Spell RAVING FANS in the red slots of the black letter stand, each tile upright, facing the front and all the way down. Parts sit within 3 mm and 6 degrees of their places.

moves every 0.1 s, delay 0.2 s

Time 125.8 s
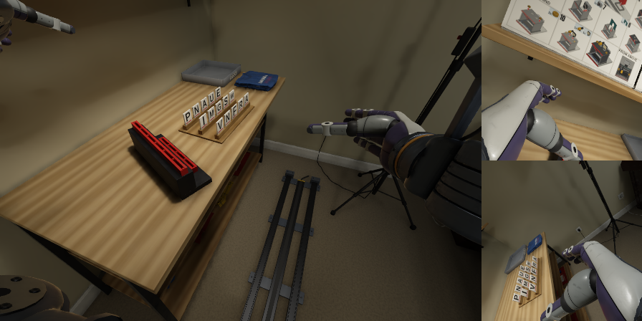C541 R537544326438530572578516561096t515488623i521606624m504606625r487607622l472604602e623545254 L405514357504543590600505493096t515512623i521394624m504394625r487393622l472396602e367521264 E521542

hold
L501502499499500500500
L502504496498500499500
L505507491496500498500
L507511487494500497500
L510515483492500496500
L512517480491500495500e501495495
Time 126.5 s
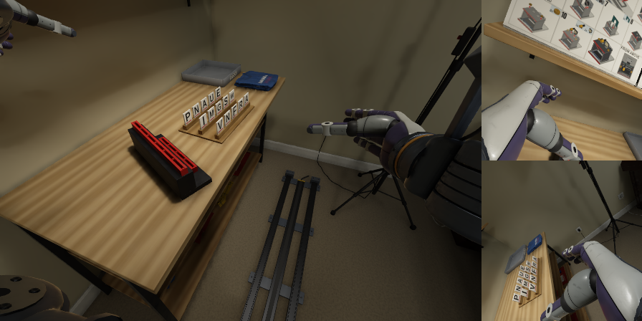C541 R537544326438530572578516561096t515488623i521606624m504606625r487607622l472604602e623545254 L406516354505547588600502493096t515512623i521394624m504394625r487393622l472396602e367521264 E521542

L512516480491500495500e503487487
L511515481491500496500e506481482
L509512484492500497500e506482483
L506509488494500498500e505487487
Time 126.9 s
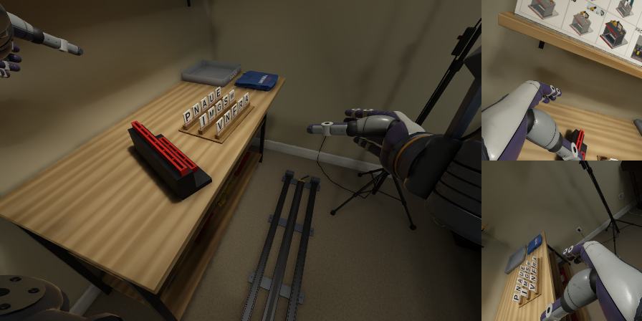C542 R537545326438530572578516561096t515488623i521606624m504606625r487607622l472604602e623545254 L411523346508556582600495493096t515512623i521394624m504394625r487393622l472396602e368516259 E521542

L503505494e502493492
L501502498e501497496
Le500499498
hold
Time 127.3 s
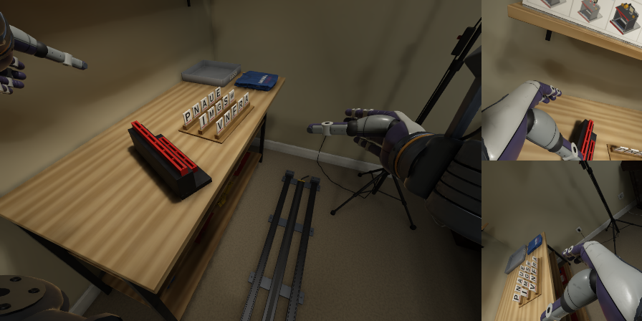C541 R537544326438530572578516561096t515488623i521606624m504606625r487607622l472604602e623545254 L413527342510561578600492494096t515512623i521394624m504394625r487393622l472396602e369513256 E521542

hold
B500500501
B503500506
B509500515
B516500525
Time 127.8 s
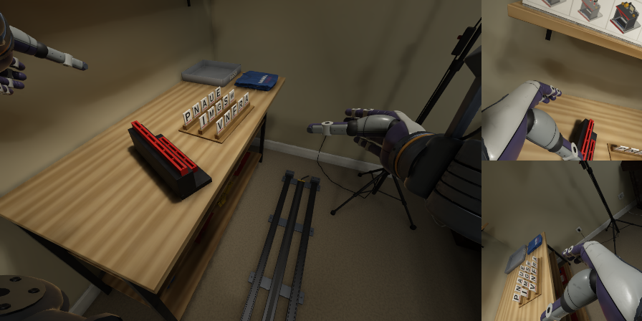C541 R537544326438530572578516561096t515488623i521606624m504606625r487607622l472604602e623545255 L413527342510561578600492494096t515512623i521394624m504394625r487393622l472396602e369512255 E521542

B522499536
B527498546
B533498554
B538496561
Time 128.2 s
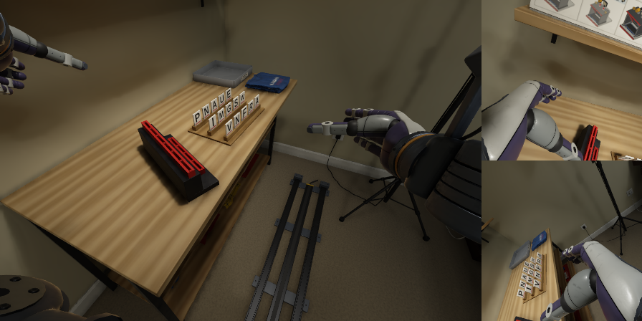C541 R537544326438530572578516561096t515488623i521606624m504606625r487607622l472604602e623545258 L413527342510561578599492494096t515512623i521394624m504394625r487393622l472396602e369513255 E521542

B543493568
B546491573
B549488577
B550484582
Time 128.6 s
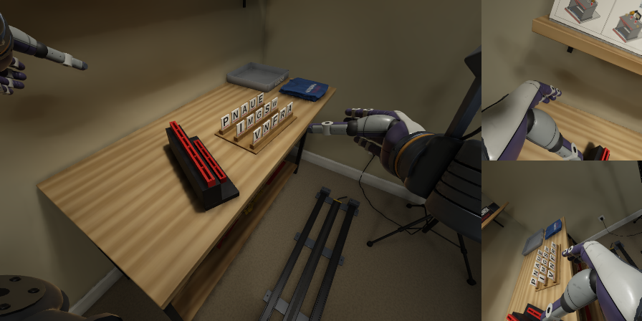C541 R537544326438530572578516561096t515488623i521606624m504606625r487607622l472604602e624545260 L413527342510561578599492493096t515512623i521394624m504394625r487393622l472396602e370513254 E521542

B551481584
B550478584
B548474582
B544473580
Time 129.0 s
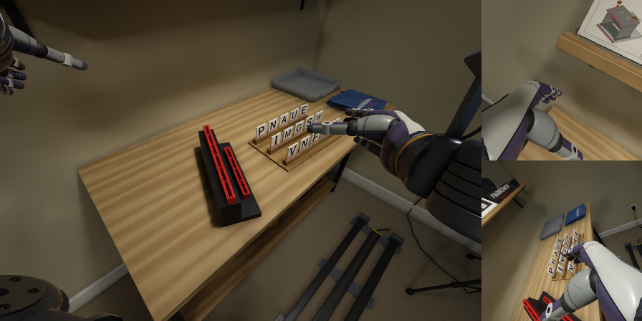C541 R537544326438530572578516561096t515488623i521606624m504606625r487607622l472604602e624545260 L413527342510561578599492493096t515512623i521394624m504394625r487393622l472396602e371513254 E521542

B541472576
B536472572
B531473565
B526475559
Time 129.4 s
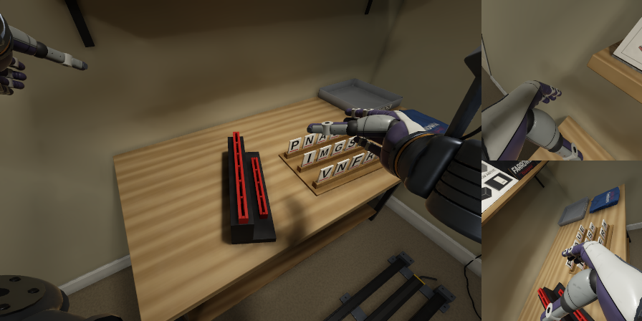C542 R537544326437530572578516561096t515488623i521606624m504606625r487607622l472604602e624545258 L413527342510561578599492493096t515512623i521394624m504394625r487393622l472396602e370513253 E521542

B521478550
B516481541
B512485532
B508490521
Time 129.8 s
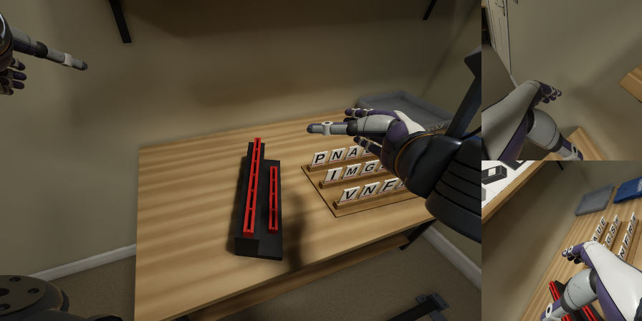C541 R537544326437530572578516561096t515488623i521606624m504606625r487607622l472604602e624545256 L413526342510561578600492494096t515512623i521394624m504394625r487393622l472396602e370513254 E521542

B503495511
hold
hold
hold
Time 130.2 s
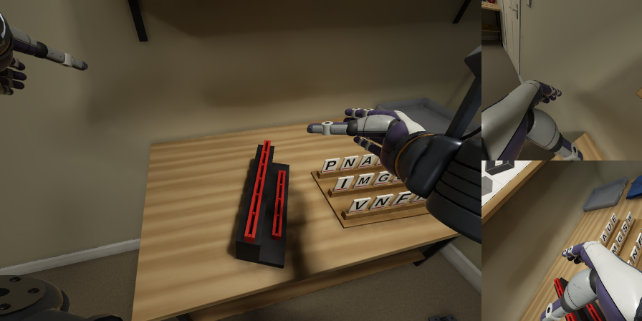C542 R537544326437530572578516561096t515488623i521606624m504606625r487607622l472604602e623545254 L413527342510561578600492494096t515512623i521394624m504394625r487393622l472396602e369512255 E521542

hold
hold
hold
hold
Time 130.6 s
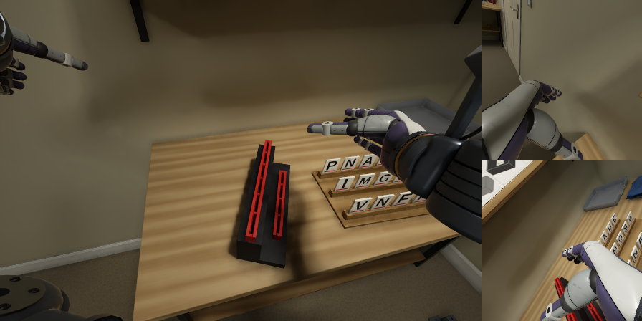C542 R537544326438530572578516561096t515488623i521606624m504606625r487607622l472604602e623545254 L413527342510561578600492494096t515512623i521394624m504394625r487393622l472396602e370512255 E521542

hold
hold
hold
R500498500 L500498500
R500494500e500494500 L500494500e500494500
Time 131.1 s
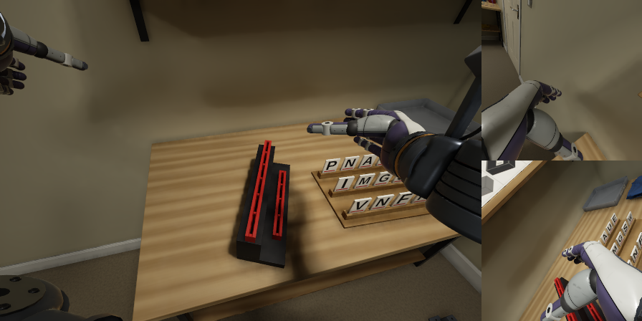C541 R537544326438530572578516561096t515488623i521606624m504606625r487607622l472604602e623545254 L413527342510561578600492494096t515512623i521394624m504394625r487393622l472396602e369512255 E521542

R500488500e500488500 L500488500e500488500
R500482500e500482500 L500482500e500482500
R500478499e500478500 L500477500e500479500
R500474500e500476500 L500474500e501476499
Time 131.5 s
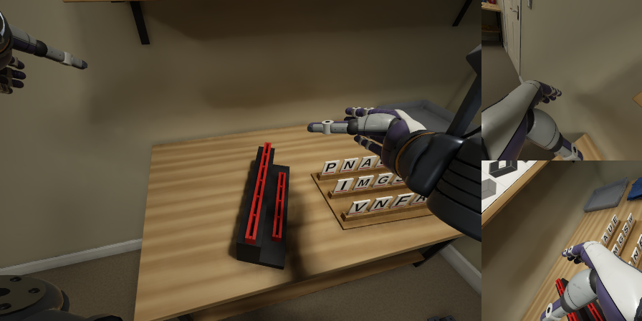C542 R537544326438530572578516561096t515488623i521606624m504606625r487607622l472604602e623545254 L413526342510561578600492494096t515512623i521394624m504394625r487393622l472396602e370512255 E521542

R500474500e500476500 L500474500e501476499
R500478500e500479500 L500479500e500479500
R500479500e500479500 L500480500e499480500
R500479500e500479500 L500479500e500479500
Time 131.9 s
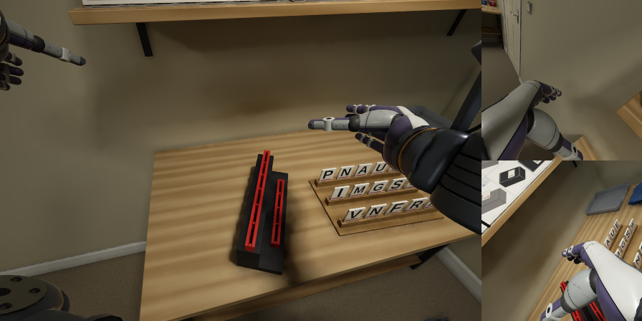C541 R537542326438530572578516561096t515488623i521606624m504606625r487607622l472604602e623544254 L413525342510561578600492494096t515512623i521394624m504394625r487393622l472396602e370511255 E521542

R500479500e500479500 L500478500e500479500
R500480500e500480500 L500480499e500480500
R500479500e500479500 L500480500e500479500
R500478500e500478500 L500478500e500478500
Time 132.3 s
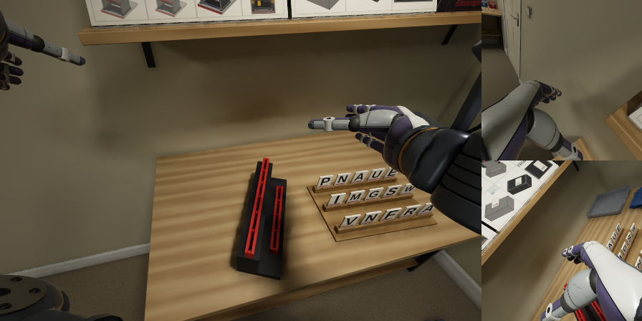C541 R537542326438530572578516561096t515488623i521606624m504606625r487607622l472604602e623544254 L413525342510561578600492494096t515512623i521394624m504394625r487393622l472396602e370512255 E521542

R500478500e500478500 L500477500e500478500
R500480500e500479500 L500479500e500479500
R500480500e500480500 L500481500e500480500
R500480500e500480500 L500481500e500480500
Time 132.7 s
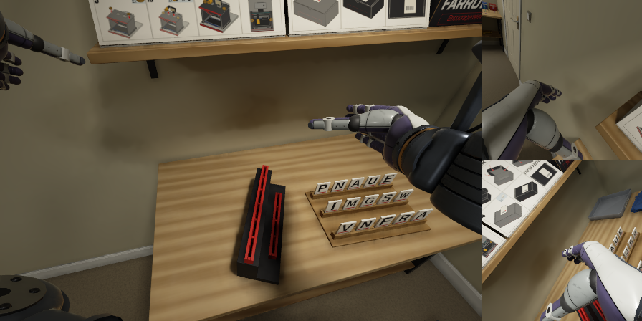C541 R537542326438530572578516561096t515488623i521606624m504606625r487607622l472604602e623544254 L413525342510561578600492494096t515512623i521394624m504394625r487393622l472396602e370512255 E521542

R500480500e500480500 L500480500e500480500
R500481500e500480500 L500480500e500480500
R500480500e500480500 L500480500e500479500
R500481500e500480500 L500481500e499480501
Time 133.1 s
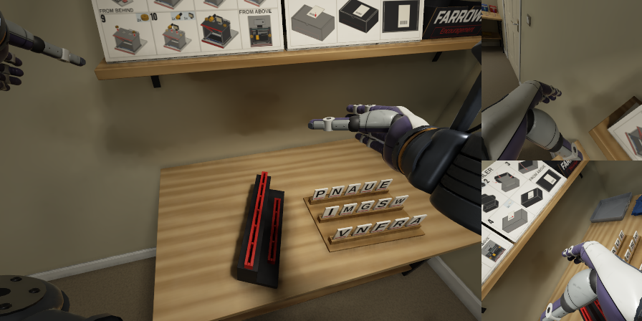C541 R537543326438530572578516561096t515488623i521606624m504606625r487607622l472604602e623544254 L413525342510561578600492494096t515512623i521394624m504394625r487393622l472396602e370512255 E521542

R500484500e500482500 L500484500e498481501
R500491500e500488500 L500490500e499487501
hold
hold
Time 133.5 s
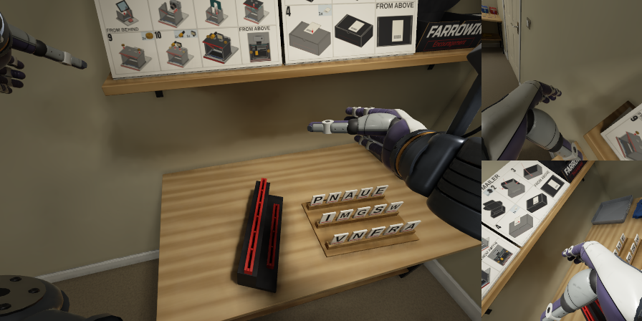C541 R537545326438530572578516561096t515488623i521606624m504606625r487607622l472604602e623545254 L413527342510561578600492494096t515512623i521394624m504394625r487393622l472396602e369513256 E521542

hold
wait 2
E496501
E476505
E446511
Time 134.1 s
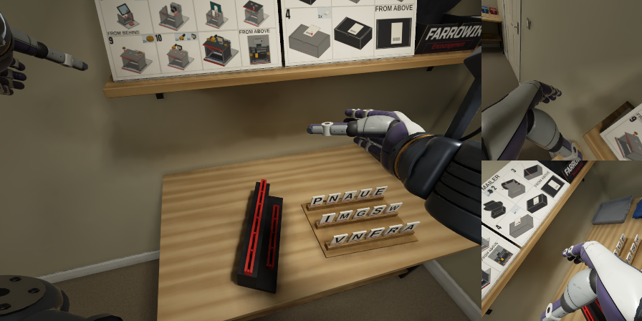C541 R537545326438530572578516561096t515488623i521606624m504606625r487607622l472604602e623545254 L413527342510561578600492494096t515512623i521394624m504394625r487393622l472396602e369512255 E521542

E418517
E406520
E417518
E446512
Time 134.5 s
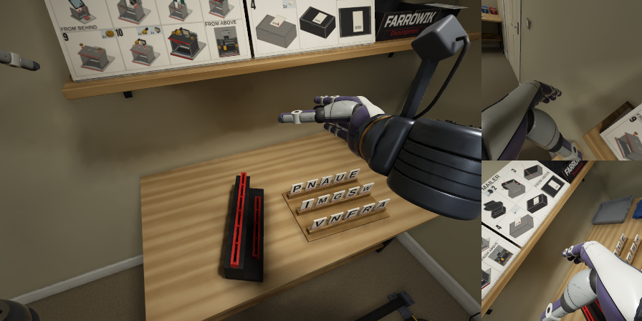C544 R514543333423530556563516576096t515488623i521606624m504606625r487607622l472604602e614544282 L390526321492561578598492516096t515512623i521394624m504394625r487393622l472396602e366511228 E508544

hold
hold
hold
hold
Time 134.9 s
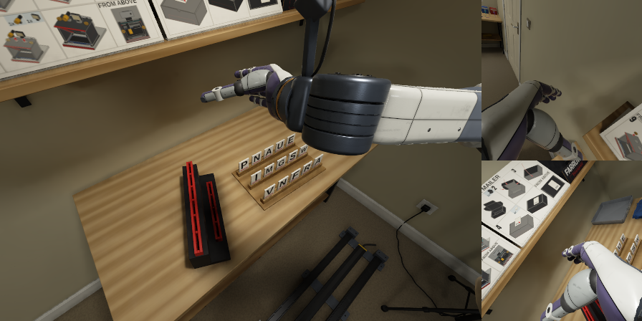C547 R489542335412530537543516589096t515488623i521606624m504606625r487607622l472604602e598543309 L371524295474561574592492538096t515512623i521394624m504394625r487393622l472396602e370510198 E495547

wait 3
Rr500498500
Ri501500500m501500500r500475500l501490505
Ri502500500m502500500r501445484l504460505
Ri502500500r502442458l507438483
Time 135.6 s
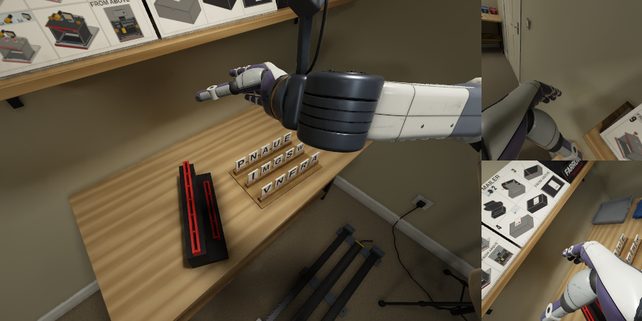C547 R488542335412530536542516589096t515488623i521606624m504606625r487599622l472602604e597543310 L370524294473561574592492539096t515512623i521394624m504394625r487393622l472396602e370510197 E494548

Rr502463447l506449456
Rl503477457
Rl500498475
Rr500501497l500501494
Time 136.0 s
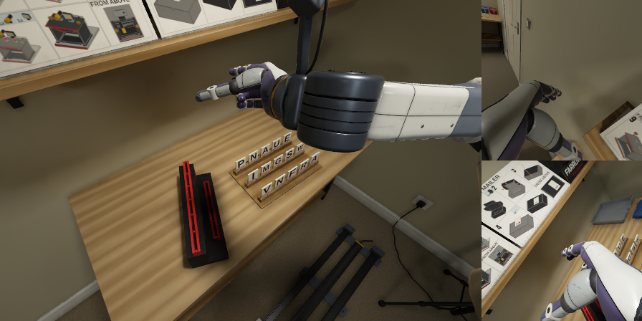C547 R488542335412530536542516589096t515488623i523606624m506606625r490540570l479537569e597543310 L370524294473561574592492539096t515512623i521394624m504394625r487393622l472396602e370510197 E494548

R501501501498499500500t500506501i500491501m500493500r500500499l500501496
R504506506492498501500t500512501i500485501m500488500
R509511512485496502500t500514501i501486500m500488500
R513517516480495504500t500513500i501489500m500488500
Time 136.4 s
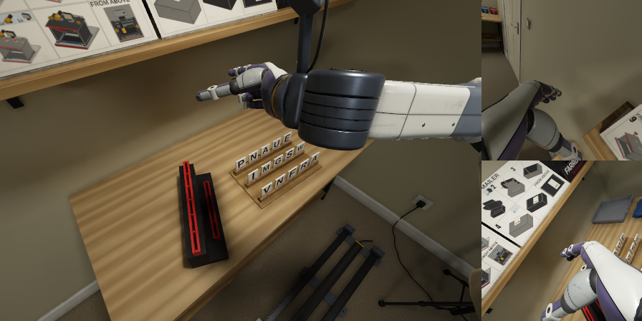C547 R489543336411532534541520589089t515494624i523596626m506600625r490540567l478539560e599543309 L370524294473561574592492539096t515512623i521394624m504394625r487393622l472396602e370510197 E494548

R516520518477494507500t500513500i500488500m500488500
R518525519474493512500t500513500i500487500m500488500
R519527520473494516500t500512500i500488500m500488500
R520529519474496520500t500511500i500488500m500488500
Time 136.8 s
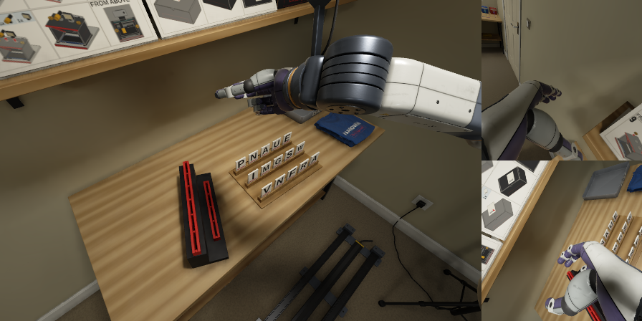C547 R494551342406530516530550581056t515511624i524580625m506584625r490540567l478539560e608549301 L370524294474561574592492539096t515512623i521394624m504394625r487393622l472396602e370510197 E494548

R519528517475499523500t500509500i500489500m501488500
R518529516477502525500t500509500i500495500m501489500
R517528514479504526500t500504500i500497500m500495500
R517528513481507527500t500503500m500496500e513520477
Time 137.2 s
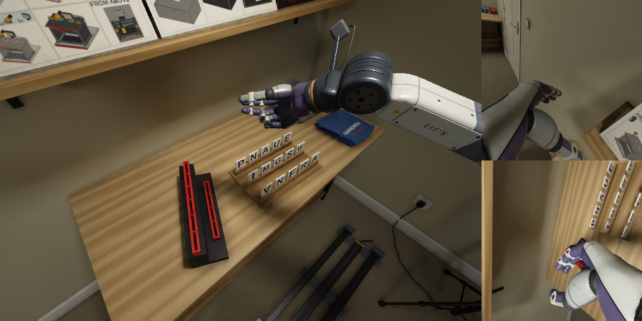C547 R501562349400504507507581558030t515523624i524567625m507569626r490540567l478539560e617560292 L370524294474561574592492539096t515512623i521394624m504394625r487393622l472396602e370510197 E494548

R516526512482509528500t500500499m500499500
R515526511483511527500t501508498i499495499m500495498r500501498l501500499
R514525510484512526500t500501500i500499500m500499500r500500499l501500500
R513524509485514526500t500507499i500497499m500496499r500500499l501500499
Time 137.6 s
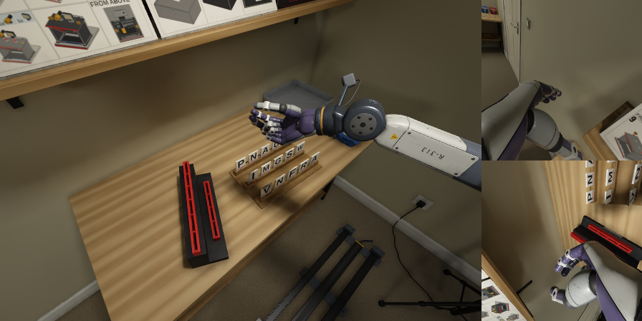C547 R508571355407469522479591536023t515527624i524565625m507565625r490540566l478539559e621568283 L370524294474561574592492539096t515512623i521394624m504394625r487393622l472396602e370510197 E494548

R513523509485516526500t501513497i499494498m499494498r500500497l500500497
R512522509485517526500t500499501i500502501m500502501r500500501l500500501
R512521508485517526500i500504501m500504501
R511521507485517525500t499492502i501505501r500500502l500500502
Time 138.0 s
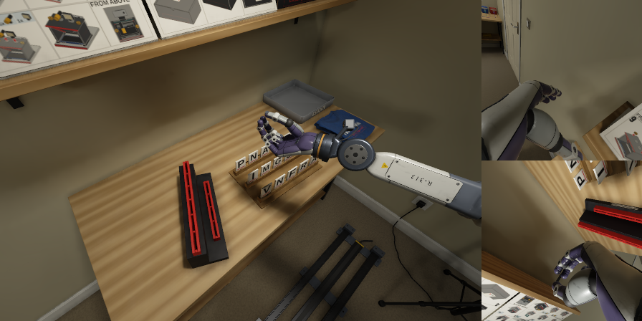C547 R514580360431447549452585525009t516537622i523560624m506560624r490540564l479539558e621577277 L370524294474561574592492539096t515512623i521394624m504394625r487393622l472396602e370510197 E494548

R511521507485518524500
R511520508485519524500
R511519508485519524500
R510518507485519524500
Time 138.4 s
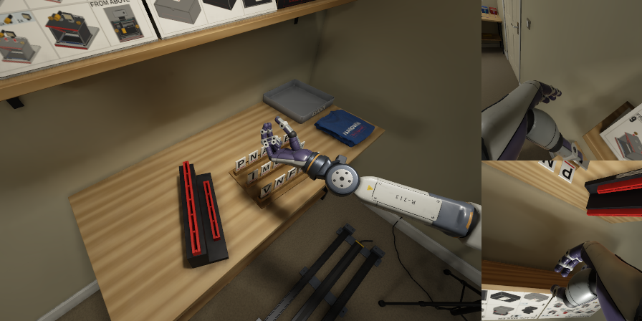C547 R520588364466442574431569523021t515529624i524565625m506565625r490540566l478539560e619584276 L370524294473561574592492539096t515512623i521394624m504394625r487393622l472396602e370510197 E494548

R509518506484519523500
R509518507484519523500
R510517507484519523500
R510518507484519524500
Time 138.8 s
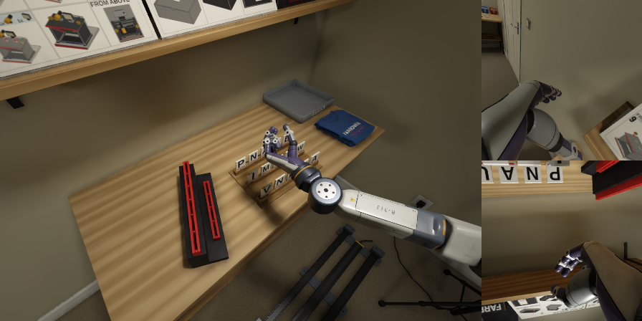C547 R526596367506455589419550530021t515529624i524565625m506565625r490540566l478539560e612594277 L370524294473561574592492539096t515512623i521394624m504394625r487393622l472396602e370510197 E494548

R510517507484519524500
R510517507483519523500
R510516507483518523500
R510517508483517524500
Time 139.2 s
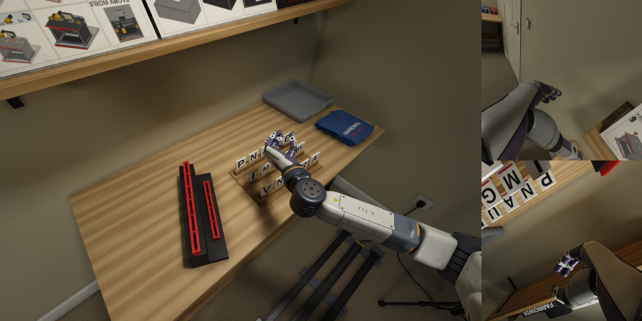C547 R532604370540484590415530543021t515529624i524565625m506565625r490540566l478539560e604602278 L370524294473561574592492539096t515512623i521394624m504394625r487393622l472396602e370510197 E494548

R511517508483517524500
R511517507483517524500
R511517507483516524500
R511518507483515525500
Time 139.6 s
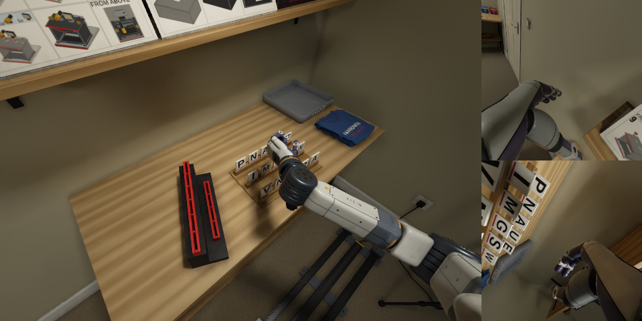C547 R537612373560522577420514558021t515529624i524565625m506565625r490540566l478539560e596608280 L370524294473561574592492539096t515512623i521394624m504394625r487393622l472396602e370510197 E494548

R512518508483514525500
R512520507482514525500
R512520507483512524500
R511521506485510522500
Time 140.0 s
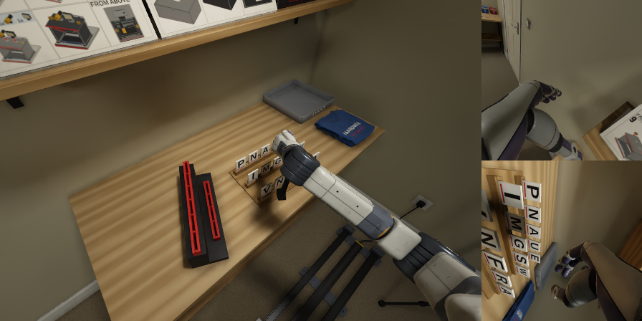C547 R542622375559560554431504572021t515529624i524565625m506565625r490540566l478539560e591610281 L370524294473561574592492539096t515512623i521394624m504394625r487393622l472396602e370510197 E494548

R510522505487508519500
R508524503489506515500
R507523503492505512500
R503515501
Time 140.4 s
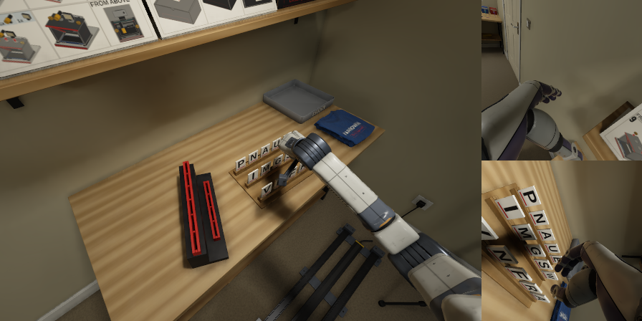C547 R545632376545583533439501580021t515529624i524565625m506565625r490540566l478539560e590611281 L370524294473561574592492539096t515512623i521394624m504394625r487393622l472396602e370510197 E494548

R501506501499501502500
R500501500
hold
hold
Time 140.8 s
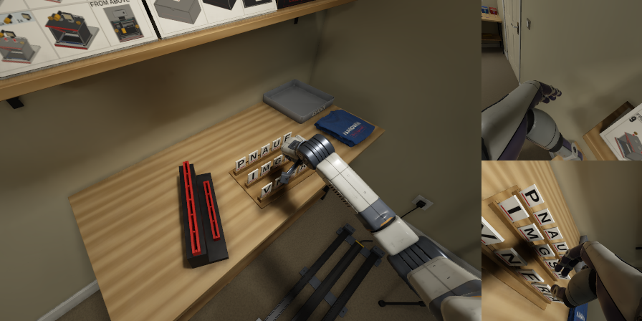C547 R546636376540587529442500581021t515529624i524565625m506565625r490540566l478539560e589612280 L370524294473561574592492539096t515512623i521394624m504394625r487393622l472396602e370510197 E494548

R500504501
R501511502500499500500
R501520504
R502526505
R501529505
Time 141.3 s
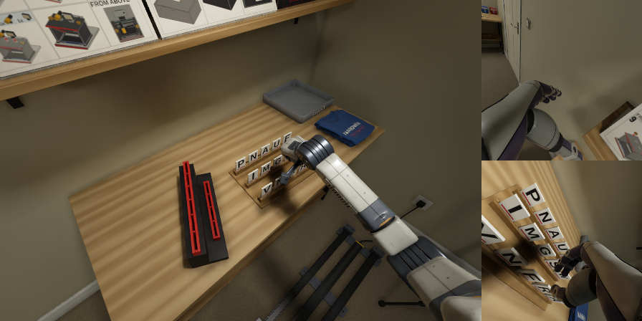C547 R546639377540587529441500581021t515529624i524565625m506565625r490540566l478539560e589613279 L370524294473561574592492539096t515512623i521394624m504394625r487393622l472396602e370510197 E494548

R501529504501499499500t500501500i500499500m500499500
R501525503t500505500i500495500m500496500
R501521501500500500500m500496500
R500513500t500504500i500495500m500496500
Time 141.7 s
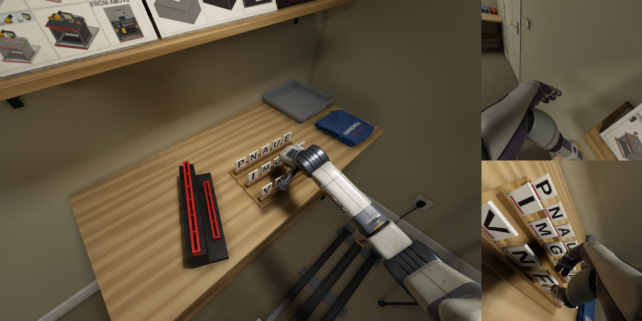C547 R547650379541586530440500580020t515529624i524565625m506564625r490540566l478539560e587615278 L370524294473561574592492539096t515512623i521394624m504394625r487393622l472396602e370510197 E494548

Rt500504500i500495500m500496500
R500501500t500504500i500495500m500496500
Rt500504500i500495500m500495500
Rt500504500i500495500m500495500
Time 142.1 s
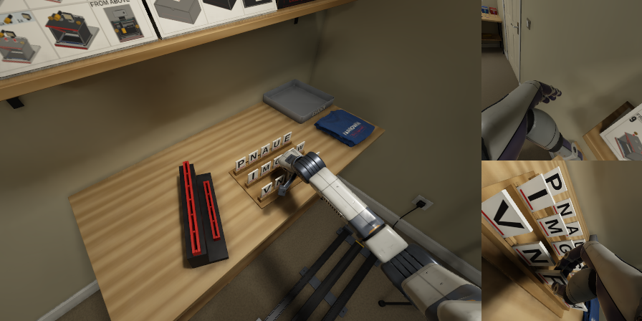C547 R547655379540587530441500580009t515535624i524558625m506559625r490540566l478539560e586615277 L370524294473561574592492539096t515512623i521394624m504394625r487393622l472396602e370510197 E494548

Rt500504500i500494500m500495500
Rt500499500i499500500m500497500
R500500500t500505498i499497498m500499499
Rt501510497i498496498m500498498r500500497l501500498
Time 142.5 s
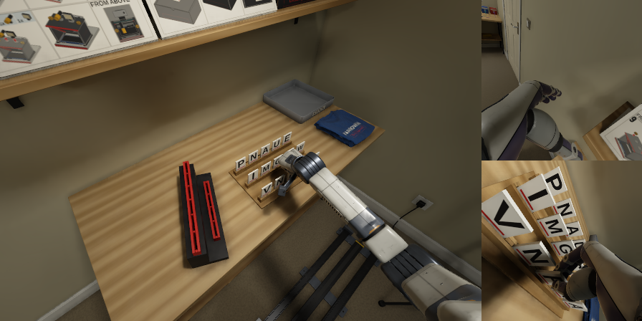C547 R547655379540587530441500580002t515537625i525554626m506554626r490540566l478539560e586615277 L370524294473561574592492539096t515512623i521394624m504394625r487393622l472396602e370510197 E494548

R500498500t501513495i499494497m500496497
R500490500t501512496r500500497l501501497
R500480500i499493497m499495497r500500497
R500469500i498493498m499495498r500500497l501500498
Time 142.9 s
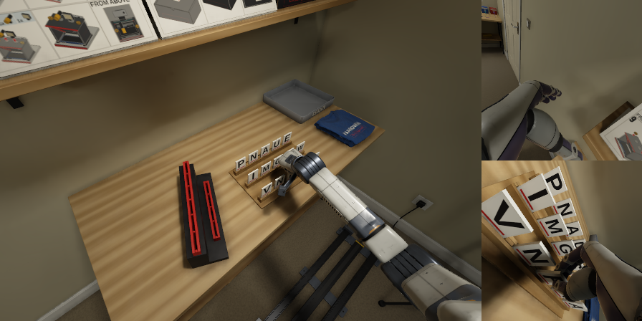C547 R547654379540587530441500580001t515539624i524554625m507554625r490540564l479539558e587615277 L370524294473561574592492539096t515512623i521394624m504394625r487393622l472396602e370510197 E494548

R499462499500499500500r500500497l500500498
R493458495500497500500e510488510
R486460489500493500500r500501497l500500498e509489508
R475469482500488500500e507493504
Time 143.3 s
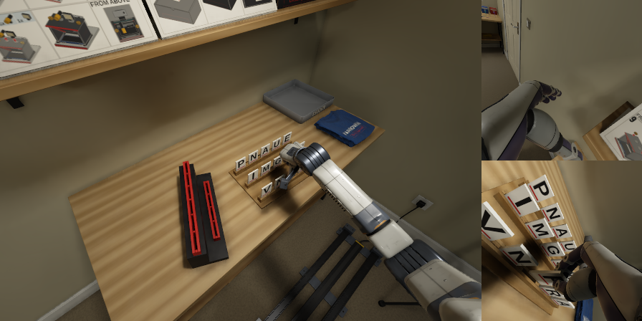C547 R546641379540586530440500580001t515539624i524554626m506554625r490540560l479540555e589612280 L370524294473561574592492539096t515512623i521394624m504394625r487393622l472396602e370510197 E494548

R468479476500484500500r500501498l500501498
R462490472500481500500
R461497470500481501500
R460503470500480501500r500501499l500501498
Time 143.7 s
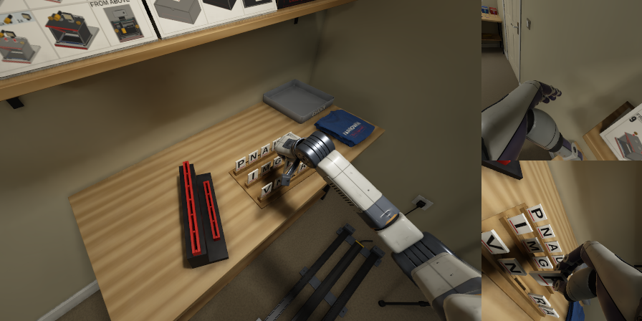C547 R535630371534586537427500568001t515539624i524554626m506554625r490541558l478540553e592610281 L370524294473561574592492539096t515512623i521394624m504394625r487393622l472396602e370510197 E494548

R461506470500480501500
R461507470500480501500
R461507471500480501500r500501499
R460508471500480501500
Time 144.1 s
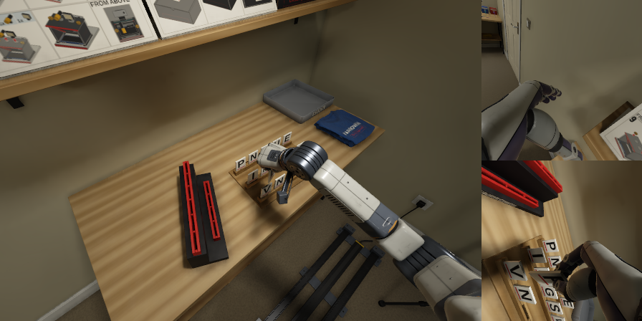C547 R519631359522586546411499545001t515539624i524554626m506554625r490542557l478542551e592611279 L370524294473561574592492539096t515512623i521394624m504394625r487393622l472396602e370510197 E494548

R460508471500480501500
R460508471499480501500
R461508471499480500500
R461508471500480500500
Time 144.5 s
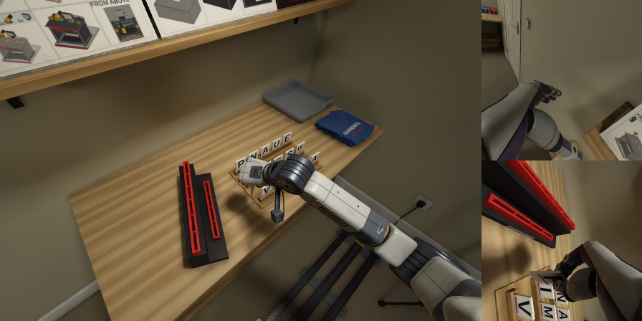C547 R502634347508586550402498518001t515539624i524554626m506554625r490542556l478542551e589613280 L370524294473561574592492539096t515512623i521394624m504394625r487393622l472396602e370510197 E494548

R462508472500481501500
R464509474500482501500
R468509477500484501500
R475509482499487501500
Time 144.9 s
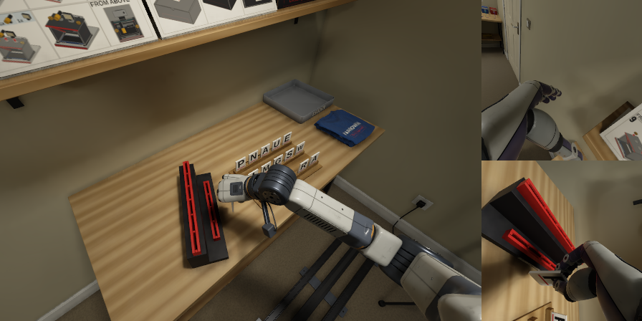C547 R486637336493586550400498491001t515539624i524554626m506554625r490542556l478542551e583614282 L370524294473561574592492539096t515512623i521394624m504394625r487393622l472396602e370510197 E494548

R482508487499491501500
R491505493500495500500
hold
hold
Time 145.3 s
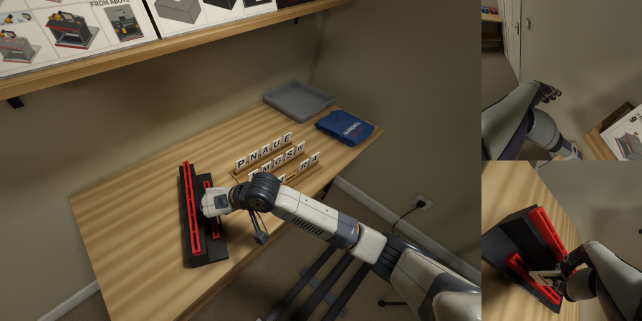C547 R476641329485586548403497475001t515539624i524554626m506554625r490542556l478542551e580614284 L370524294473561574592492539096t515512623i521394624m504394625r487393622l472396602e370510197 E494548

hold
R500501495499500500500
R499503490498499500500
R499507486498499500500
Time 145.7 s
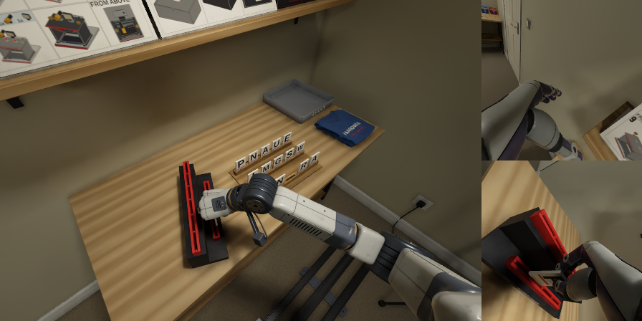C547 R476641328484586548404497474001t515539624i524554626m506554625r490542556l478542551e580614284 L370524294473561574592492539096t515512623i521394624m504394625r487393622l472396602e370510197 E494548

R499510488
R500508492499500501500
hold
hold
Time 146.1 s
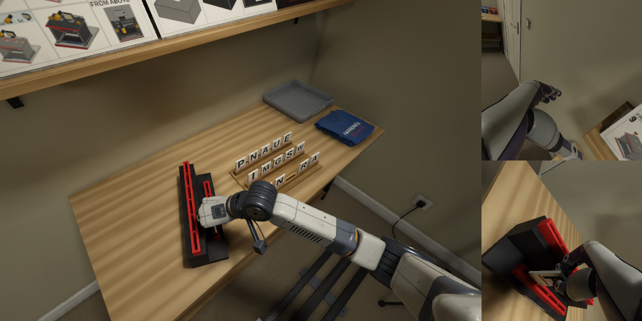C547 R475644324484587546404496473001t515539624i524554626m506554625r490542556l478542551e580616281 L370524294473561574592492539096t515512623i521394624m504394625r487393622l472396602e370510197 E494548

hold
R499501500
R499502501499501499500
R499504501
R500505501
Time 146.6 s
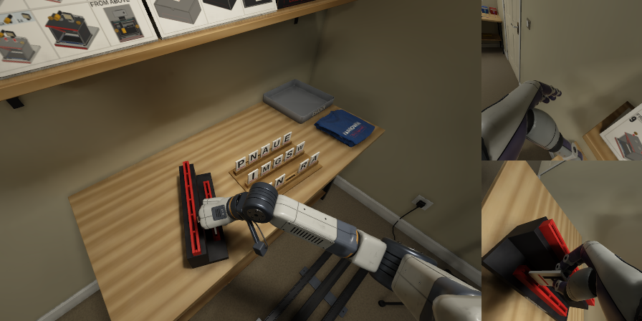C547 R475645323483587546404496473001t515539624i524554626m506554625r490542556l478542551e580616281 L370524294473561574592492539096t515512623i521394624m504394625r487393622l472396602e370510197 E494548

R500506500e499504495
R501506500
R500505500
R500505500
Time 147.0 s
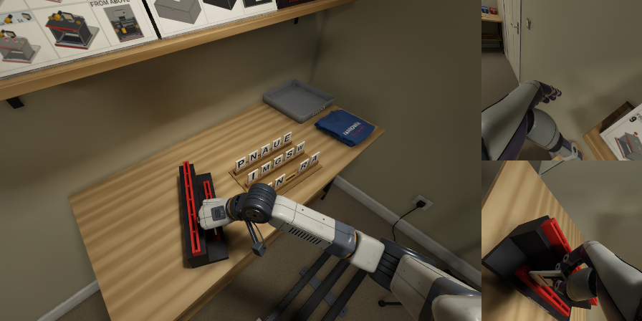C547 R475647324484588545404496474001t515539624i524554626m506554625r490542556l478542551e579617280 L370524294473561574592492539096t515512623i521394624m504394625r487393622l472396602e370510197 E494548

R500506500
R500506500m499494497r499501500
R500506500
R500506499
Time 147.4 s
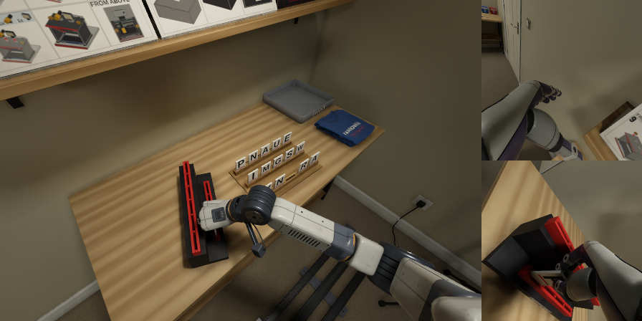C547 R475649324485588545404496474001t515539624i524554626m506554625r490542556l478542551e579617279 L370524294473561574592492539096t515512623i521394624m504394625r487393622l472396602e370510197 E494548

R500506500
R500506500
R500504500
hold
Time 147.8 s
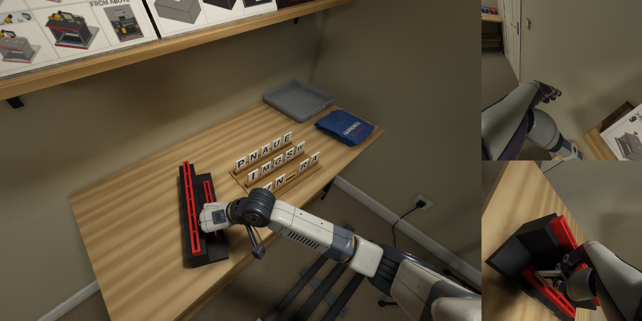C547 R475651324485588545403496474000t515538624i524554626m505554625r489543556l478542551e579618279 L370524294473561574592492539096t515512623i521394624m504394625r487393622l472396602e370510197 E494548

hold
hold
Rt501505499i499497499m500497499
R501501501t501500500i500499500m500499500
Rt500498500i500502500m500502500
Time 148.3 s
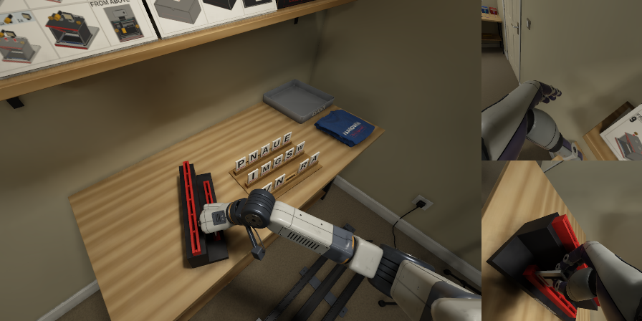C547 R475652324484588545404496474001t515538624i524554626m505554625r489543556l478542551e579618279 L370524294473561574592492539096t515512623i521394624m504394625r487393622l472396602e370510197 E494548

Rt500497500i500504500m500504500
hold
Ri500504500
Ri500503500r500499501l500500501
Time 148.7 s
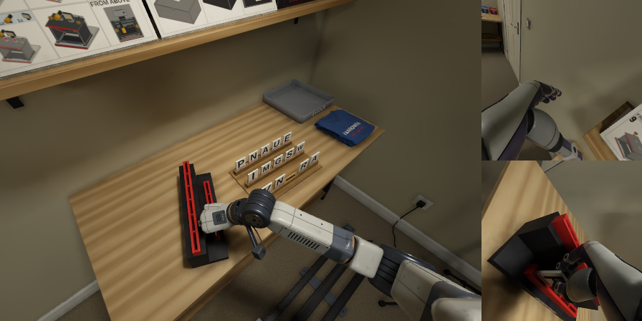C547 R475652324485588545404496474007t515535624i524557626m505557625r489543556l478542551e579618278 L370524294473561574592492539096t515512623i521394624m504394625r487393622l472396602e370510197 E494548

Rm500502501
R500498500r500500501
R501495500m500503501
R501488500m500503500
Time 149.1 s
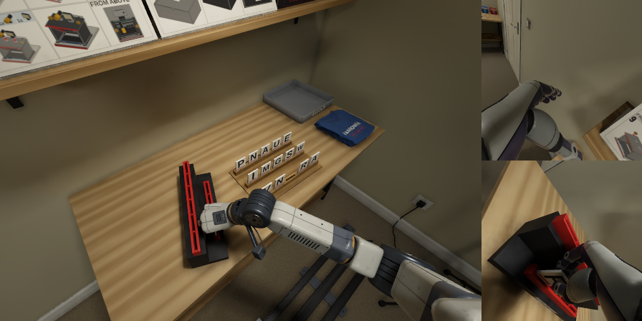C547 R475652324484588545404496474009t515535624i524560626m505557625r490542557l478542551e580618279 L370524294473561574592492539096t515512623i521394624m504394625r487393622l472396602e370510197 E494548

R501478501m500501500r500500502l501498502
R503472505500502500500t500494500i500505500m500505500l500499503
R506471512500505500500m501505500r500497504l501498505
R512476524501509500500r500499503l501500503
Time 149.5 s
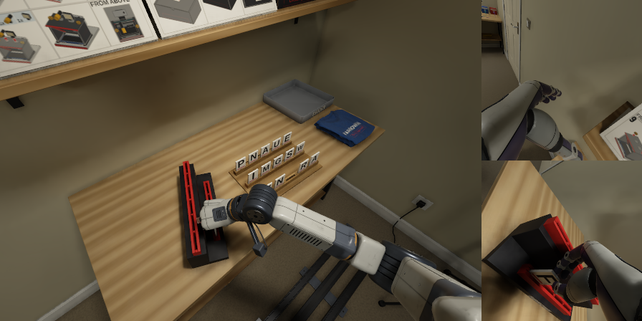C547 R476644325485588545403496475013t515533624i524561626m506561625r490543559l478540553e580616281 L370524294473561574592492539096t515512623i521394624m504394625r487393622l472396602e370510197 E494548

R518485536501514500500
R524494545501518499500r500500502l500500502
R526501549501520499500r500500502
R526503551501520499500r500500502
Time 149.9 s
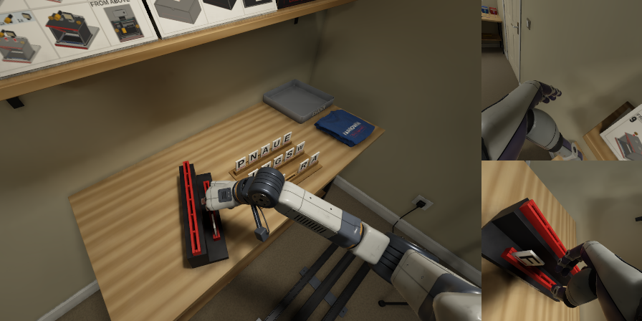C547 R483637338493587548400497493021t515529624i524565626m506565625r490541562l478540557e581614284 L370524294473561574592492539096t515512623i521394624m504394625r487393622l472396602e370510197 E494548

R526504551501520499500r500500502l501500502
R526504551502520499500
R525505550502520499500
R525505551502520499500r500499501
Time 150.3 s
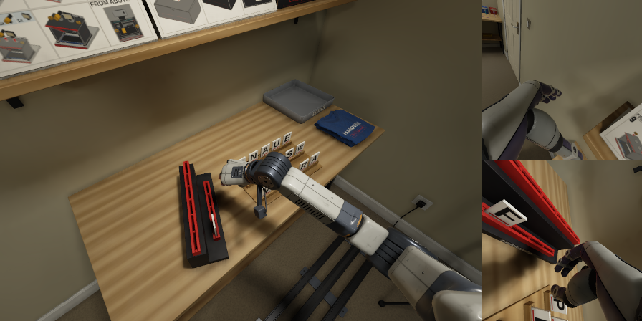C547 R495639359508587549402498521021t515529624i524565626m506565625r490541565l479539559e579613286 L370524294473561574592492539096t515512623i521394624m504394625r487393622l472396602e370510197 E494548

R526505552501521499500
R525504551501520499500
R526504551501520499500
R526504552501520498500
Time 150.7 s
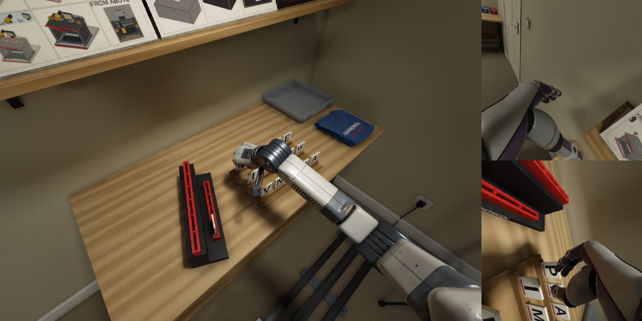C547 R506641379523586545412499547021t515529624i524565626m506565625r490540566l479539560e573611291 L370524294473561574592492539096t515512623i521394624m504394625r487393622l472396602e370510197 E494548

R525505551501520498500
R524505548501519499500
R521505543501517499500
R517506536501514499500
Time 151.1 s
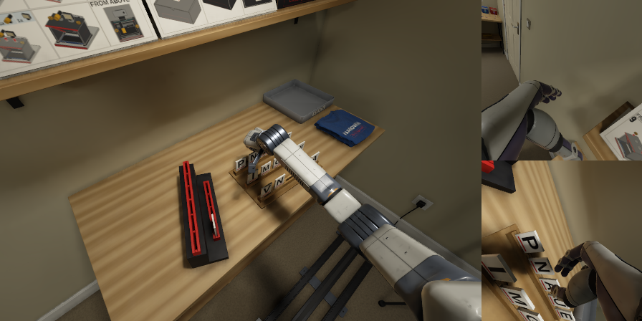C547 R517643399536586537428500570021t515529624i524565626m506565625r490540566l479539560e564607299 L370524294473561574592492539096t515512623i521394624m504394625r487393622l472396602e370510197 E494548

R512507526501510499500
R508506516501506499500
R503503507
hold
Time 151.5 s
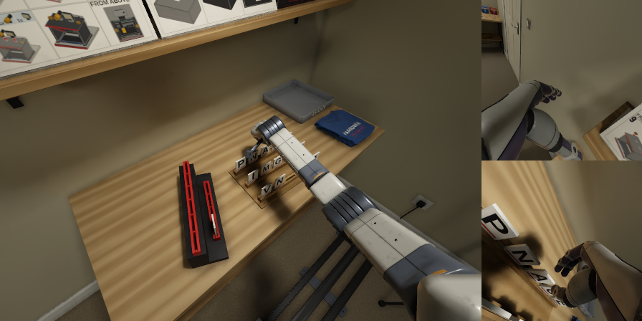C547 R523645411542585531440500580021t515529624i524565626m506565625r490540566l479539560e556601305 L370524294473561574592492539096t515512623i521394624m504394625r487393622l472396602e370510197 E494548

hold
hold
R499504500
R499509500
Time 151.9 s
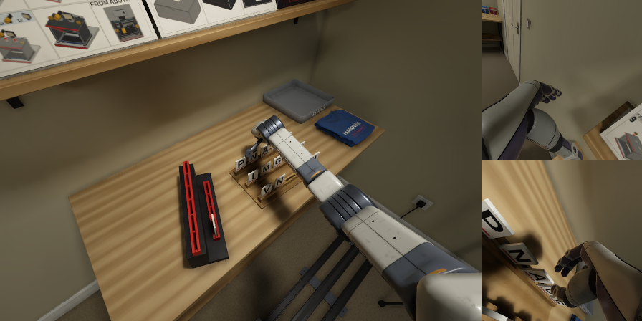C547 R523645411543585531441500580021t515529624i524565626m506565625r490540566l479539560e556601305 L370524294473561574592492539096t515512623i521394624m504394625r487393622l472396602e370510197 E494548

R499515500
R499518500t500505500i500494500m500495500
R499518500
R500516500t500505500i500493500m500495500
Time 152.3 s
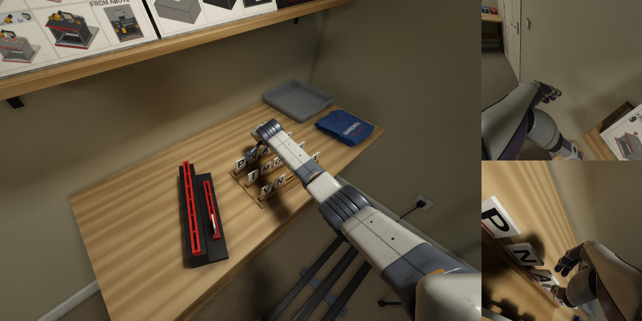C547 R523651411543585531440500580019t515530624i524564626m506564625r490540566l479539560e554601305 L370524294473561574592492539096t515512623i521394624m504394625r487393622l472396602e370510197 E494548

R500509500t500505500i500493500m500495500
R500503500t500504500i500493500m500495500
R500500500t500505500i500493499m500494500
Rt500505500i500496499m500494500
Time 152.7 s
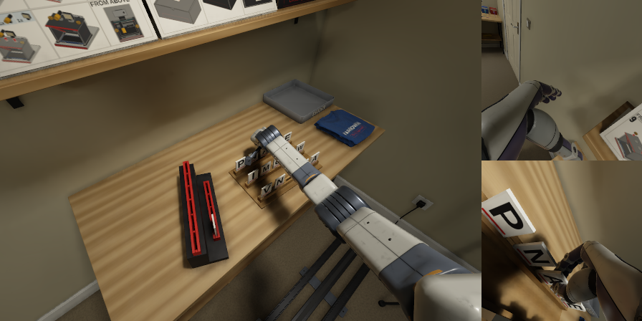C547 R523655411543585532440500580005t515536625i524555626m506557626r490540566l479539560e553601304 L370524294473561574592492539096t515512623i521394624m504394625r487393622l472396602e370510197 E494548

Rt500502499m500499499
Rt501507497i498495498m500499498r500500499l500500499
Rt501511495i498493497m499497497r500500497l500500497
Rt501512496i498492497m499496498
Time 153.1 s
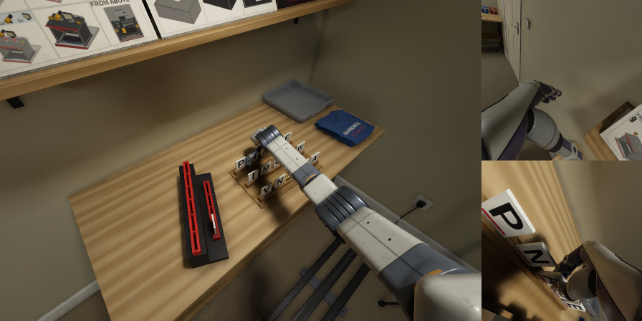C547 R523655411543585532440500580002t515537625i524553626m507554625r490540566l479539559e553601304 L370524294473561574592492539096t515512623i521394624m504394625r487393622l472396602e370510197 E494548

Rr500500497l501500497
R500495500r500500497l501501498
R500487500l501501498
R500475500r500500497l500500498
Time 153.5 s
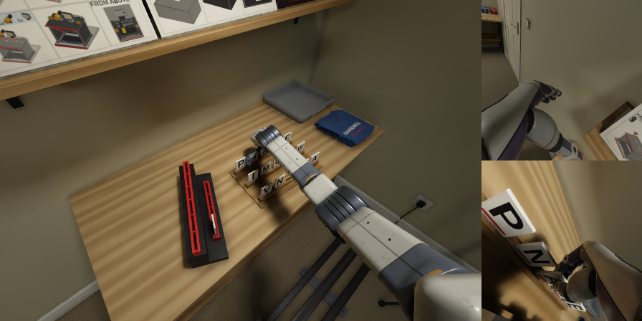C547 R523654411543585532440500580001t515538624i524553626m506554625r490540562l479540556e553601304 L370524294473561574592492539096t515512623i521394624m504394625r487393622l472396602e370510197 E494548

R500465500
R498459496500499500500r500501497l500500498
R494458490500496500500
R487464480500491500500
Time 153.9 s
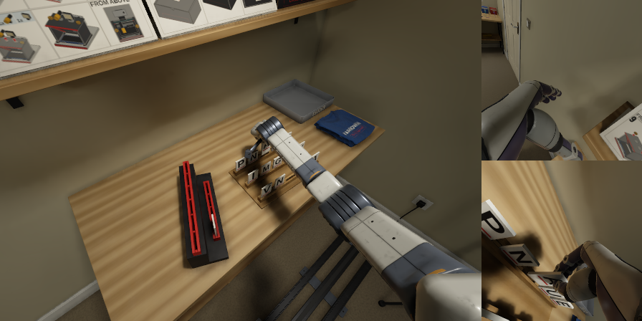C547 R523642411542585532440500580001t514538624i524552626m506554625r490540559l479540553e556601305 L370524294473561574592492539096t515512623i521394624m504394625r487393622l472396602e370510197 E494548

R481474470500486500500r500501499l500501498
R476485461500483500500
R473494457500481500500
R472501456500480500500r500501499l500501500
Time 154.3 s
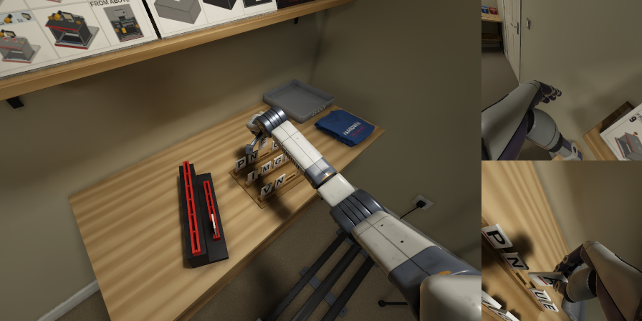C547 R515630400536584539427499569001t514538624i524552626m506554625r490541557l478541551e563604301 L370524294474561574592492539096t515512623i521394624m504394625r487393622l472396602e370510197 E494548

R471506456500480500500
R471509456500480501500
R471510455499480501500
R471510455499479501500
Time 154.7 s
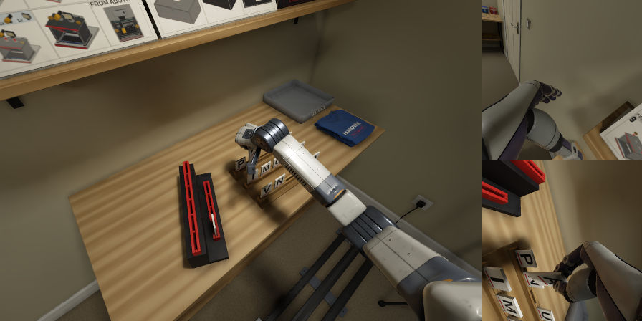C547 R503631383524584548411499546001t514538624i524552626m506554625r490542556l478542551e570610294 L370524294474561574592492539096t515512623i521394624m504394625r487393622l472396602e370510197 E494548

R471510456500479501500
R472510457500480501500
R472510457499480500500
R472510457499480500500
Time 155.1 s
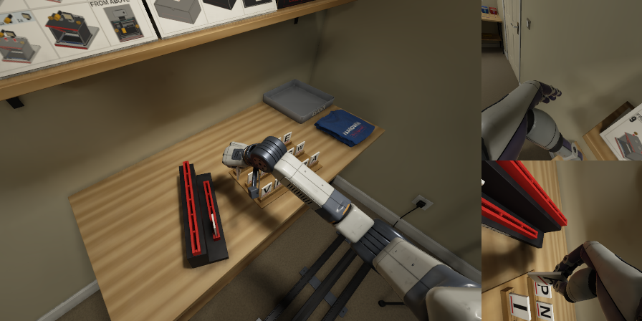C547 R491635365509584553402498519001t514538624i524552626m506554625r490542556l478542551e574613289 L370524294474561574592492539096t515512623i521394624m504394625r487393622l472396602e370510197 E494548

R472510457499480501500
R473511459500481501500
R475510462500482501500
R479510468499485501500
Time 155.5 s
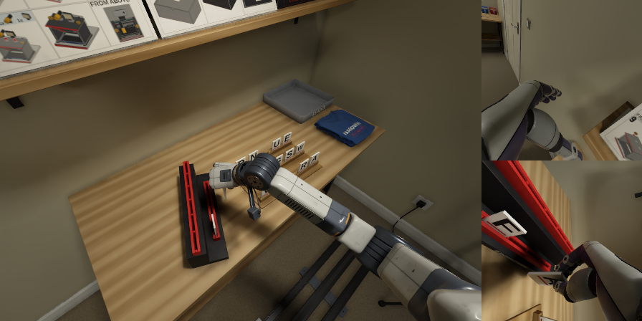C547 R479639348494584553400498492001t514538624i524552626m506554625r490542556l478542551e575614286 L370524294473561574592492539096t515512623i521394624m504394625r487393622l472396602e370510197 E494548

R484510477499489501500
R490508486499493500500
R496504494500497500500
hold
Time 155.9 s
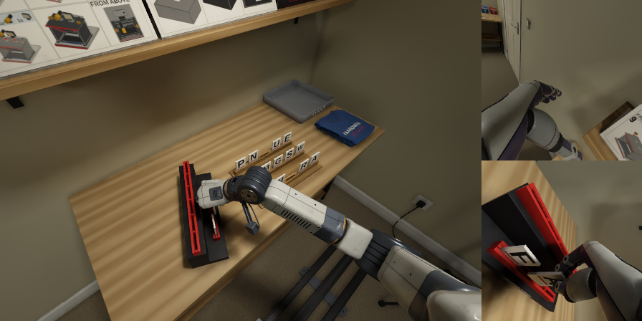C547 R472643337484585551403497475001t514538624i524552626m506554625r490542556l478542551e574615286 L370524294473561574592492539096t515512623i521394624m504394625r487393622l472396602e370510197 E494548

hold
hold
R500501500499501501500
R500503500498502502500
R500504500498503503500
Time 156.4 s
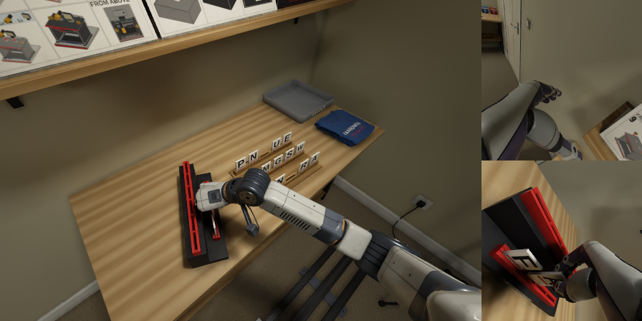C547 R472643337484584551403497475001t514538624i524552626m506554625r490542556l478542551e574615285 L370524294473561574592492539096t515512623i521394624m504394625r487393622l472396602e370510197 E494548

R500504500499503503500t503511496r499501499
R500505500
R500506500
R500505500
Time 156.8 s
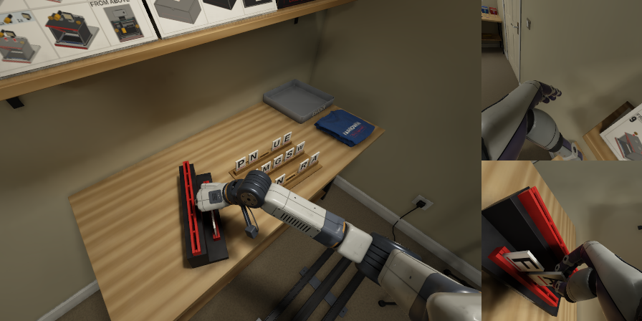C547 R472645337483585550403493479001t514538624i524552626m506554625r490543556l478542551e574617283 L370524294473561574592492539096t515512623i521394624m504394625r487393622l472396602e370510197 E494548

R500505500
R500505500
R500506500
R500506500
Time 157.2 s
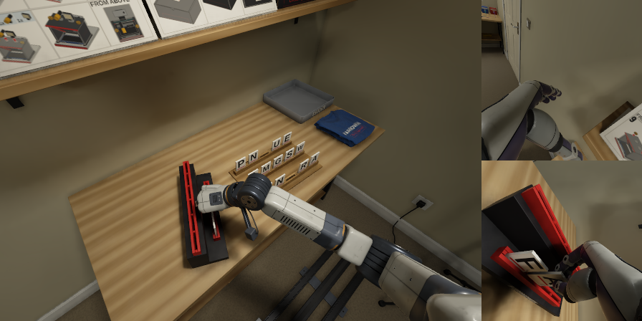C547 R472647337483585550403493479001t515538624i524552626m506554625r489543556l478542551e574617283 L370524294473561574592492539096t515512623i521394624m504394625r487393622l472396602e370510197 E494548

R500506500
R500506499
R500506499
R500506500
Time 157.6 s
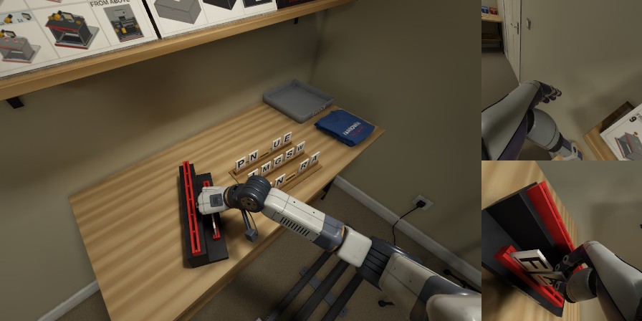C547 R472649337483585550403493479001t515538624i524552626m506554625r489543556l478542551e574617282 L370524294473561574592492539096t515512623i521394624m504394625r487393622l472396602e370510197 E494548

R500505500
R500504500
hold
R500501500
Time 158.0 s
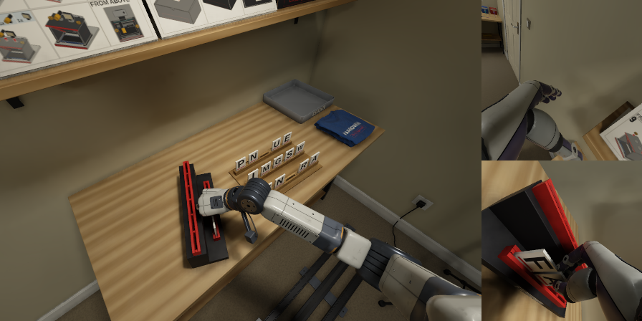C547 R472651337483585550403493479001t515538624i524552626m506554625r489543556l478542551e574618282 L370524294473561574592492539096t515512623i521394624m504394625r487393622l472396602e370510197 E494548

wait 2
Rt501506498i499496498m500498499
Rt501500500i500500501m500499500
R501500500t500498500i500502500m500502500
Rt500496500i500505500m500504500
Ri500504500
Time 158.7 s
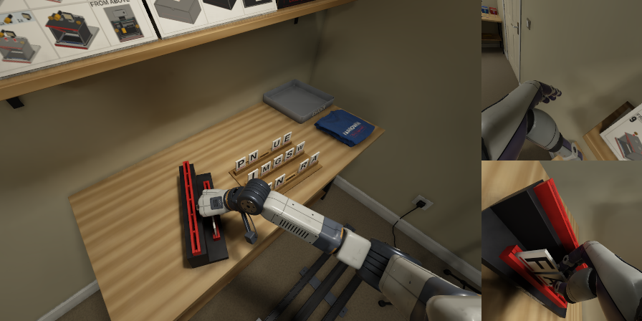C547 R472652337483585550403493479003t514536624i525554627m506555625r489543556l478542551e574618282 L370524294473561574592492539096t515512623i521394624m504394625r487393622l472396602e370510197 E494548

Ri501505500
Rt501501500i500504499m500502500r500498504l501498503
Rr500499503l500499503
R500498501r500498507l500499504
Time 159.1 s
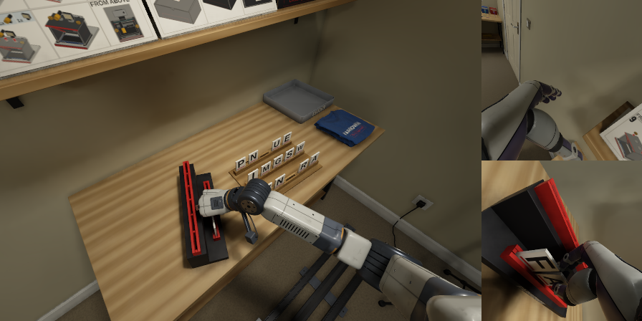C547 R472652337483585550403493479010t514533624i525558626m506558625r489542557l478541552e574618282 L370524294473561574592492539096t515512623i521394624m504394625r487393622l472396602e370510197 E494548

R501495501l500500503
R501488501r500499505
R502479500500501500500l501500502
R506475503500504500500t500494500i500506500m500506500r500500502
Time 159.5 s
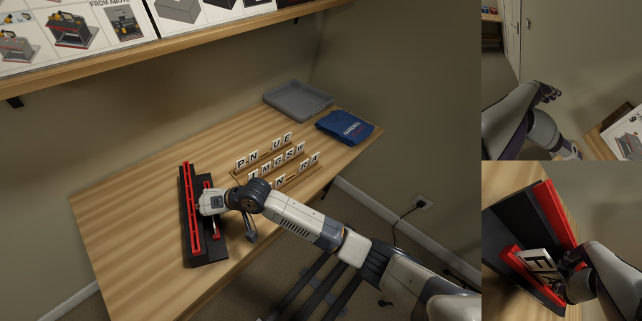C547 R472650337483585550403493479010t515535624i524560625m506559625r490540564l478541556e575617282 L370524294473561574592492539096t515512623i521394624m504394625r487393622l472396602e370510197 E494548

R514478508500508500500
R523486513500513499500l500500501
R531494516499517499500
R534500518499519499500
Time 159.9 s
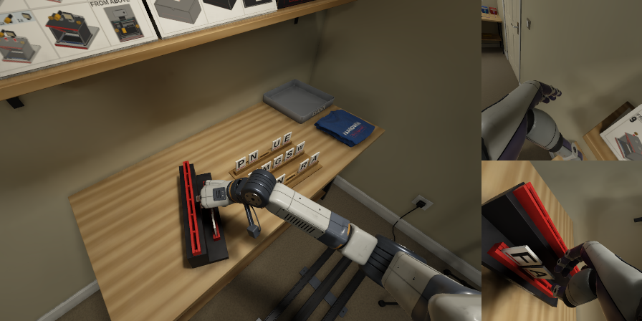C547 R478641340488585551401493489021t515529624i524565625m506565625r490540565l478540558e577616282 L370524294474561574592492539096t515512623i521394624m504394625r487393622l472396602e370510197 E494548

R535502519500520498500l500499501
R536502520500521498500
R535501520500520498500l501499501
R535502520500520499500e502506488
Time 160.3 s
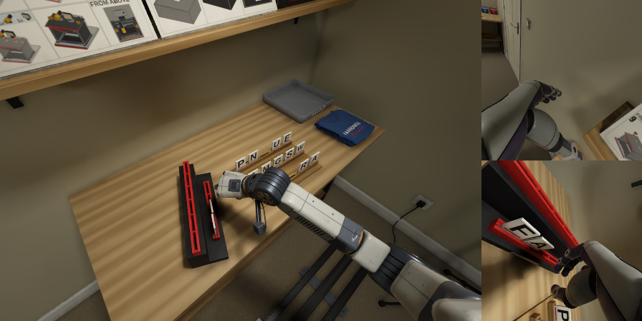C547 R492641348504586552402495517022t515529624i524565625m506565625r490540566l478540559e581618277 L370524294474561574592492539096t515512623i521394624m504394625r487393622l472396602e370510197 E494548

R535502520500520499500e500506489
R535503519499520499500
R536502520499520498500
R536502520499520498500
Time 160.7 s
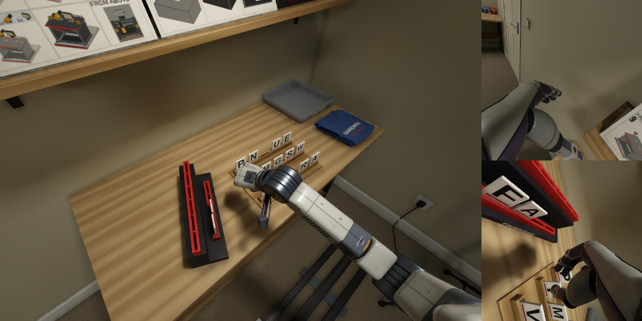C547 R508642356519586548410496543022t515529624i524565625m506565625r490540566l479539559e582620273 L370524294474561574592492539096t515512623i521394624m504394625r487393622l472396602e370510197 E494548

R535501521500520498500
R535501520500520499500
R534502520499520499500
R531504517499518499500
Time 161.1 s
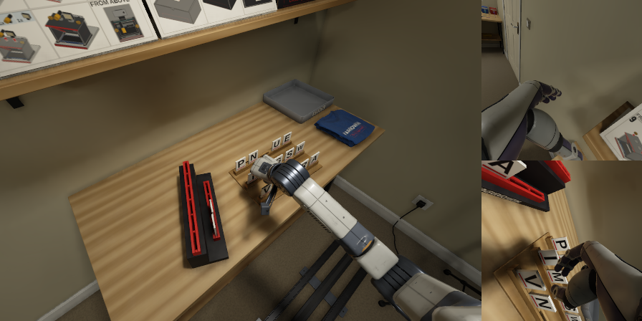C547 R523643363533586539425498567022t515529624i524565625m506565625r490540566l479539559e581620273 L370524294474561574592492539096t515512623i521394624m504394625r487393622l472396602e370510197 E494548

R524507514499514499500
R515507509500508499500
hold
hold
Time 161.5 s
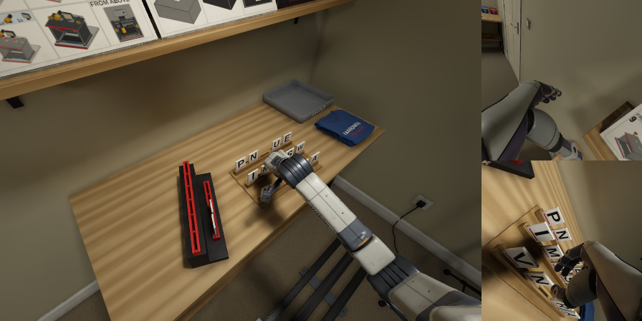C547 R533645369541586530440500580022t515529624i524565625m506565625r490540566l479539559e579621273 L370524294473561574592492539096t515512623i521394624m504394625r487393622l472396602e370510197 E494548

hold
R500500500500500500500
R500501500
R500505501
R499509501
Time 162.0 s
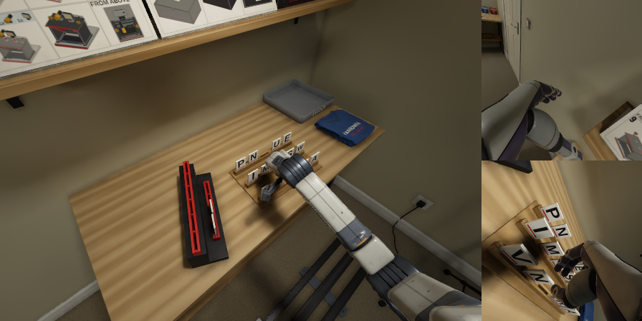C547 R534645369541586530441500580022t515529624i524565625m506565625r490540566l479539559e579621274 L370524294473561574592492539096t515512623i521394624m504394625r487393622l472396602e370510197 E494548

R499514501
R499517500t500504500i500495500m500496500
R500518500
R500516500i499495500m500496500
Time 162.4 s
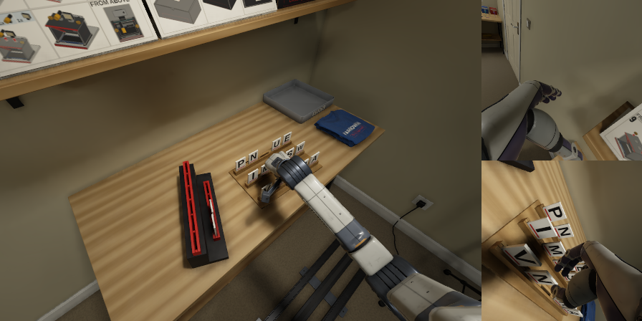C547 R533649369541586530441500580022t515529624i524565625m506565625r490540566l479539559e578621272 L370524294473561574592492539096t515512623i521394624m504394625r487393622l472396602e370510197 E494548

R500510500t500503500i499495500m500496500
Rt500503500i500495500m500496500
Ri500494500m500496500
Rt500503500i500494500m500496500
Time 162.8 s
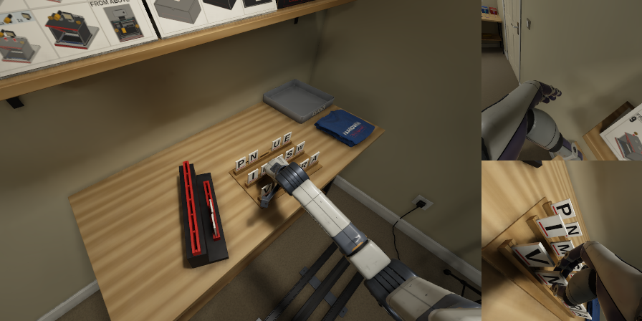C547 R533655369541586530441500580011t515533624i523558626m506560625r490540566l479539559e578622271 L370524294473561574592492539096t515512623i521394624m504394625r487393622l472396602e370510197 E494548

Rt500503500i500494499m500496500
Rt500503500i500497499m500495500
Rt500499500i500499499m500495500
Rt500503499i499497499m500500499
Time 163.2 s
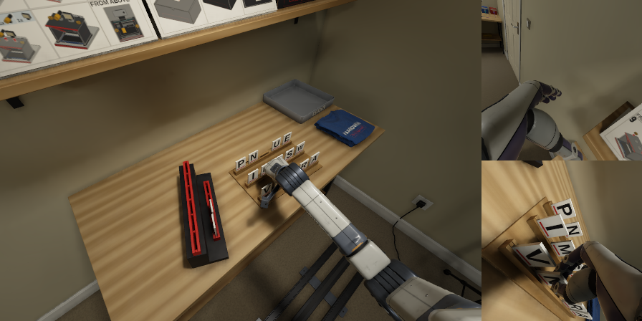C547 R533655369541586530441500580003t515535624i524553626m506555625r490540566l479539559e578622271 L370524294473561574592492539096t515512623i521394624m504394625r487393622l472396602e370510197 E494548

Rt500508497i498495498m500499498r500500498l500500499
R500496500t501513496i498493498m500497497r500500497l501500497
R500487500t501511497
R500476500r500500497l501501497
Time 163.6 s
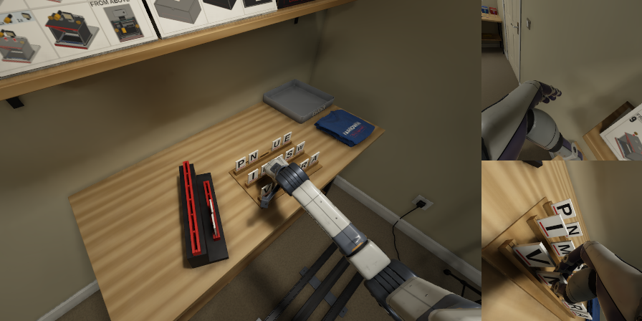C547 R533655369541586530441500580002t515536624i524553625m506553624r490540565l479539559e578622271 L370524294473561574592492539096t515512623i521394624m504394625r487393622l472396602e370510197 E494548

R500466500r500500497
R497461499500498500500l500500498
R491459497500495500500r500501497l500500498
R482465493500490500500
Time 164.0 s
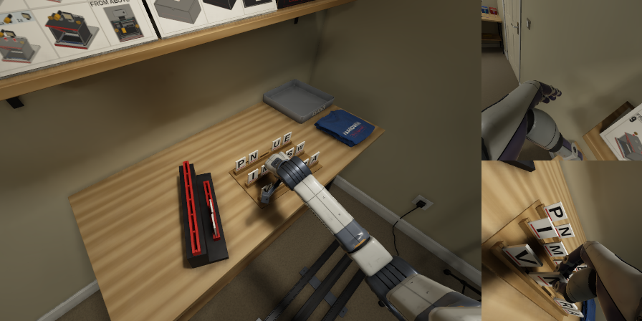C547 R533644369541586531440500580001t515537624i524552626m506553624r490540561l479540555e579620275 L370524294473561574592492539096t515512623i521394624m504394625r487393622l472396602e370510197 E494548

R472471491500485500500r500501497l500501498
R466483489500482500500
R464491489500481500500
R464497488500481501500r500501498l500501499
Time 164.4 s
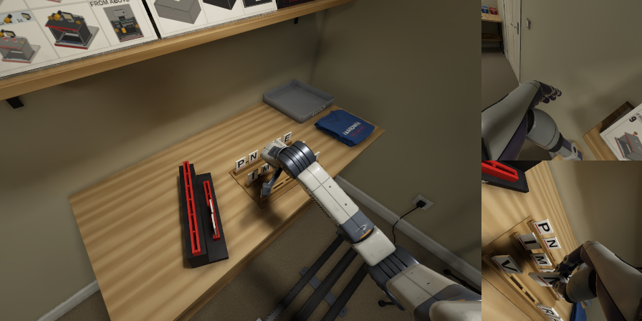C547 R524631367536586537428499570001t515537624i524552626m506553624r490541558l478541553e579617279 L370524294473561574592492539096t515512623i521394624m504394625r487393622l472396602e370510197 E494548

R464500488500480501500
R465504488500480501500
R465506489500481501500
R465506489500481501500
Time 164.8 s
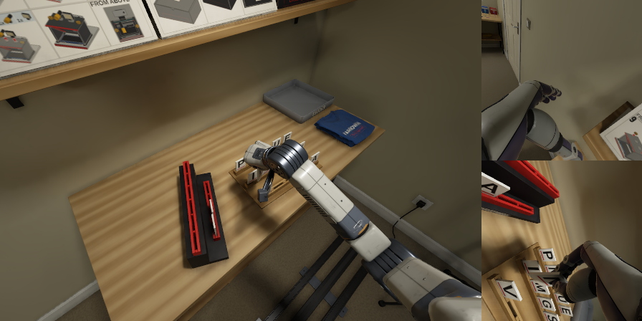C547 R509630362524586546412499548001t515537624i524552626m506554624r490542556l478542551e577617282 L370524294473561574592492539096t515512623i521394624m504394625r487393622l472396602e370510197 E494548

R464506489500480501500
R465507489500480501500
R465507489500481501500
R465509490500481501500
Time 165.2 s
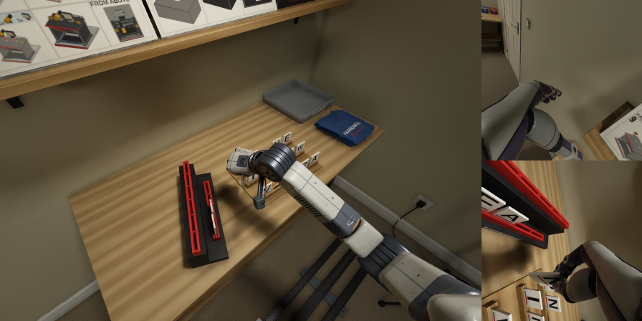C547 R494632358510586550402498522001t515537624i524552626m506554624r490542556l478542551e575616285 L370524294473561574592492539096t515512623i521394624m504394625r487393622l472396602e370510197 E494548

R464510490500480501500
R465511490500481501500
R467513490500482500500
R473515491499485500500
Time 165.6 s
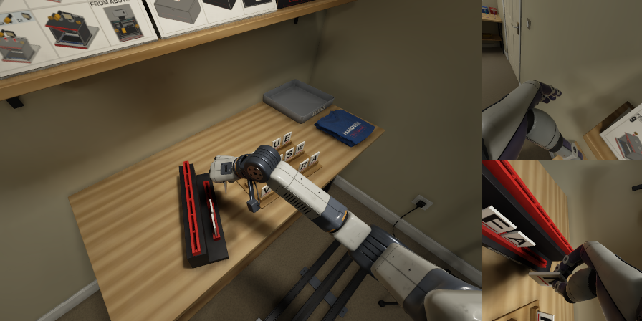C547 R479636354495586551400497495001t515537624i524552626m506554624r490542556l478542551e570614289 L370524294473561574592492539096t515512623i521394624m504394625r487393622l472396602e370510197 E494548

R481516494500489501500
R489513497500493501500
R496507498
hold
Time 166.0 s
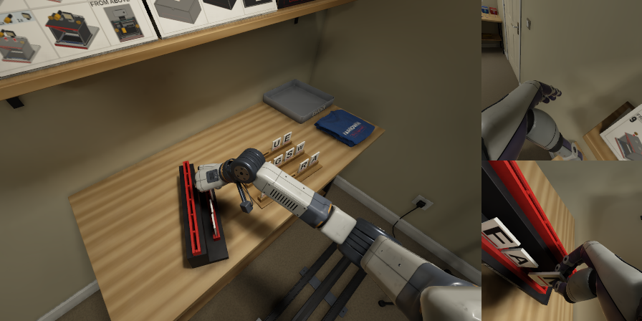C547 R469642351485586549403497476001t515537624i524552626m506554624r490542556l478542551e565613291 L370524294473561574592492539096t515512623i521394624m504394625r487393622l472396602e370510197 E494548

hold
hold
R500501500
R500502501498502500500t502510497m499497499r500501500
R500503501496503500500
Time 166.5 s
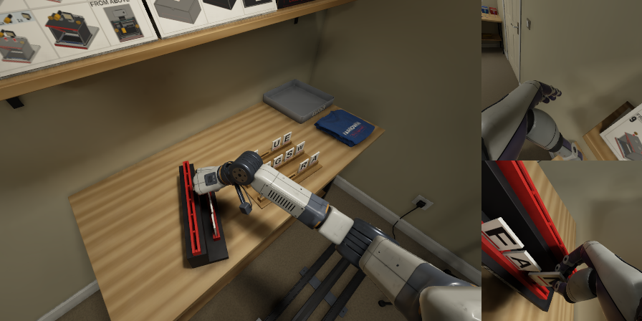C547 R468643350484586549403497474001t515537624i524552626m506554624r490542556l478542551e565613291 L370524294473561574592492539096t515512623i521394624m504394625r487393622l472396602e370510197 E494548

R499504501495503500500
R499504500
R499504500
R500505500
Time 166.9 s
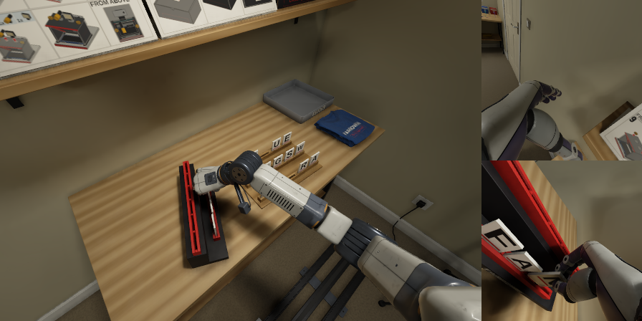C547 R468644351486588545403496478001t515537624i524552626m506554625r490543556l478542551e564613291 L370524294473561574592492539096t515512623i521394624m504394625r487393622l472396602e370510197 E494548

R500506500
R500506500
R500506500
R500507500
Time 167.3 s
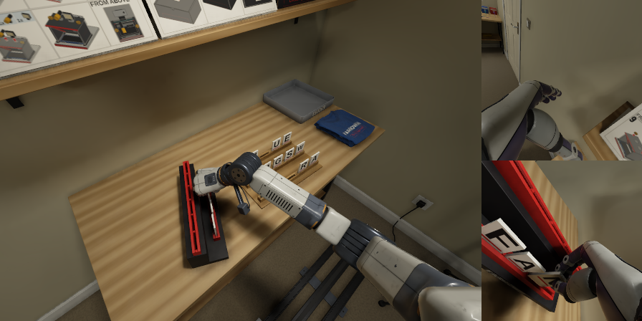C547 R468647351486588545403496478001t515537624i524552626m506554625r490543556l478542551e563614291 L370524294473561574592492539096t515512623i521394624m504394625r487393622l472396602e370510197 E494548

R501508500
R500505500
R500505500
R500506500
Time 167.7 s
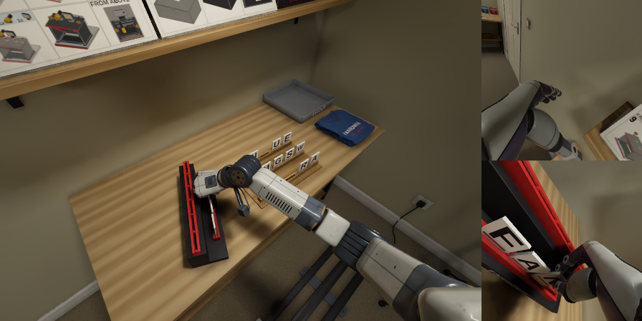C547 R468649351486588545403496478001t515537624i524552626m506554625r490543556l478542551e563614290 L370524294474561574592492539096t515512623i521394624m504394625r487393622l472396602e370510197 E494548

R500506500
R500505500
R500503500
hold
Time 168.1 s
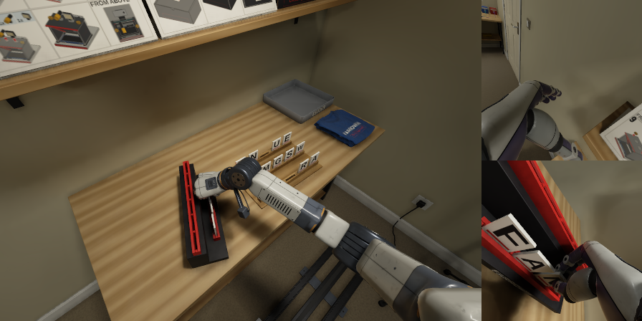C547 R468651351486588545403496478001t515537624i524552626m506554625r490543556l478542551e563615290 L370524294473561574592492539096t515512623i521394624m504394625r487393622l472396602e370510197 E494548

hold
Rt501505499i499497499m500498500
R501501501t501500500i500499500m500500501
Rt500498500i500502500m500502500
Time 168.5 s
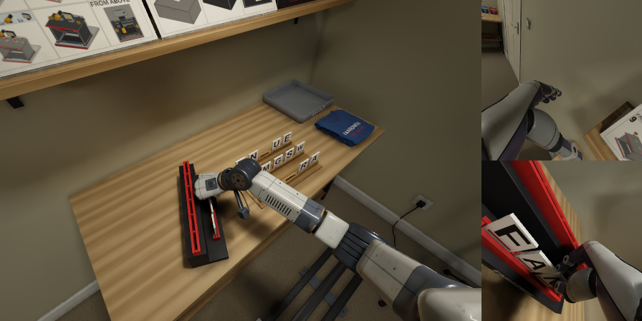C547 R468651351486588545403496478001t515537624i524552626m506554625r490543556l478542551e563615290 L370524294473561574592492539096t515512623i521394624m504394625r487393622l472396602e370510197 E494548

Rt500496499i500505500m500504499
Rt500497500
R500500500t500499500
Rt500501501i500504500m500502501r500499502l500499501
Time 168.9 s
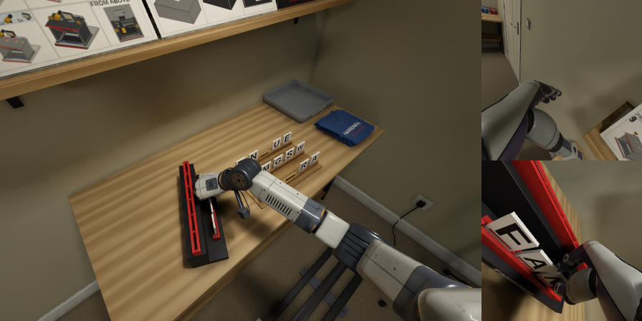C547 R468652351486588545403496478008t515534624i524556626m506557624r490543556l478542551e563615289 L370524294473561574592492539096t515512623i521394624m504394625r487393622l472396602e370510197 E494548

Rt500502500m500502501
R500498500t500501500m500502501l500500501
R501495500m500502501r500500501l501500501
R501488500
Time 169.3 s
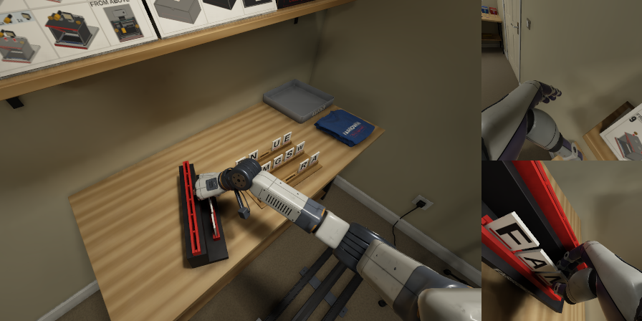C547 R468652351486588545403496478009t515535624i524560626m506558625r490542558l478541552e563615290 L370524294473561574592492539096t515512623i521394624m504394625r487393622l472396602e370510197 E494548

R501479501499501500500r500500502l500500502e500497503
R505471504500503500500t500494500i500505500m500506500l500499502
R512468508500505500500r500500502l501498503
R522472515501509499500r500500502l501498503
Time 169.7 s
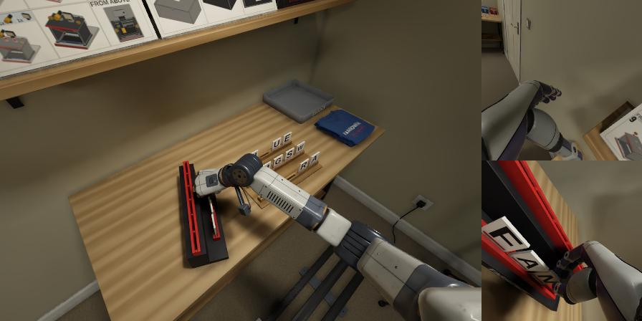C547 R469644351487588545402496480013t515533624i524561626m506561626r490542560l478541554e564614291 L370524294473561574592492539096t515512623i521394624m504394625r487393622l472396602e370510197 E494548

R533479523501514499500m501502500l501499503
R541488529501518500500r500500502l500500502
R545496531501519500500r500500502l500500502
R545502531501519499500
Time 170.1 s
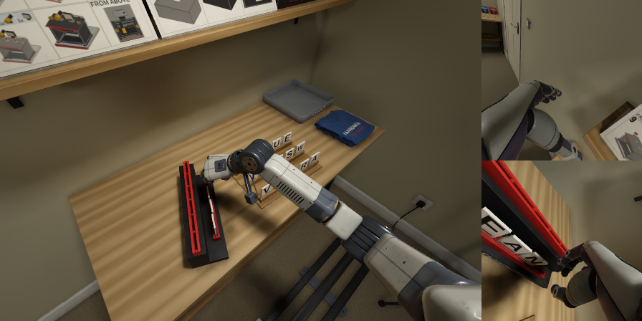C547 R482635360495588548400496497022t515529624i524565626m506566626r490542562l479539558e570612292 L370524294474561574592492539096t515512623i521394624m504394625r487393622l472396602e370510197 E494548

R545505531502519499500r500500502
R544507532502520499500l500500501
R544507532501520499500r500499501
R545506532501520498500r500499501
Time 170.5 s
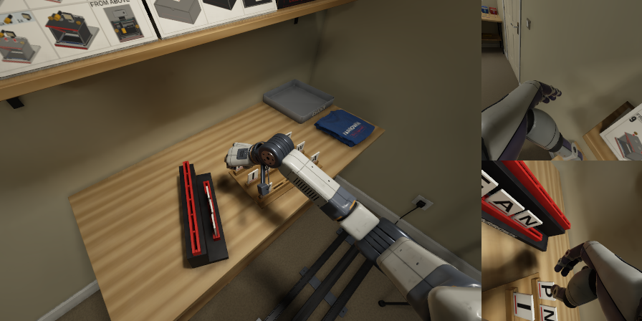C547 R501637372509587549403497524022t515529624i524565626m507566626r490542565l479539559e576611289 L370524294474561574592492539096t515512623i521394624m504394625r487393622l472396602e370510197 E494548

R545507532501519498500
R544507532502519498500r500499501
R544507532502519498500
R544507531501519498500
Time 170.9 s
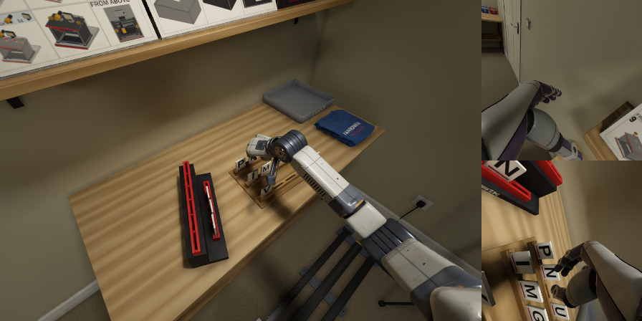C547 R520639385524586545413498549022t515529624i524565626m507566626r490541566l478539560e578611289 L370524294474561574592492539096t515512623i521394624m504394625r487393622l472396602e370510197 E494548

R544507532501520499500
R541508530501518499500
R536508526501516498500
R530507522501513498500
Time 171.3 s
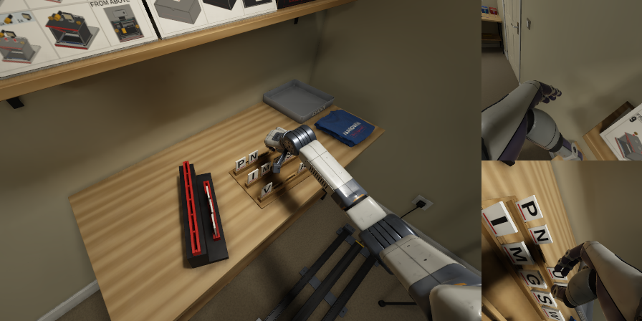C547 R538642398536585538429499571022t515529624i524565626m507566626r490540566l478539560e576609292 L370524294473561574592492539096t515512623i521394624m504394625r487393622l472396602e370510197 E494548

R521507516501509499500
R513506510500506499500
hold
R501501501
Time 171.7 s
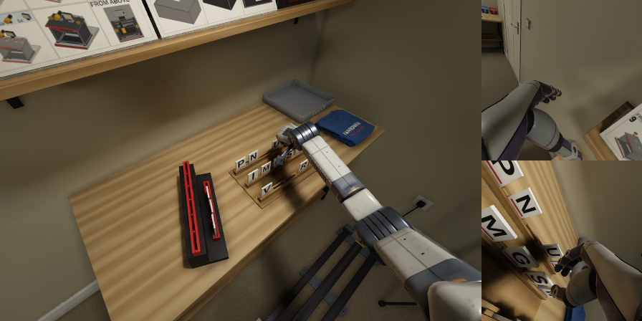C547 R548645405543584532440500580022t515529624i524565626m507566626r490540566l478539560e574607295 L370524294473561574592492539096t515512623i521394624m504394625r487393622l472396602e370510197 E494548

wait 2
R499504500
R499509501
R499515501
R500518501t500504500i500493499m500494499
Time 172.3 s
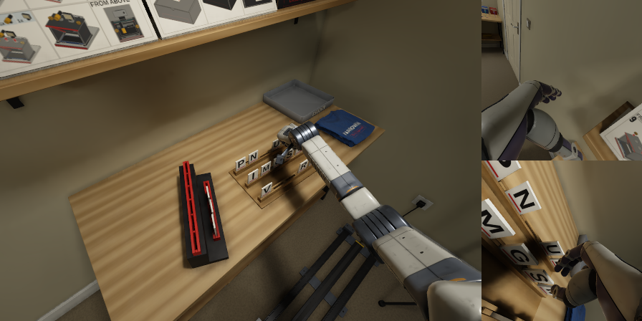C547 R548646405544584532441500581022t515529624i524565626m507566626r490540566l478539560e573607296 L370524294473561574592492539096t515512623i521394624m504394625r487393622l472396602e370510197 E494548

R499518500
R500516500t500504500i500494500m500495500
R500510500t500504500i500496500m500496500
R500504500501500500500t500504500i500495500m500496500
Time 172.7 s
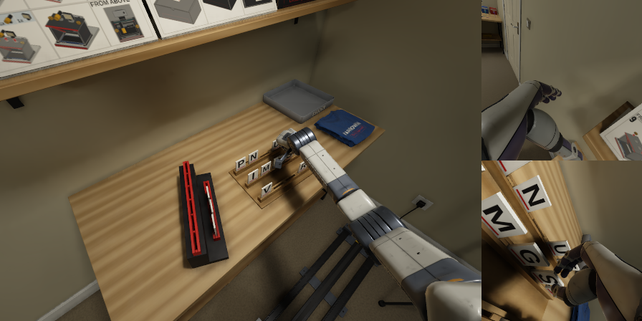C547 R548653405544584532441500581013t515532624i524559625m507560625r490540566l478539560e571608295 L370524294473561574592492539096t515512623i521394624m504394625r487393622l472396602e370510197 E494548

Rt500504500i500494500m500495500
Rt500504500i500495500m500495500
Rt500504500m500495500
Rt500502499i499498499m500500499
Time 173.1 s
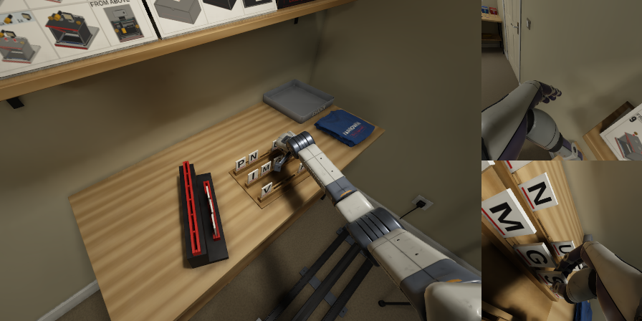C547 R548655405544584532441500581004t515536624i524554626m507555625r490540566l478539560e571609295 L370524294473561574592492539096t515512623i521394624m504394625r487393622l472396602e370510197 E494548

Rt501506498i499496499m499499499r500500499l501500499
Rt501511496i498494498m499497498r500500497l501500497
Rt501512496i498493497m499495498
R501495500i498493497m500495498r500500497l501500497
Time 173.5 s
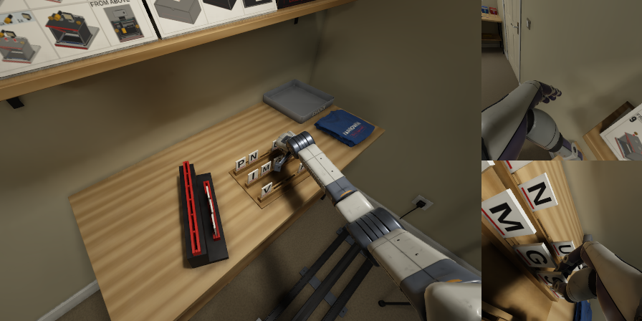C547 R548655405544584532441500581002t515537624i524553626m506554625r490540565l479539558e571609295 L370524294473561574592492539096t515512623i521394624m504394625r487393622l472396602e370510197 E494548

R501486500r500500497l501501497
R500475500
R500465500r500500497l500500498
R496459498499498500500r500500497l500500498
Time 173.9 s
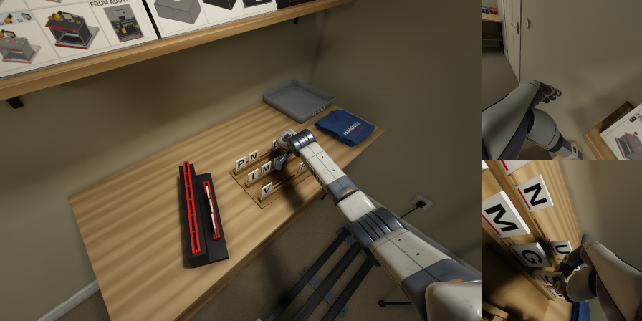C547 R548650405544584532441500581001t515537624i524553626m506553625r491540561l480540555e572608295 L370524294473561574592492539096t515512623i521394624m504394625r487393622l472396602e370510197 E494548

R489457494499496501500
R479464489500491500500
R467474483500487500500r499501498l500501499
R459485478500483500500
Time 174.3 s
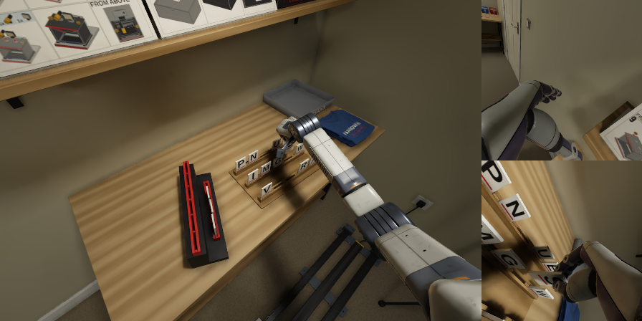C547 R544634403541584535436499577001t515537624i524553626m507553625r491540558l479540553e576605296 L370524294473561574592492539096t515512623i521394624m504394625r487393622l472396602e370510197 E494548

R454494475500481501500
R453502475500480501500r500502499l500501499
R452506475500480501500
R453509475500480501500
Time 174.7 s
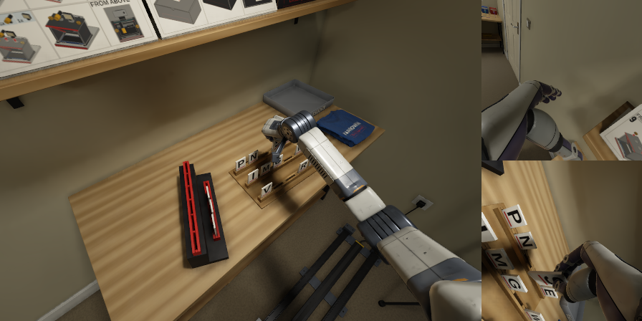C547 R525630394531584545419499558001t515537624i524553626m507553625r490541557l479541552e576607295 L370524294473561574592492539096t515512623i521394624m504394625r487393622l472396602e370510197 E494548

R452509475500480501500
R453509476500480501500
R453509476500479501500
R454509476500480501500
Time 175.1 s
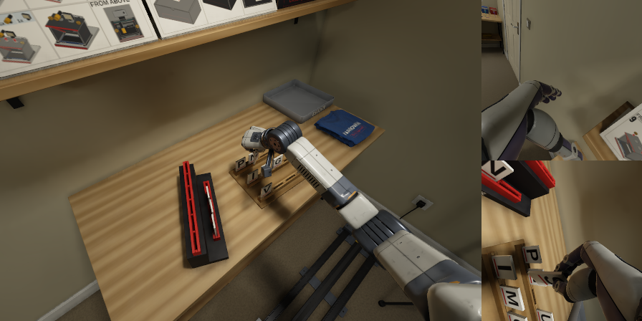C547 R505634384516584552406498533001t515537624i524553626m507553625r490542556l478541551e573609293 L370524294473561574592492539096t515512623i521394624m504394625r487393622l472396602e370510197 E494548

R453510476500480500500
R453509477500480500500e482502503
R453509476499480501500
R456510477499481501500
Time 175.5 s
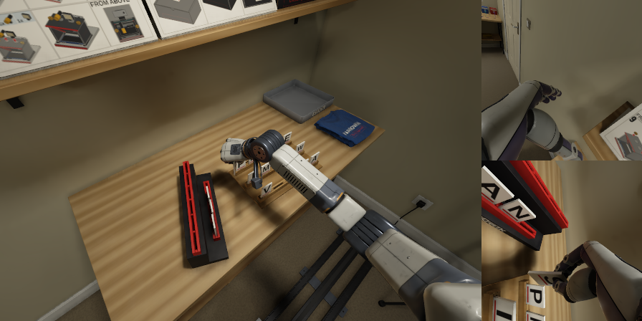C547 R486637375501584554400498505001t515537624i524553626m507553625r490542556l478541551e567610295 L370524294473561574592492539096t515512623i521394624m504394625r487393622l472396602e370510197 E494548

R460510479500483501500
R467510484500486501500
R476509488500489501500
R485507492500493500500
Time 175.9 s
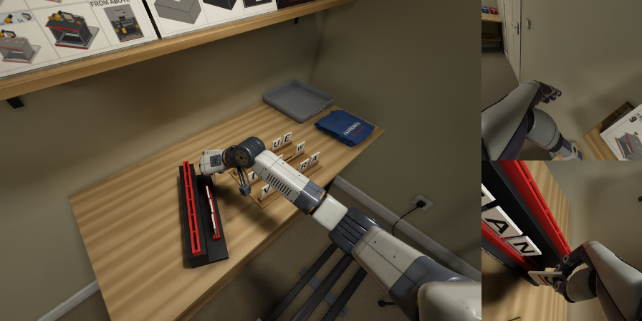C547 R469641366487584553402497481001t515537624i524553626m507553625r490542556l478541551e560610296 L370524294473561574592492539096t515512623i521394624m504394625r487393622l472396602e370510197 E494548

R493504496500497500500
R498501499
hold
hold
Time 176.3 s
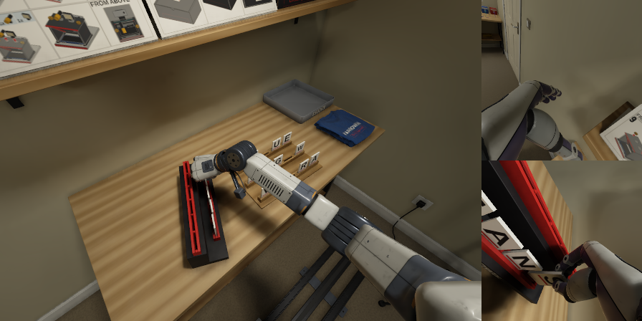C547 R464643364484584552403497475001t515537624i524553626m507553625r490542556l478541551e557610297 L370524294473561574592492539096t515512623i521394624m504394625r487393622l472396602e370510197 E494548

R500501500
R500503500499501501500
R500504500
R501504500
R500504500
R500505500
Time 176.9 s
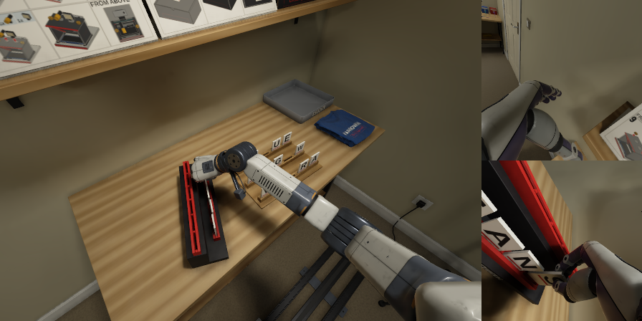C547 R464644364484584551403496476001t515537624i524553626m507553625r490542556l478541551e557610296 L370524294473561574592492539096t515512623i521394624m504394625r487393622l472396602e370510197 E494548

R500506500
R500506500
R500506500
R500505500
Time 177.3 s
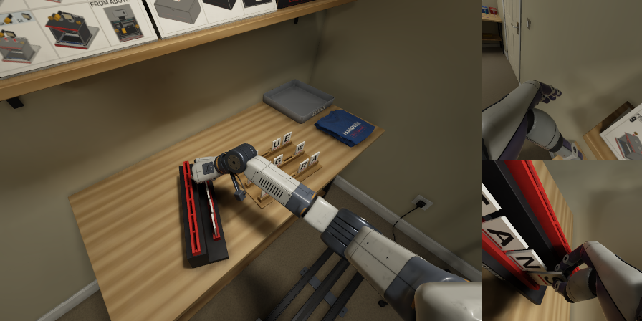C547 R465647364484584551403496476001t515537624i524553626m507553625r490542556l478541551e557611296 L370524294473561574592492539096t515512623i521394624m504394625r487393622l472396602e370510197 E494548

R500506500
R500506500
R500506499
R500505499
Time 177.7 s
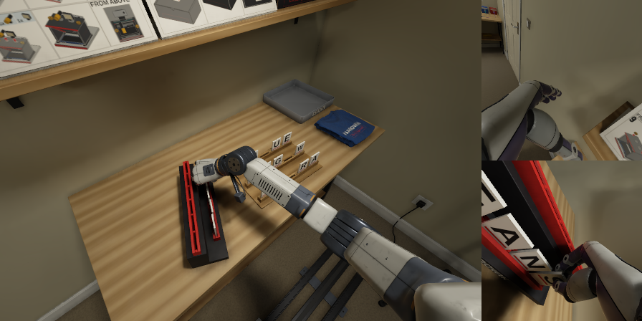C547 R464649364484584551403496476001t515537624i524553626m507553625r490542556l478541551e556611295 L370524294473561574592492539096t515512623i521394624m504394625r487393622l472396602e370510197 E494548

R500505500
R500506500
R500505500
hold
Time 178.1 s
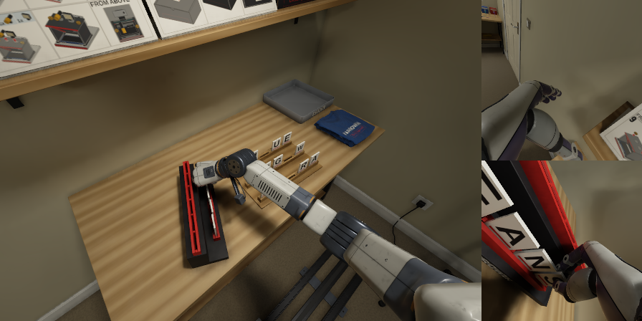C547 R465651364484584551403496476001t515537624i524553626m507553625r490542556l478541551e556612295 L370524294473561574592492539096t515512623i521394624m504394625r487393622l472396602e370510197 E494548

hold
Rt500506498i499497499m500498499
Rt501500500i500499500m500499500
R501501501t500498500i500502500m500502500
Rt500496500i500505500m500504500
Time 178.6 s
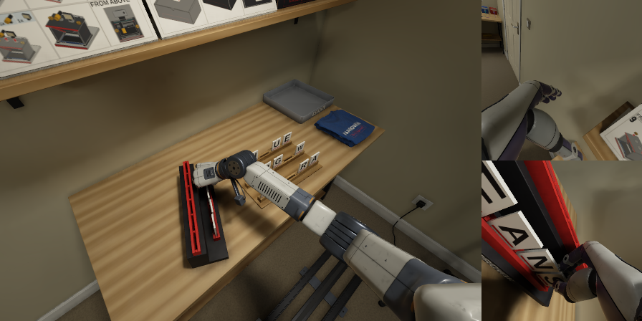C547 R464652364484584551403496476002t515537624i524553626m507554625r490542556l478541551e556612294 L370524294473561574592492539096t515512623i521394624m504394625r487393622l472396602e370510197 E494548

Ri500504500
Rt500499500
Rt500501500m500503501
hold
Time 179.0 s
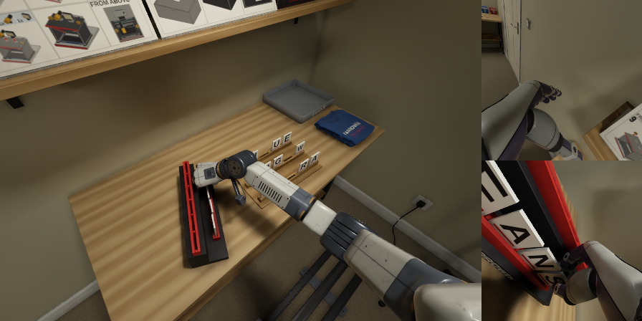C547 R465652364484584551403496476008t514533624i524557626m507556625r490542556l478541551e556612294 L370524294473561574592492539096t515512623i521394624m504394625r487393622l472396602e370510197 E494548

R500498500
R500494500m500503501
R501487500m500503500
R501479500500501500500i500503500r500499502l500499501
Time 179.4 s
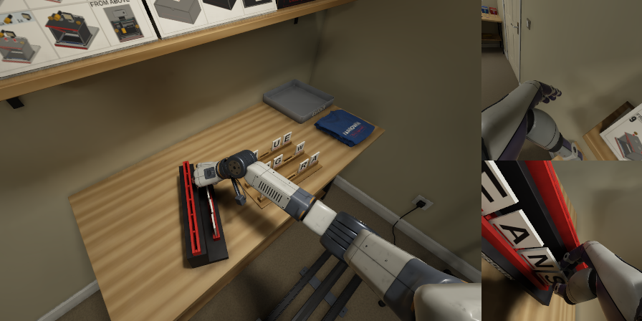C547 R465651364484584551403496476008t514534624i524557626m507558625r490542556l478541551e556612295 L370524294473561574592492539096t515512623i521394624m504394625r487393622l472396602e370510197 E494548

R507476502500503500500t500494500i500508500m500506500r500497503l501497503
R515479504499506500500r500499506l500498505
R528486508499510500500r500499504
R541493511498515499500r500500503l500500502
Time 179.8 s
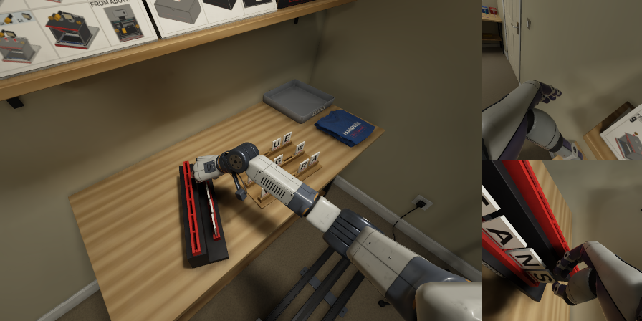C547 R468643365486585551402496480018t514530624i524563626m507564625r490540560l479539554e560610296 L370524294474561574592492539096t515512623i521394624m504394625r487393622l472396602e370510197 E494548

R550499513498518499500t501499500r500500502l501500502
R554501515497519499500r500500502
R554502515497519499500r500500502
R553502515498520499500r500500502l500500502
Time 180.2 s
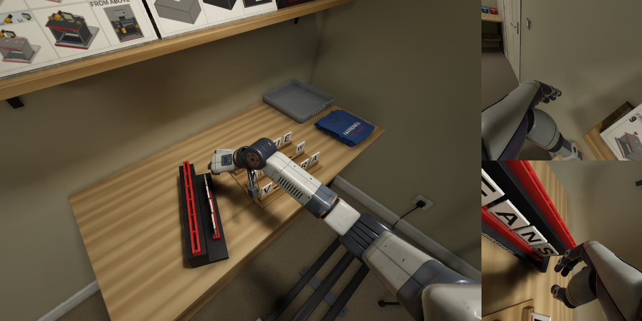C547 R487641370498586551400496503022t515529624i524565626m507565625r490540563l479539557e570611292 L370524294474561574592492539096t515512623i521394624m504394625r487393622l472396602e370510197 E494548

R553502514498520500500r500500502e519504486
R553501515498519500500
R553501515497519500500
R553501515498520500500
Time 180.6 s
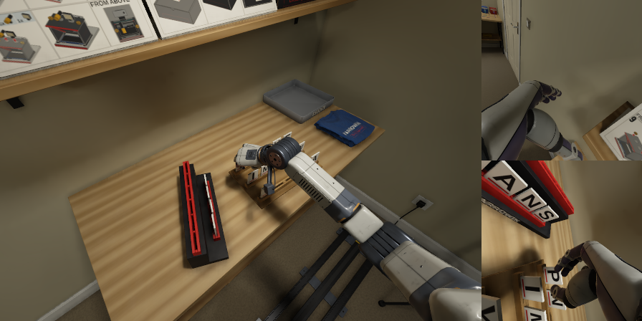C547 R509642375512588546405497530022t515528624i524565626m507565625r490540566l479539559e579612287 L370524294474561574592492539096t515512623i521394624m504394625r487393622l472396602e370510197 E494548

R554502515497520500500
R554502515498520500500
R553502515498519500500
R554502515498519500500
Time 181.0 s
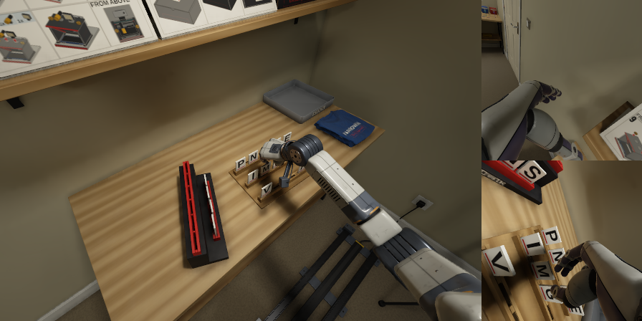C547 R531642381523590538417498555022t515528624i524565626m507565625r490540566l479539559e585612284 L370524294474561574592492539096t515512623i521394624m504394625r487393622l472396602e370510197 E494548

R550501515498518500500
R546502513498517501500
R537503511498514501500
R526506508499510500500
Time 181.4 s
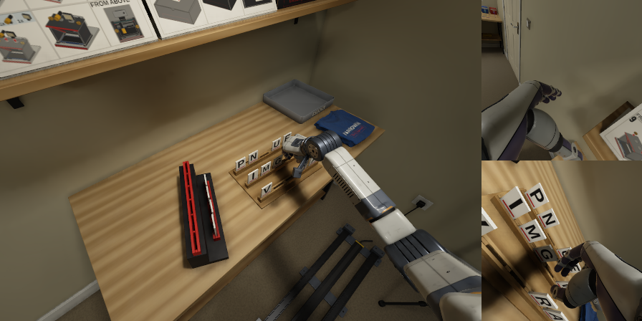C547 R552643387530591528433499574022t515528624i524565626m507565625r490540566l479539559e589610283 L370524294474561574592492539096t515512623i521394624m504394625r487393622l472396602e370510197 E494548

R515506505500506500500
R507504502
hold
hold
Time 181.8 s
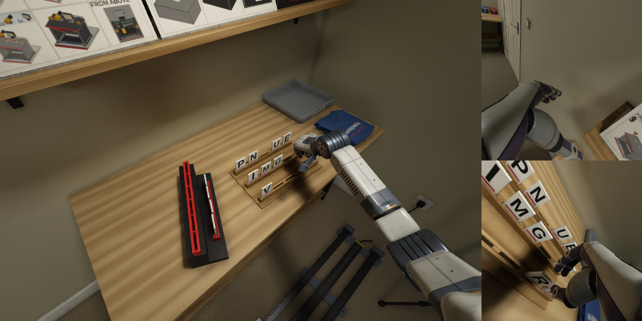C547 R560645389532592524441499581022t515528624i524565626m507565625r490540566l479539559e589610283 L370524294473561574592492539096t515512623i521394624m504394625r487393622l472396602e370510197 E494548

R499504500
R499509501
R499515501
R499518501t500504501i500493500m500495500
R499519501t500504501
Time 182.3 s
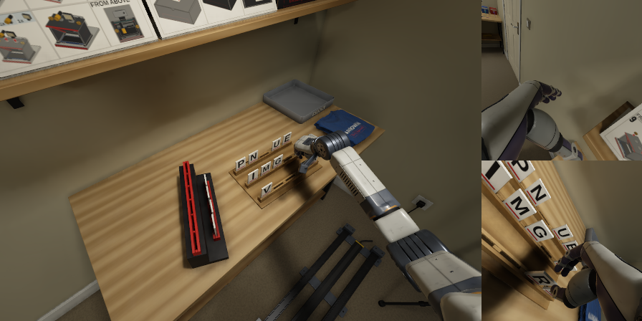C547 R560648389532591524441499581022t515528624i524565626m507565625r490540566l479539559e589610283 L370524294473561574592492539096t515512623i521394624m504394625r487393622l472396602e370510197 E494548

R500516500500500499500t500505500i500493500m500494500
R501510500t500507499i500493499m500494499
Rt500506500i500493500m500494500
Rt500505500i500494500m500495500
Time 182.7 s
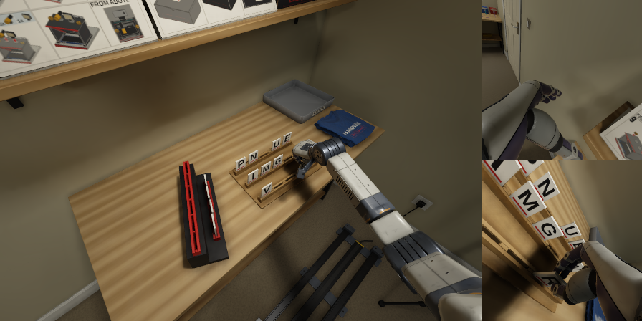C547 R560655389533591524441500581011t515533625i524558626m507559626r490540566l479539559e587612282 L370524294473561574592492539096t515512623i521394624m504394625r487393622l472396602e370510197 E494548

Rt500501500i499499499m500495500
Rt500504498i499496498m500499499
Rt501509497i499495498m499498498r500500499l500500499
Rt501513496i499493498m499497498r500500497l501500497
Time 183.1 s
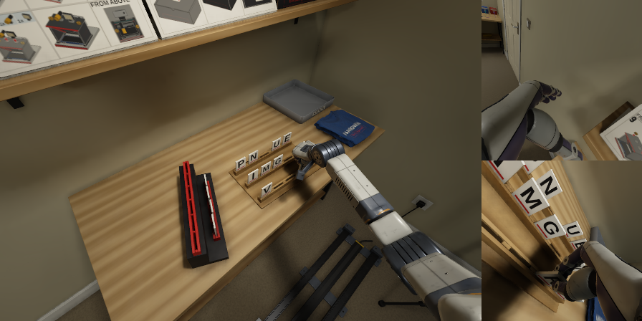C547 R560655389533591524441500581003t515536625i524553626m507553626r490540566l479539559e587612282 L370524294473561574592492539096t515512623i521394624m504394625r487393622l472396602e370510197 E494548

Rt501513496
Ri497492497m500496498r500500497l501501497
R500495500r500500497l501501497
R500487500r500500497
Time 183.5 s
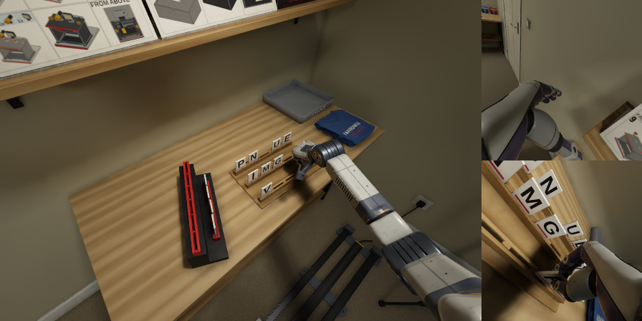C547 R560655389533591524441500581001t515538624i525553626m506554625r490540563l479539557e587612282 L370524294473561574592492539096t515512623i521394624m504394625r487393622l472396602e370510197 E494548

R499477499500499500500r500500497l500500498
R496470496500498500500
R489467490500496500500r500501497l500500498
R478468481500492500500
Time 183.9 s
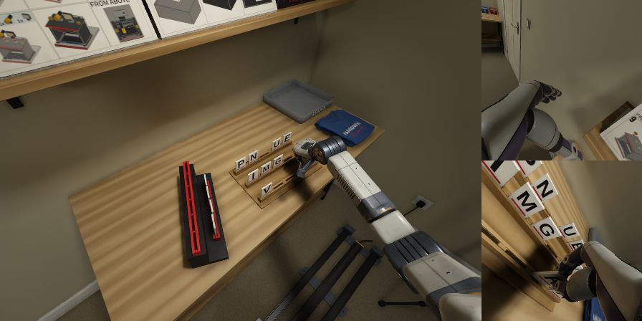C547 R559649389533591525440500580001t515538624i524553626m506554625r491540559l479540553e589610283 L370524294473561574592492539096t515512623i521394624m504394625r487393622l472396602e370510197 E494548

R469474472500489500500
R463481466500486500500r499501499l500501499
R459487463499485501500
R458491462499485501500
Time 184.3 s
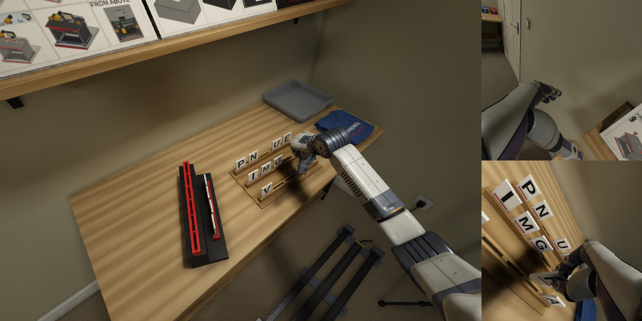C547 R550637380530591529431499573001t515538624i524553626m506554625r491541557l479540552e592610280 L370524294473561574592492539096t515512623i521394624m504394625r487393622l472396602e370510197 E494548

R458493462500485500500r500501499l500501500
R458494462500485500500
R457494462500484501500e494508495
R457494462499484501500
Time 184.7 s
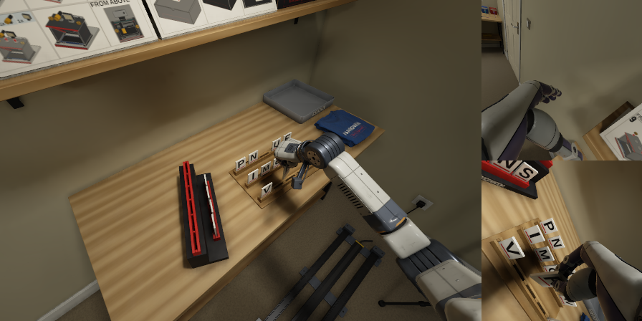C547 R533633366523591535418499557001t515538624i524553626m506554625r490542556l478541551e593612277 L370524294473561574592492539096t515512623i521394624m504394625r487393622l472396602e370510197 E494548

R458494462499484501500
R458493463500485500500
R457494462500485500500
R457494463500484501500
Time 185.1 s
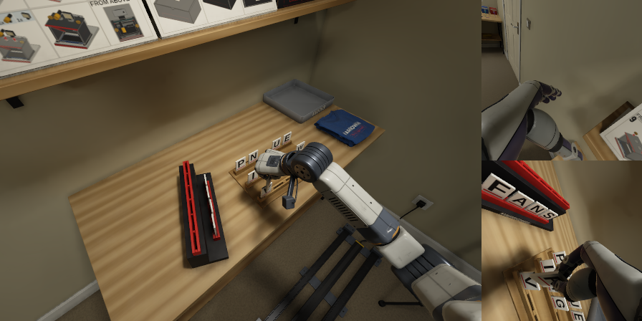C547 R515630350514591538407499537001t515538624i524553626m506554625r490542556l478542551e589614276 L370524294473561574592492539096t515512623i521394624m504394625r487393622l472396602e370510197 E494548

R458494463499484501500
R459494463499485501500
R458494462500485501500
R458494463500485500500
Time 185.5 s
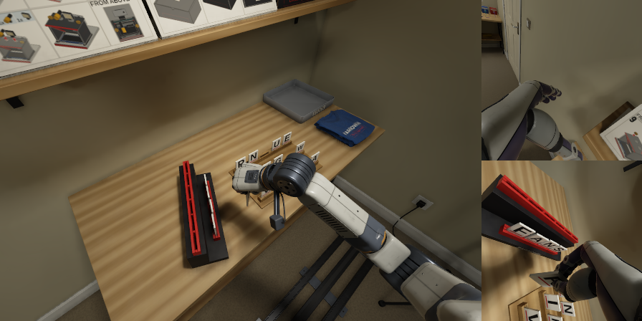C547 R497627335505591541401498516001t515538624i524553626m506554625r490542556l478542551e583617278 L370524294473561574592492539096t515512623i521394624m504394625r487393622l472396602e370510197 E494548

R458494463500484500500e472506506
R459494464500484501500
R461496465499486501500
R465496469499487501500
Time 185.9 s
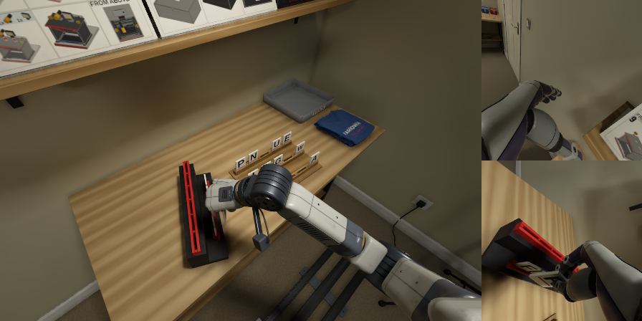C547 R480625320496591541400498494001t515538624i524553626m506554625r490542556l478542551e572619280 L370524294473561574592492539096t515512623i521394624m504394625r487393622l472396602e370510197 E494548

R472499476500490500500
R479501481500492500500
R487503488500495500500
hold
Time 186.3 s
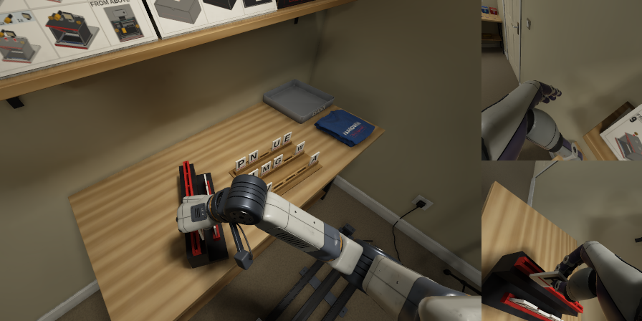C547 R466624308489591540403498478001t515538624i524553626m506554625r490542556l478542551e563620282 L370524294473561574592492539096t515512623i521394624m504394625r487393622l472396602e370510197 E494548

hold
R500500500499500501500
hold
hold
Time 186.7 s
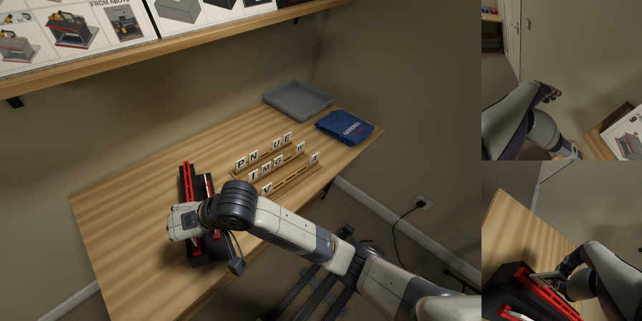C547 R464625306487591539403497475001t515538624i524553626m506554625r490542556l478542551e562620282 L370524294473561574592492539096t515512623i521394624m504394625r487393622l472396602e370510197 E494548

hold
R500501501499502500500
R500504501497503501500
R500505501497503501500
R500505501497502501500i499493498r500501500
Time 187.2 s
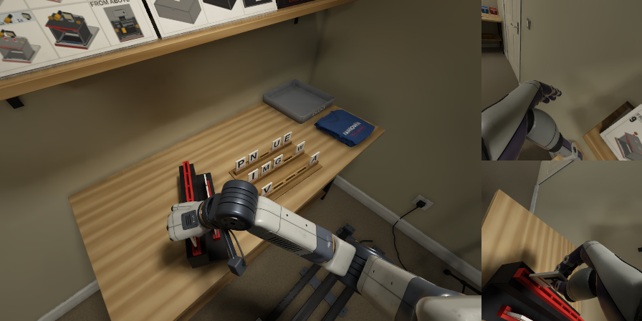C547 R464625306487592538403496476001t515538624i524553626m506554625r490542556l478542551e562621281 L370524294473561574592492539096t515512623i521394624m504394625r487393622l472396602e370510197 E494548

R500505501
R500506500
R500506500
R500506500
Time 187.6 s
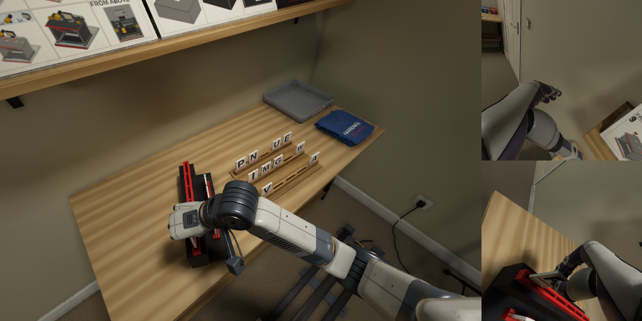C547 R464627306487593535402494479000t515538624i524552626m506554625r490543556l478542551e563621280 L370524294473561574592492539096t515512623i521394624m504394625r487393622l472396602e370510197 E494548

R500506500
R500505500
R500505500
R500506500
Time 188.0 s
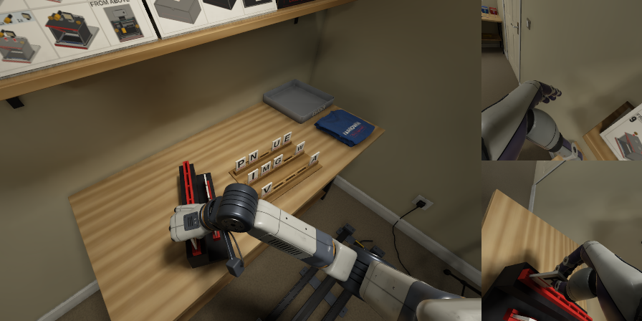C547 R464630306487593535402494479000t515538624i525552626m506554625r490543556l478542551e563622279 L370524294473561574592492539096t515512623i521394624m504394625r487393622l472396602e370510197 E494548

R500506500
R500506500
R500505500
R500505500
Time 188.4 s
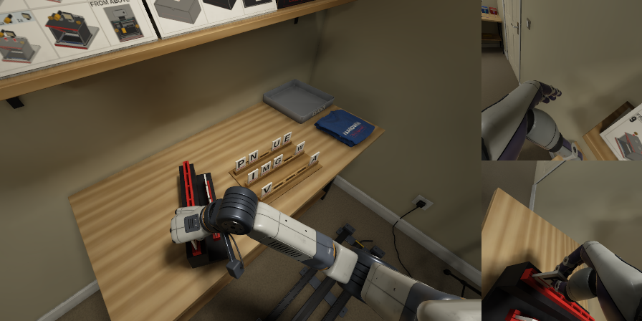C547 R464632306487593535402494479000t515538624i525552626m506554625r490543556l478542551e564622278 L370524294473561574592492539096t515512623i521394624m504394625r487393622l472396602e370510197 E494548

R500503500
hold
hold
Rt501506498i499497499m500498499
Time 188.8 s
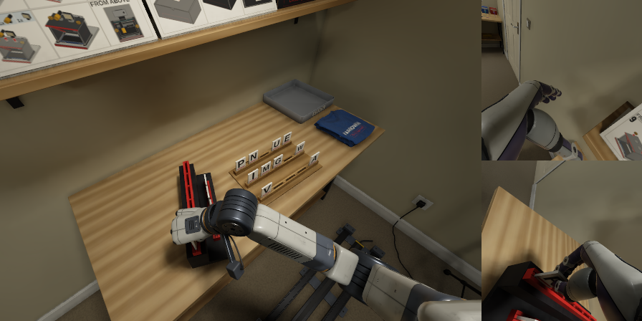C547 R464633306487593535402494479000t515538624i525552626m506554625r490543556l478542551e564622278 L370524294473561574592492539096t515512623i521394624m504394625r487393622l472396602e370510197 E494548

R501502500t501500500i500499500m500499500
Rt500498500i500502500m500502500
R501501500t500496500i500505500m500505500
Rt500496500i500505501m500505500
Ri501507501m500503500
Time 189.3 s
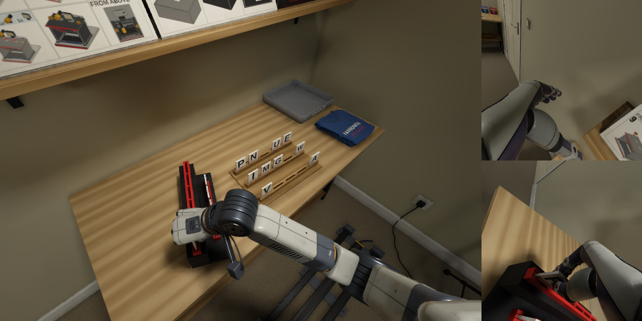C547 R464634306487593535402494479005t514535625i524553626m506556625r490543556l478542551e565622278 L370524294473561574592492539096t515512623i521394624m504394625r487393622l472396602e370510197 E494548

Rt500499500i500507500r500500501l500500501
Rt500501500i500508500r500499502
Rt501502500i500507500r500498506l501498505
Ri500501499r500499504l500499503
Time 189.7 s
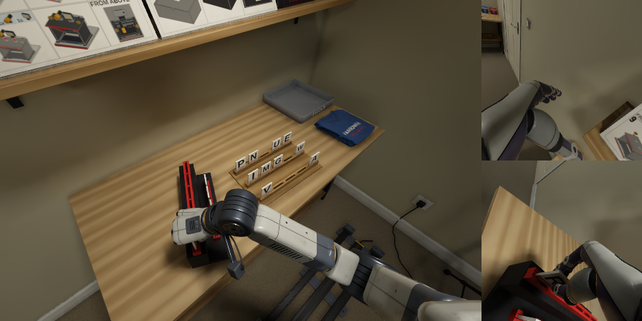C547 R464634306487593535402494479011t514533624i524559627m506559625r490543557l478542552e565622278 L370524294473561574592492539096t515512623i521394624m504394625r487393622l472396602e370510197 E494548

R500498501l501497504
R501495501r500500502l501498503
R502488501
R502480501r500500502e494498506
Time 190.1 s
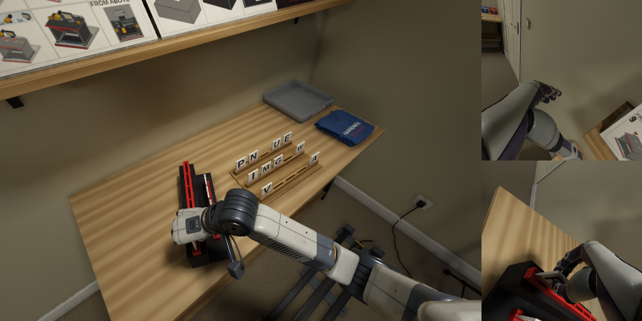C547 R464633307487593535402494479010t515534624i524560626m506559625r490541562l479538557e565622278 L370524294473561574592492539096t515512623i521394624m504394625r487393622l472396602e370510197 E494548

R505475505501502500500t500494500i500506500m500506501r500500502l500501501
R513475511501504500500
R524482520501508500500m500505500r500500502l500501501
R534490528501511500500r500499501
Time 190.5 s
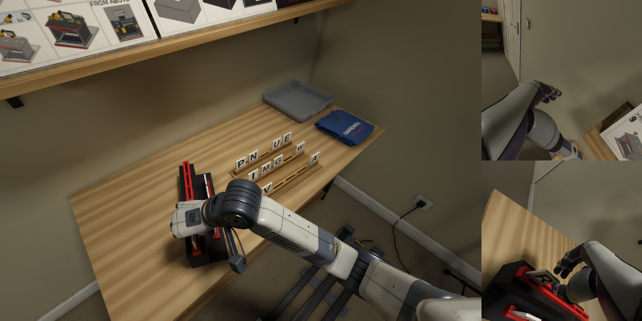C547 R467624309488592536402494481019t515530625i524564626m506564626r490541564l479539559e564621281 L370524294474561574592492539096t515512623i521394624m504394625r487393622l472396602e370510197 E494548

R540497534502512499500r500499501l500500501
R542503536502513499500
R542507536502513499500
R541510535502513499500
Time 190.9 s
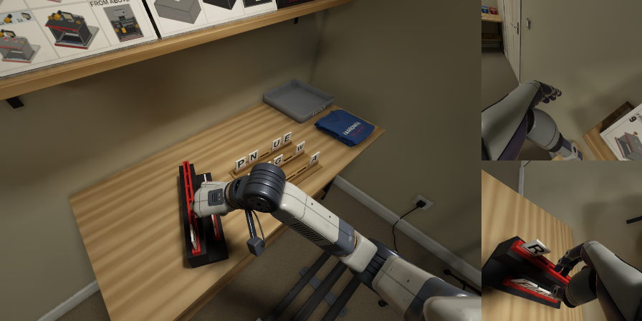C547 R482622322494592540400495497022t515529624i524565626m506566625r490540566l479539560e575618281 L370524294474561574592492539096t515512623i521394624m504394625r487393622l472396602e370510197 E494548

R542510536502513499500
R542510536502513499500e522496489
R542511536502513499500
R542511535502513498500
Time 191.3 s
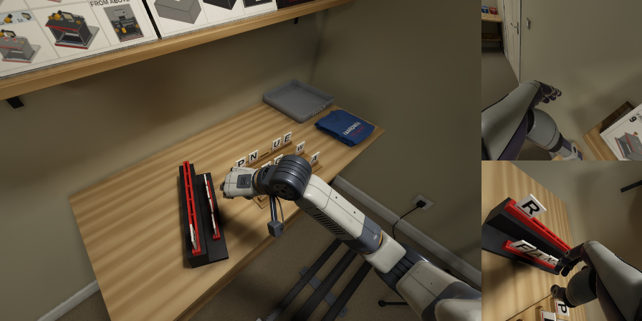C547 R499625336503591542401496515022t515529624i524565626m506566625r490540566l479539560e586616277 L370524294474561574592492539096t515512623i521394624m504394625r487393622l472396602e370510197 E494548

R542510536502513498500
R540510536502513499500
R541511536502513499500
R541511536502513499500
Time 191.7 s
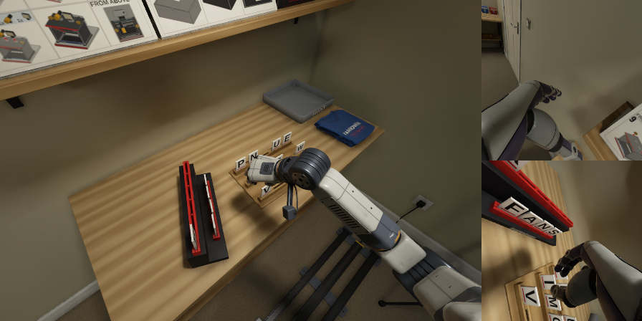C547 R517630351512590543406497533022t515529624i524565626m506566625r490540566l479539560e592613275 L370524294474561574592492539096t515512623i521394624m504394625r487393622l472396602e370510197 E494548

R542510536502513498500
R542510536502513498500
R542510536502513498500
R541510537501513498500
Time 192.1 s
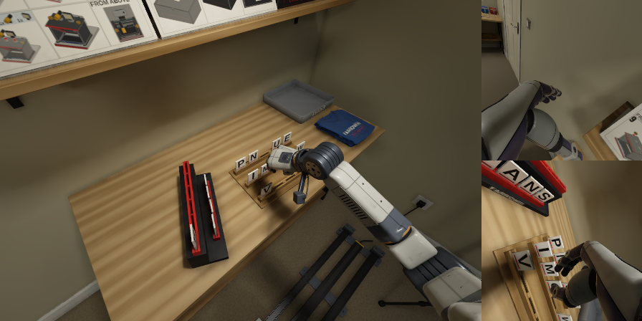C547 R534634365522588541413498550022t515529624i524565626m506566625r490540566l479539560e596611275 L370524294474561574592492539096t515512623i521394624m504394625r487393622l472396602e370510197 E494548

R541510537501514498500
R541510537502513498500
R541511535502513498500
R541510536501513498500
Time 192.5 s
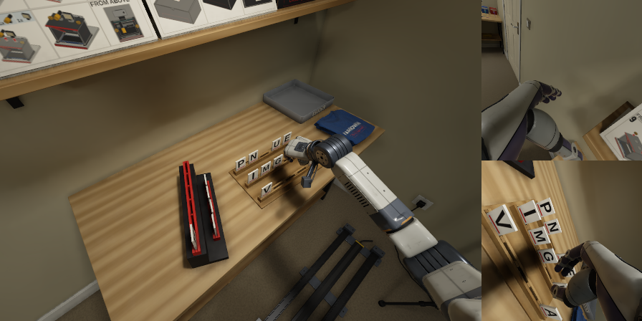C547 R551638380531587538424499565022t515529624i524565626m506566625r490540566l479539560e595610278 L370524294473561574592492539096t515512623i521394624m504394625r487393622l472396602e370510197 E494548

R537511533501512498500
R533510529501510498500
R527510523501508499500
R520509518501506499500
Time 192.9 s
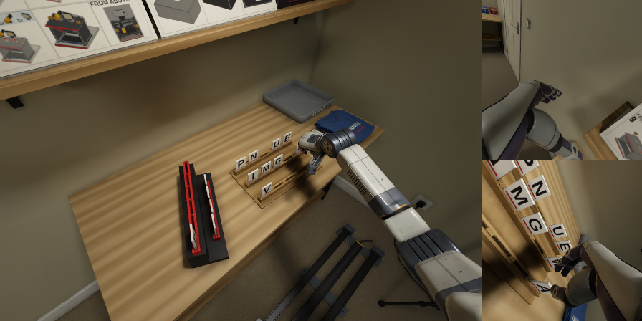C547 R568643393539586533436500577022t515529624i524565626m506566625r490540566l479539560e592607284 L370524294473561574592492539096t515512623i521394624m504394625r487393622l472396602e370510197 E494548

R511507511501504499500
R504503505
hold
hold
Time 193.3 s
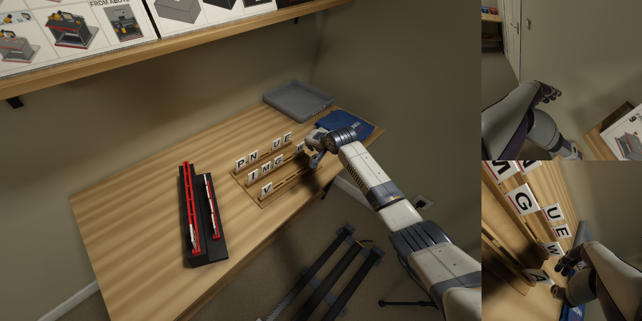C547 R573645399542585531441500581022t515529624i524565626m506566625r490540566l479539560e590606287 L370524294473561574592492539096t515512623i521394624m504394625r487393622l472396602e370510197 E494548

R500504500
R500509501
R499515501
R499518501t500505500i500493500m500495500
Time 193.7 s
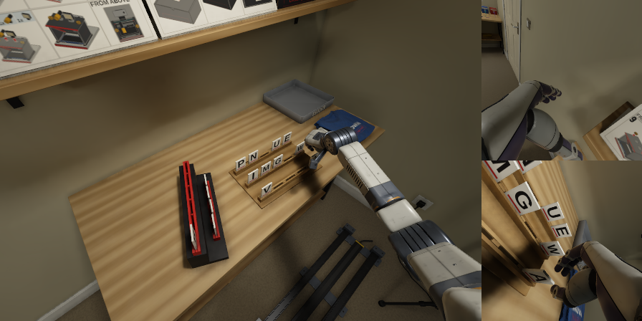C547 R573647399542585531441500581022t515529624i524565626m506566625r490540566l479539560e590607287 L370524294473561574592492539096t515512623i521394624m504394625r487393622l472396602e370510197 E494548

R499519501
R499516500t500505500i500493499m500495500
R500509500t500505500i500493499m500495500
Rt500505500i500494500m500495500
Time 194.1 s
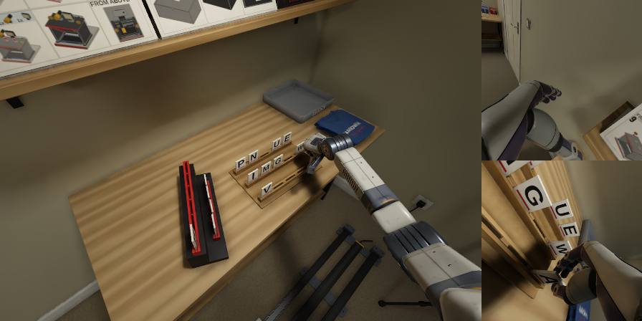C547 R573654399542585531441500581012t515533625i524559626m506561625r490540566l479539560e588608287 L370524294473561574592492539096t515512623i521394624m504394625r487393622l472396602e370510197 E494548

Rt500505500i500495500m500495500
Rt500505500i500495500m500495500
Rt500500499i500499500m500495500
Rt500505498i499497498m500499499
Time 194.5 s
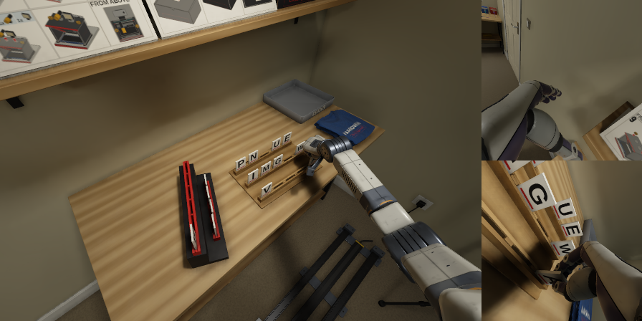C547 R573655399542585531441500581003t515537625i525554626m507555626r490540566l479539560e587608287 L370524294473561574592492539096t515512623i521394624m504394625r487393622l472396602e370510197 E494548

Rt501510497i498495498m499498498r500500498l500500498
Rt501515495i498494497m499497497r500500497l501500497
Rt501513496i498493498
R500495500i498493497r500500497l501501497
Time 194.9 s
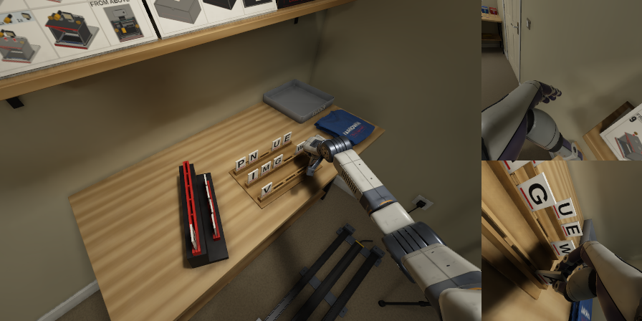C547 R573655399542585531441500581001t515538624i524553626m506554625r490540564l479539558e587608287 L370524294473561574592492539096t515512623i521394624m504394625r487393622l472396602e370510197 E494548

R500487500r500500497
R498478499l500500498
R496470497500499500500r500500497l500500498
R488468491500496500500
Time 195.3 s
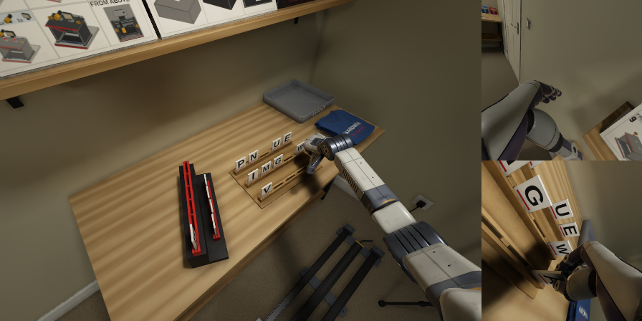C547 R573650399542585531441500581001t515538624i524553626m506554625r491540561l479540555e589607287 L370524294473561574592492539096t515512623i521394624m504394625r487393622l472396602e370510197 E494548

R477469483500493500500m500495498r499501497l500501498
R466475475500490500500
R460481470500488500500e504506488
R457487468499486500500r500501499l500501499
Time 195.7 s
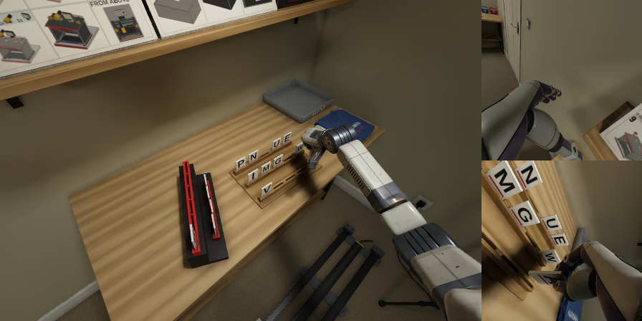C547 R564638393539585535434499575001t515538624i524553626m506554625r490541558l479540553e592607284 L370524294473561574592492539096t515512623i521394624m504394625r487393622l472396602e370510197 E494548

R455491467499486501500
R454493467500486501500
R454496466500486501500r500501499l500501499
R454495467500485500500
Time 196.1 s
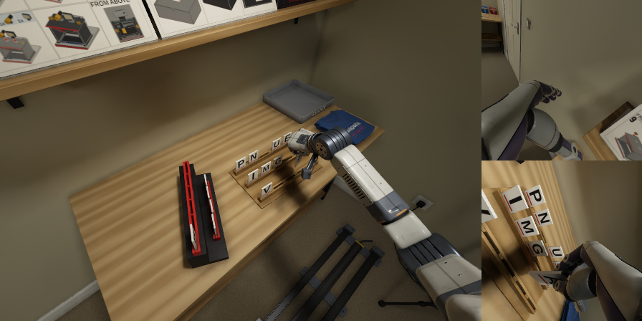C547 R546634380531585542421499561001t515538624i523553626m506554625r490541557l478541552e593610279 L370524294473561574592492539096t515512623i521394624m504394625r487393622l472396602e370510197 E494548

R454495467499485500500
R454494467500486501500
R455494467500486501500
R455495467500486500500
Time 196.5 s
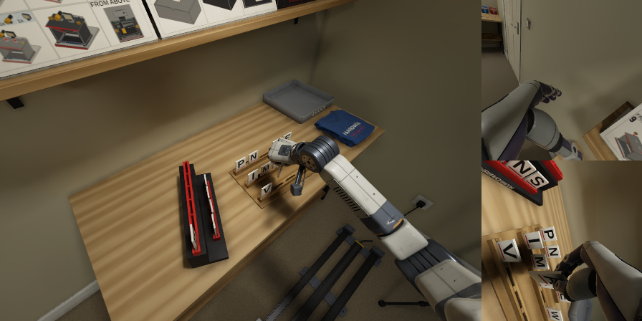C547 R527631367522585548410499544001t515538624i523553626m506554625r490542556l478542551e592612278 L370524294473561574592492539096t515512623i521394624m504394625r487393622l472396602e370510197 E494548

R455495468499486500500
R455495468499486501500
R454494467500486501500
R456494467500486501500e480508504
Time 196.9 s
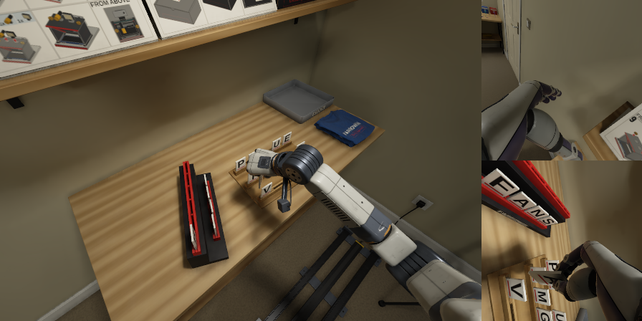C547 R508629353512585551403499525001t515538624i523553626m506554625r490542556l478542551e587614279 L370524294473561574592492539096t515512623i521394624m504394625r487393622l472396602e370510197 E494548

R455494467500486501500
R455494467500485500500
R455494468500486500500
R455495468499486500500
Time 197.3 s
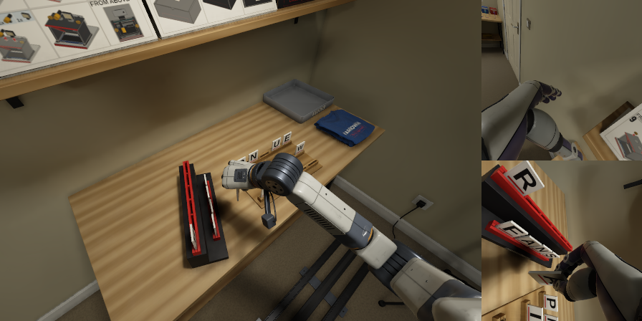C547 R489626340501585553400498505001t515538624i523553626m506554625r490542556l478542551e579617281 L370524294473561574592492539096t515512623i521394624m504394625r487393622l472396602e370510197 E494548

R456495469499486501500
R458496470500487501500
R463498474500488501500
R470500479500490500500
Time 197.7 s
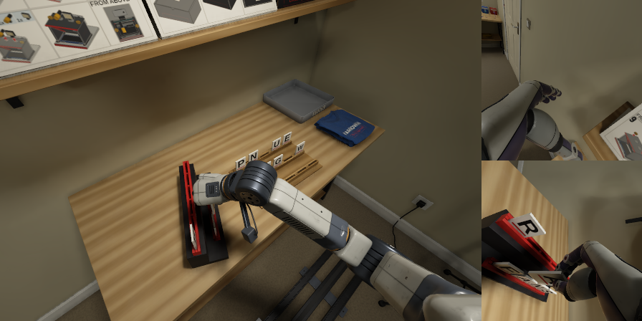C547 R471624327491585552401498486001t515538624i523553626m506554625r490542556l478542551e568618284 L370524294473561574592492539096t515512623i521394624m504394625r487393622l472396602e370510197 E494548

R478502484499493500500
R486502489499496501500
R494501495500498501500
hold
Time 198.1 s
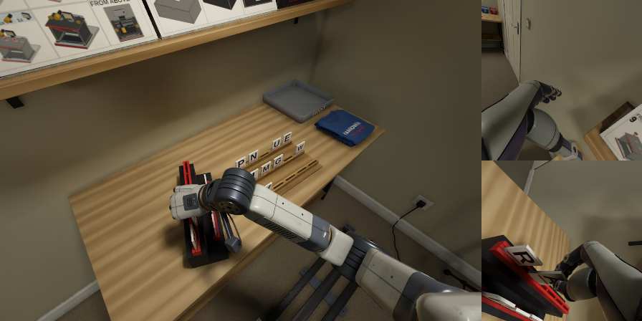C547 R461625320485585550403497476001t515538624i523553626m506554625r490542556l478542551e561618285 L370524294473561574592492539096t515512623i521394624m504394625r487393622l472396602e370510197 E494548

hold
hold
R500501500
R500503500499501500500
R501504500499502500500e498504494
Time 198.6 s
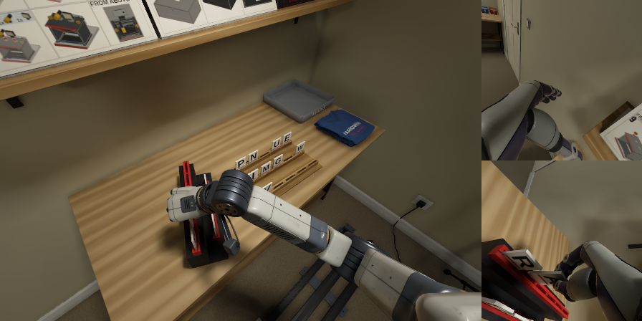C547 R460625320484585550403497475001t515538624i523553626m506554625r490542556l478542551e561618285 L370524294473561574592492539096t515512623i521394624m504394625r487393622l472396602e370510197 E494548

R501504500499502501500
R500505500
R500505501500501500500
R500506500
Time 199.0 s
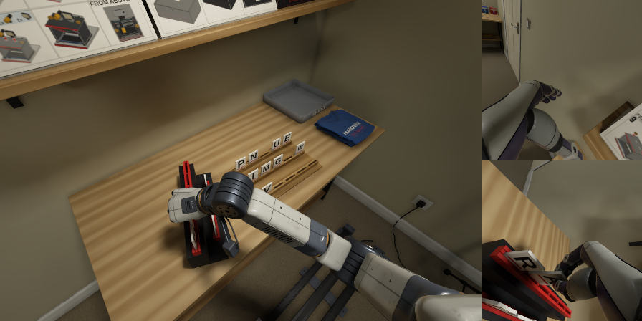C547 R461627320485586549403496477001t515538624i523553625m506554625r490542556l478542551e561620283 L370524294473561574592492539096t515512623i521394624m504394625r487393622l472396602e370510197 E494548

R500506500
R500506500
R500505500
R500505500
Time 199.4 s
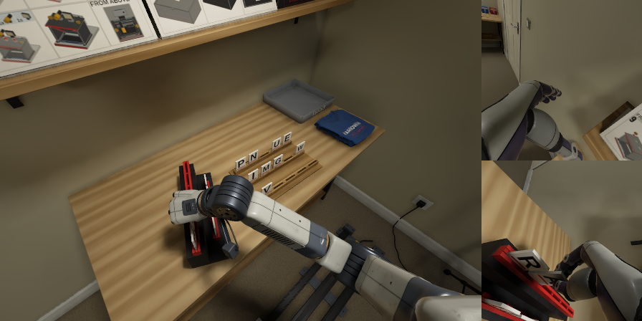C547 R461629320485586549403496478001t515538624i523553626m506554625r490542556l478542551e562620282 L370524294473561574592492539096t515512623i521394624m504394625r487393622l472396602e370510197 E494548

R500506500
R500506500
R500506500
R500505500
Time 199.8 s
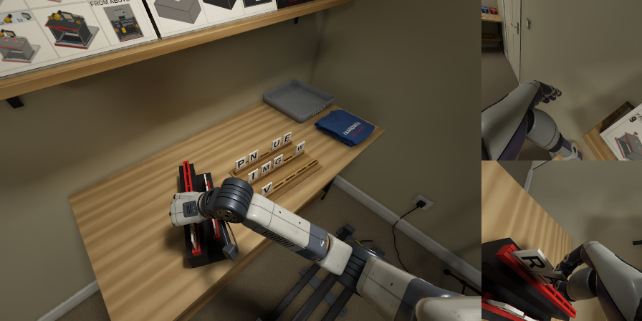C547 R461631320485586549403496478001t515538624i523553626m506554625r490542556l478542551e562621281 L370524294473561574592492539096t515512623i521394624m504394625r487393622l472396602e370510197 E494548

R500505499
R500504499
hold
hold
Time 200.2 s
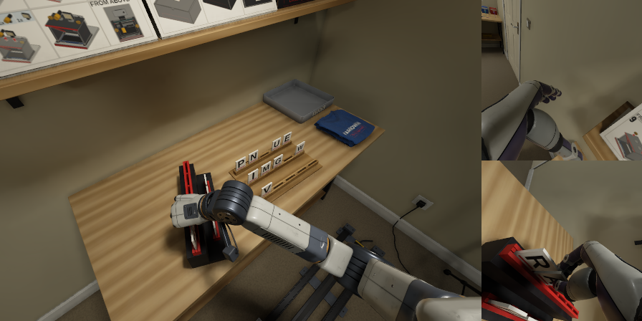C547 R461633320485586549403496478000t515538624i523553626m506554625r490542556l478542551e563621280 L370524294473561574592492539096t515512623i521394624m504394625r487393622l472396602e370510197 E494548

Rt501509497i499495498m500496498r500501500
R500501501t500503499i500498499m500499499
R501501501t500499500i500501500m500501500r500499500
Rt500497500i500503500m500503500r500499500
Rt500496500i500504500m500504500
R500500500i500503500
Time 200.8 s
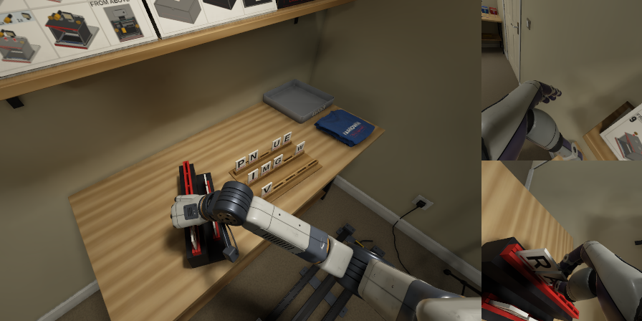C547 R461634320485586549403496478003t514537624i524554626m506555625r490542556l478542551e563621280 L370524294473561574592492539096t515512623i521394624m504394625r487393622l472396602e370510197 E494548

Rt500499500i500504500r500499502l500499502
Ri500502500r500499504l500499503
R500499500l500499504
R500496500r500499506l501498506
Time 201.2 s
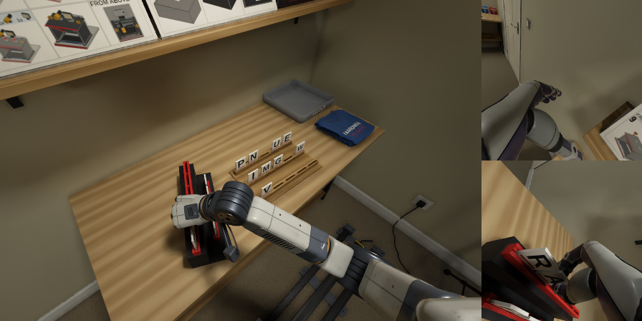C547 R461634320485586549403496478010t514534624i524559625m506559625r490541557l478542552e563621280 L370524294473561574592492539096t515512623i521394624m504394625r487393622l472396602e370510197 E494548

R501492501
R501484501r500500504
R502477501t501494500i500506500m500506500r500500502l500500502
R506474504500503500500r500500502
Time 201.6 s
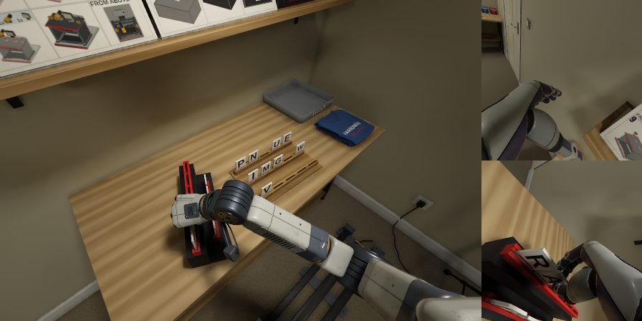C547 R461632320485586549403496478010t514534624i524559625m506559625r490540564l479539558e563620282 L370524294473561574592492539096t515512623i521394624m504394625r487393622l472396602e370510197 E494548

R512476508500507500500
R520486514500512499500t500498500
R526497519500516499500
R531506521499519499500
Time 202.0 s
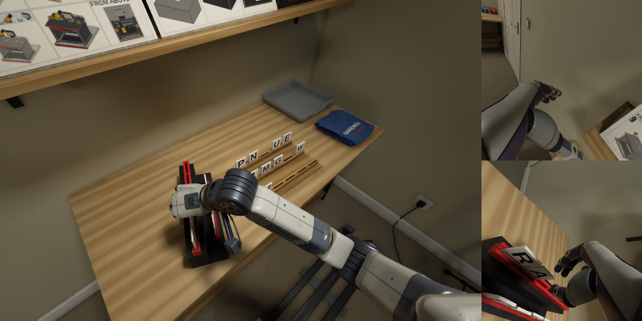C547 R465622322488586550401496484021t515529624i524565625m506565625r490540566l478539560e563619284 L370524294473561574592492539096t515512623i521394624m504394625r487393622l472396602e370510197 E494548

R532511522500519499500
R532514522500519499500
R532515523500519499500e511506484
R531515522500519500500
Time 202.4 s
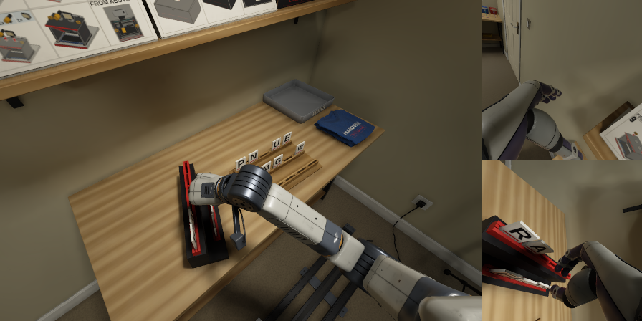C547 R478624331502586551400497509022t515528624i524565625m506565625r490540566l478539560e568620280 L370524294474561574592492539096t515512623i521394624m504394625r487393622l472396602e370510197 E494548

R532515523500519499500
R532515523500519499500
R532515523500519499500
R532515524500519499500
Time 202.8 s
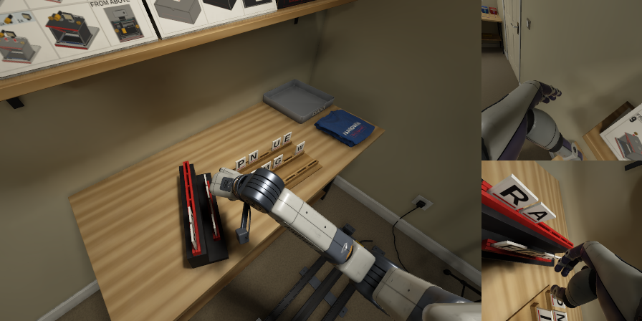C547 R491631340516586548406498535022t515528624i524565625m506565625r490540566l478539560e572622275 L370524294474561574592492539096t515512623i521394624m504394625r487393622l472396602e370510197 E494548

R531515523500519499500
R531514523500519499500
R532514523500519500500
R530515522500518500500
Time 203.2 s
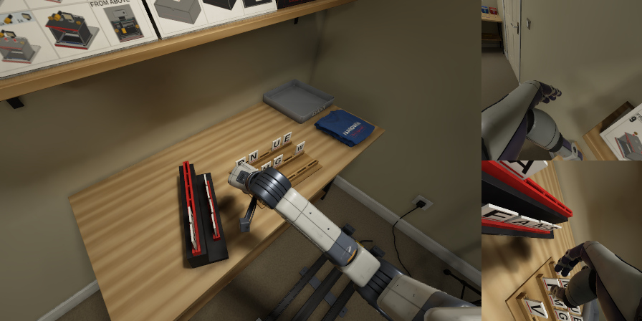C547 R505637349529586541419499559022t515528624i524565625m506565625r490540566l478539560e573624272 L370524294474561574592492539096t515512623i521394624m504394625r487393622l472396602e370510197 E494548

R528516520499517499500
R522514516500513499500
R516512512500509500500
R508508506
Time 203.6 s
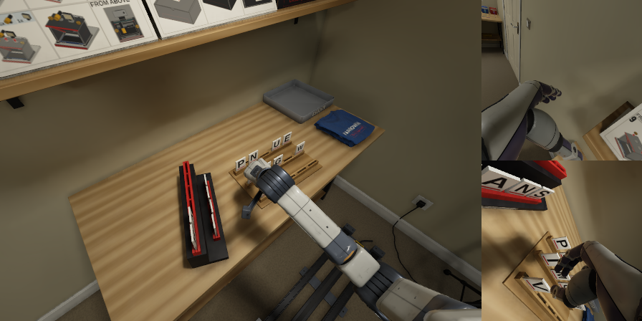C547 R517643357539587532436500577022t515528624i524565625m506565625r490540566l478539560e572624271 L370524294473561574592492539096t515512623i521394624m504394625r487393622l472396602e370510197 E494548

hold
hold
hold
R500504500
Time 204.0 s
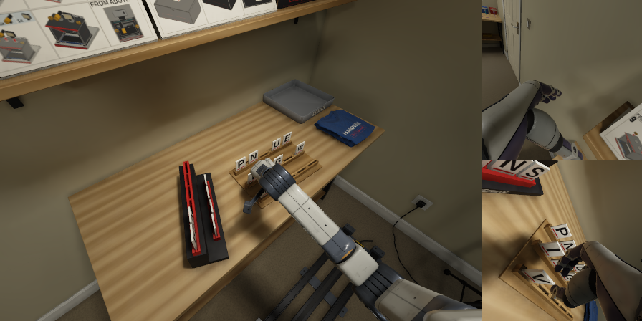C547 R520646360540587530441500580022t515528624i524565625m506565625r490540566l478539560e572624270 L370524294473561574592492539096t515512623i521394624m504394625r487393622l472396602e370510197 E494548

R499509500
R499514500
R499517500t500506500i500495500m500496500
R500518500
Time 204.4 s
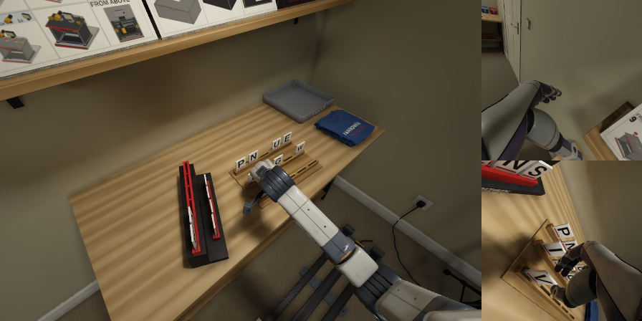C547 R520649360540587530440500580022t515528624i524565625m506565625r490540566l478539560e571625270 L370524294473561574592492539096t515512623i521394624m504394625r487393622l472396602e370510197 E494548

R500516500i500494500m500496500
R500510500t500505500i500494500m500496500
Rt500504500i500494500m500496500
Rt500504500i500494500m500496500
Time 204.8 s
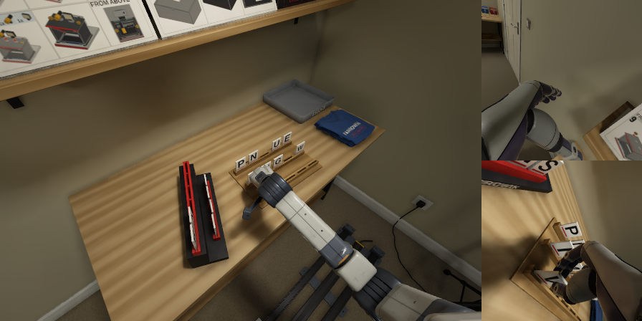C547 R520655360540587530440500580010t515535624i524558626m506560625r490540566l478539560e571626268 L370524294473561574592492539096t515512623i521394624m504394625r487393622l472396602e370510197 E494548

Rt500505500i500494500m500496500
Rt499500500i500499500m500496501
R501500500500501499500i499499499m500495500
Rt500504499i499497499m500499500
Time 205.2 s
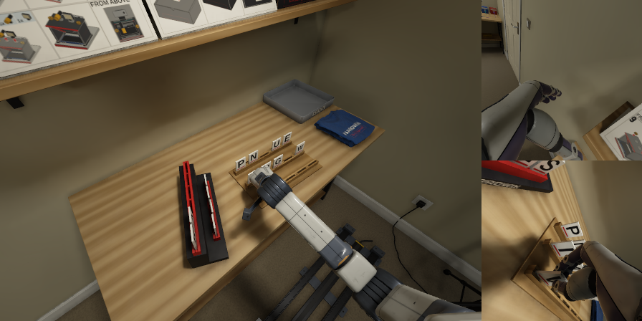C547 R520655360540587530440500580003t515537625i525554627m506555625r490540566l478539560e571626268 L370524294473561574592492539096t515512623i521394624m504394625r487393622l472396602e370510197 E494548

R500500500500500500500t501510498i499494499m500500499r500500499l501500499
Rt501514496i499492498m500498498r500500497l501500497
Rt501515495i498491497m499495497
R500496500i497490496m499494497r500500497l500500497
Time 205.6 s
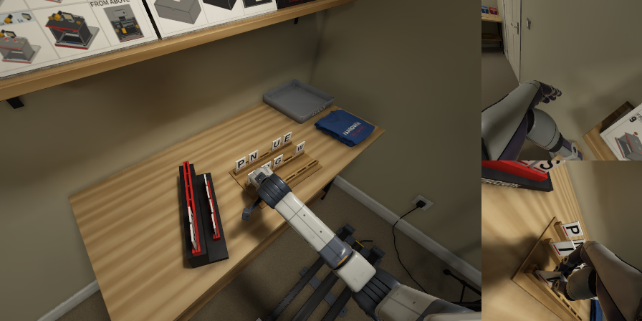C547 R520655360541586530441500581001t515538625i525554627m507555626r490540565l479539559e571626268 L370524294473561574592492539096t515512623i521394624m504394625r487393622l472396602e370510197 E494548

R500488500r500500497l500500498
R497480499500498500500l500500498
R492477496500495500500r500500497l501501498
R483479492500491500500
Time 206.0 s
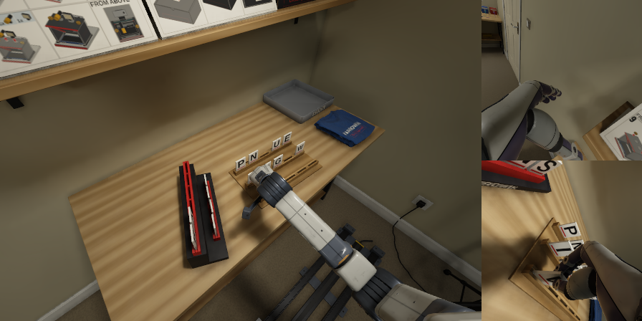C547 R520651359540586530440500580000t515539625i524553626m506554625r491540561l479540555e571625269 L370524294473561574592492539096t515512623i521394624m504394625r487393622l472396602e370510197 E494548

R474481488500486500500i498492497r500500497l500501498
R467482485500482500500
R466483484500481500500r499501498l500500498
R466484484500481501500
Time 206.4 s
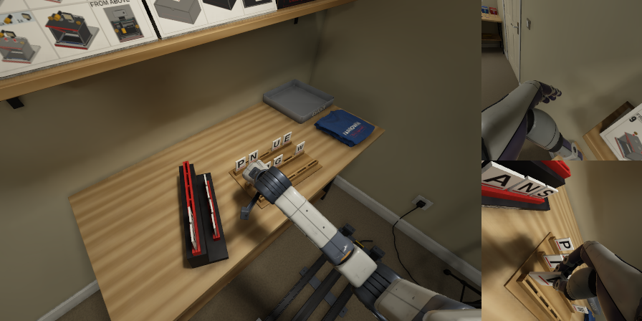C547 R510643355534586537427500568000t515539625i524553626m506555625r491540558l479541553e571624271 L370524294473561574592492539096t515512623i521394624m504394625r487393622l472396602e370510197 E494548

R466484484500480501500
R466483485500480501500r500502499l500501499
R466484485500481501500
R465484485500481501500
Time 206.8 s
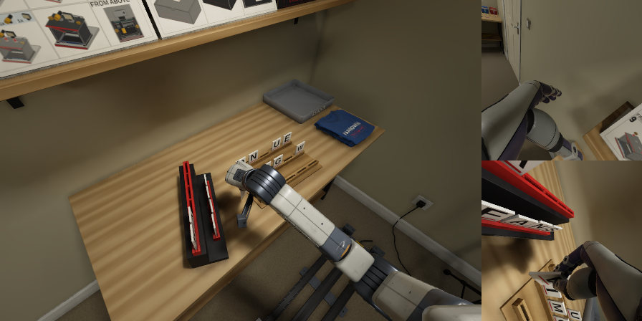C547 R496636349523586545411499546000t515539625i524553626m506555625r490541557l479541552e570622276 L370524294473561574592492539096t515512623i521394624m504394625r487393622l472396602e370510197 E494548

R466485484500481501500
R467484485500481501500
R466484485500480501500
R467486486500481500500
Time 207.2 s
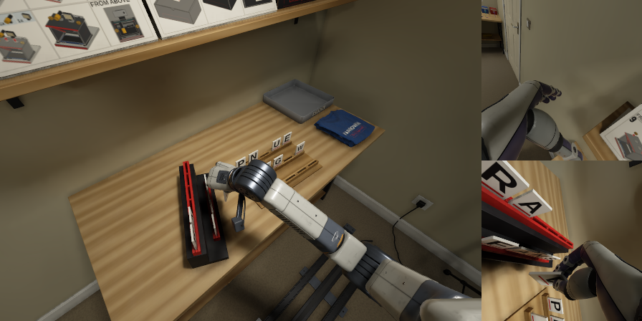C547 R481630343509586550402498520000t515539625i524553626m506555625r490542556l478542551e567620282 L370524294473561574592492539096t515512623i521394624m504394625r487393622l472396602e370510197 E494548

R467488486500481500500
R467489485499481501500
R467491486499481501500
R471496488500484501500
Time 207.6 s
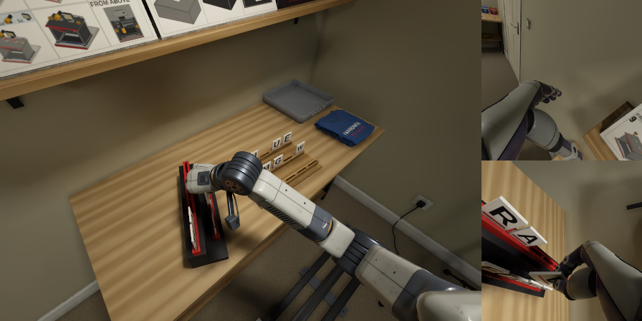C547 R467624337495586550400498494000t515539625i524553626m506555625r490542556l478542551e561616289 L370524294473561574592492539096t515512623i521394624m504394625r487393622l472396602e370510197 E494548

R479504491500488501500
R488507494500493501500
hold
R499501500
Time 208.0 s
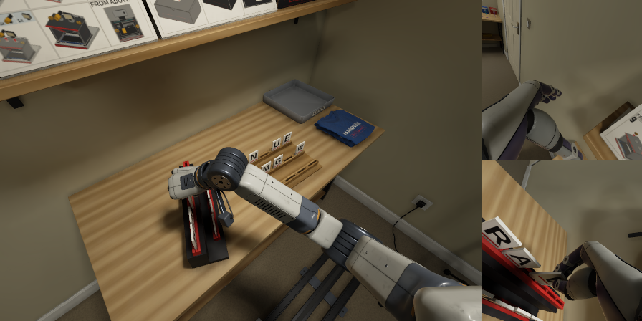C547 R457625333485586549403497476000t515539625i524553626m506555625r490542556l478542551e557614292 L370524294473561574592492539096t515512623i521394624m504394625r487393622l472396602e370510197 E494548

R500500500499500500500
hold
hold
hold
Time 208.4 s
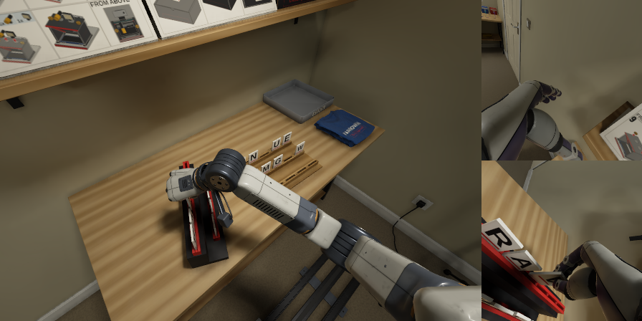C547 R457625333485586548403497475000t515539625i524553626m506555625r490542556l478542551e557614292 L370524294473561574592492539096t515512623i521394624m504394625r487393622l472396602e370510197 E494548

R500502500499502500500
R500504500499503500500
R500505500498504500500
R500505500
R500505500t503513495r500501499
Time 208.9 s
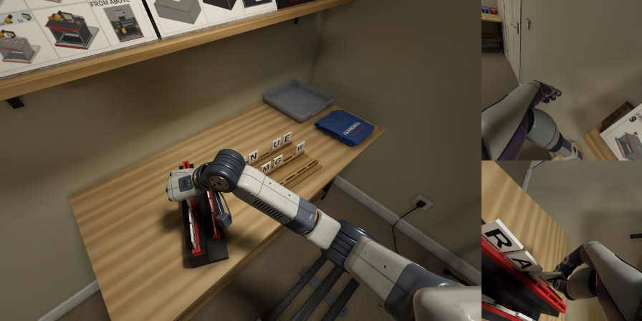C547 R457626333486587547403497478000t515539625i524553626m506555625r490542556l478542551e556615291 L370524294473561574592492539096t515512623i521394624m504394625r487393622l472396602e370510197 E494548

R500505499500501500500
R500505500
R500505500
R500506500
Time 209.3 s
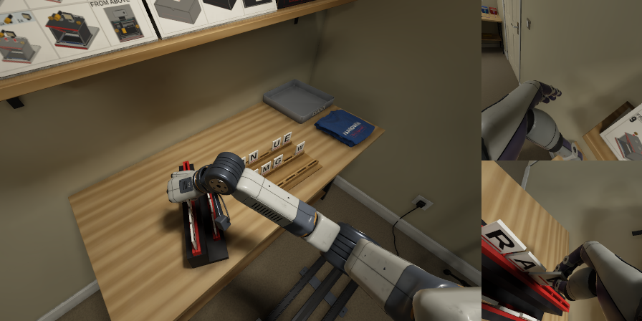C547 R457628333487588547402496480000t515538625i524553626m506554625r490543556l478542551e556616290 L370524294473561574592492539096t515512623i521394624m504394625r487393622l472396602e370510197 E494548

R500506500
R500506500
R500506500
R500506500
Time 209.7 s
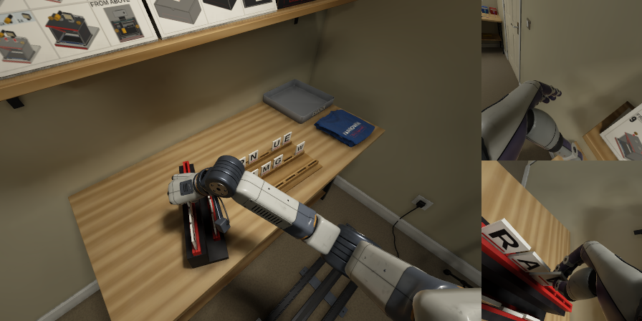C547 R457630333487587547402496480000t515538624i524553626m506554625r490543556l478542551e557616289 L370524294473561574592492539096t515512623i521394624m504394625r487393622l472396602e370510197 E494548

R501506500
R501505500
R500505500
hold
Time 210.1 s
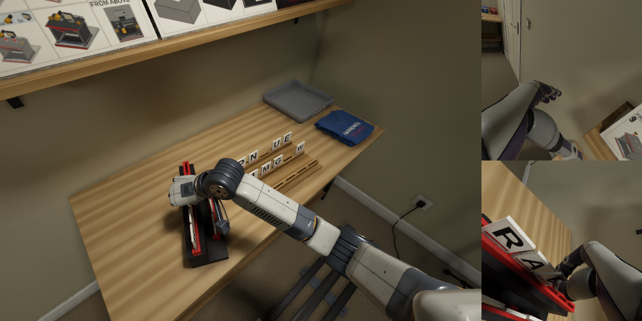C547 R457633333487588547402496480000t515538624i524553626m506554625r490543556l478542551e557617288 L370524294473561574592492539096t515512623i521394624m504394625r487393622l472396602e370510197 E494548

hold
R500501500
hold
hold
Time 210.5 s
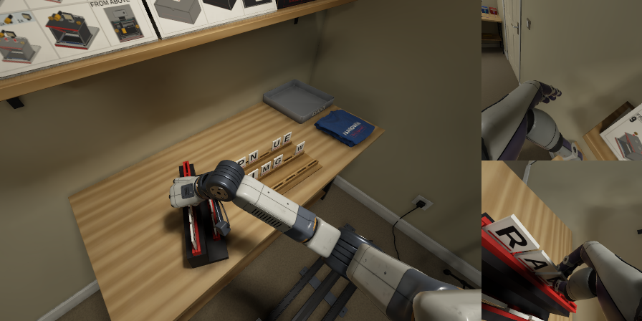C547 R457634333487587547402496480000t515538624i524553626m506554625r490543556l478542551e557617288 L370524294473561574592492539096t515512623i521394624m504394625r487393622l472396602e370510197 E494548

Rt501507498i499496498m500497498
R501501500t501500500i500500501m500499500
Rt500498500i500502500m500502500
Rt500496500i500504500m500504500
Rt500496500i500505500m500505500
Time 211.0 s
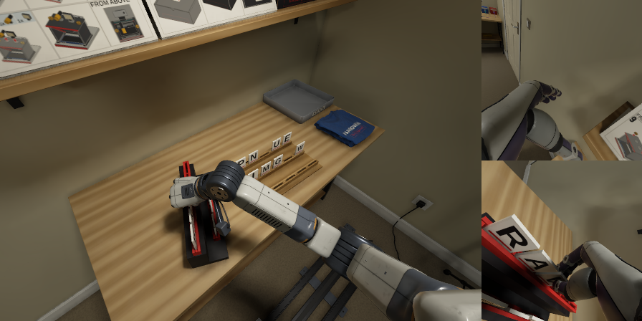C547 R457634333487587547402496480003t515536625i524554626m506555625r490543556l478542551e557617288 L370524294473561574592492539096t515512623i521394624m504394625r487393622l472396602e370510197 E494548

Ri500505500m500503500r500500501
Rt500499500i500504500r500499502l500499501
Rt500501499r500498506l501498505
R500497501i500500499r500499504l500499504
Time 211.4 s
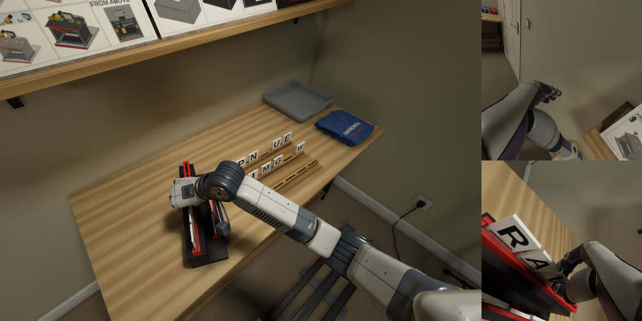C547 R457634333488588547402497480012t515533625i524559626m506559625r490543557l478541551e557617288 L370524294473561574592492539096t515512623i521394624m504394625r487393622l472396602e370510197 E494548

R501494501t500501500r500497504l500499503
R501488501r500498504l501498503
R501480500
R503475502500502500500t500494500i500506500m500506500l501499502
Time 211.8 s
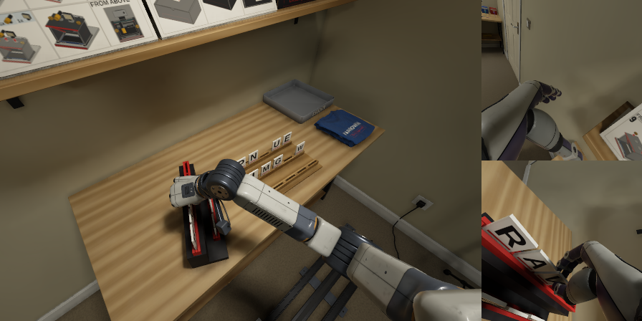C547 R458632333487587547402496480010t515534624i524559625m506559625r490539562l479539556e557616289 L370524294473561574592492539096t515512623i521394624m504394625r487393622l472396602e370510197 E494548

R507475506500505500500r500501501l500500501
R514481512500509499500r500501501
R520491518500513499500r500501501l500501501e513492508
R525501522501517499500e517495504
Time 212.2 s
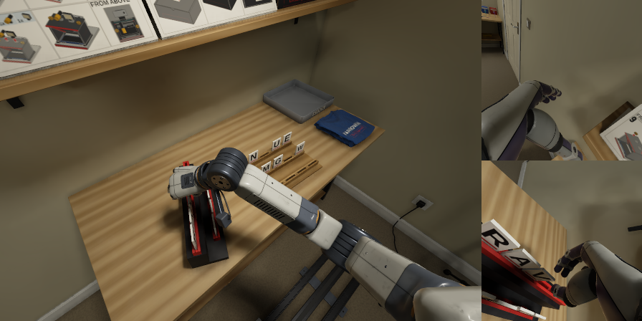C547 R461622336491587548401497487021t514529624i524565625m506565625r491540565l479538558e557614292 L370524294473561574592492539096t515512623i521394624m504394625r487393622l472396602e370510197 E494548

R527509523501518500500l500501501
R527513523501518500500
R527514524501518499500r500500501
R527515524501519499500
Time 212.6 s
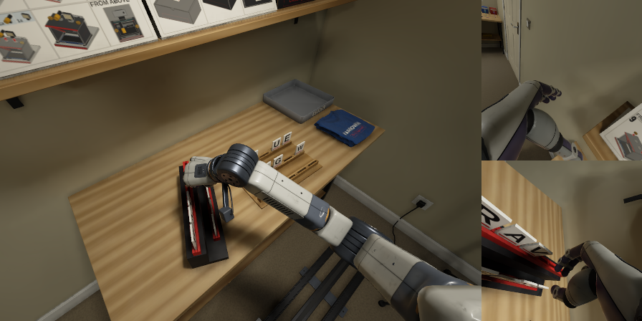C547 R471625345503587549401497511022t514528624i524565625m506565625r491540566l479539559e563614291 L370524294474561574592492539096t515512623i521394624m504394625r487393622l472396602e370510197 E494548

R527516524501519499500
R527515524501519499500
R528515524501519499500
R527515524501518499500
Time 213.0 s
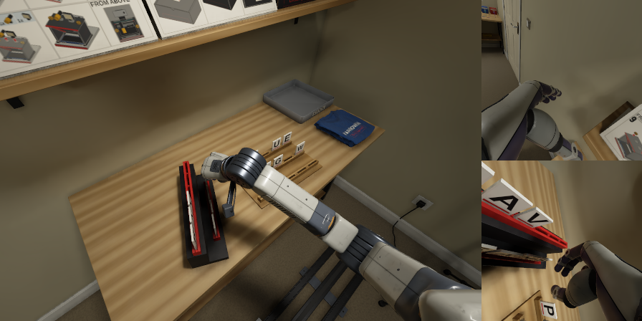C547 R483631355517587547407498537022t514528624i524565625m506565625r491540566l479539559e565616288 L370524294474561574592492539096t515512623i521394624m504394625r487393622l472396602e370510197 E494548

R527515524501518499500
R527514525500518498500
R527515525500519498500
R526515524501518499500
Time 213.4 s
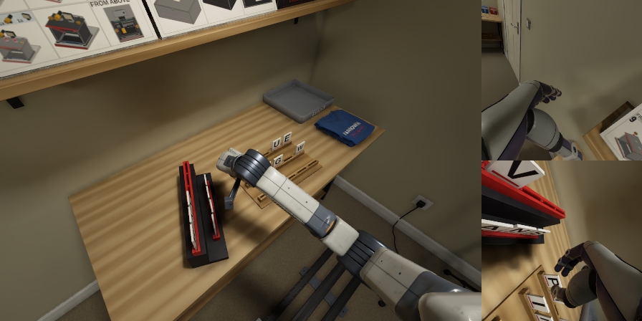C547 R495637364530586542419499559022t514528624i524565625m506565625r491540566l479539559e565617286 L370524294473561574592492539096t515512623i521394624m504394625r487393622l472396602e370510197 E494548

R525516522501517499500
R522515520501515499500
R516513515500511499500
R510510509500507500500
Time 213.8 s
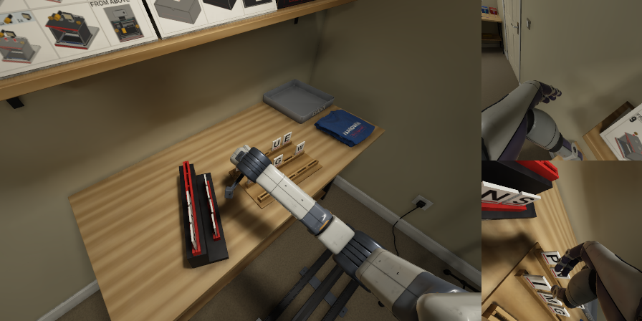C547 R506643373540585533436500577022t514528624i524565625m506565625r491540566l479539559e562618286 L370524294473561574592492539096t515512623i521394624m504394625r487393622l472396602e370510197 E494548

R504505504
hold
hold
hold
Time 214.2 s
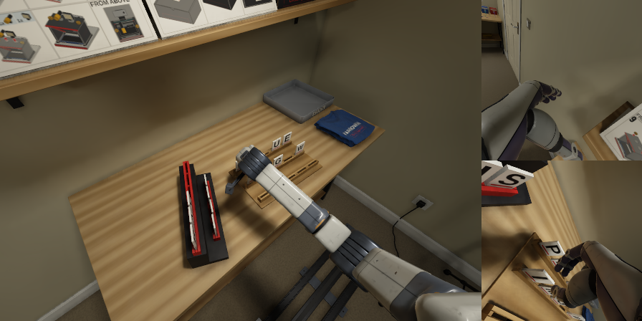C547 R508646376542585531441500581022t514528624i524565625m506565625r491540566l479539559e561618286 L370524294473561574592492539096t515512623i521394624m504394625r487393622l472396602e370510197 E494548

R500504500
R500509501
R500514501
R499517501500500499500t501505500i500496500m500496500
R500518500
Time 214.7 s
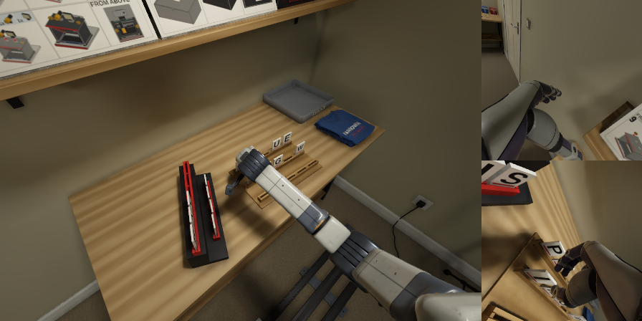C547 R508649376542585531441500581022t514528624i524565625m506565625r491540566l479539559e561618285 L370524294473561574592492539096t515512623i521394624m504394625r487393622l472396602e370510197 E494548

R500516500t500505500i500496500m500496500
R500509500t500504500i499496500m500496500
R500503500t500504500i500496500m500496500
Rt500504500i500496500m500495500
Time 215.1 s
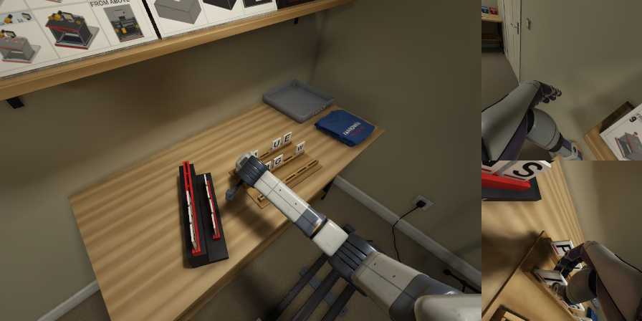C547 R508655376543585531441501581011t515534624i524561625m506560625r491540566l479539559e560619284 L370524294473561574592492539096t515512623i521394624m504394625r487393622l472396602e370510197 E494548

Rt500504500i500496500m500495500
Rt500504500i500495500m500495500
Rt500501500i500495500m501500500
R500500500t500500499m500501500
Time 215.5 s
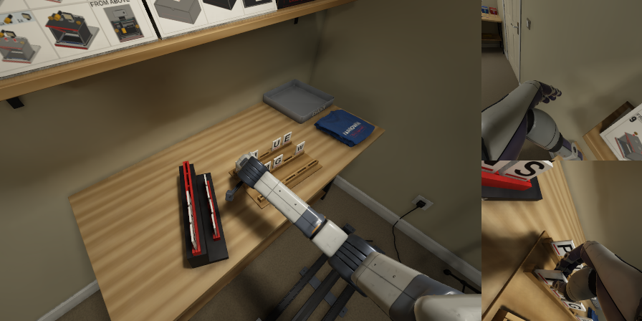C547 R508655376543585531441500581003t515537625i524556625m506555626r491540566l479539559e561619284 L370524294473561574592492539096t515512623i521394624m504394625r487393622l472396602e370510197 E494548

Rt500506498i499499499m500497499r500500499
Rt501511496i498497498m499495498r500500497l500500498
R500496500t501514496i498496498m499494498
R500487500i499495498m499495497r500500497l501500497
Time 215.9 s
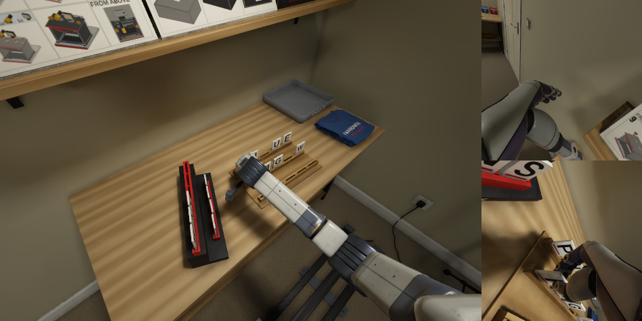C547 R508655376543585531441500581002t515538624i524555625m506554625r491540565l479539559e561619284 L370524294473561574592492539096t515512623i521394624m504394625r487393622l472396602e370510197 E494548

R497480499500498500500m500494497r499500497
R492478496500495500500t501511496l501501498
R485479491500491500500r500500497l500500498
R478481486500486500500
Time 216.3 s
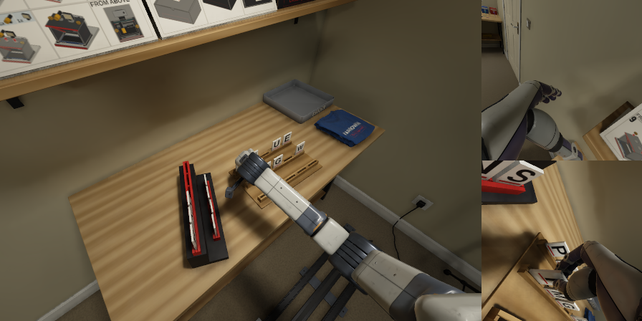C547 R507648375542585532438500579001t515539624i524555625m506554625r490540562l479540556e561618285 L370524294473561574592492539096t515512623i521394624m504394625r487393622l472396602e370510197 E494548

R473482483500482501500r500501497l500500498
R471483483500481501500
R471483483501481501500r500501498l500501498
R471484483500481501500
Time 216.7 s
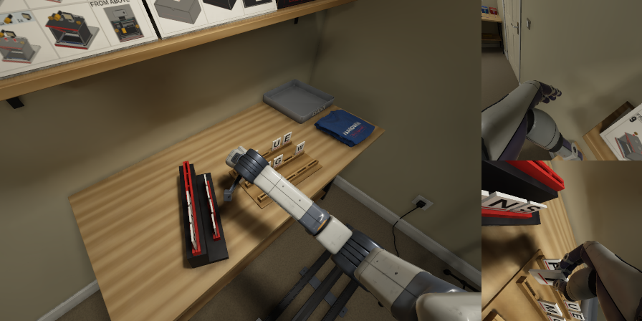C547 R496641369533585541422500563001t515539624i524555625m507554625r490541558l479540553e563617286 L370524294473561574592492539096t515512623i521394624m504394625r487393622l472396602e370510197 E494548

R471485483500481500500r500501498l500501498
R471485484500481500500
R471484483500481501500
R471484483500481501500r499501499l500501499
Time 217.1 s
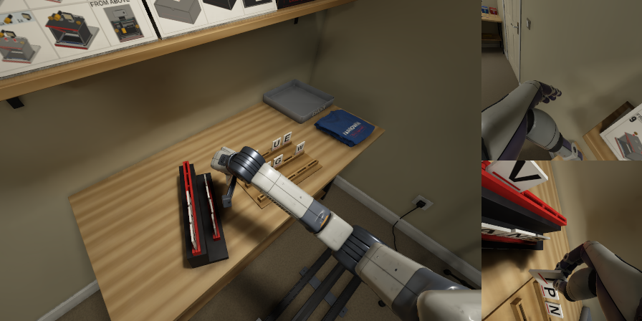C547 R484634363521585549408499540001t515539624i524555625m507554625r490542556l478541551e563615289 L370524294473561574592492539096t515512623i521394624m504394625r487393622l472396602e370510197 E494548

R472485484500481501500
R471485484500481501500
R472486484499481501500
R471487484499481500500
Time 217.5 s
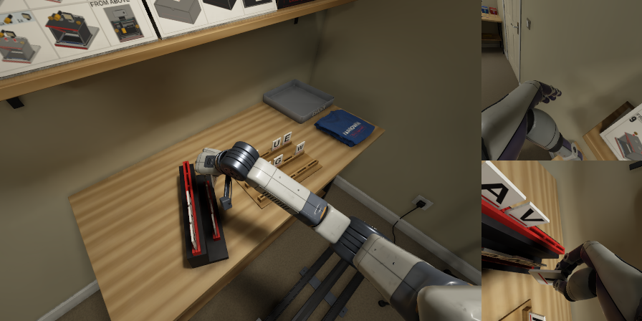C547 R472628356506585553401498514001t515539624i524555625m507554625r490543556l478542551e561612294 L370524294473561574592492539096t515512623i521394624m504394625r487393622l472396602e370510197 E494548

R472489485500481501500
R472492484500481501500
R476497486499483501500
R481502490500487500500
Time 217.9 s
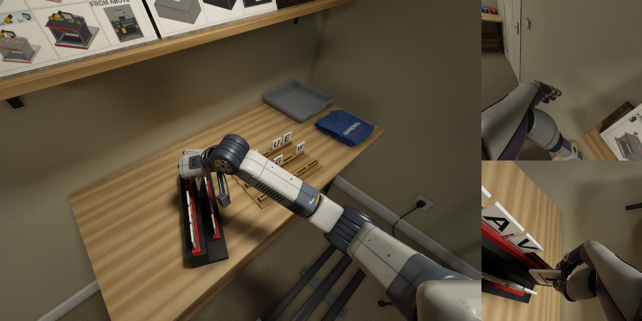C547 R460624350491585552401498487001t515539624i524555625m507554625r490543556l478542551e557608298 L370524294473561574592492539096t515512623i521394624m504394625r487393622l472396602e370510197 E494548

R489507494500492500500
R495504497
hold
hold
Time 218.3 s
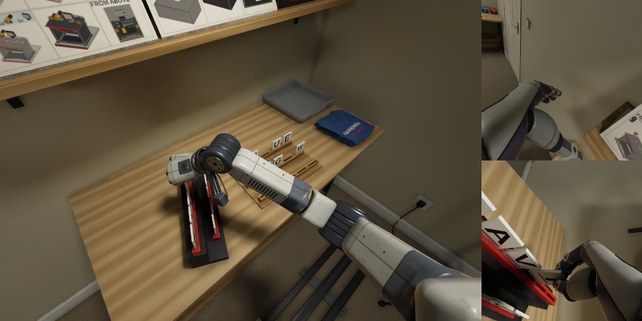C547 R454625347485585551403498475001t515539624i524555625m507554625r490543556l478542551e555607299 L370524294473561574592492539096t515512623i521394624m504394625r487393622l472396602e370510197 E494548

R500500500
R500502501
R500504501499499499500
R500505501499498498500
R500504500
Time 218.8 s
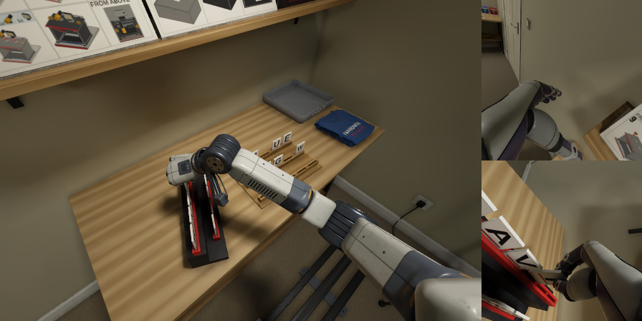C547 R454626347485585550403498474001t515539624i524555625m507554625r490543556l478542551e555607300 L370524294473561574592492539096t515512623i521394624m504394625r487393622l472396602e370510197 E494548

R500505500500499499500
R500505500
R500505500
R500506500
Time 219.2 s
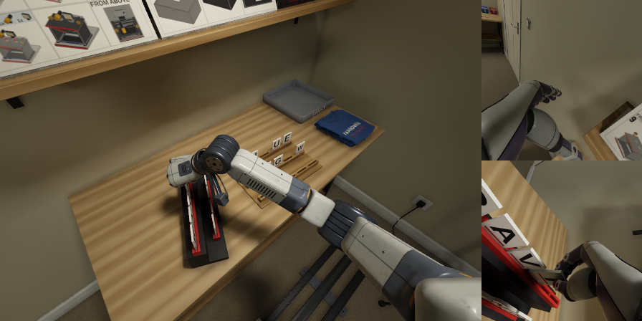C547 R454628347485586550404499473001t515539624i524555625m507554625r490543556l478542551e555607300 L370524294473561574592492539096t515512623i521394624m504394625r487393622l472396602e370510197 E494548

R500506500
R500506500
R500505500
R500506500
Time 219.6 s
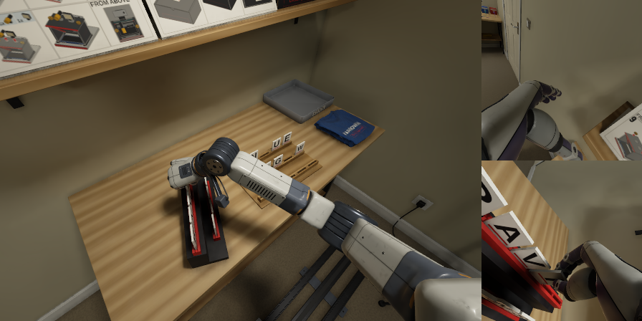C547 R454630347485586550404499473001t515539624i524555625m507554625r490543556l478542551e555607299 L370524294473561574592492539096t515512623i521394624m504394625r487393622l472396602e370510197 E494548

R500506500
R500506500
R500505500
R500505500
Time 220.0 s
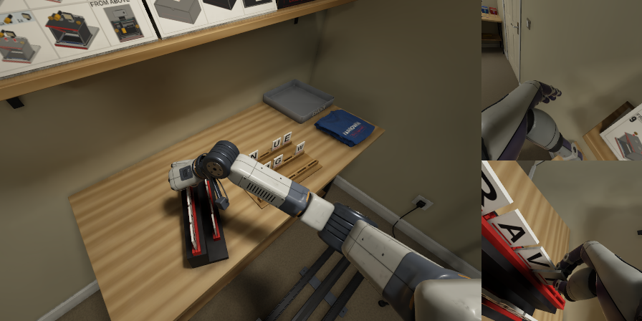C547 R454632347485586550404499473001t515539624i524555625m507554625r490543556l478542551e555608298 L370524294473561574592492539096t515512623i521394624m504394625r487393622l472396602e370510197 E494548

Rt502510497
R500501500
hold
R500501500
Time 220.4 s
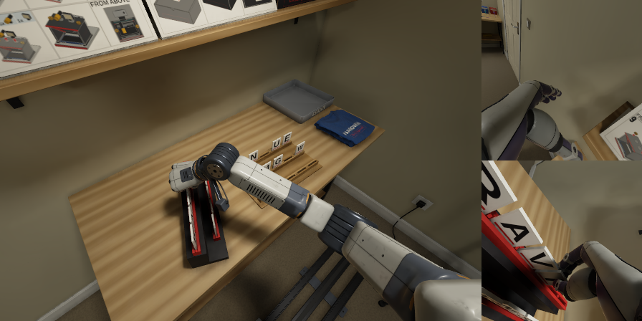C547 R454633347485586550404499473001t515539624i524555625m507554625r490543556l478542551e555609298 L370524294473561574592492539096t515512623i521394624m504394625r487393622l472396602e370510197 E494548

hold
Rt501505498i499497499m500497498
Rt501500500i500500501m500499500
R501501500t500498500i500502500m500502500
Rt500496500i500504500m500504500
Rm500504500
Rt500498500m500503500r500500501l500500501
Ri500501500r500500503l501498504
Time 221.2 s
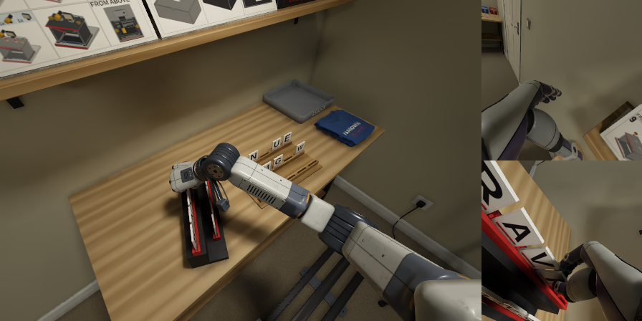C547 R454634347485586550404499473007t515535624i524557625m507557625r490543556l478542551e555609298 L370524294473561574592492539096t515512623i521394624m504394625r487393622l472396602e370510197 E494548

Rr501497505l500499503
R500497501r500498506l500499504
R501494501r500499503
R501487500r500500502
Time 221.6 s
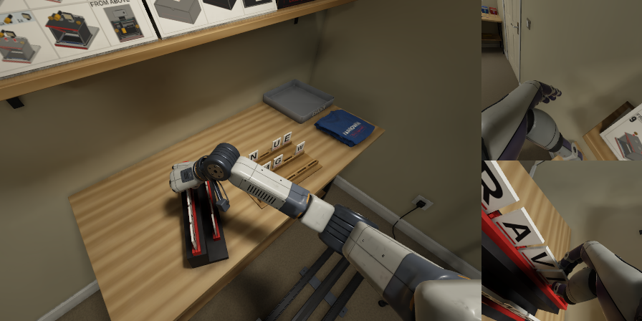C547 R454634347485586550404499473010t515534624i524559626m507559625r490541560l478541554e555609298 L370524294473561574592492539096t515512623i521394624m504394625r487393622l472396602e370510197 E494548

R501479500r500500502l501500502
R503474503500502500500t500494500i500506500m500506500
R508474509500506500500r500500502
R516482516500510500500r500500502l500500501
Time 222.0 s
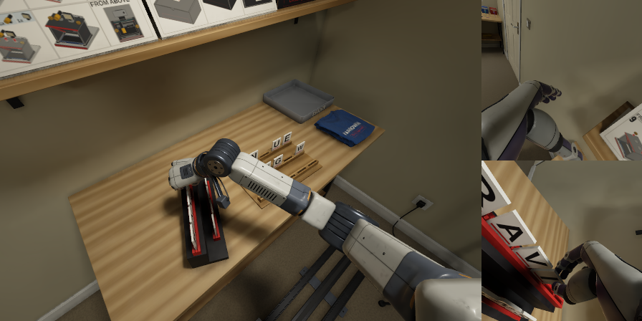C547 R454627347485586550404499473010t515534624i524559626m507559625r490540563l478540557e555606300 L370524294473561574592492539096t515512623i521394624m504394625r487393622l472396602e370510197 E494548

R523492523500515500500r500500502l500500501
R528503528501518500500
R530510530501520500500l500499501
R530514531501520500500
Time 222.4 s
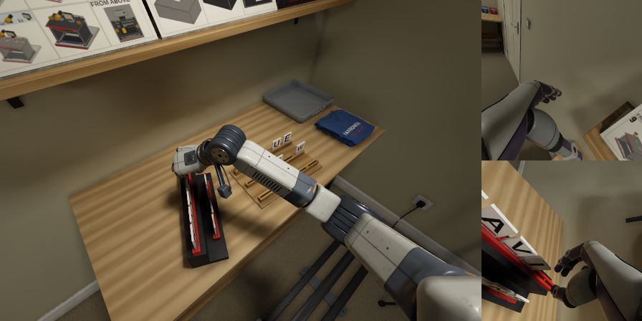C547 R462621354493585551401499489022t515528624i524565626m507565625r490540565l478540558e558605301 L370524294474561574592492539096t515512623i521394624m504394625r487393622l472396602e370510197 E494548

R530515531500520499500
R529514530500519499500l501500501
R530515531501520500500
R530515531501520500500
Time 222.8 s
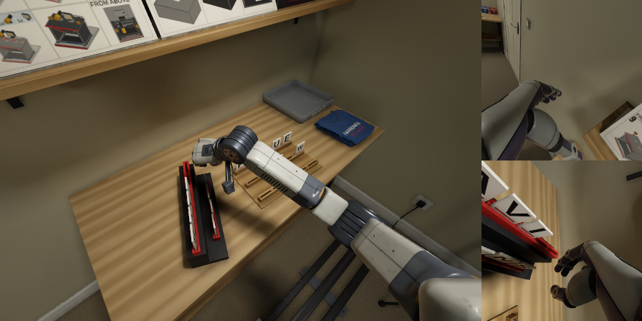C547 R475627367508585552401499516022t515528624i524565626m507565625r490540566l478539559e561607299 L370524294474561574592492539096t515512623i521394624m504394625r487393622l472396602e370510197 E494548

R529514531501520499500
R529514531501520499500
R529515531501519499500
R530515531501520500500
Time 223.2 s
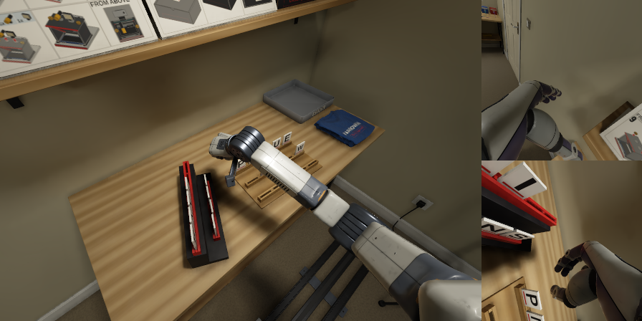C547 R487633379523585548410500543022t515528624i524565626m507565625r490540566l479539560e560608298 L370524294473561574592492539096t515512623i521394624m504394625r487393622l472396602e370510197 E494548

R530515532501520500500
R529515531500519499500
R528515529500518499500
R523514525501516499500
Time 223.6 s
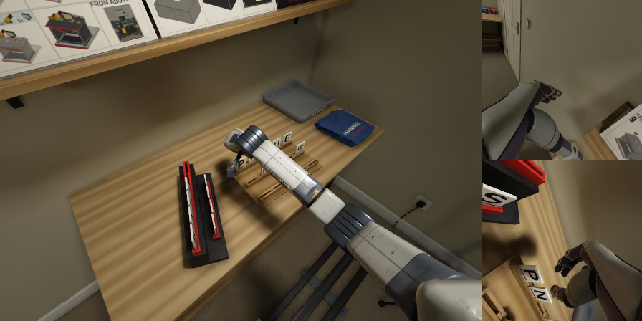C547 R500639392535585540425500566022t515528624i524565626m507565625r490540566l479539560e557607299 L370524294473561574592492539096t515512623i521394624m504394625r487393622l472396602e370510197 E494548

R517514519501512500500
R510509512501507500500
R505505505
hold
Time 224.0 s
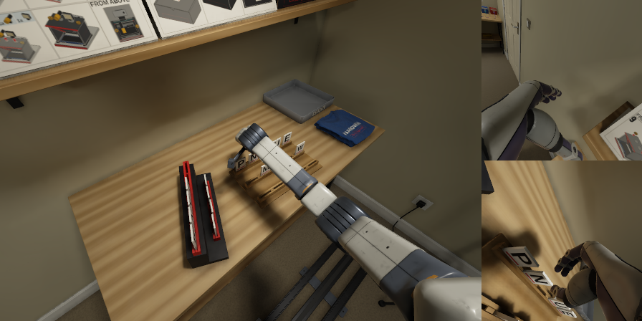C547 R509645401543584532440500580022t515528624i524565626m507565625r490540566l479539560e553605301 L370524294473561574592492539096t515512623i521394624m504394625r487393622l472396602e370510197 E494548

hold
hold
R500504500
R499509501
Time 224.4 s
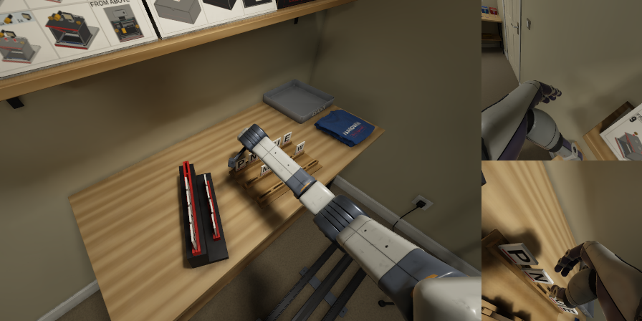C547 R510645401543584532441500581022t515528624i524565626m507565625r490540566l479539560e553605301 L370524294473561574592492539096t515512623i521394624m504394625r487393622l472396602e370510197 E494548

R499515500
R499517500t500505500i500495500m500495500
R500518500
R500516500t500505500i500494500m500495500
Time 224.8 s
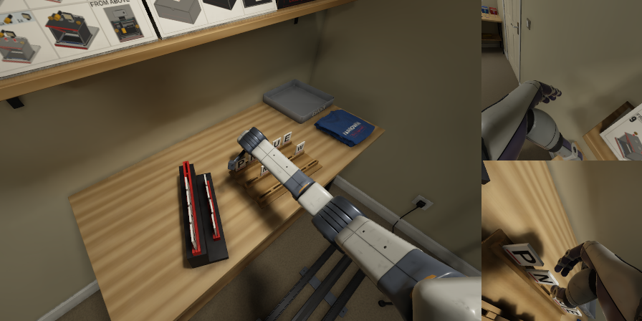C547 R510650401544584532441500581020t515529624i524564626m507564625r490540566l479539560e551606300 L370524294473561574592492539096t515512623i521394624m504394625r487393622l472396602e370510197 E494548

R500510500t500505500i500494500m500495500
Rt500504500i500494500m500495500
Rt500505500i500494500m500495500
Rt500505500i500494500m500495500
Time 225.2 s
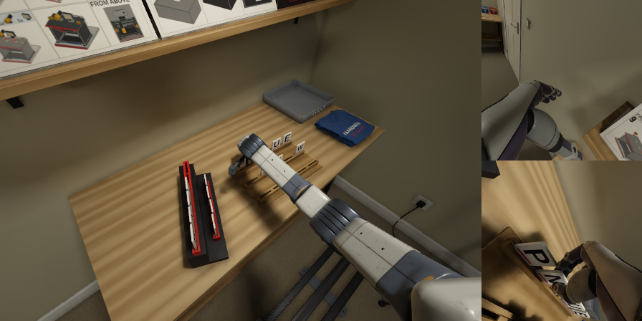C547 R510655401544584532441500581006t515536624i524556626m507557625r490540566l479539560e550607300 L370524294473561574592492539096t515512623i521394624m504394625r487393622l472396602e370510197 E494548

Rt500501500i500498499m500495500
Rt500505498i499496498m499499499l500500499
Rt501510496i498495497m499498497r500500497l500500498
Rt501514495i499495497m499497497l500500497
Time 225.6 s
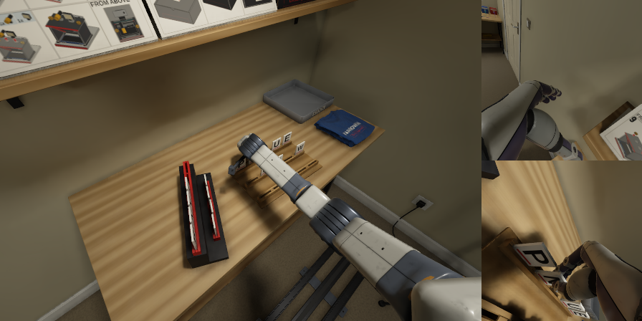C547 R510655402543584532441500581002t515536625i524552626m507553626r490540566l479540560e550607300 L370524294473561574592492539096t515512623i521394624m504394625r487393622l472396602e370510197 E494548

Ri499496497r500500497
Rm500498499r500500497l501501498
R500499500t501512496i498494497r500500497l501501498
R500492500m500497499r500500497l501501498
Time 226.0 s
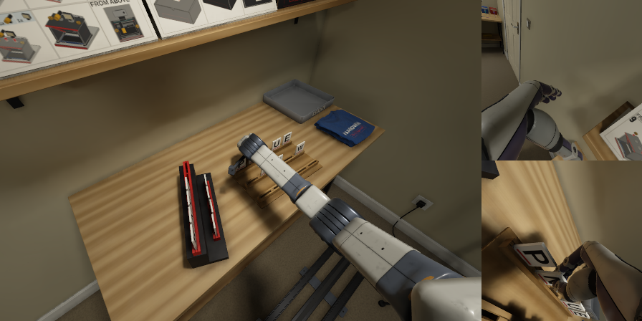C547 R510655402543584532441500581001t515538624i524553626m506553624r490540562l479540556e550607300 L370524294473561574592492539096t515512623i521394624m504394625r487393622l472396602e370510197 E494548

R500482500r500500497l500500498
R500471500
R499463499r500501497l500500498
R495458496500497500500
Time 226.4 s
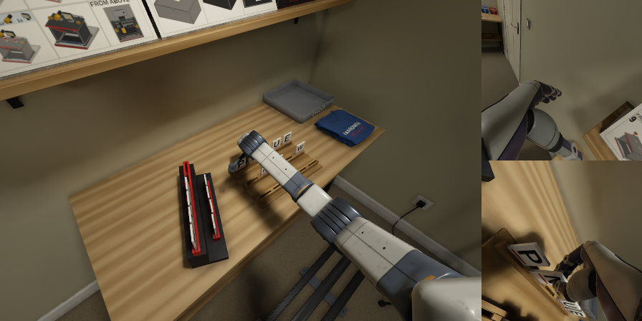C547 R510648401543584532441500581001t515538624i524553626m506554625r490540559l479540554e552606300 L370524294473561574592492539096t515512623i521394624m504394625r487393622l472396602e370510197 E494548

R489457492500493500500
R480463485500488500500r500501499l500501499
R473470480500484500500
R469479476499482500500e507499501
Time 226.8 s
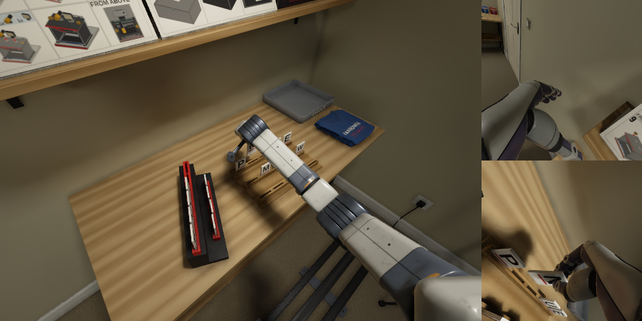C547 R505632398540584537434499575001t515538624i524553626m506554625r490541557l479541552e555604302 L370524294473561574592492539096t515512623i521394624m504394625r487393622l472396602e370510197 E494548

R468486476500481500500r499501499l500500499
R468491476500481500500
R469495477500481501500
R468497477500481501500
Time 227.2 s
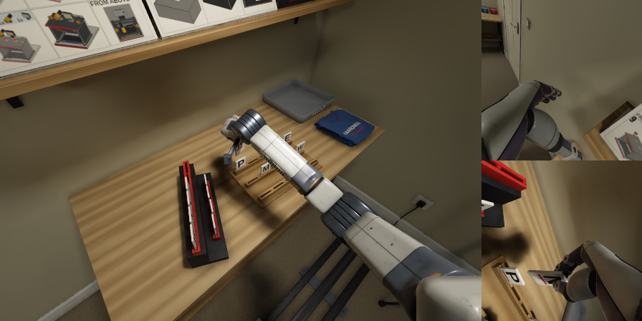C547 R492625389530584546417499555001t515538624i524553626m506554625r490542556l478542551e557604302 L370524294474561574592492539096t515512623i521394624m504394625r487393622l472396602e370510197 E494548

R469498477500481501500
R469499476499481501500
R469499477499481500500
R468498477500481501500
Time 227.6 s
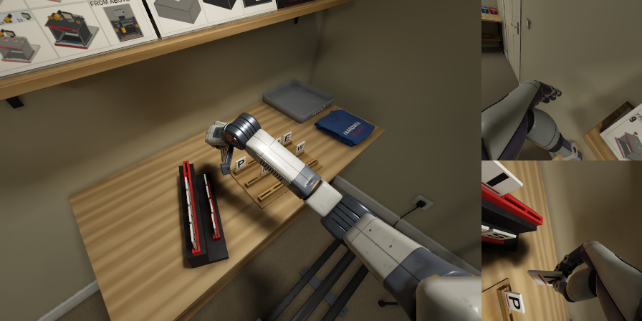C547 R479624380516584552405499531001t515538624i524553626m506554625r490542556l478542551e557605301 L370524294473561574592492539096t515512623i521394624m504394625r487393622l472396602e370510197 E494548

R468498477500481501500
R469499477500481501500
R469500478500481501500
R470501478500481501500
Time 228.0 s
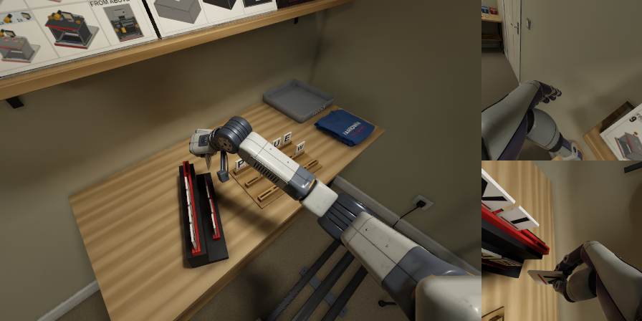C547 R465623370501584554400498504001t515538624i524553626m506554625r490542556l478542551e554604302 L370524294473561574592492539096t515512623i521394624m504394625r487393622l472396602e370510197 E494548

R471501479499482500500
R476502483499485500500
R482504487500489500500
R490503493500494501500
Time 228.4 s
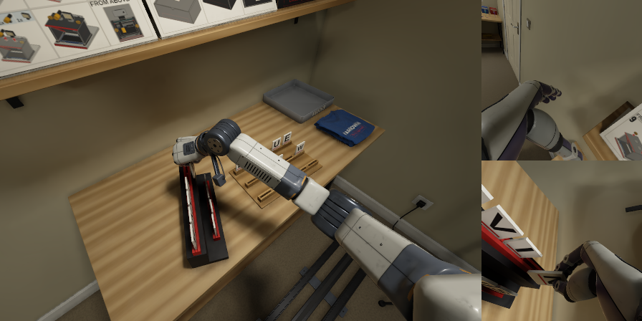C547 R453624362487584552402498480001t515538624i524553626m506554625r490542556l478542551e550602304 L370524294473561574592492539096t515512623i521394624m504394625r487393622l472396602e370510197 E494548

hold
R500500500
hold
hold
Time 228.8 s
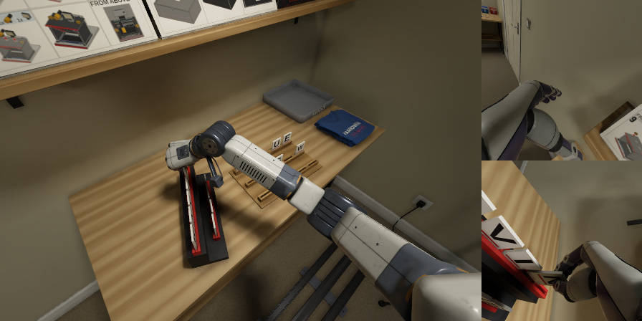C547 R450625360484584552403497475001t515538624i524553626m506554625r490542556l478542551e548602304 L370524294473561574592492539096t515512623i521394624m504394625r487393622l472396602e370510197 E494548

R500501500
R501503499502500502500
R501505499503500503500
R501505499
R500504500501500501500
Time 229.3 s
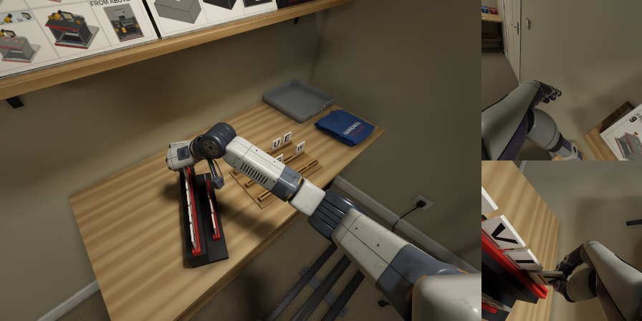C547 R450626360482583553403495475001t515538624i524553626m506554625r490542556l478542551e550604302 L370524294474561574592492539096t515512623i521394624m504394625r487393622l472396602e370510197 E494548

R500505500
R500506500
R500506500
R500506500
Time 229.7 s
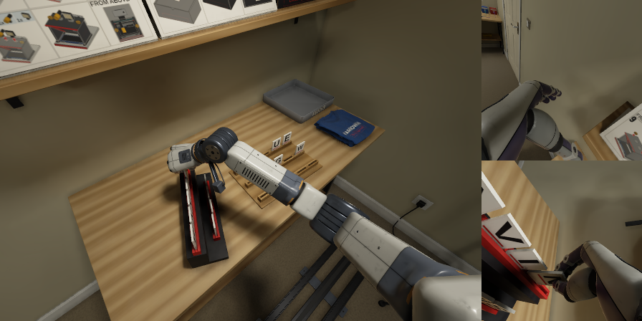C547 R450628360481582554403495475001t515538624i524553626m506554625r490542556l478542551e550605302 L370524294474561574592492539096t515512623i521394624m504394625r487393622l472396602e370510197 E494548

R500506500
R500505500
R500505500
R500506500
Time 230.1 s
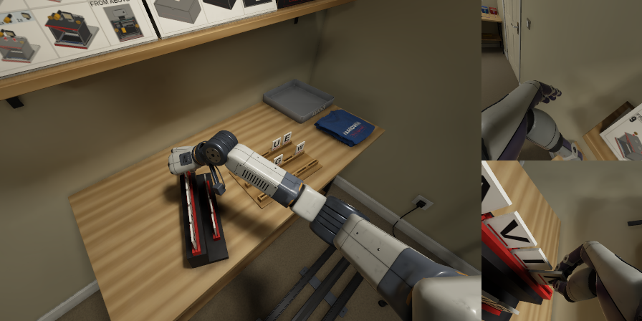C547 R450630360481582554403495475001t515538624i524553626m506554625r490542556l478542551e550605301 L370524294473561574592492539096t515512623i521394624m504394625r487393622l472396602e370510197 E494548

R500506500
R500506500
R500505500t502510497i498492497r500501500
R500504500
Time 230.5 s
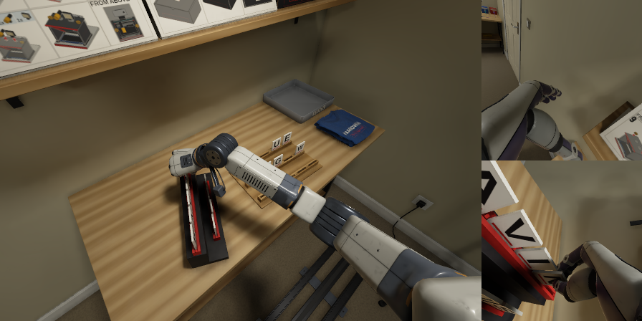C547 R450632360481582554403495475001t515538624i524553626m506554625r490542556l478542551e550606300 L370524294473561574592492539096t515512623i521394624m504394625r487393622l472396602e370510197 E494548

R500502500
hold
hold
Rt501505498i499496498m500498499
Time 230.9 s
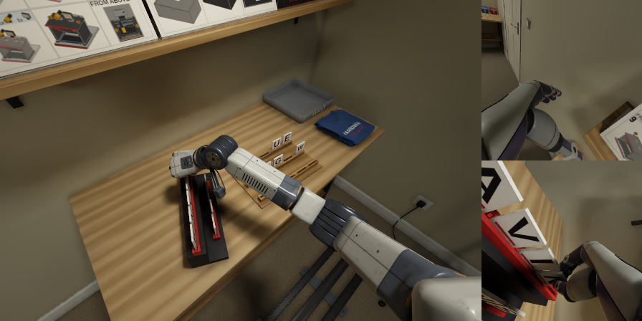C547 R450633360481582554403495475001t515538624i524553626m506554625r490543556l478542551e550606300 L370524294473561574592492539096t515512623i521394624m504394625r487393622l472396602e370510197 E494548

Rt500501500i501500500m500499500
Rt500498500i500502500m500502500
R501500500t500496500i500504500m500505500
Rm500504500
Rt500498500i500504500
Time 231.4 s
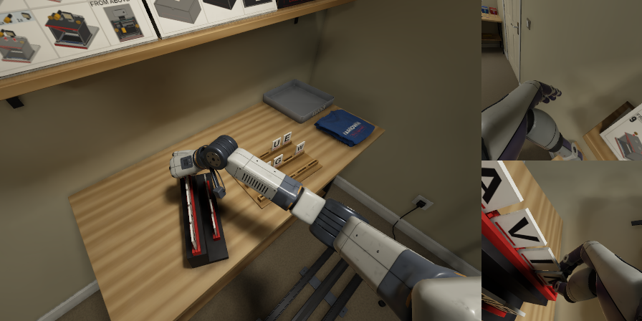C547 R450633360481582554403495475004t515536624i524555626m506555625r490543556l478542551e550606300 L370524294473561574592492539096t515512623i521394624m504394625r487393622l472396602e370510197 E494548

Rt500501500i500504500r500499502l500499501
Rt500501500i500502500m500501500r500498506l501498505
R500498500r500499504l501499504
R501495500r500497504l501499503
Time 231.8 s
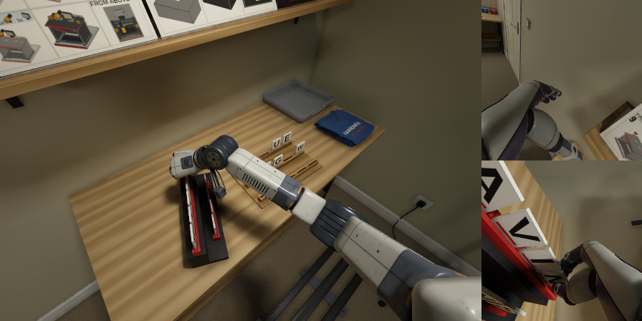C547 R451633360481582554403495475010t515534624i524559626m507558625r490542557l478541551e550606300 L370524294473561574592492539096t515512623i521394624m504394625r487393622l472396602e370510197 E494548

R501488501r500498504l501498503
R501478501
R505473502500502500500t500494500i500506499m500506500l500500502
R512473505500505500500r500501502
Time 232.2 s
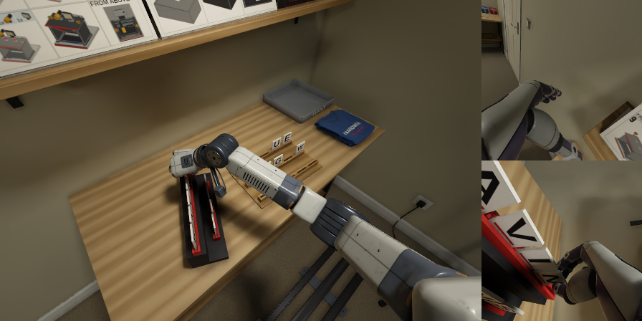C547 R451630360481582554403495475010t515534624i524560626m507559625r490539563l479538557e550605301 L370524294473561574592492539096t515512623i521394624m504394625r487393622l472396602e370510197 E494548

R522482509500510500500i500505500l500501501
R533492514500514499500l500500501
R542503518499518499500l500500501
R547510520499520499500
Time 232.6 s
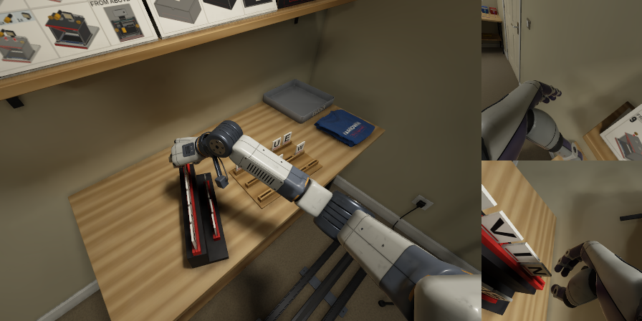C547 R457621363486582556401495484022t515529624i524565625m507565625r490540565l479539558e555604302 L370524294474561574592492539096t515512623i521394624m504394625r487393622l472396602e370510197 E494548

R547514520499520499500
R547516520499520499500
R547516521500520499500
R547516520500520499500
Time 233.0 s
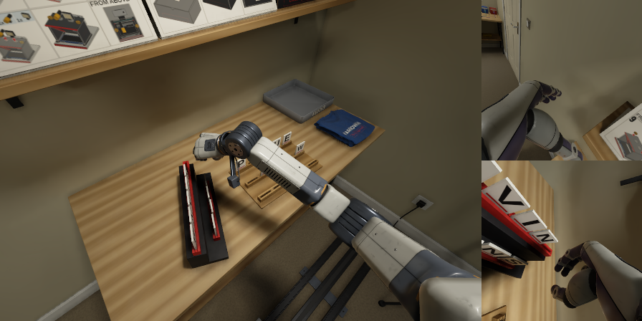C547 R477625371503583556401496511022t515528624i524566625m507565625r490540566l478539559e564607298 L370524294474561574592492539096t515512623i521394624m504394625r487393622l472396602e370510197 E494548

R547515520499520499500
R546514521499520499500
R547515521499520499500
R547516521499520499500
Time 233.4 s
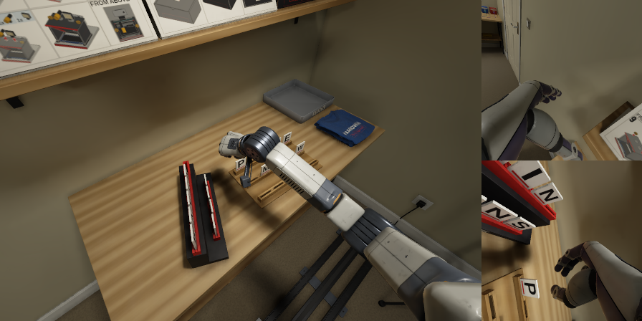C547 R496631379519583552408497538022t515528624i524566625m507565625r490540566l478539559e570610294 L370524294474561574592492539096t515512623i521394624m504394625r487393622l472396602e370510197 E494548

R548516521499520499500
R547515521499519499500
R545515520499518499500
R540515518499517499500
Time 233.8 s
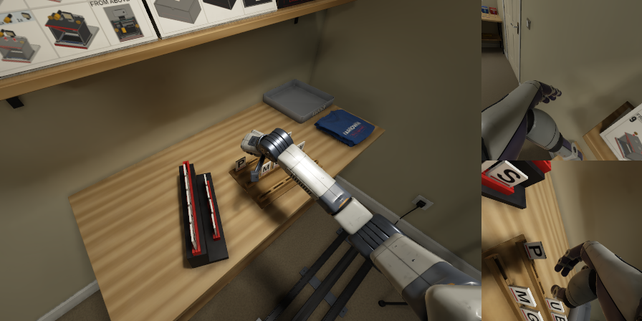C547 R517637387533584543422499563022t515528624i524566625m507565625r490540566l478539559e573611292 L370524294474561574592492539096t515512623i521394624m504394625r487393622l472396602e370510197 E494548

R532514515500514500500
R523512511500510500500
R515510506500506500500
hold
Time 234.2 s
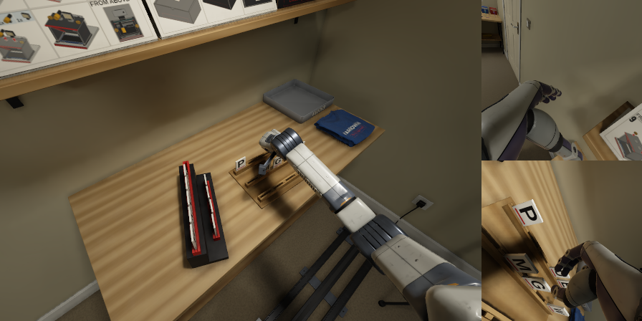C547 R532643394542584534438500578022t515528624i524566625m507565625r490540566l478539559e573611292 L370524294473561574592492539096t515512623i521394624m504394625r487393622l472396602e370510197 E494548

R501501501
hold
hold
R500504500
R500509501500501499500
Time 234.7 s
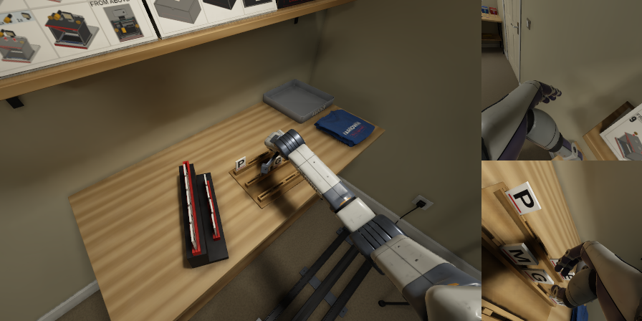C547 R535645395543584532440500580022t515528624i524566625m507565625r490540566l478539559e573611292 L370524294473561574592492539096t515512623i521394624m504394625r487393622l472396602e370510197 E494548

R499515501
R499517501500500500500t500505500i500495500m500496500
R500518501
R500516500i500495500m500496500
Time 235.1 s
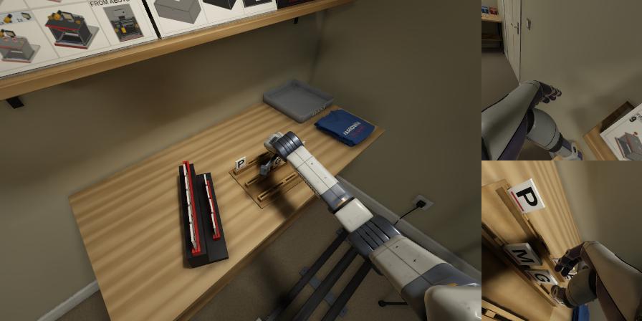C547 R535649395544584532441500581022t515529624i524566625m507565625r490540566l478539559e571612291 L370524294473561574592492539096t515512623i521394624m504394625r487393622l472396602e370510197 E494548

R500509500t500504500i500495500m500496500
R500503500t500504500i500495500m500496500
Rt500504500i500494500m500496500
Rt500504500i500494500m500496500
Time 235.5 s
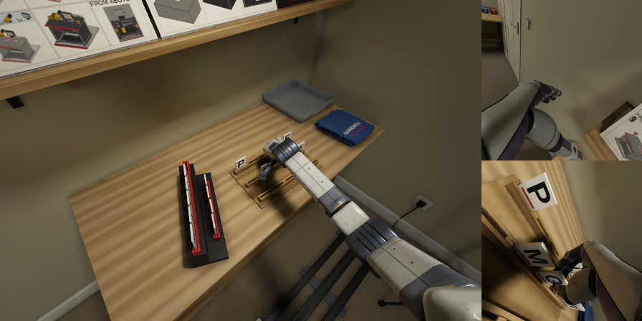C547 R535655395544584532441500581010t515534624i524559626m507559625r490540566l478539559e570612291 L370524294473561574592492539096t515512623i521394624m504394625r487393622l472396602e370510197 E494548

Rt500504500i500494500m500496500
Rt500499500i499499499m500495500
Rm500495500
Rt501507498i499495498m500499499
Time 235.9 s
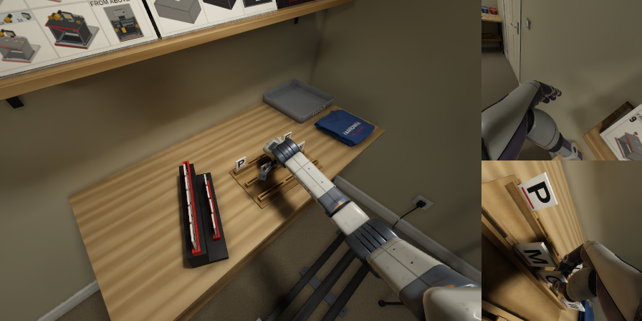C547 R535654395544584532441500581003t515537625i525554627m507555625r490540566l478539559e570612291 L370524294473561574592492539096t515512623i521394624m504394625r487393622l472396602e370510197 E494548

R500500500t501513496i499493498m499499498r500500498l501501498
R500495500t501516495i499492498m499498498r500500497
R500487500t501514496m499496498l501501497
R500475500t501512496r500500497
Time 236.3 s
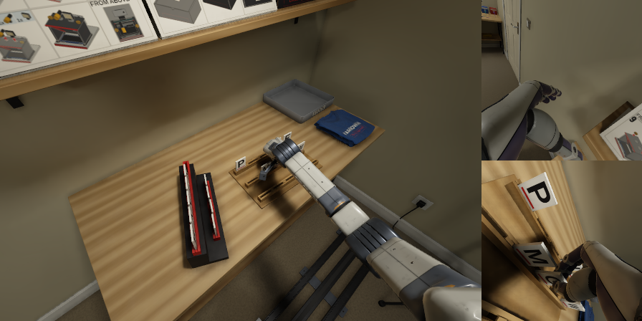C547 R535654395544584532441500581001t515537624i524553626m506554625r490540565l479539558e570612291 L370524294473561574592492539096t515512623i521394624m504394625r487393622l472396602e370510197 E494548

R500465500i497491497r500500497l500500498
R496459499500498500500l500500498
R489456497500496500500i497493497r500500497l500500498
R477458494500491500500
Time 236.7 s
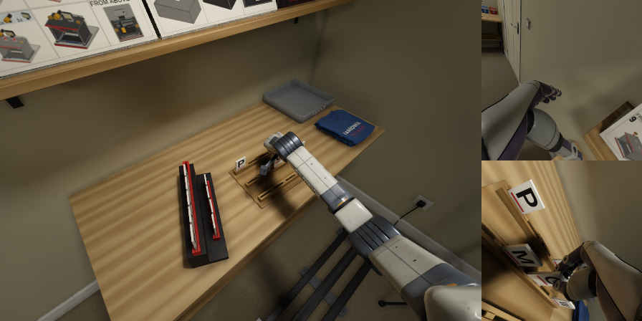C547 R535644395544584532441500580000t514538625i524552626m506554625r490540561l479540555e572610293 L370524294473561574592492539096t515512623i521394624m504394625r487393622l472396602e370510197 E494548

R465465490500486500500r500501497l500501498
R455475487500482500500
R452484486500481500500
R451490487500481501500t503512496r500501499l500501499
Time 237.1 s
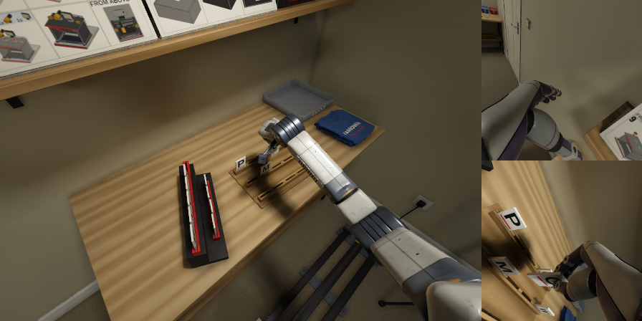C547 R524628393538584539429500571000t514538624i523552626m506554625r490541558l478541553e571607296 L370524294473561574592492539096t515512623i521394624m504394625r487393622l472396602e370510197 E494548

R450495487500481501500
R450498487500480501500
R451498487500480501500i499492497r499501499l500500499
R450498487500480501500
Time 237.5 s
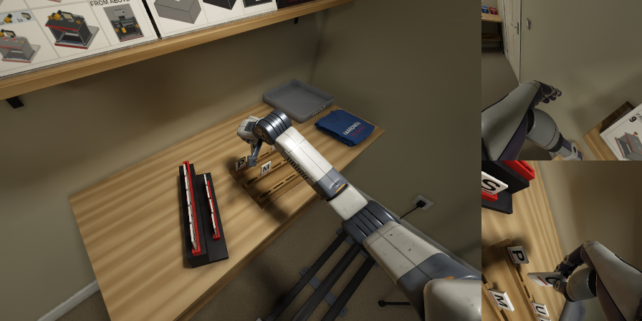C547 R503624387526584547413499549000t514538624i523552626m506554625r490542557l478542551e566606299 L370524294473561574592492539096t515512623i521394624m504394625r487393622l472396602e370510197 E494548

R452499487500481500500
R452499487500480501500
R450499487500480501500
R451498488500480501500
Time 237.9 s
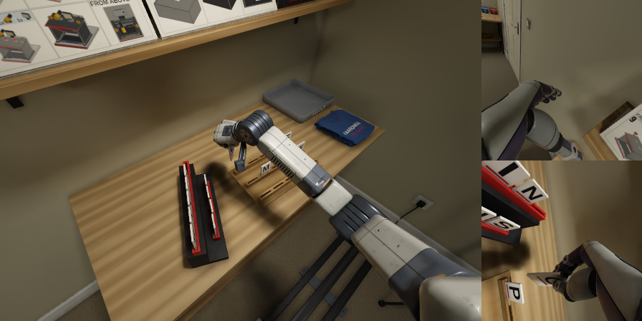C547 R483624382512584553403499524000t515538624i525552626m506554625r490542556l478542551e558604302 L370524294473561574592492539096t515512623i521394624m504394625r487393622l472396602e370510197 E494548

R451499487500480501500
R453500488500481501500
R457501489500483501500
R464501491500485501500
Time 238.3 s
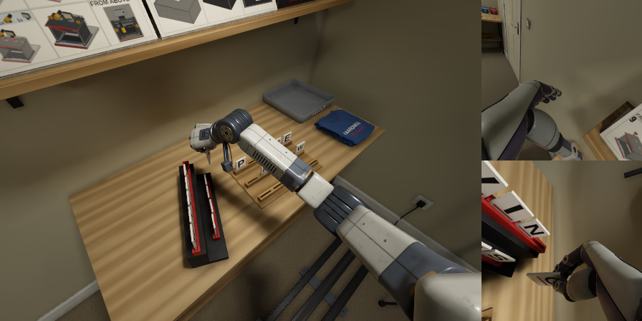C547 R462623377496584554400498495000t515538624i525552626m506554625r490542556l478542551e548600306 L370524294473561574592492539096t515512623i521394624m504394625r487393622l472396602e370510197 E494548

R473503493500488501500
R483504496500493500500
R492502498500497500500
Ri497491497r500501500
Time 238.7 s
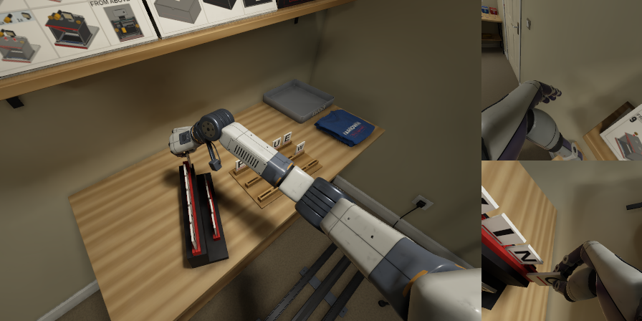C547 R448624374485584552403497476000t515538624i525552626m506554625r490542556l478542551e540596307 L370524294473561574592492539096t515512623i521394624m504394625r487393622l472396602e370510197 E494548

hold
hold
R500501500
R500502500498503502500
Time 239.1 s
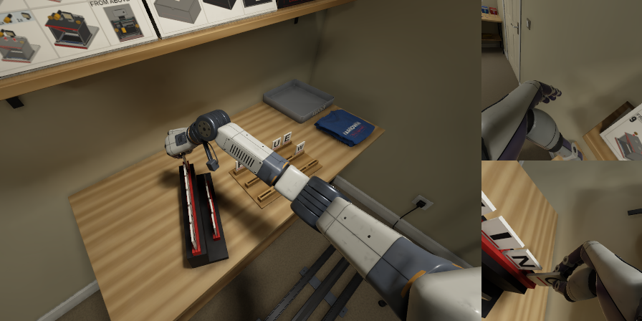C547 R447624374484584552403497475000t514537625i524551626m506554625r490543556l478542551e539596307 L370524294473561574592492539096t515512623i521394624m504394625r487393622l472396602e370510197 E494548

R500503500497505504500
R500503500497506504500
R500503500498504503500
R500504500
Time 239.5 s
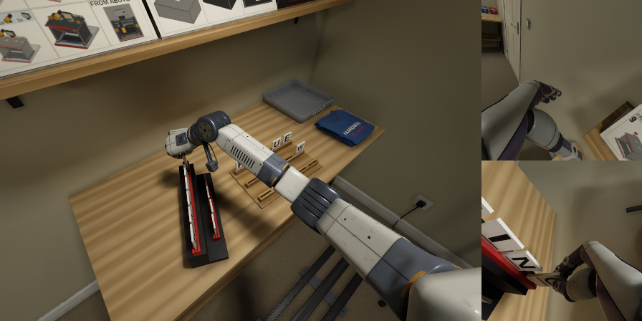C547 R447625374484585550402493479000t514537625i524551626m506554625r490543556l478542551e539598306 L370524294474561574592492539096t515512623i521394624m504394625r487393622l472396602e370510197 E494548

R500505500500501501500
R500506500
R500506500
R500506500
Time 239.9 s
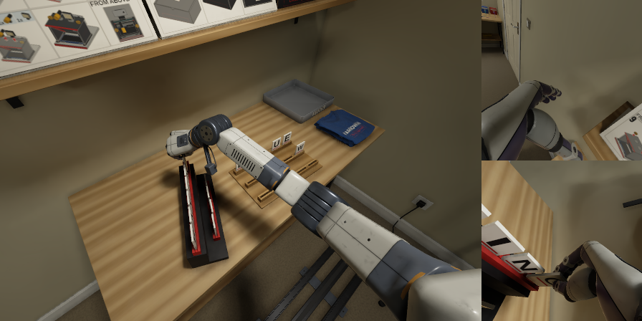C547 R446627374483585550402491483000t514537625i524551626m506554625r490543556l478542551e539599305 L370524294473561574592492539096t515512623i521394624m504394625r487393622l472396602e370510197 E494548

R500506500
R500506500
R500506500e502498501
R500506500e504496503
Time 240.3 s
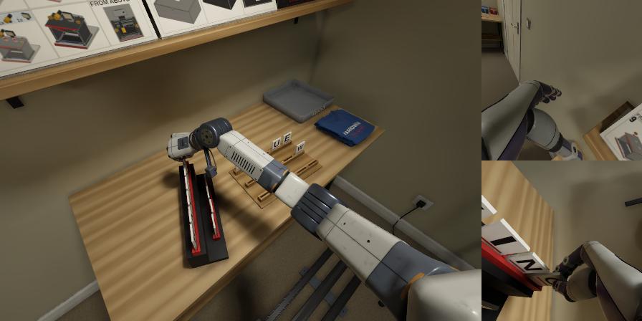C547 R446629374483585550402491483000t514537625i524551626m506554625r490543556l478542551e539600305 L370524294473561574592492539096t515512623i521394624m504394625r487393622l472396602e370510197 E494548

R501505501e504496503
R501506500
R500505500
hold
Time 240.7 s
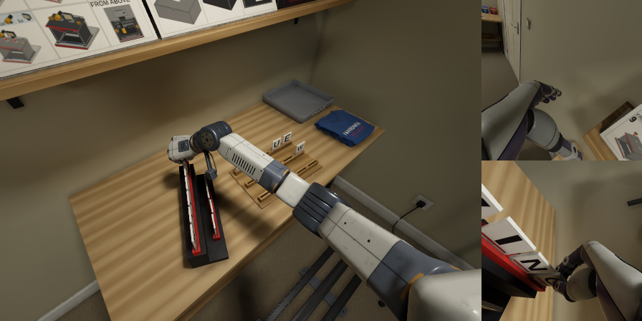C547 R447632374483585550402491483000t514537625i524551626m506554625r490543556l478542551e540599305 L370524294473561574592492539096t515512623i521394624m504394625r487393622l472396602e370510197 E494548

hold
hold
R501500500t503509497i498494497m500497498
Rt501503499i499498499m500499499
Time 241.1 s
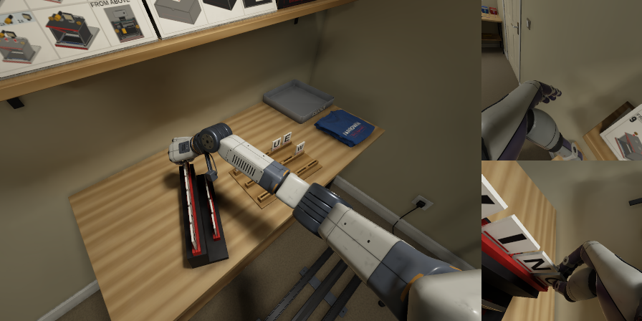C547 R446633374483585550402491483000t514537625i524551626m506554625r490543556l478542551e540599305 L370524294473561574592492539096t515512623i521394624m504394625r487393622l472396602e370510197 E494548

Rt500499500i500501500m500501500
Rt500497500i500503500m500503500
Rt500496500i500505500m500505500
hold
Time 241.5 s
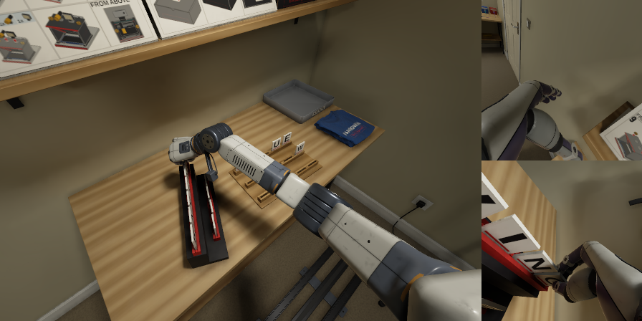C547 R447633374483585550402491483004t514535625i524553626m506556625r490543556l478542551e540599305 L370524294473561574592492539096t515512623i521394624m504394625r487393622l472396602e370510197 E494548

Rt500499500i500506500m500502500r500499502l501499502
Rt500501500r500497504l500499503
R501499500i500502500r500498507l501498506
R501497500t501501500
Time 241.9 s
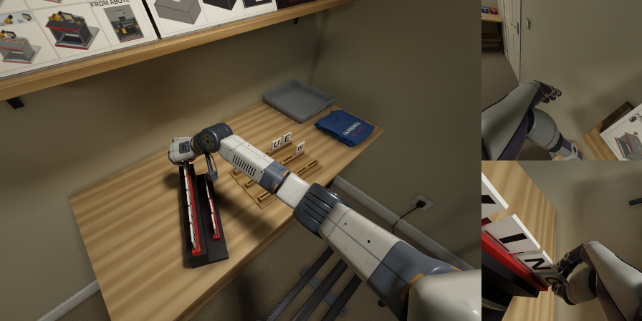C547 R447633374483585550402491483011t514533625i524559626m506559625r490542558l478541552e540599305 L370524294473561574592492539096t515512623i521394624m504394625r487393622l472396602e370510197 E494548

R501492501r500500504l500500503
R501485501l500500502
R501478500r500500502
R505472497
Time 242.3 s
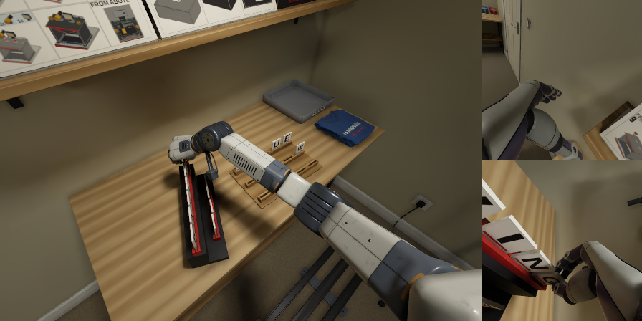C547 R447630374483585550402491483011t515534625i524560626m506559625r490540564l478540557e541599306 L370524294473561574592492539096t515512623i521394624m504394625r487393622l472396602e370510197 E494548

R510468494t500495500i500506500m500506501l501500501
R520468489t500483500i499516500m500518501r500500501
R529470484t500472500i500528500m500528500
R535477480t500465500i500535500m500532500l500500501
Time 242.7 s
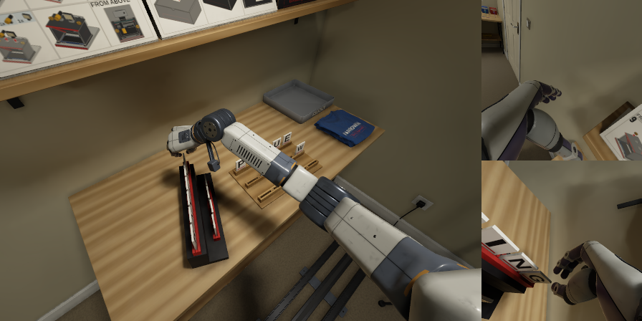C547 R451618371483585550402491483024t515528625i524566626m506567626r490541566l479539559e547597308 L370525294474561574592492539096t515512623i521394624m504394625r487393622l472396602e370510197 E494548

R537482479t500473499i500527499m500529499
R534486480t500482497m500519499
R529489483t500492498i500507498
R522493487i500504499
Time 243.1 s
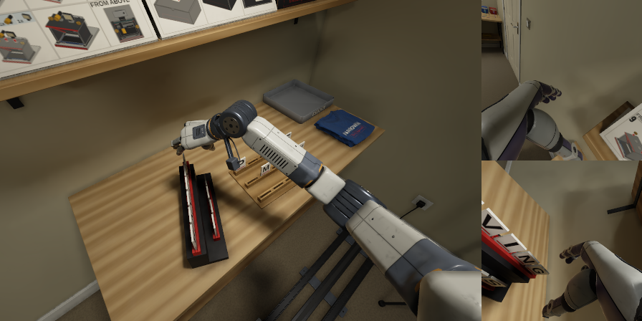C547 R465609363483585551402491483096t515492624i524602625m506604625r490541566l478539560e561599306 L370524294474561574592492539096t515512623i521394624m504394625r487393622l472396602e370510197 E494548

R516495491
R509497495
hold
hold
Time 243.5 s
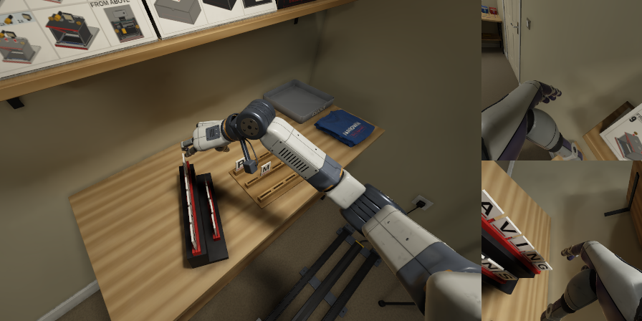C547 R472607359483585550402491483096t515488623i524606624m506606625r490541566l478539560e568599304 L370524294474561574592492539096t515512623i521394624m504394625r487393622l472396602e370510197 E494548

hold
hold
hold
hold
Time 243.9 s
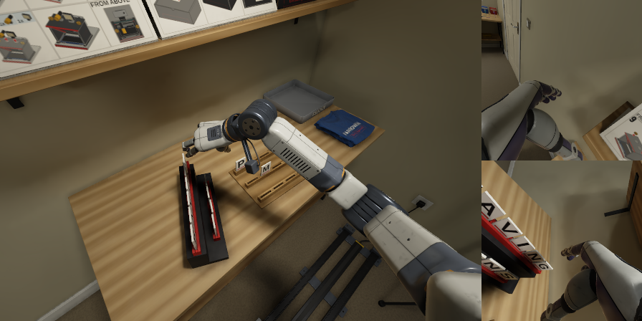C547 R472607359483585550402491483096t515488623i524606624m506606625r490541566l478539560e568599304 L370524294474561574592492539096t515512623i521394624m504394625r487393622l472396602e370510197 E494548

hold
hold
hold
hold
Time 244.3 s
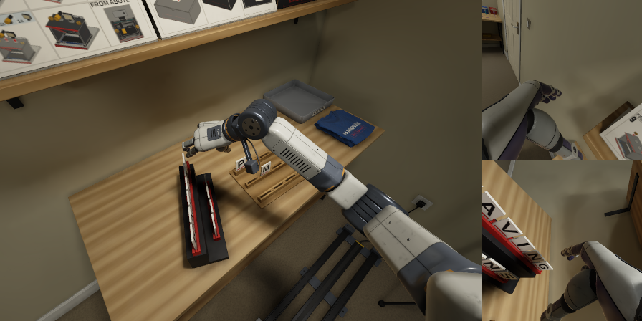C547 R472607359483585550402491483096t515488623i524606624m506606625r490541566l478539560e568599304 L370524294473561574592492539096t515512623i521394624m504394625r487393622l472396602e370510197 E494548

hold
hold
hold
hold
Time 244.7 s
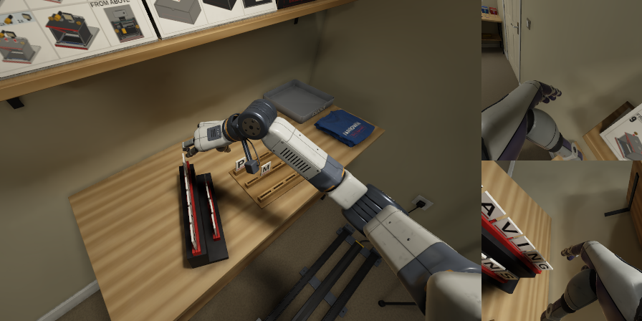C547 R472607359483585550402491483096t515488623i524606624m506606625r490541566l478539560e568599304 L370524294473561574592492539096t515512623i521394624m504394625r487393622l472396602e370510197 E494548

done
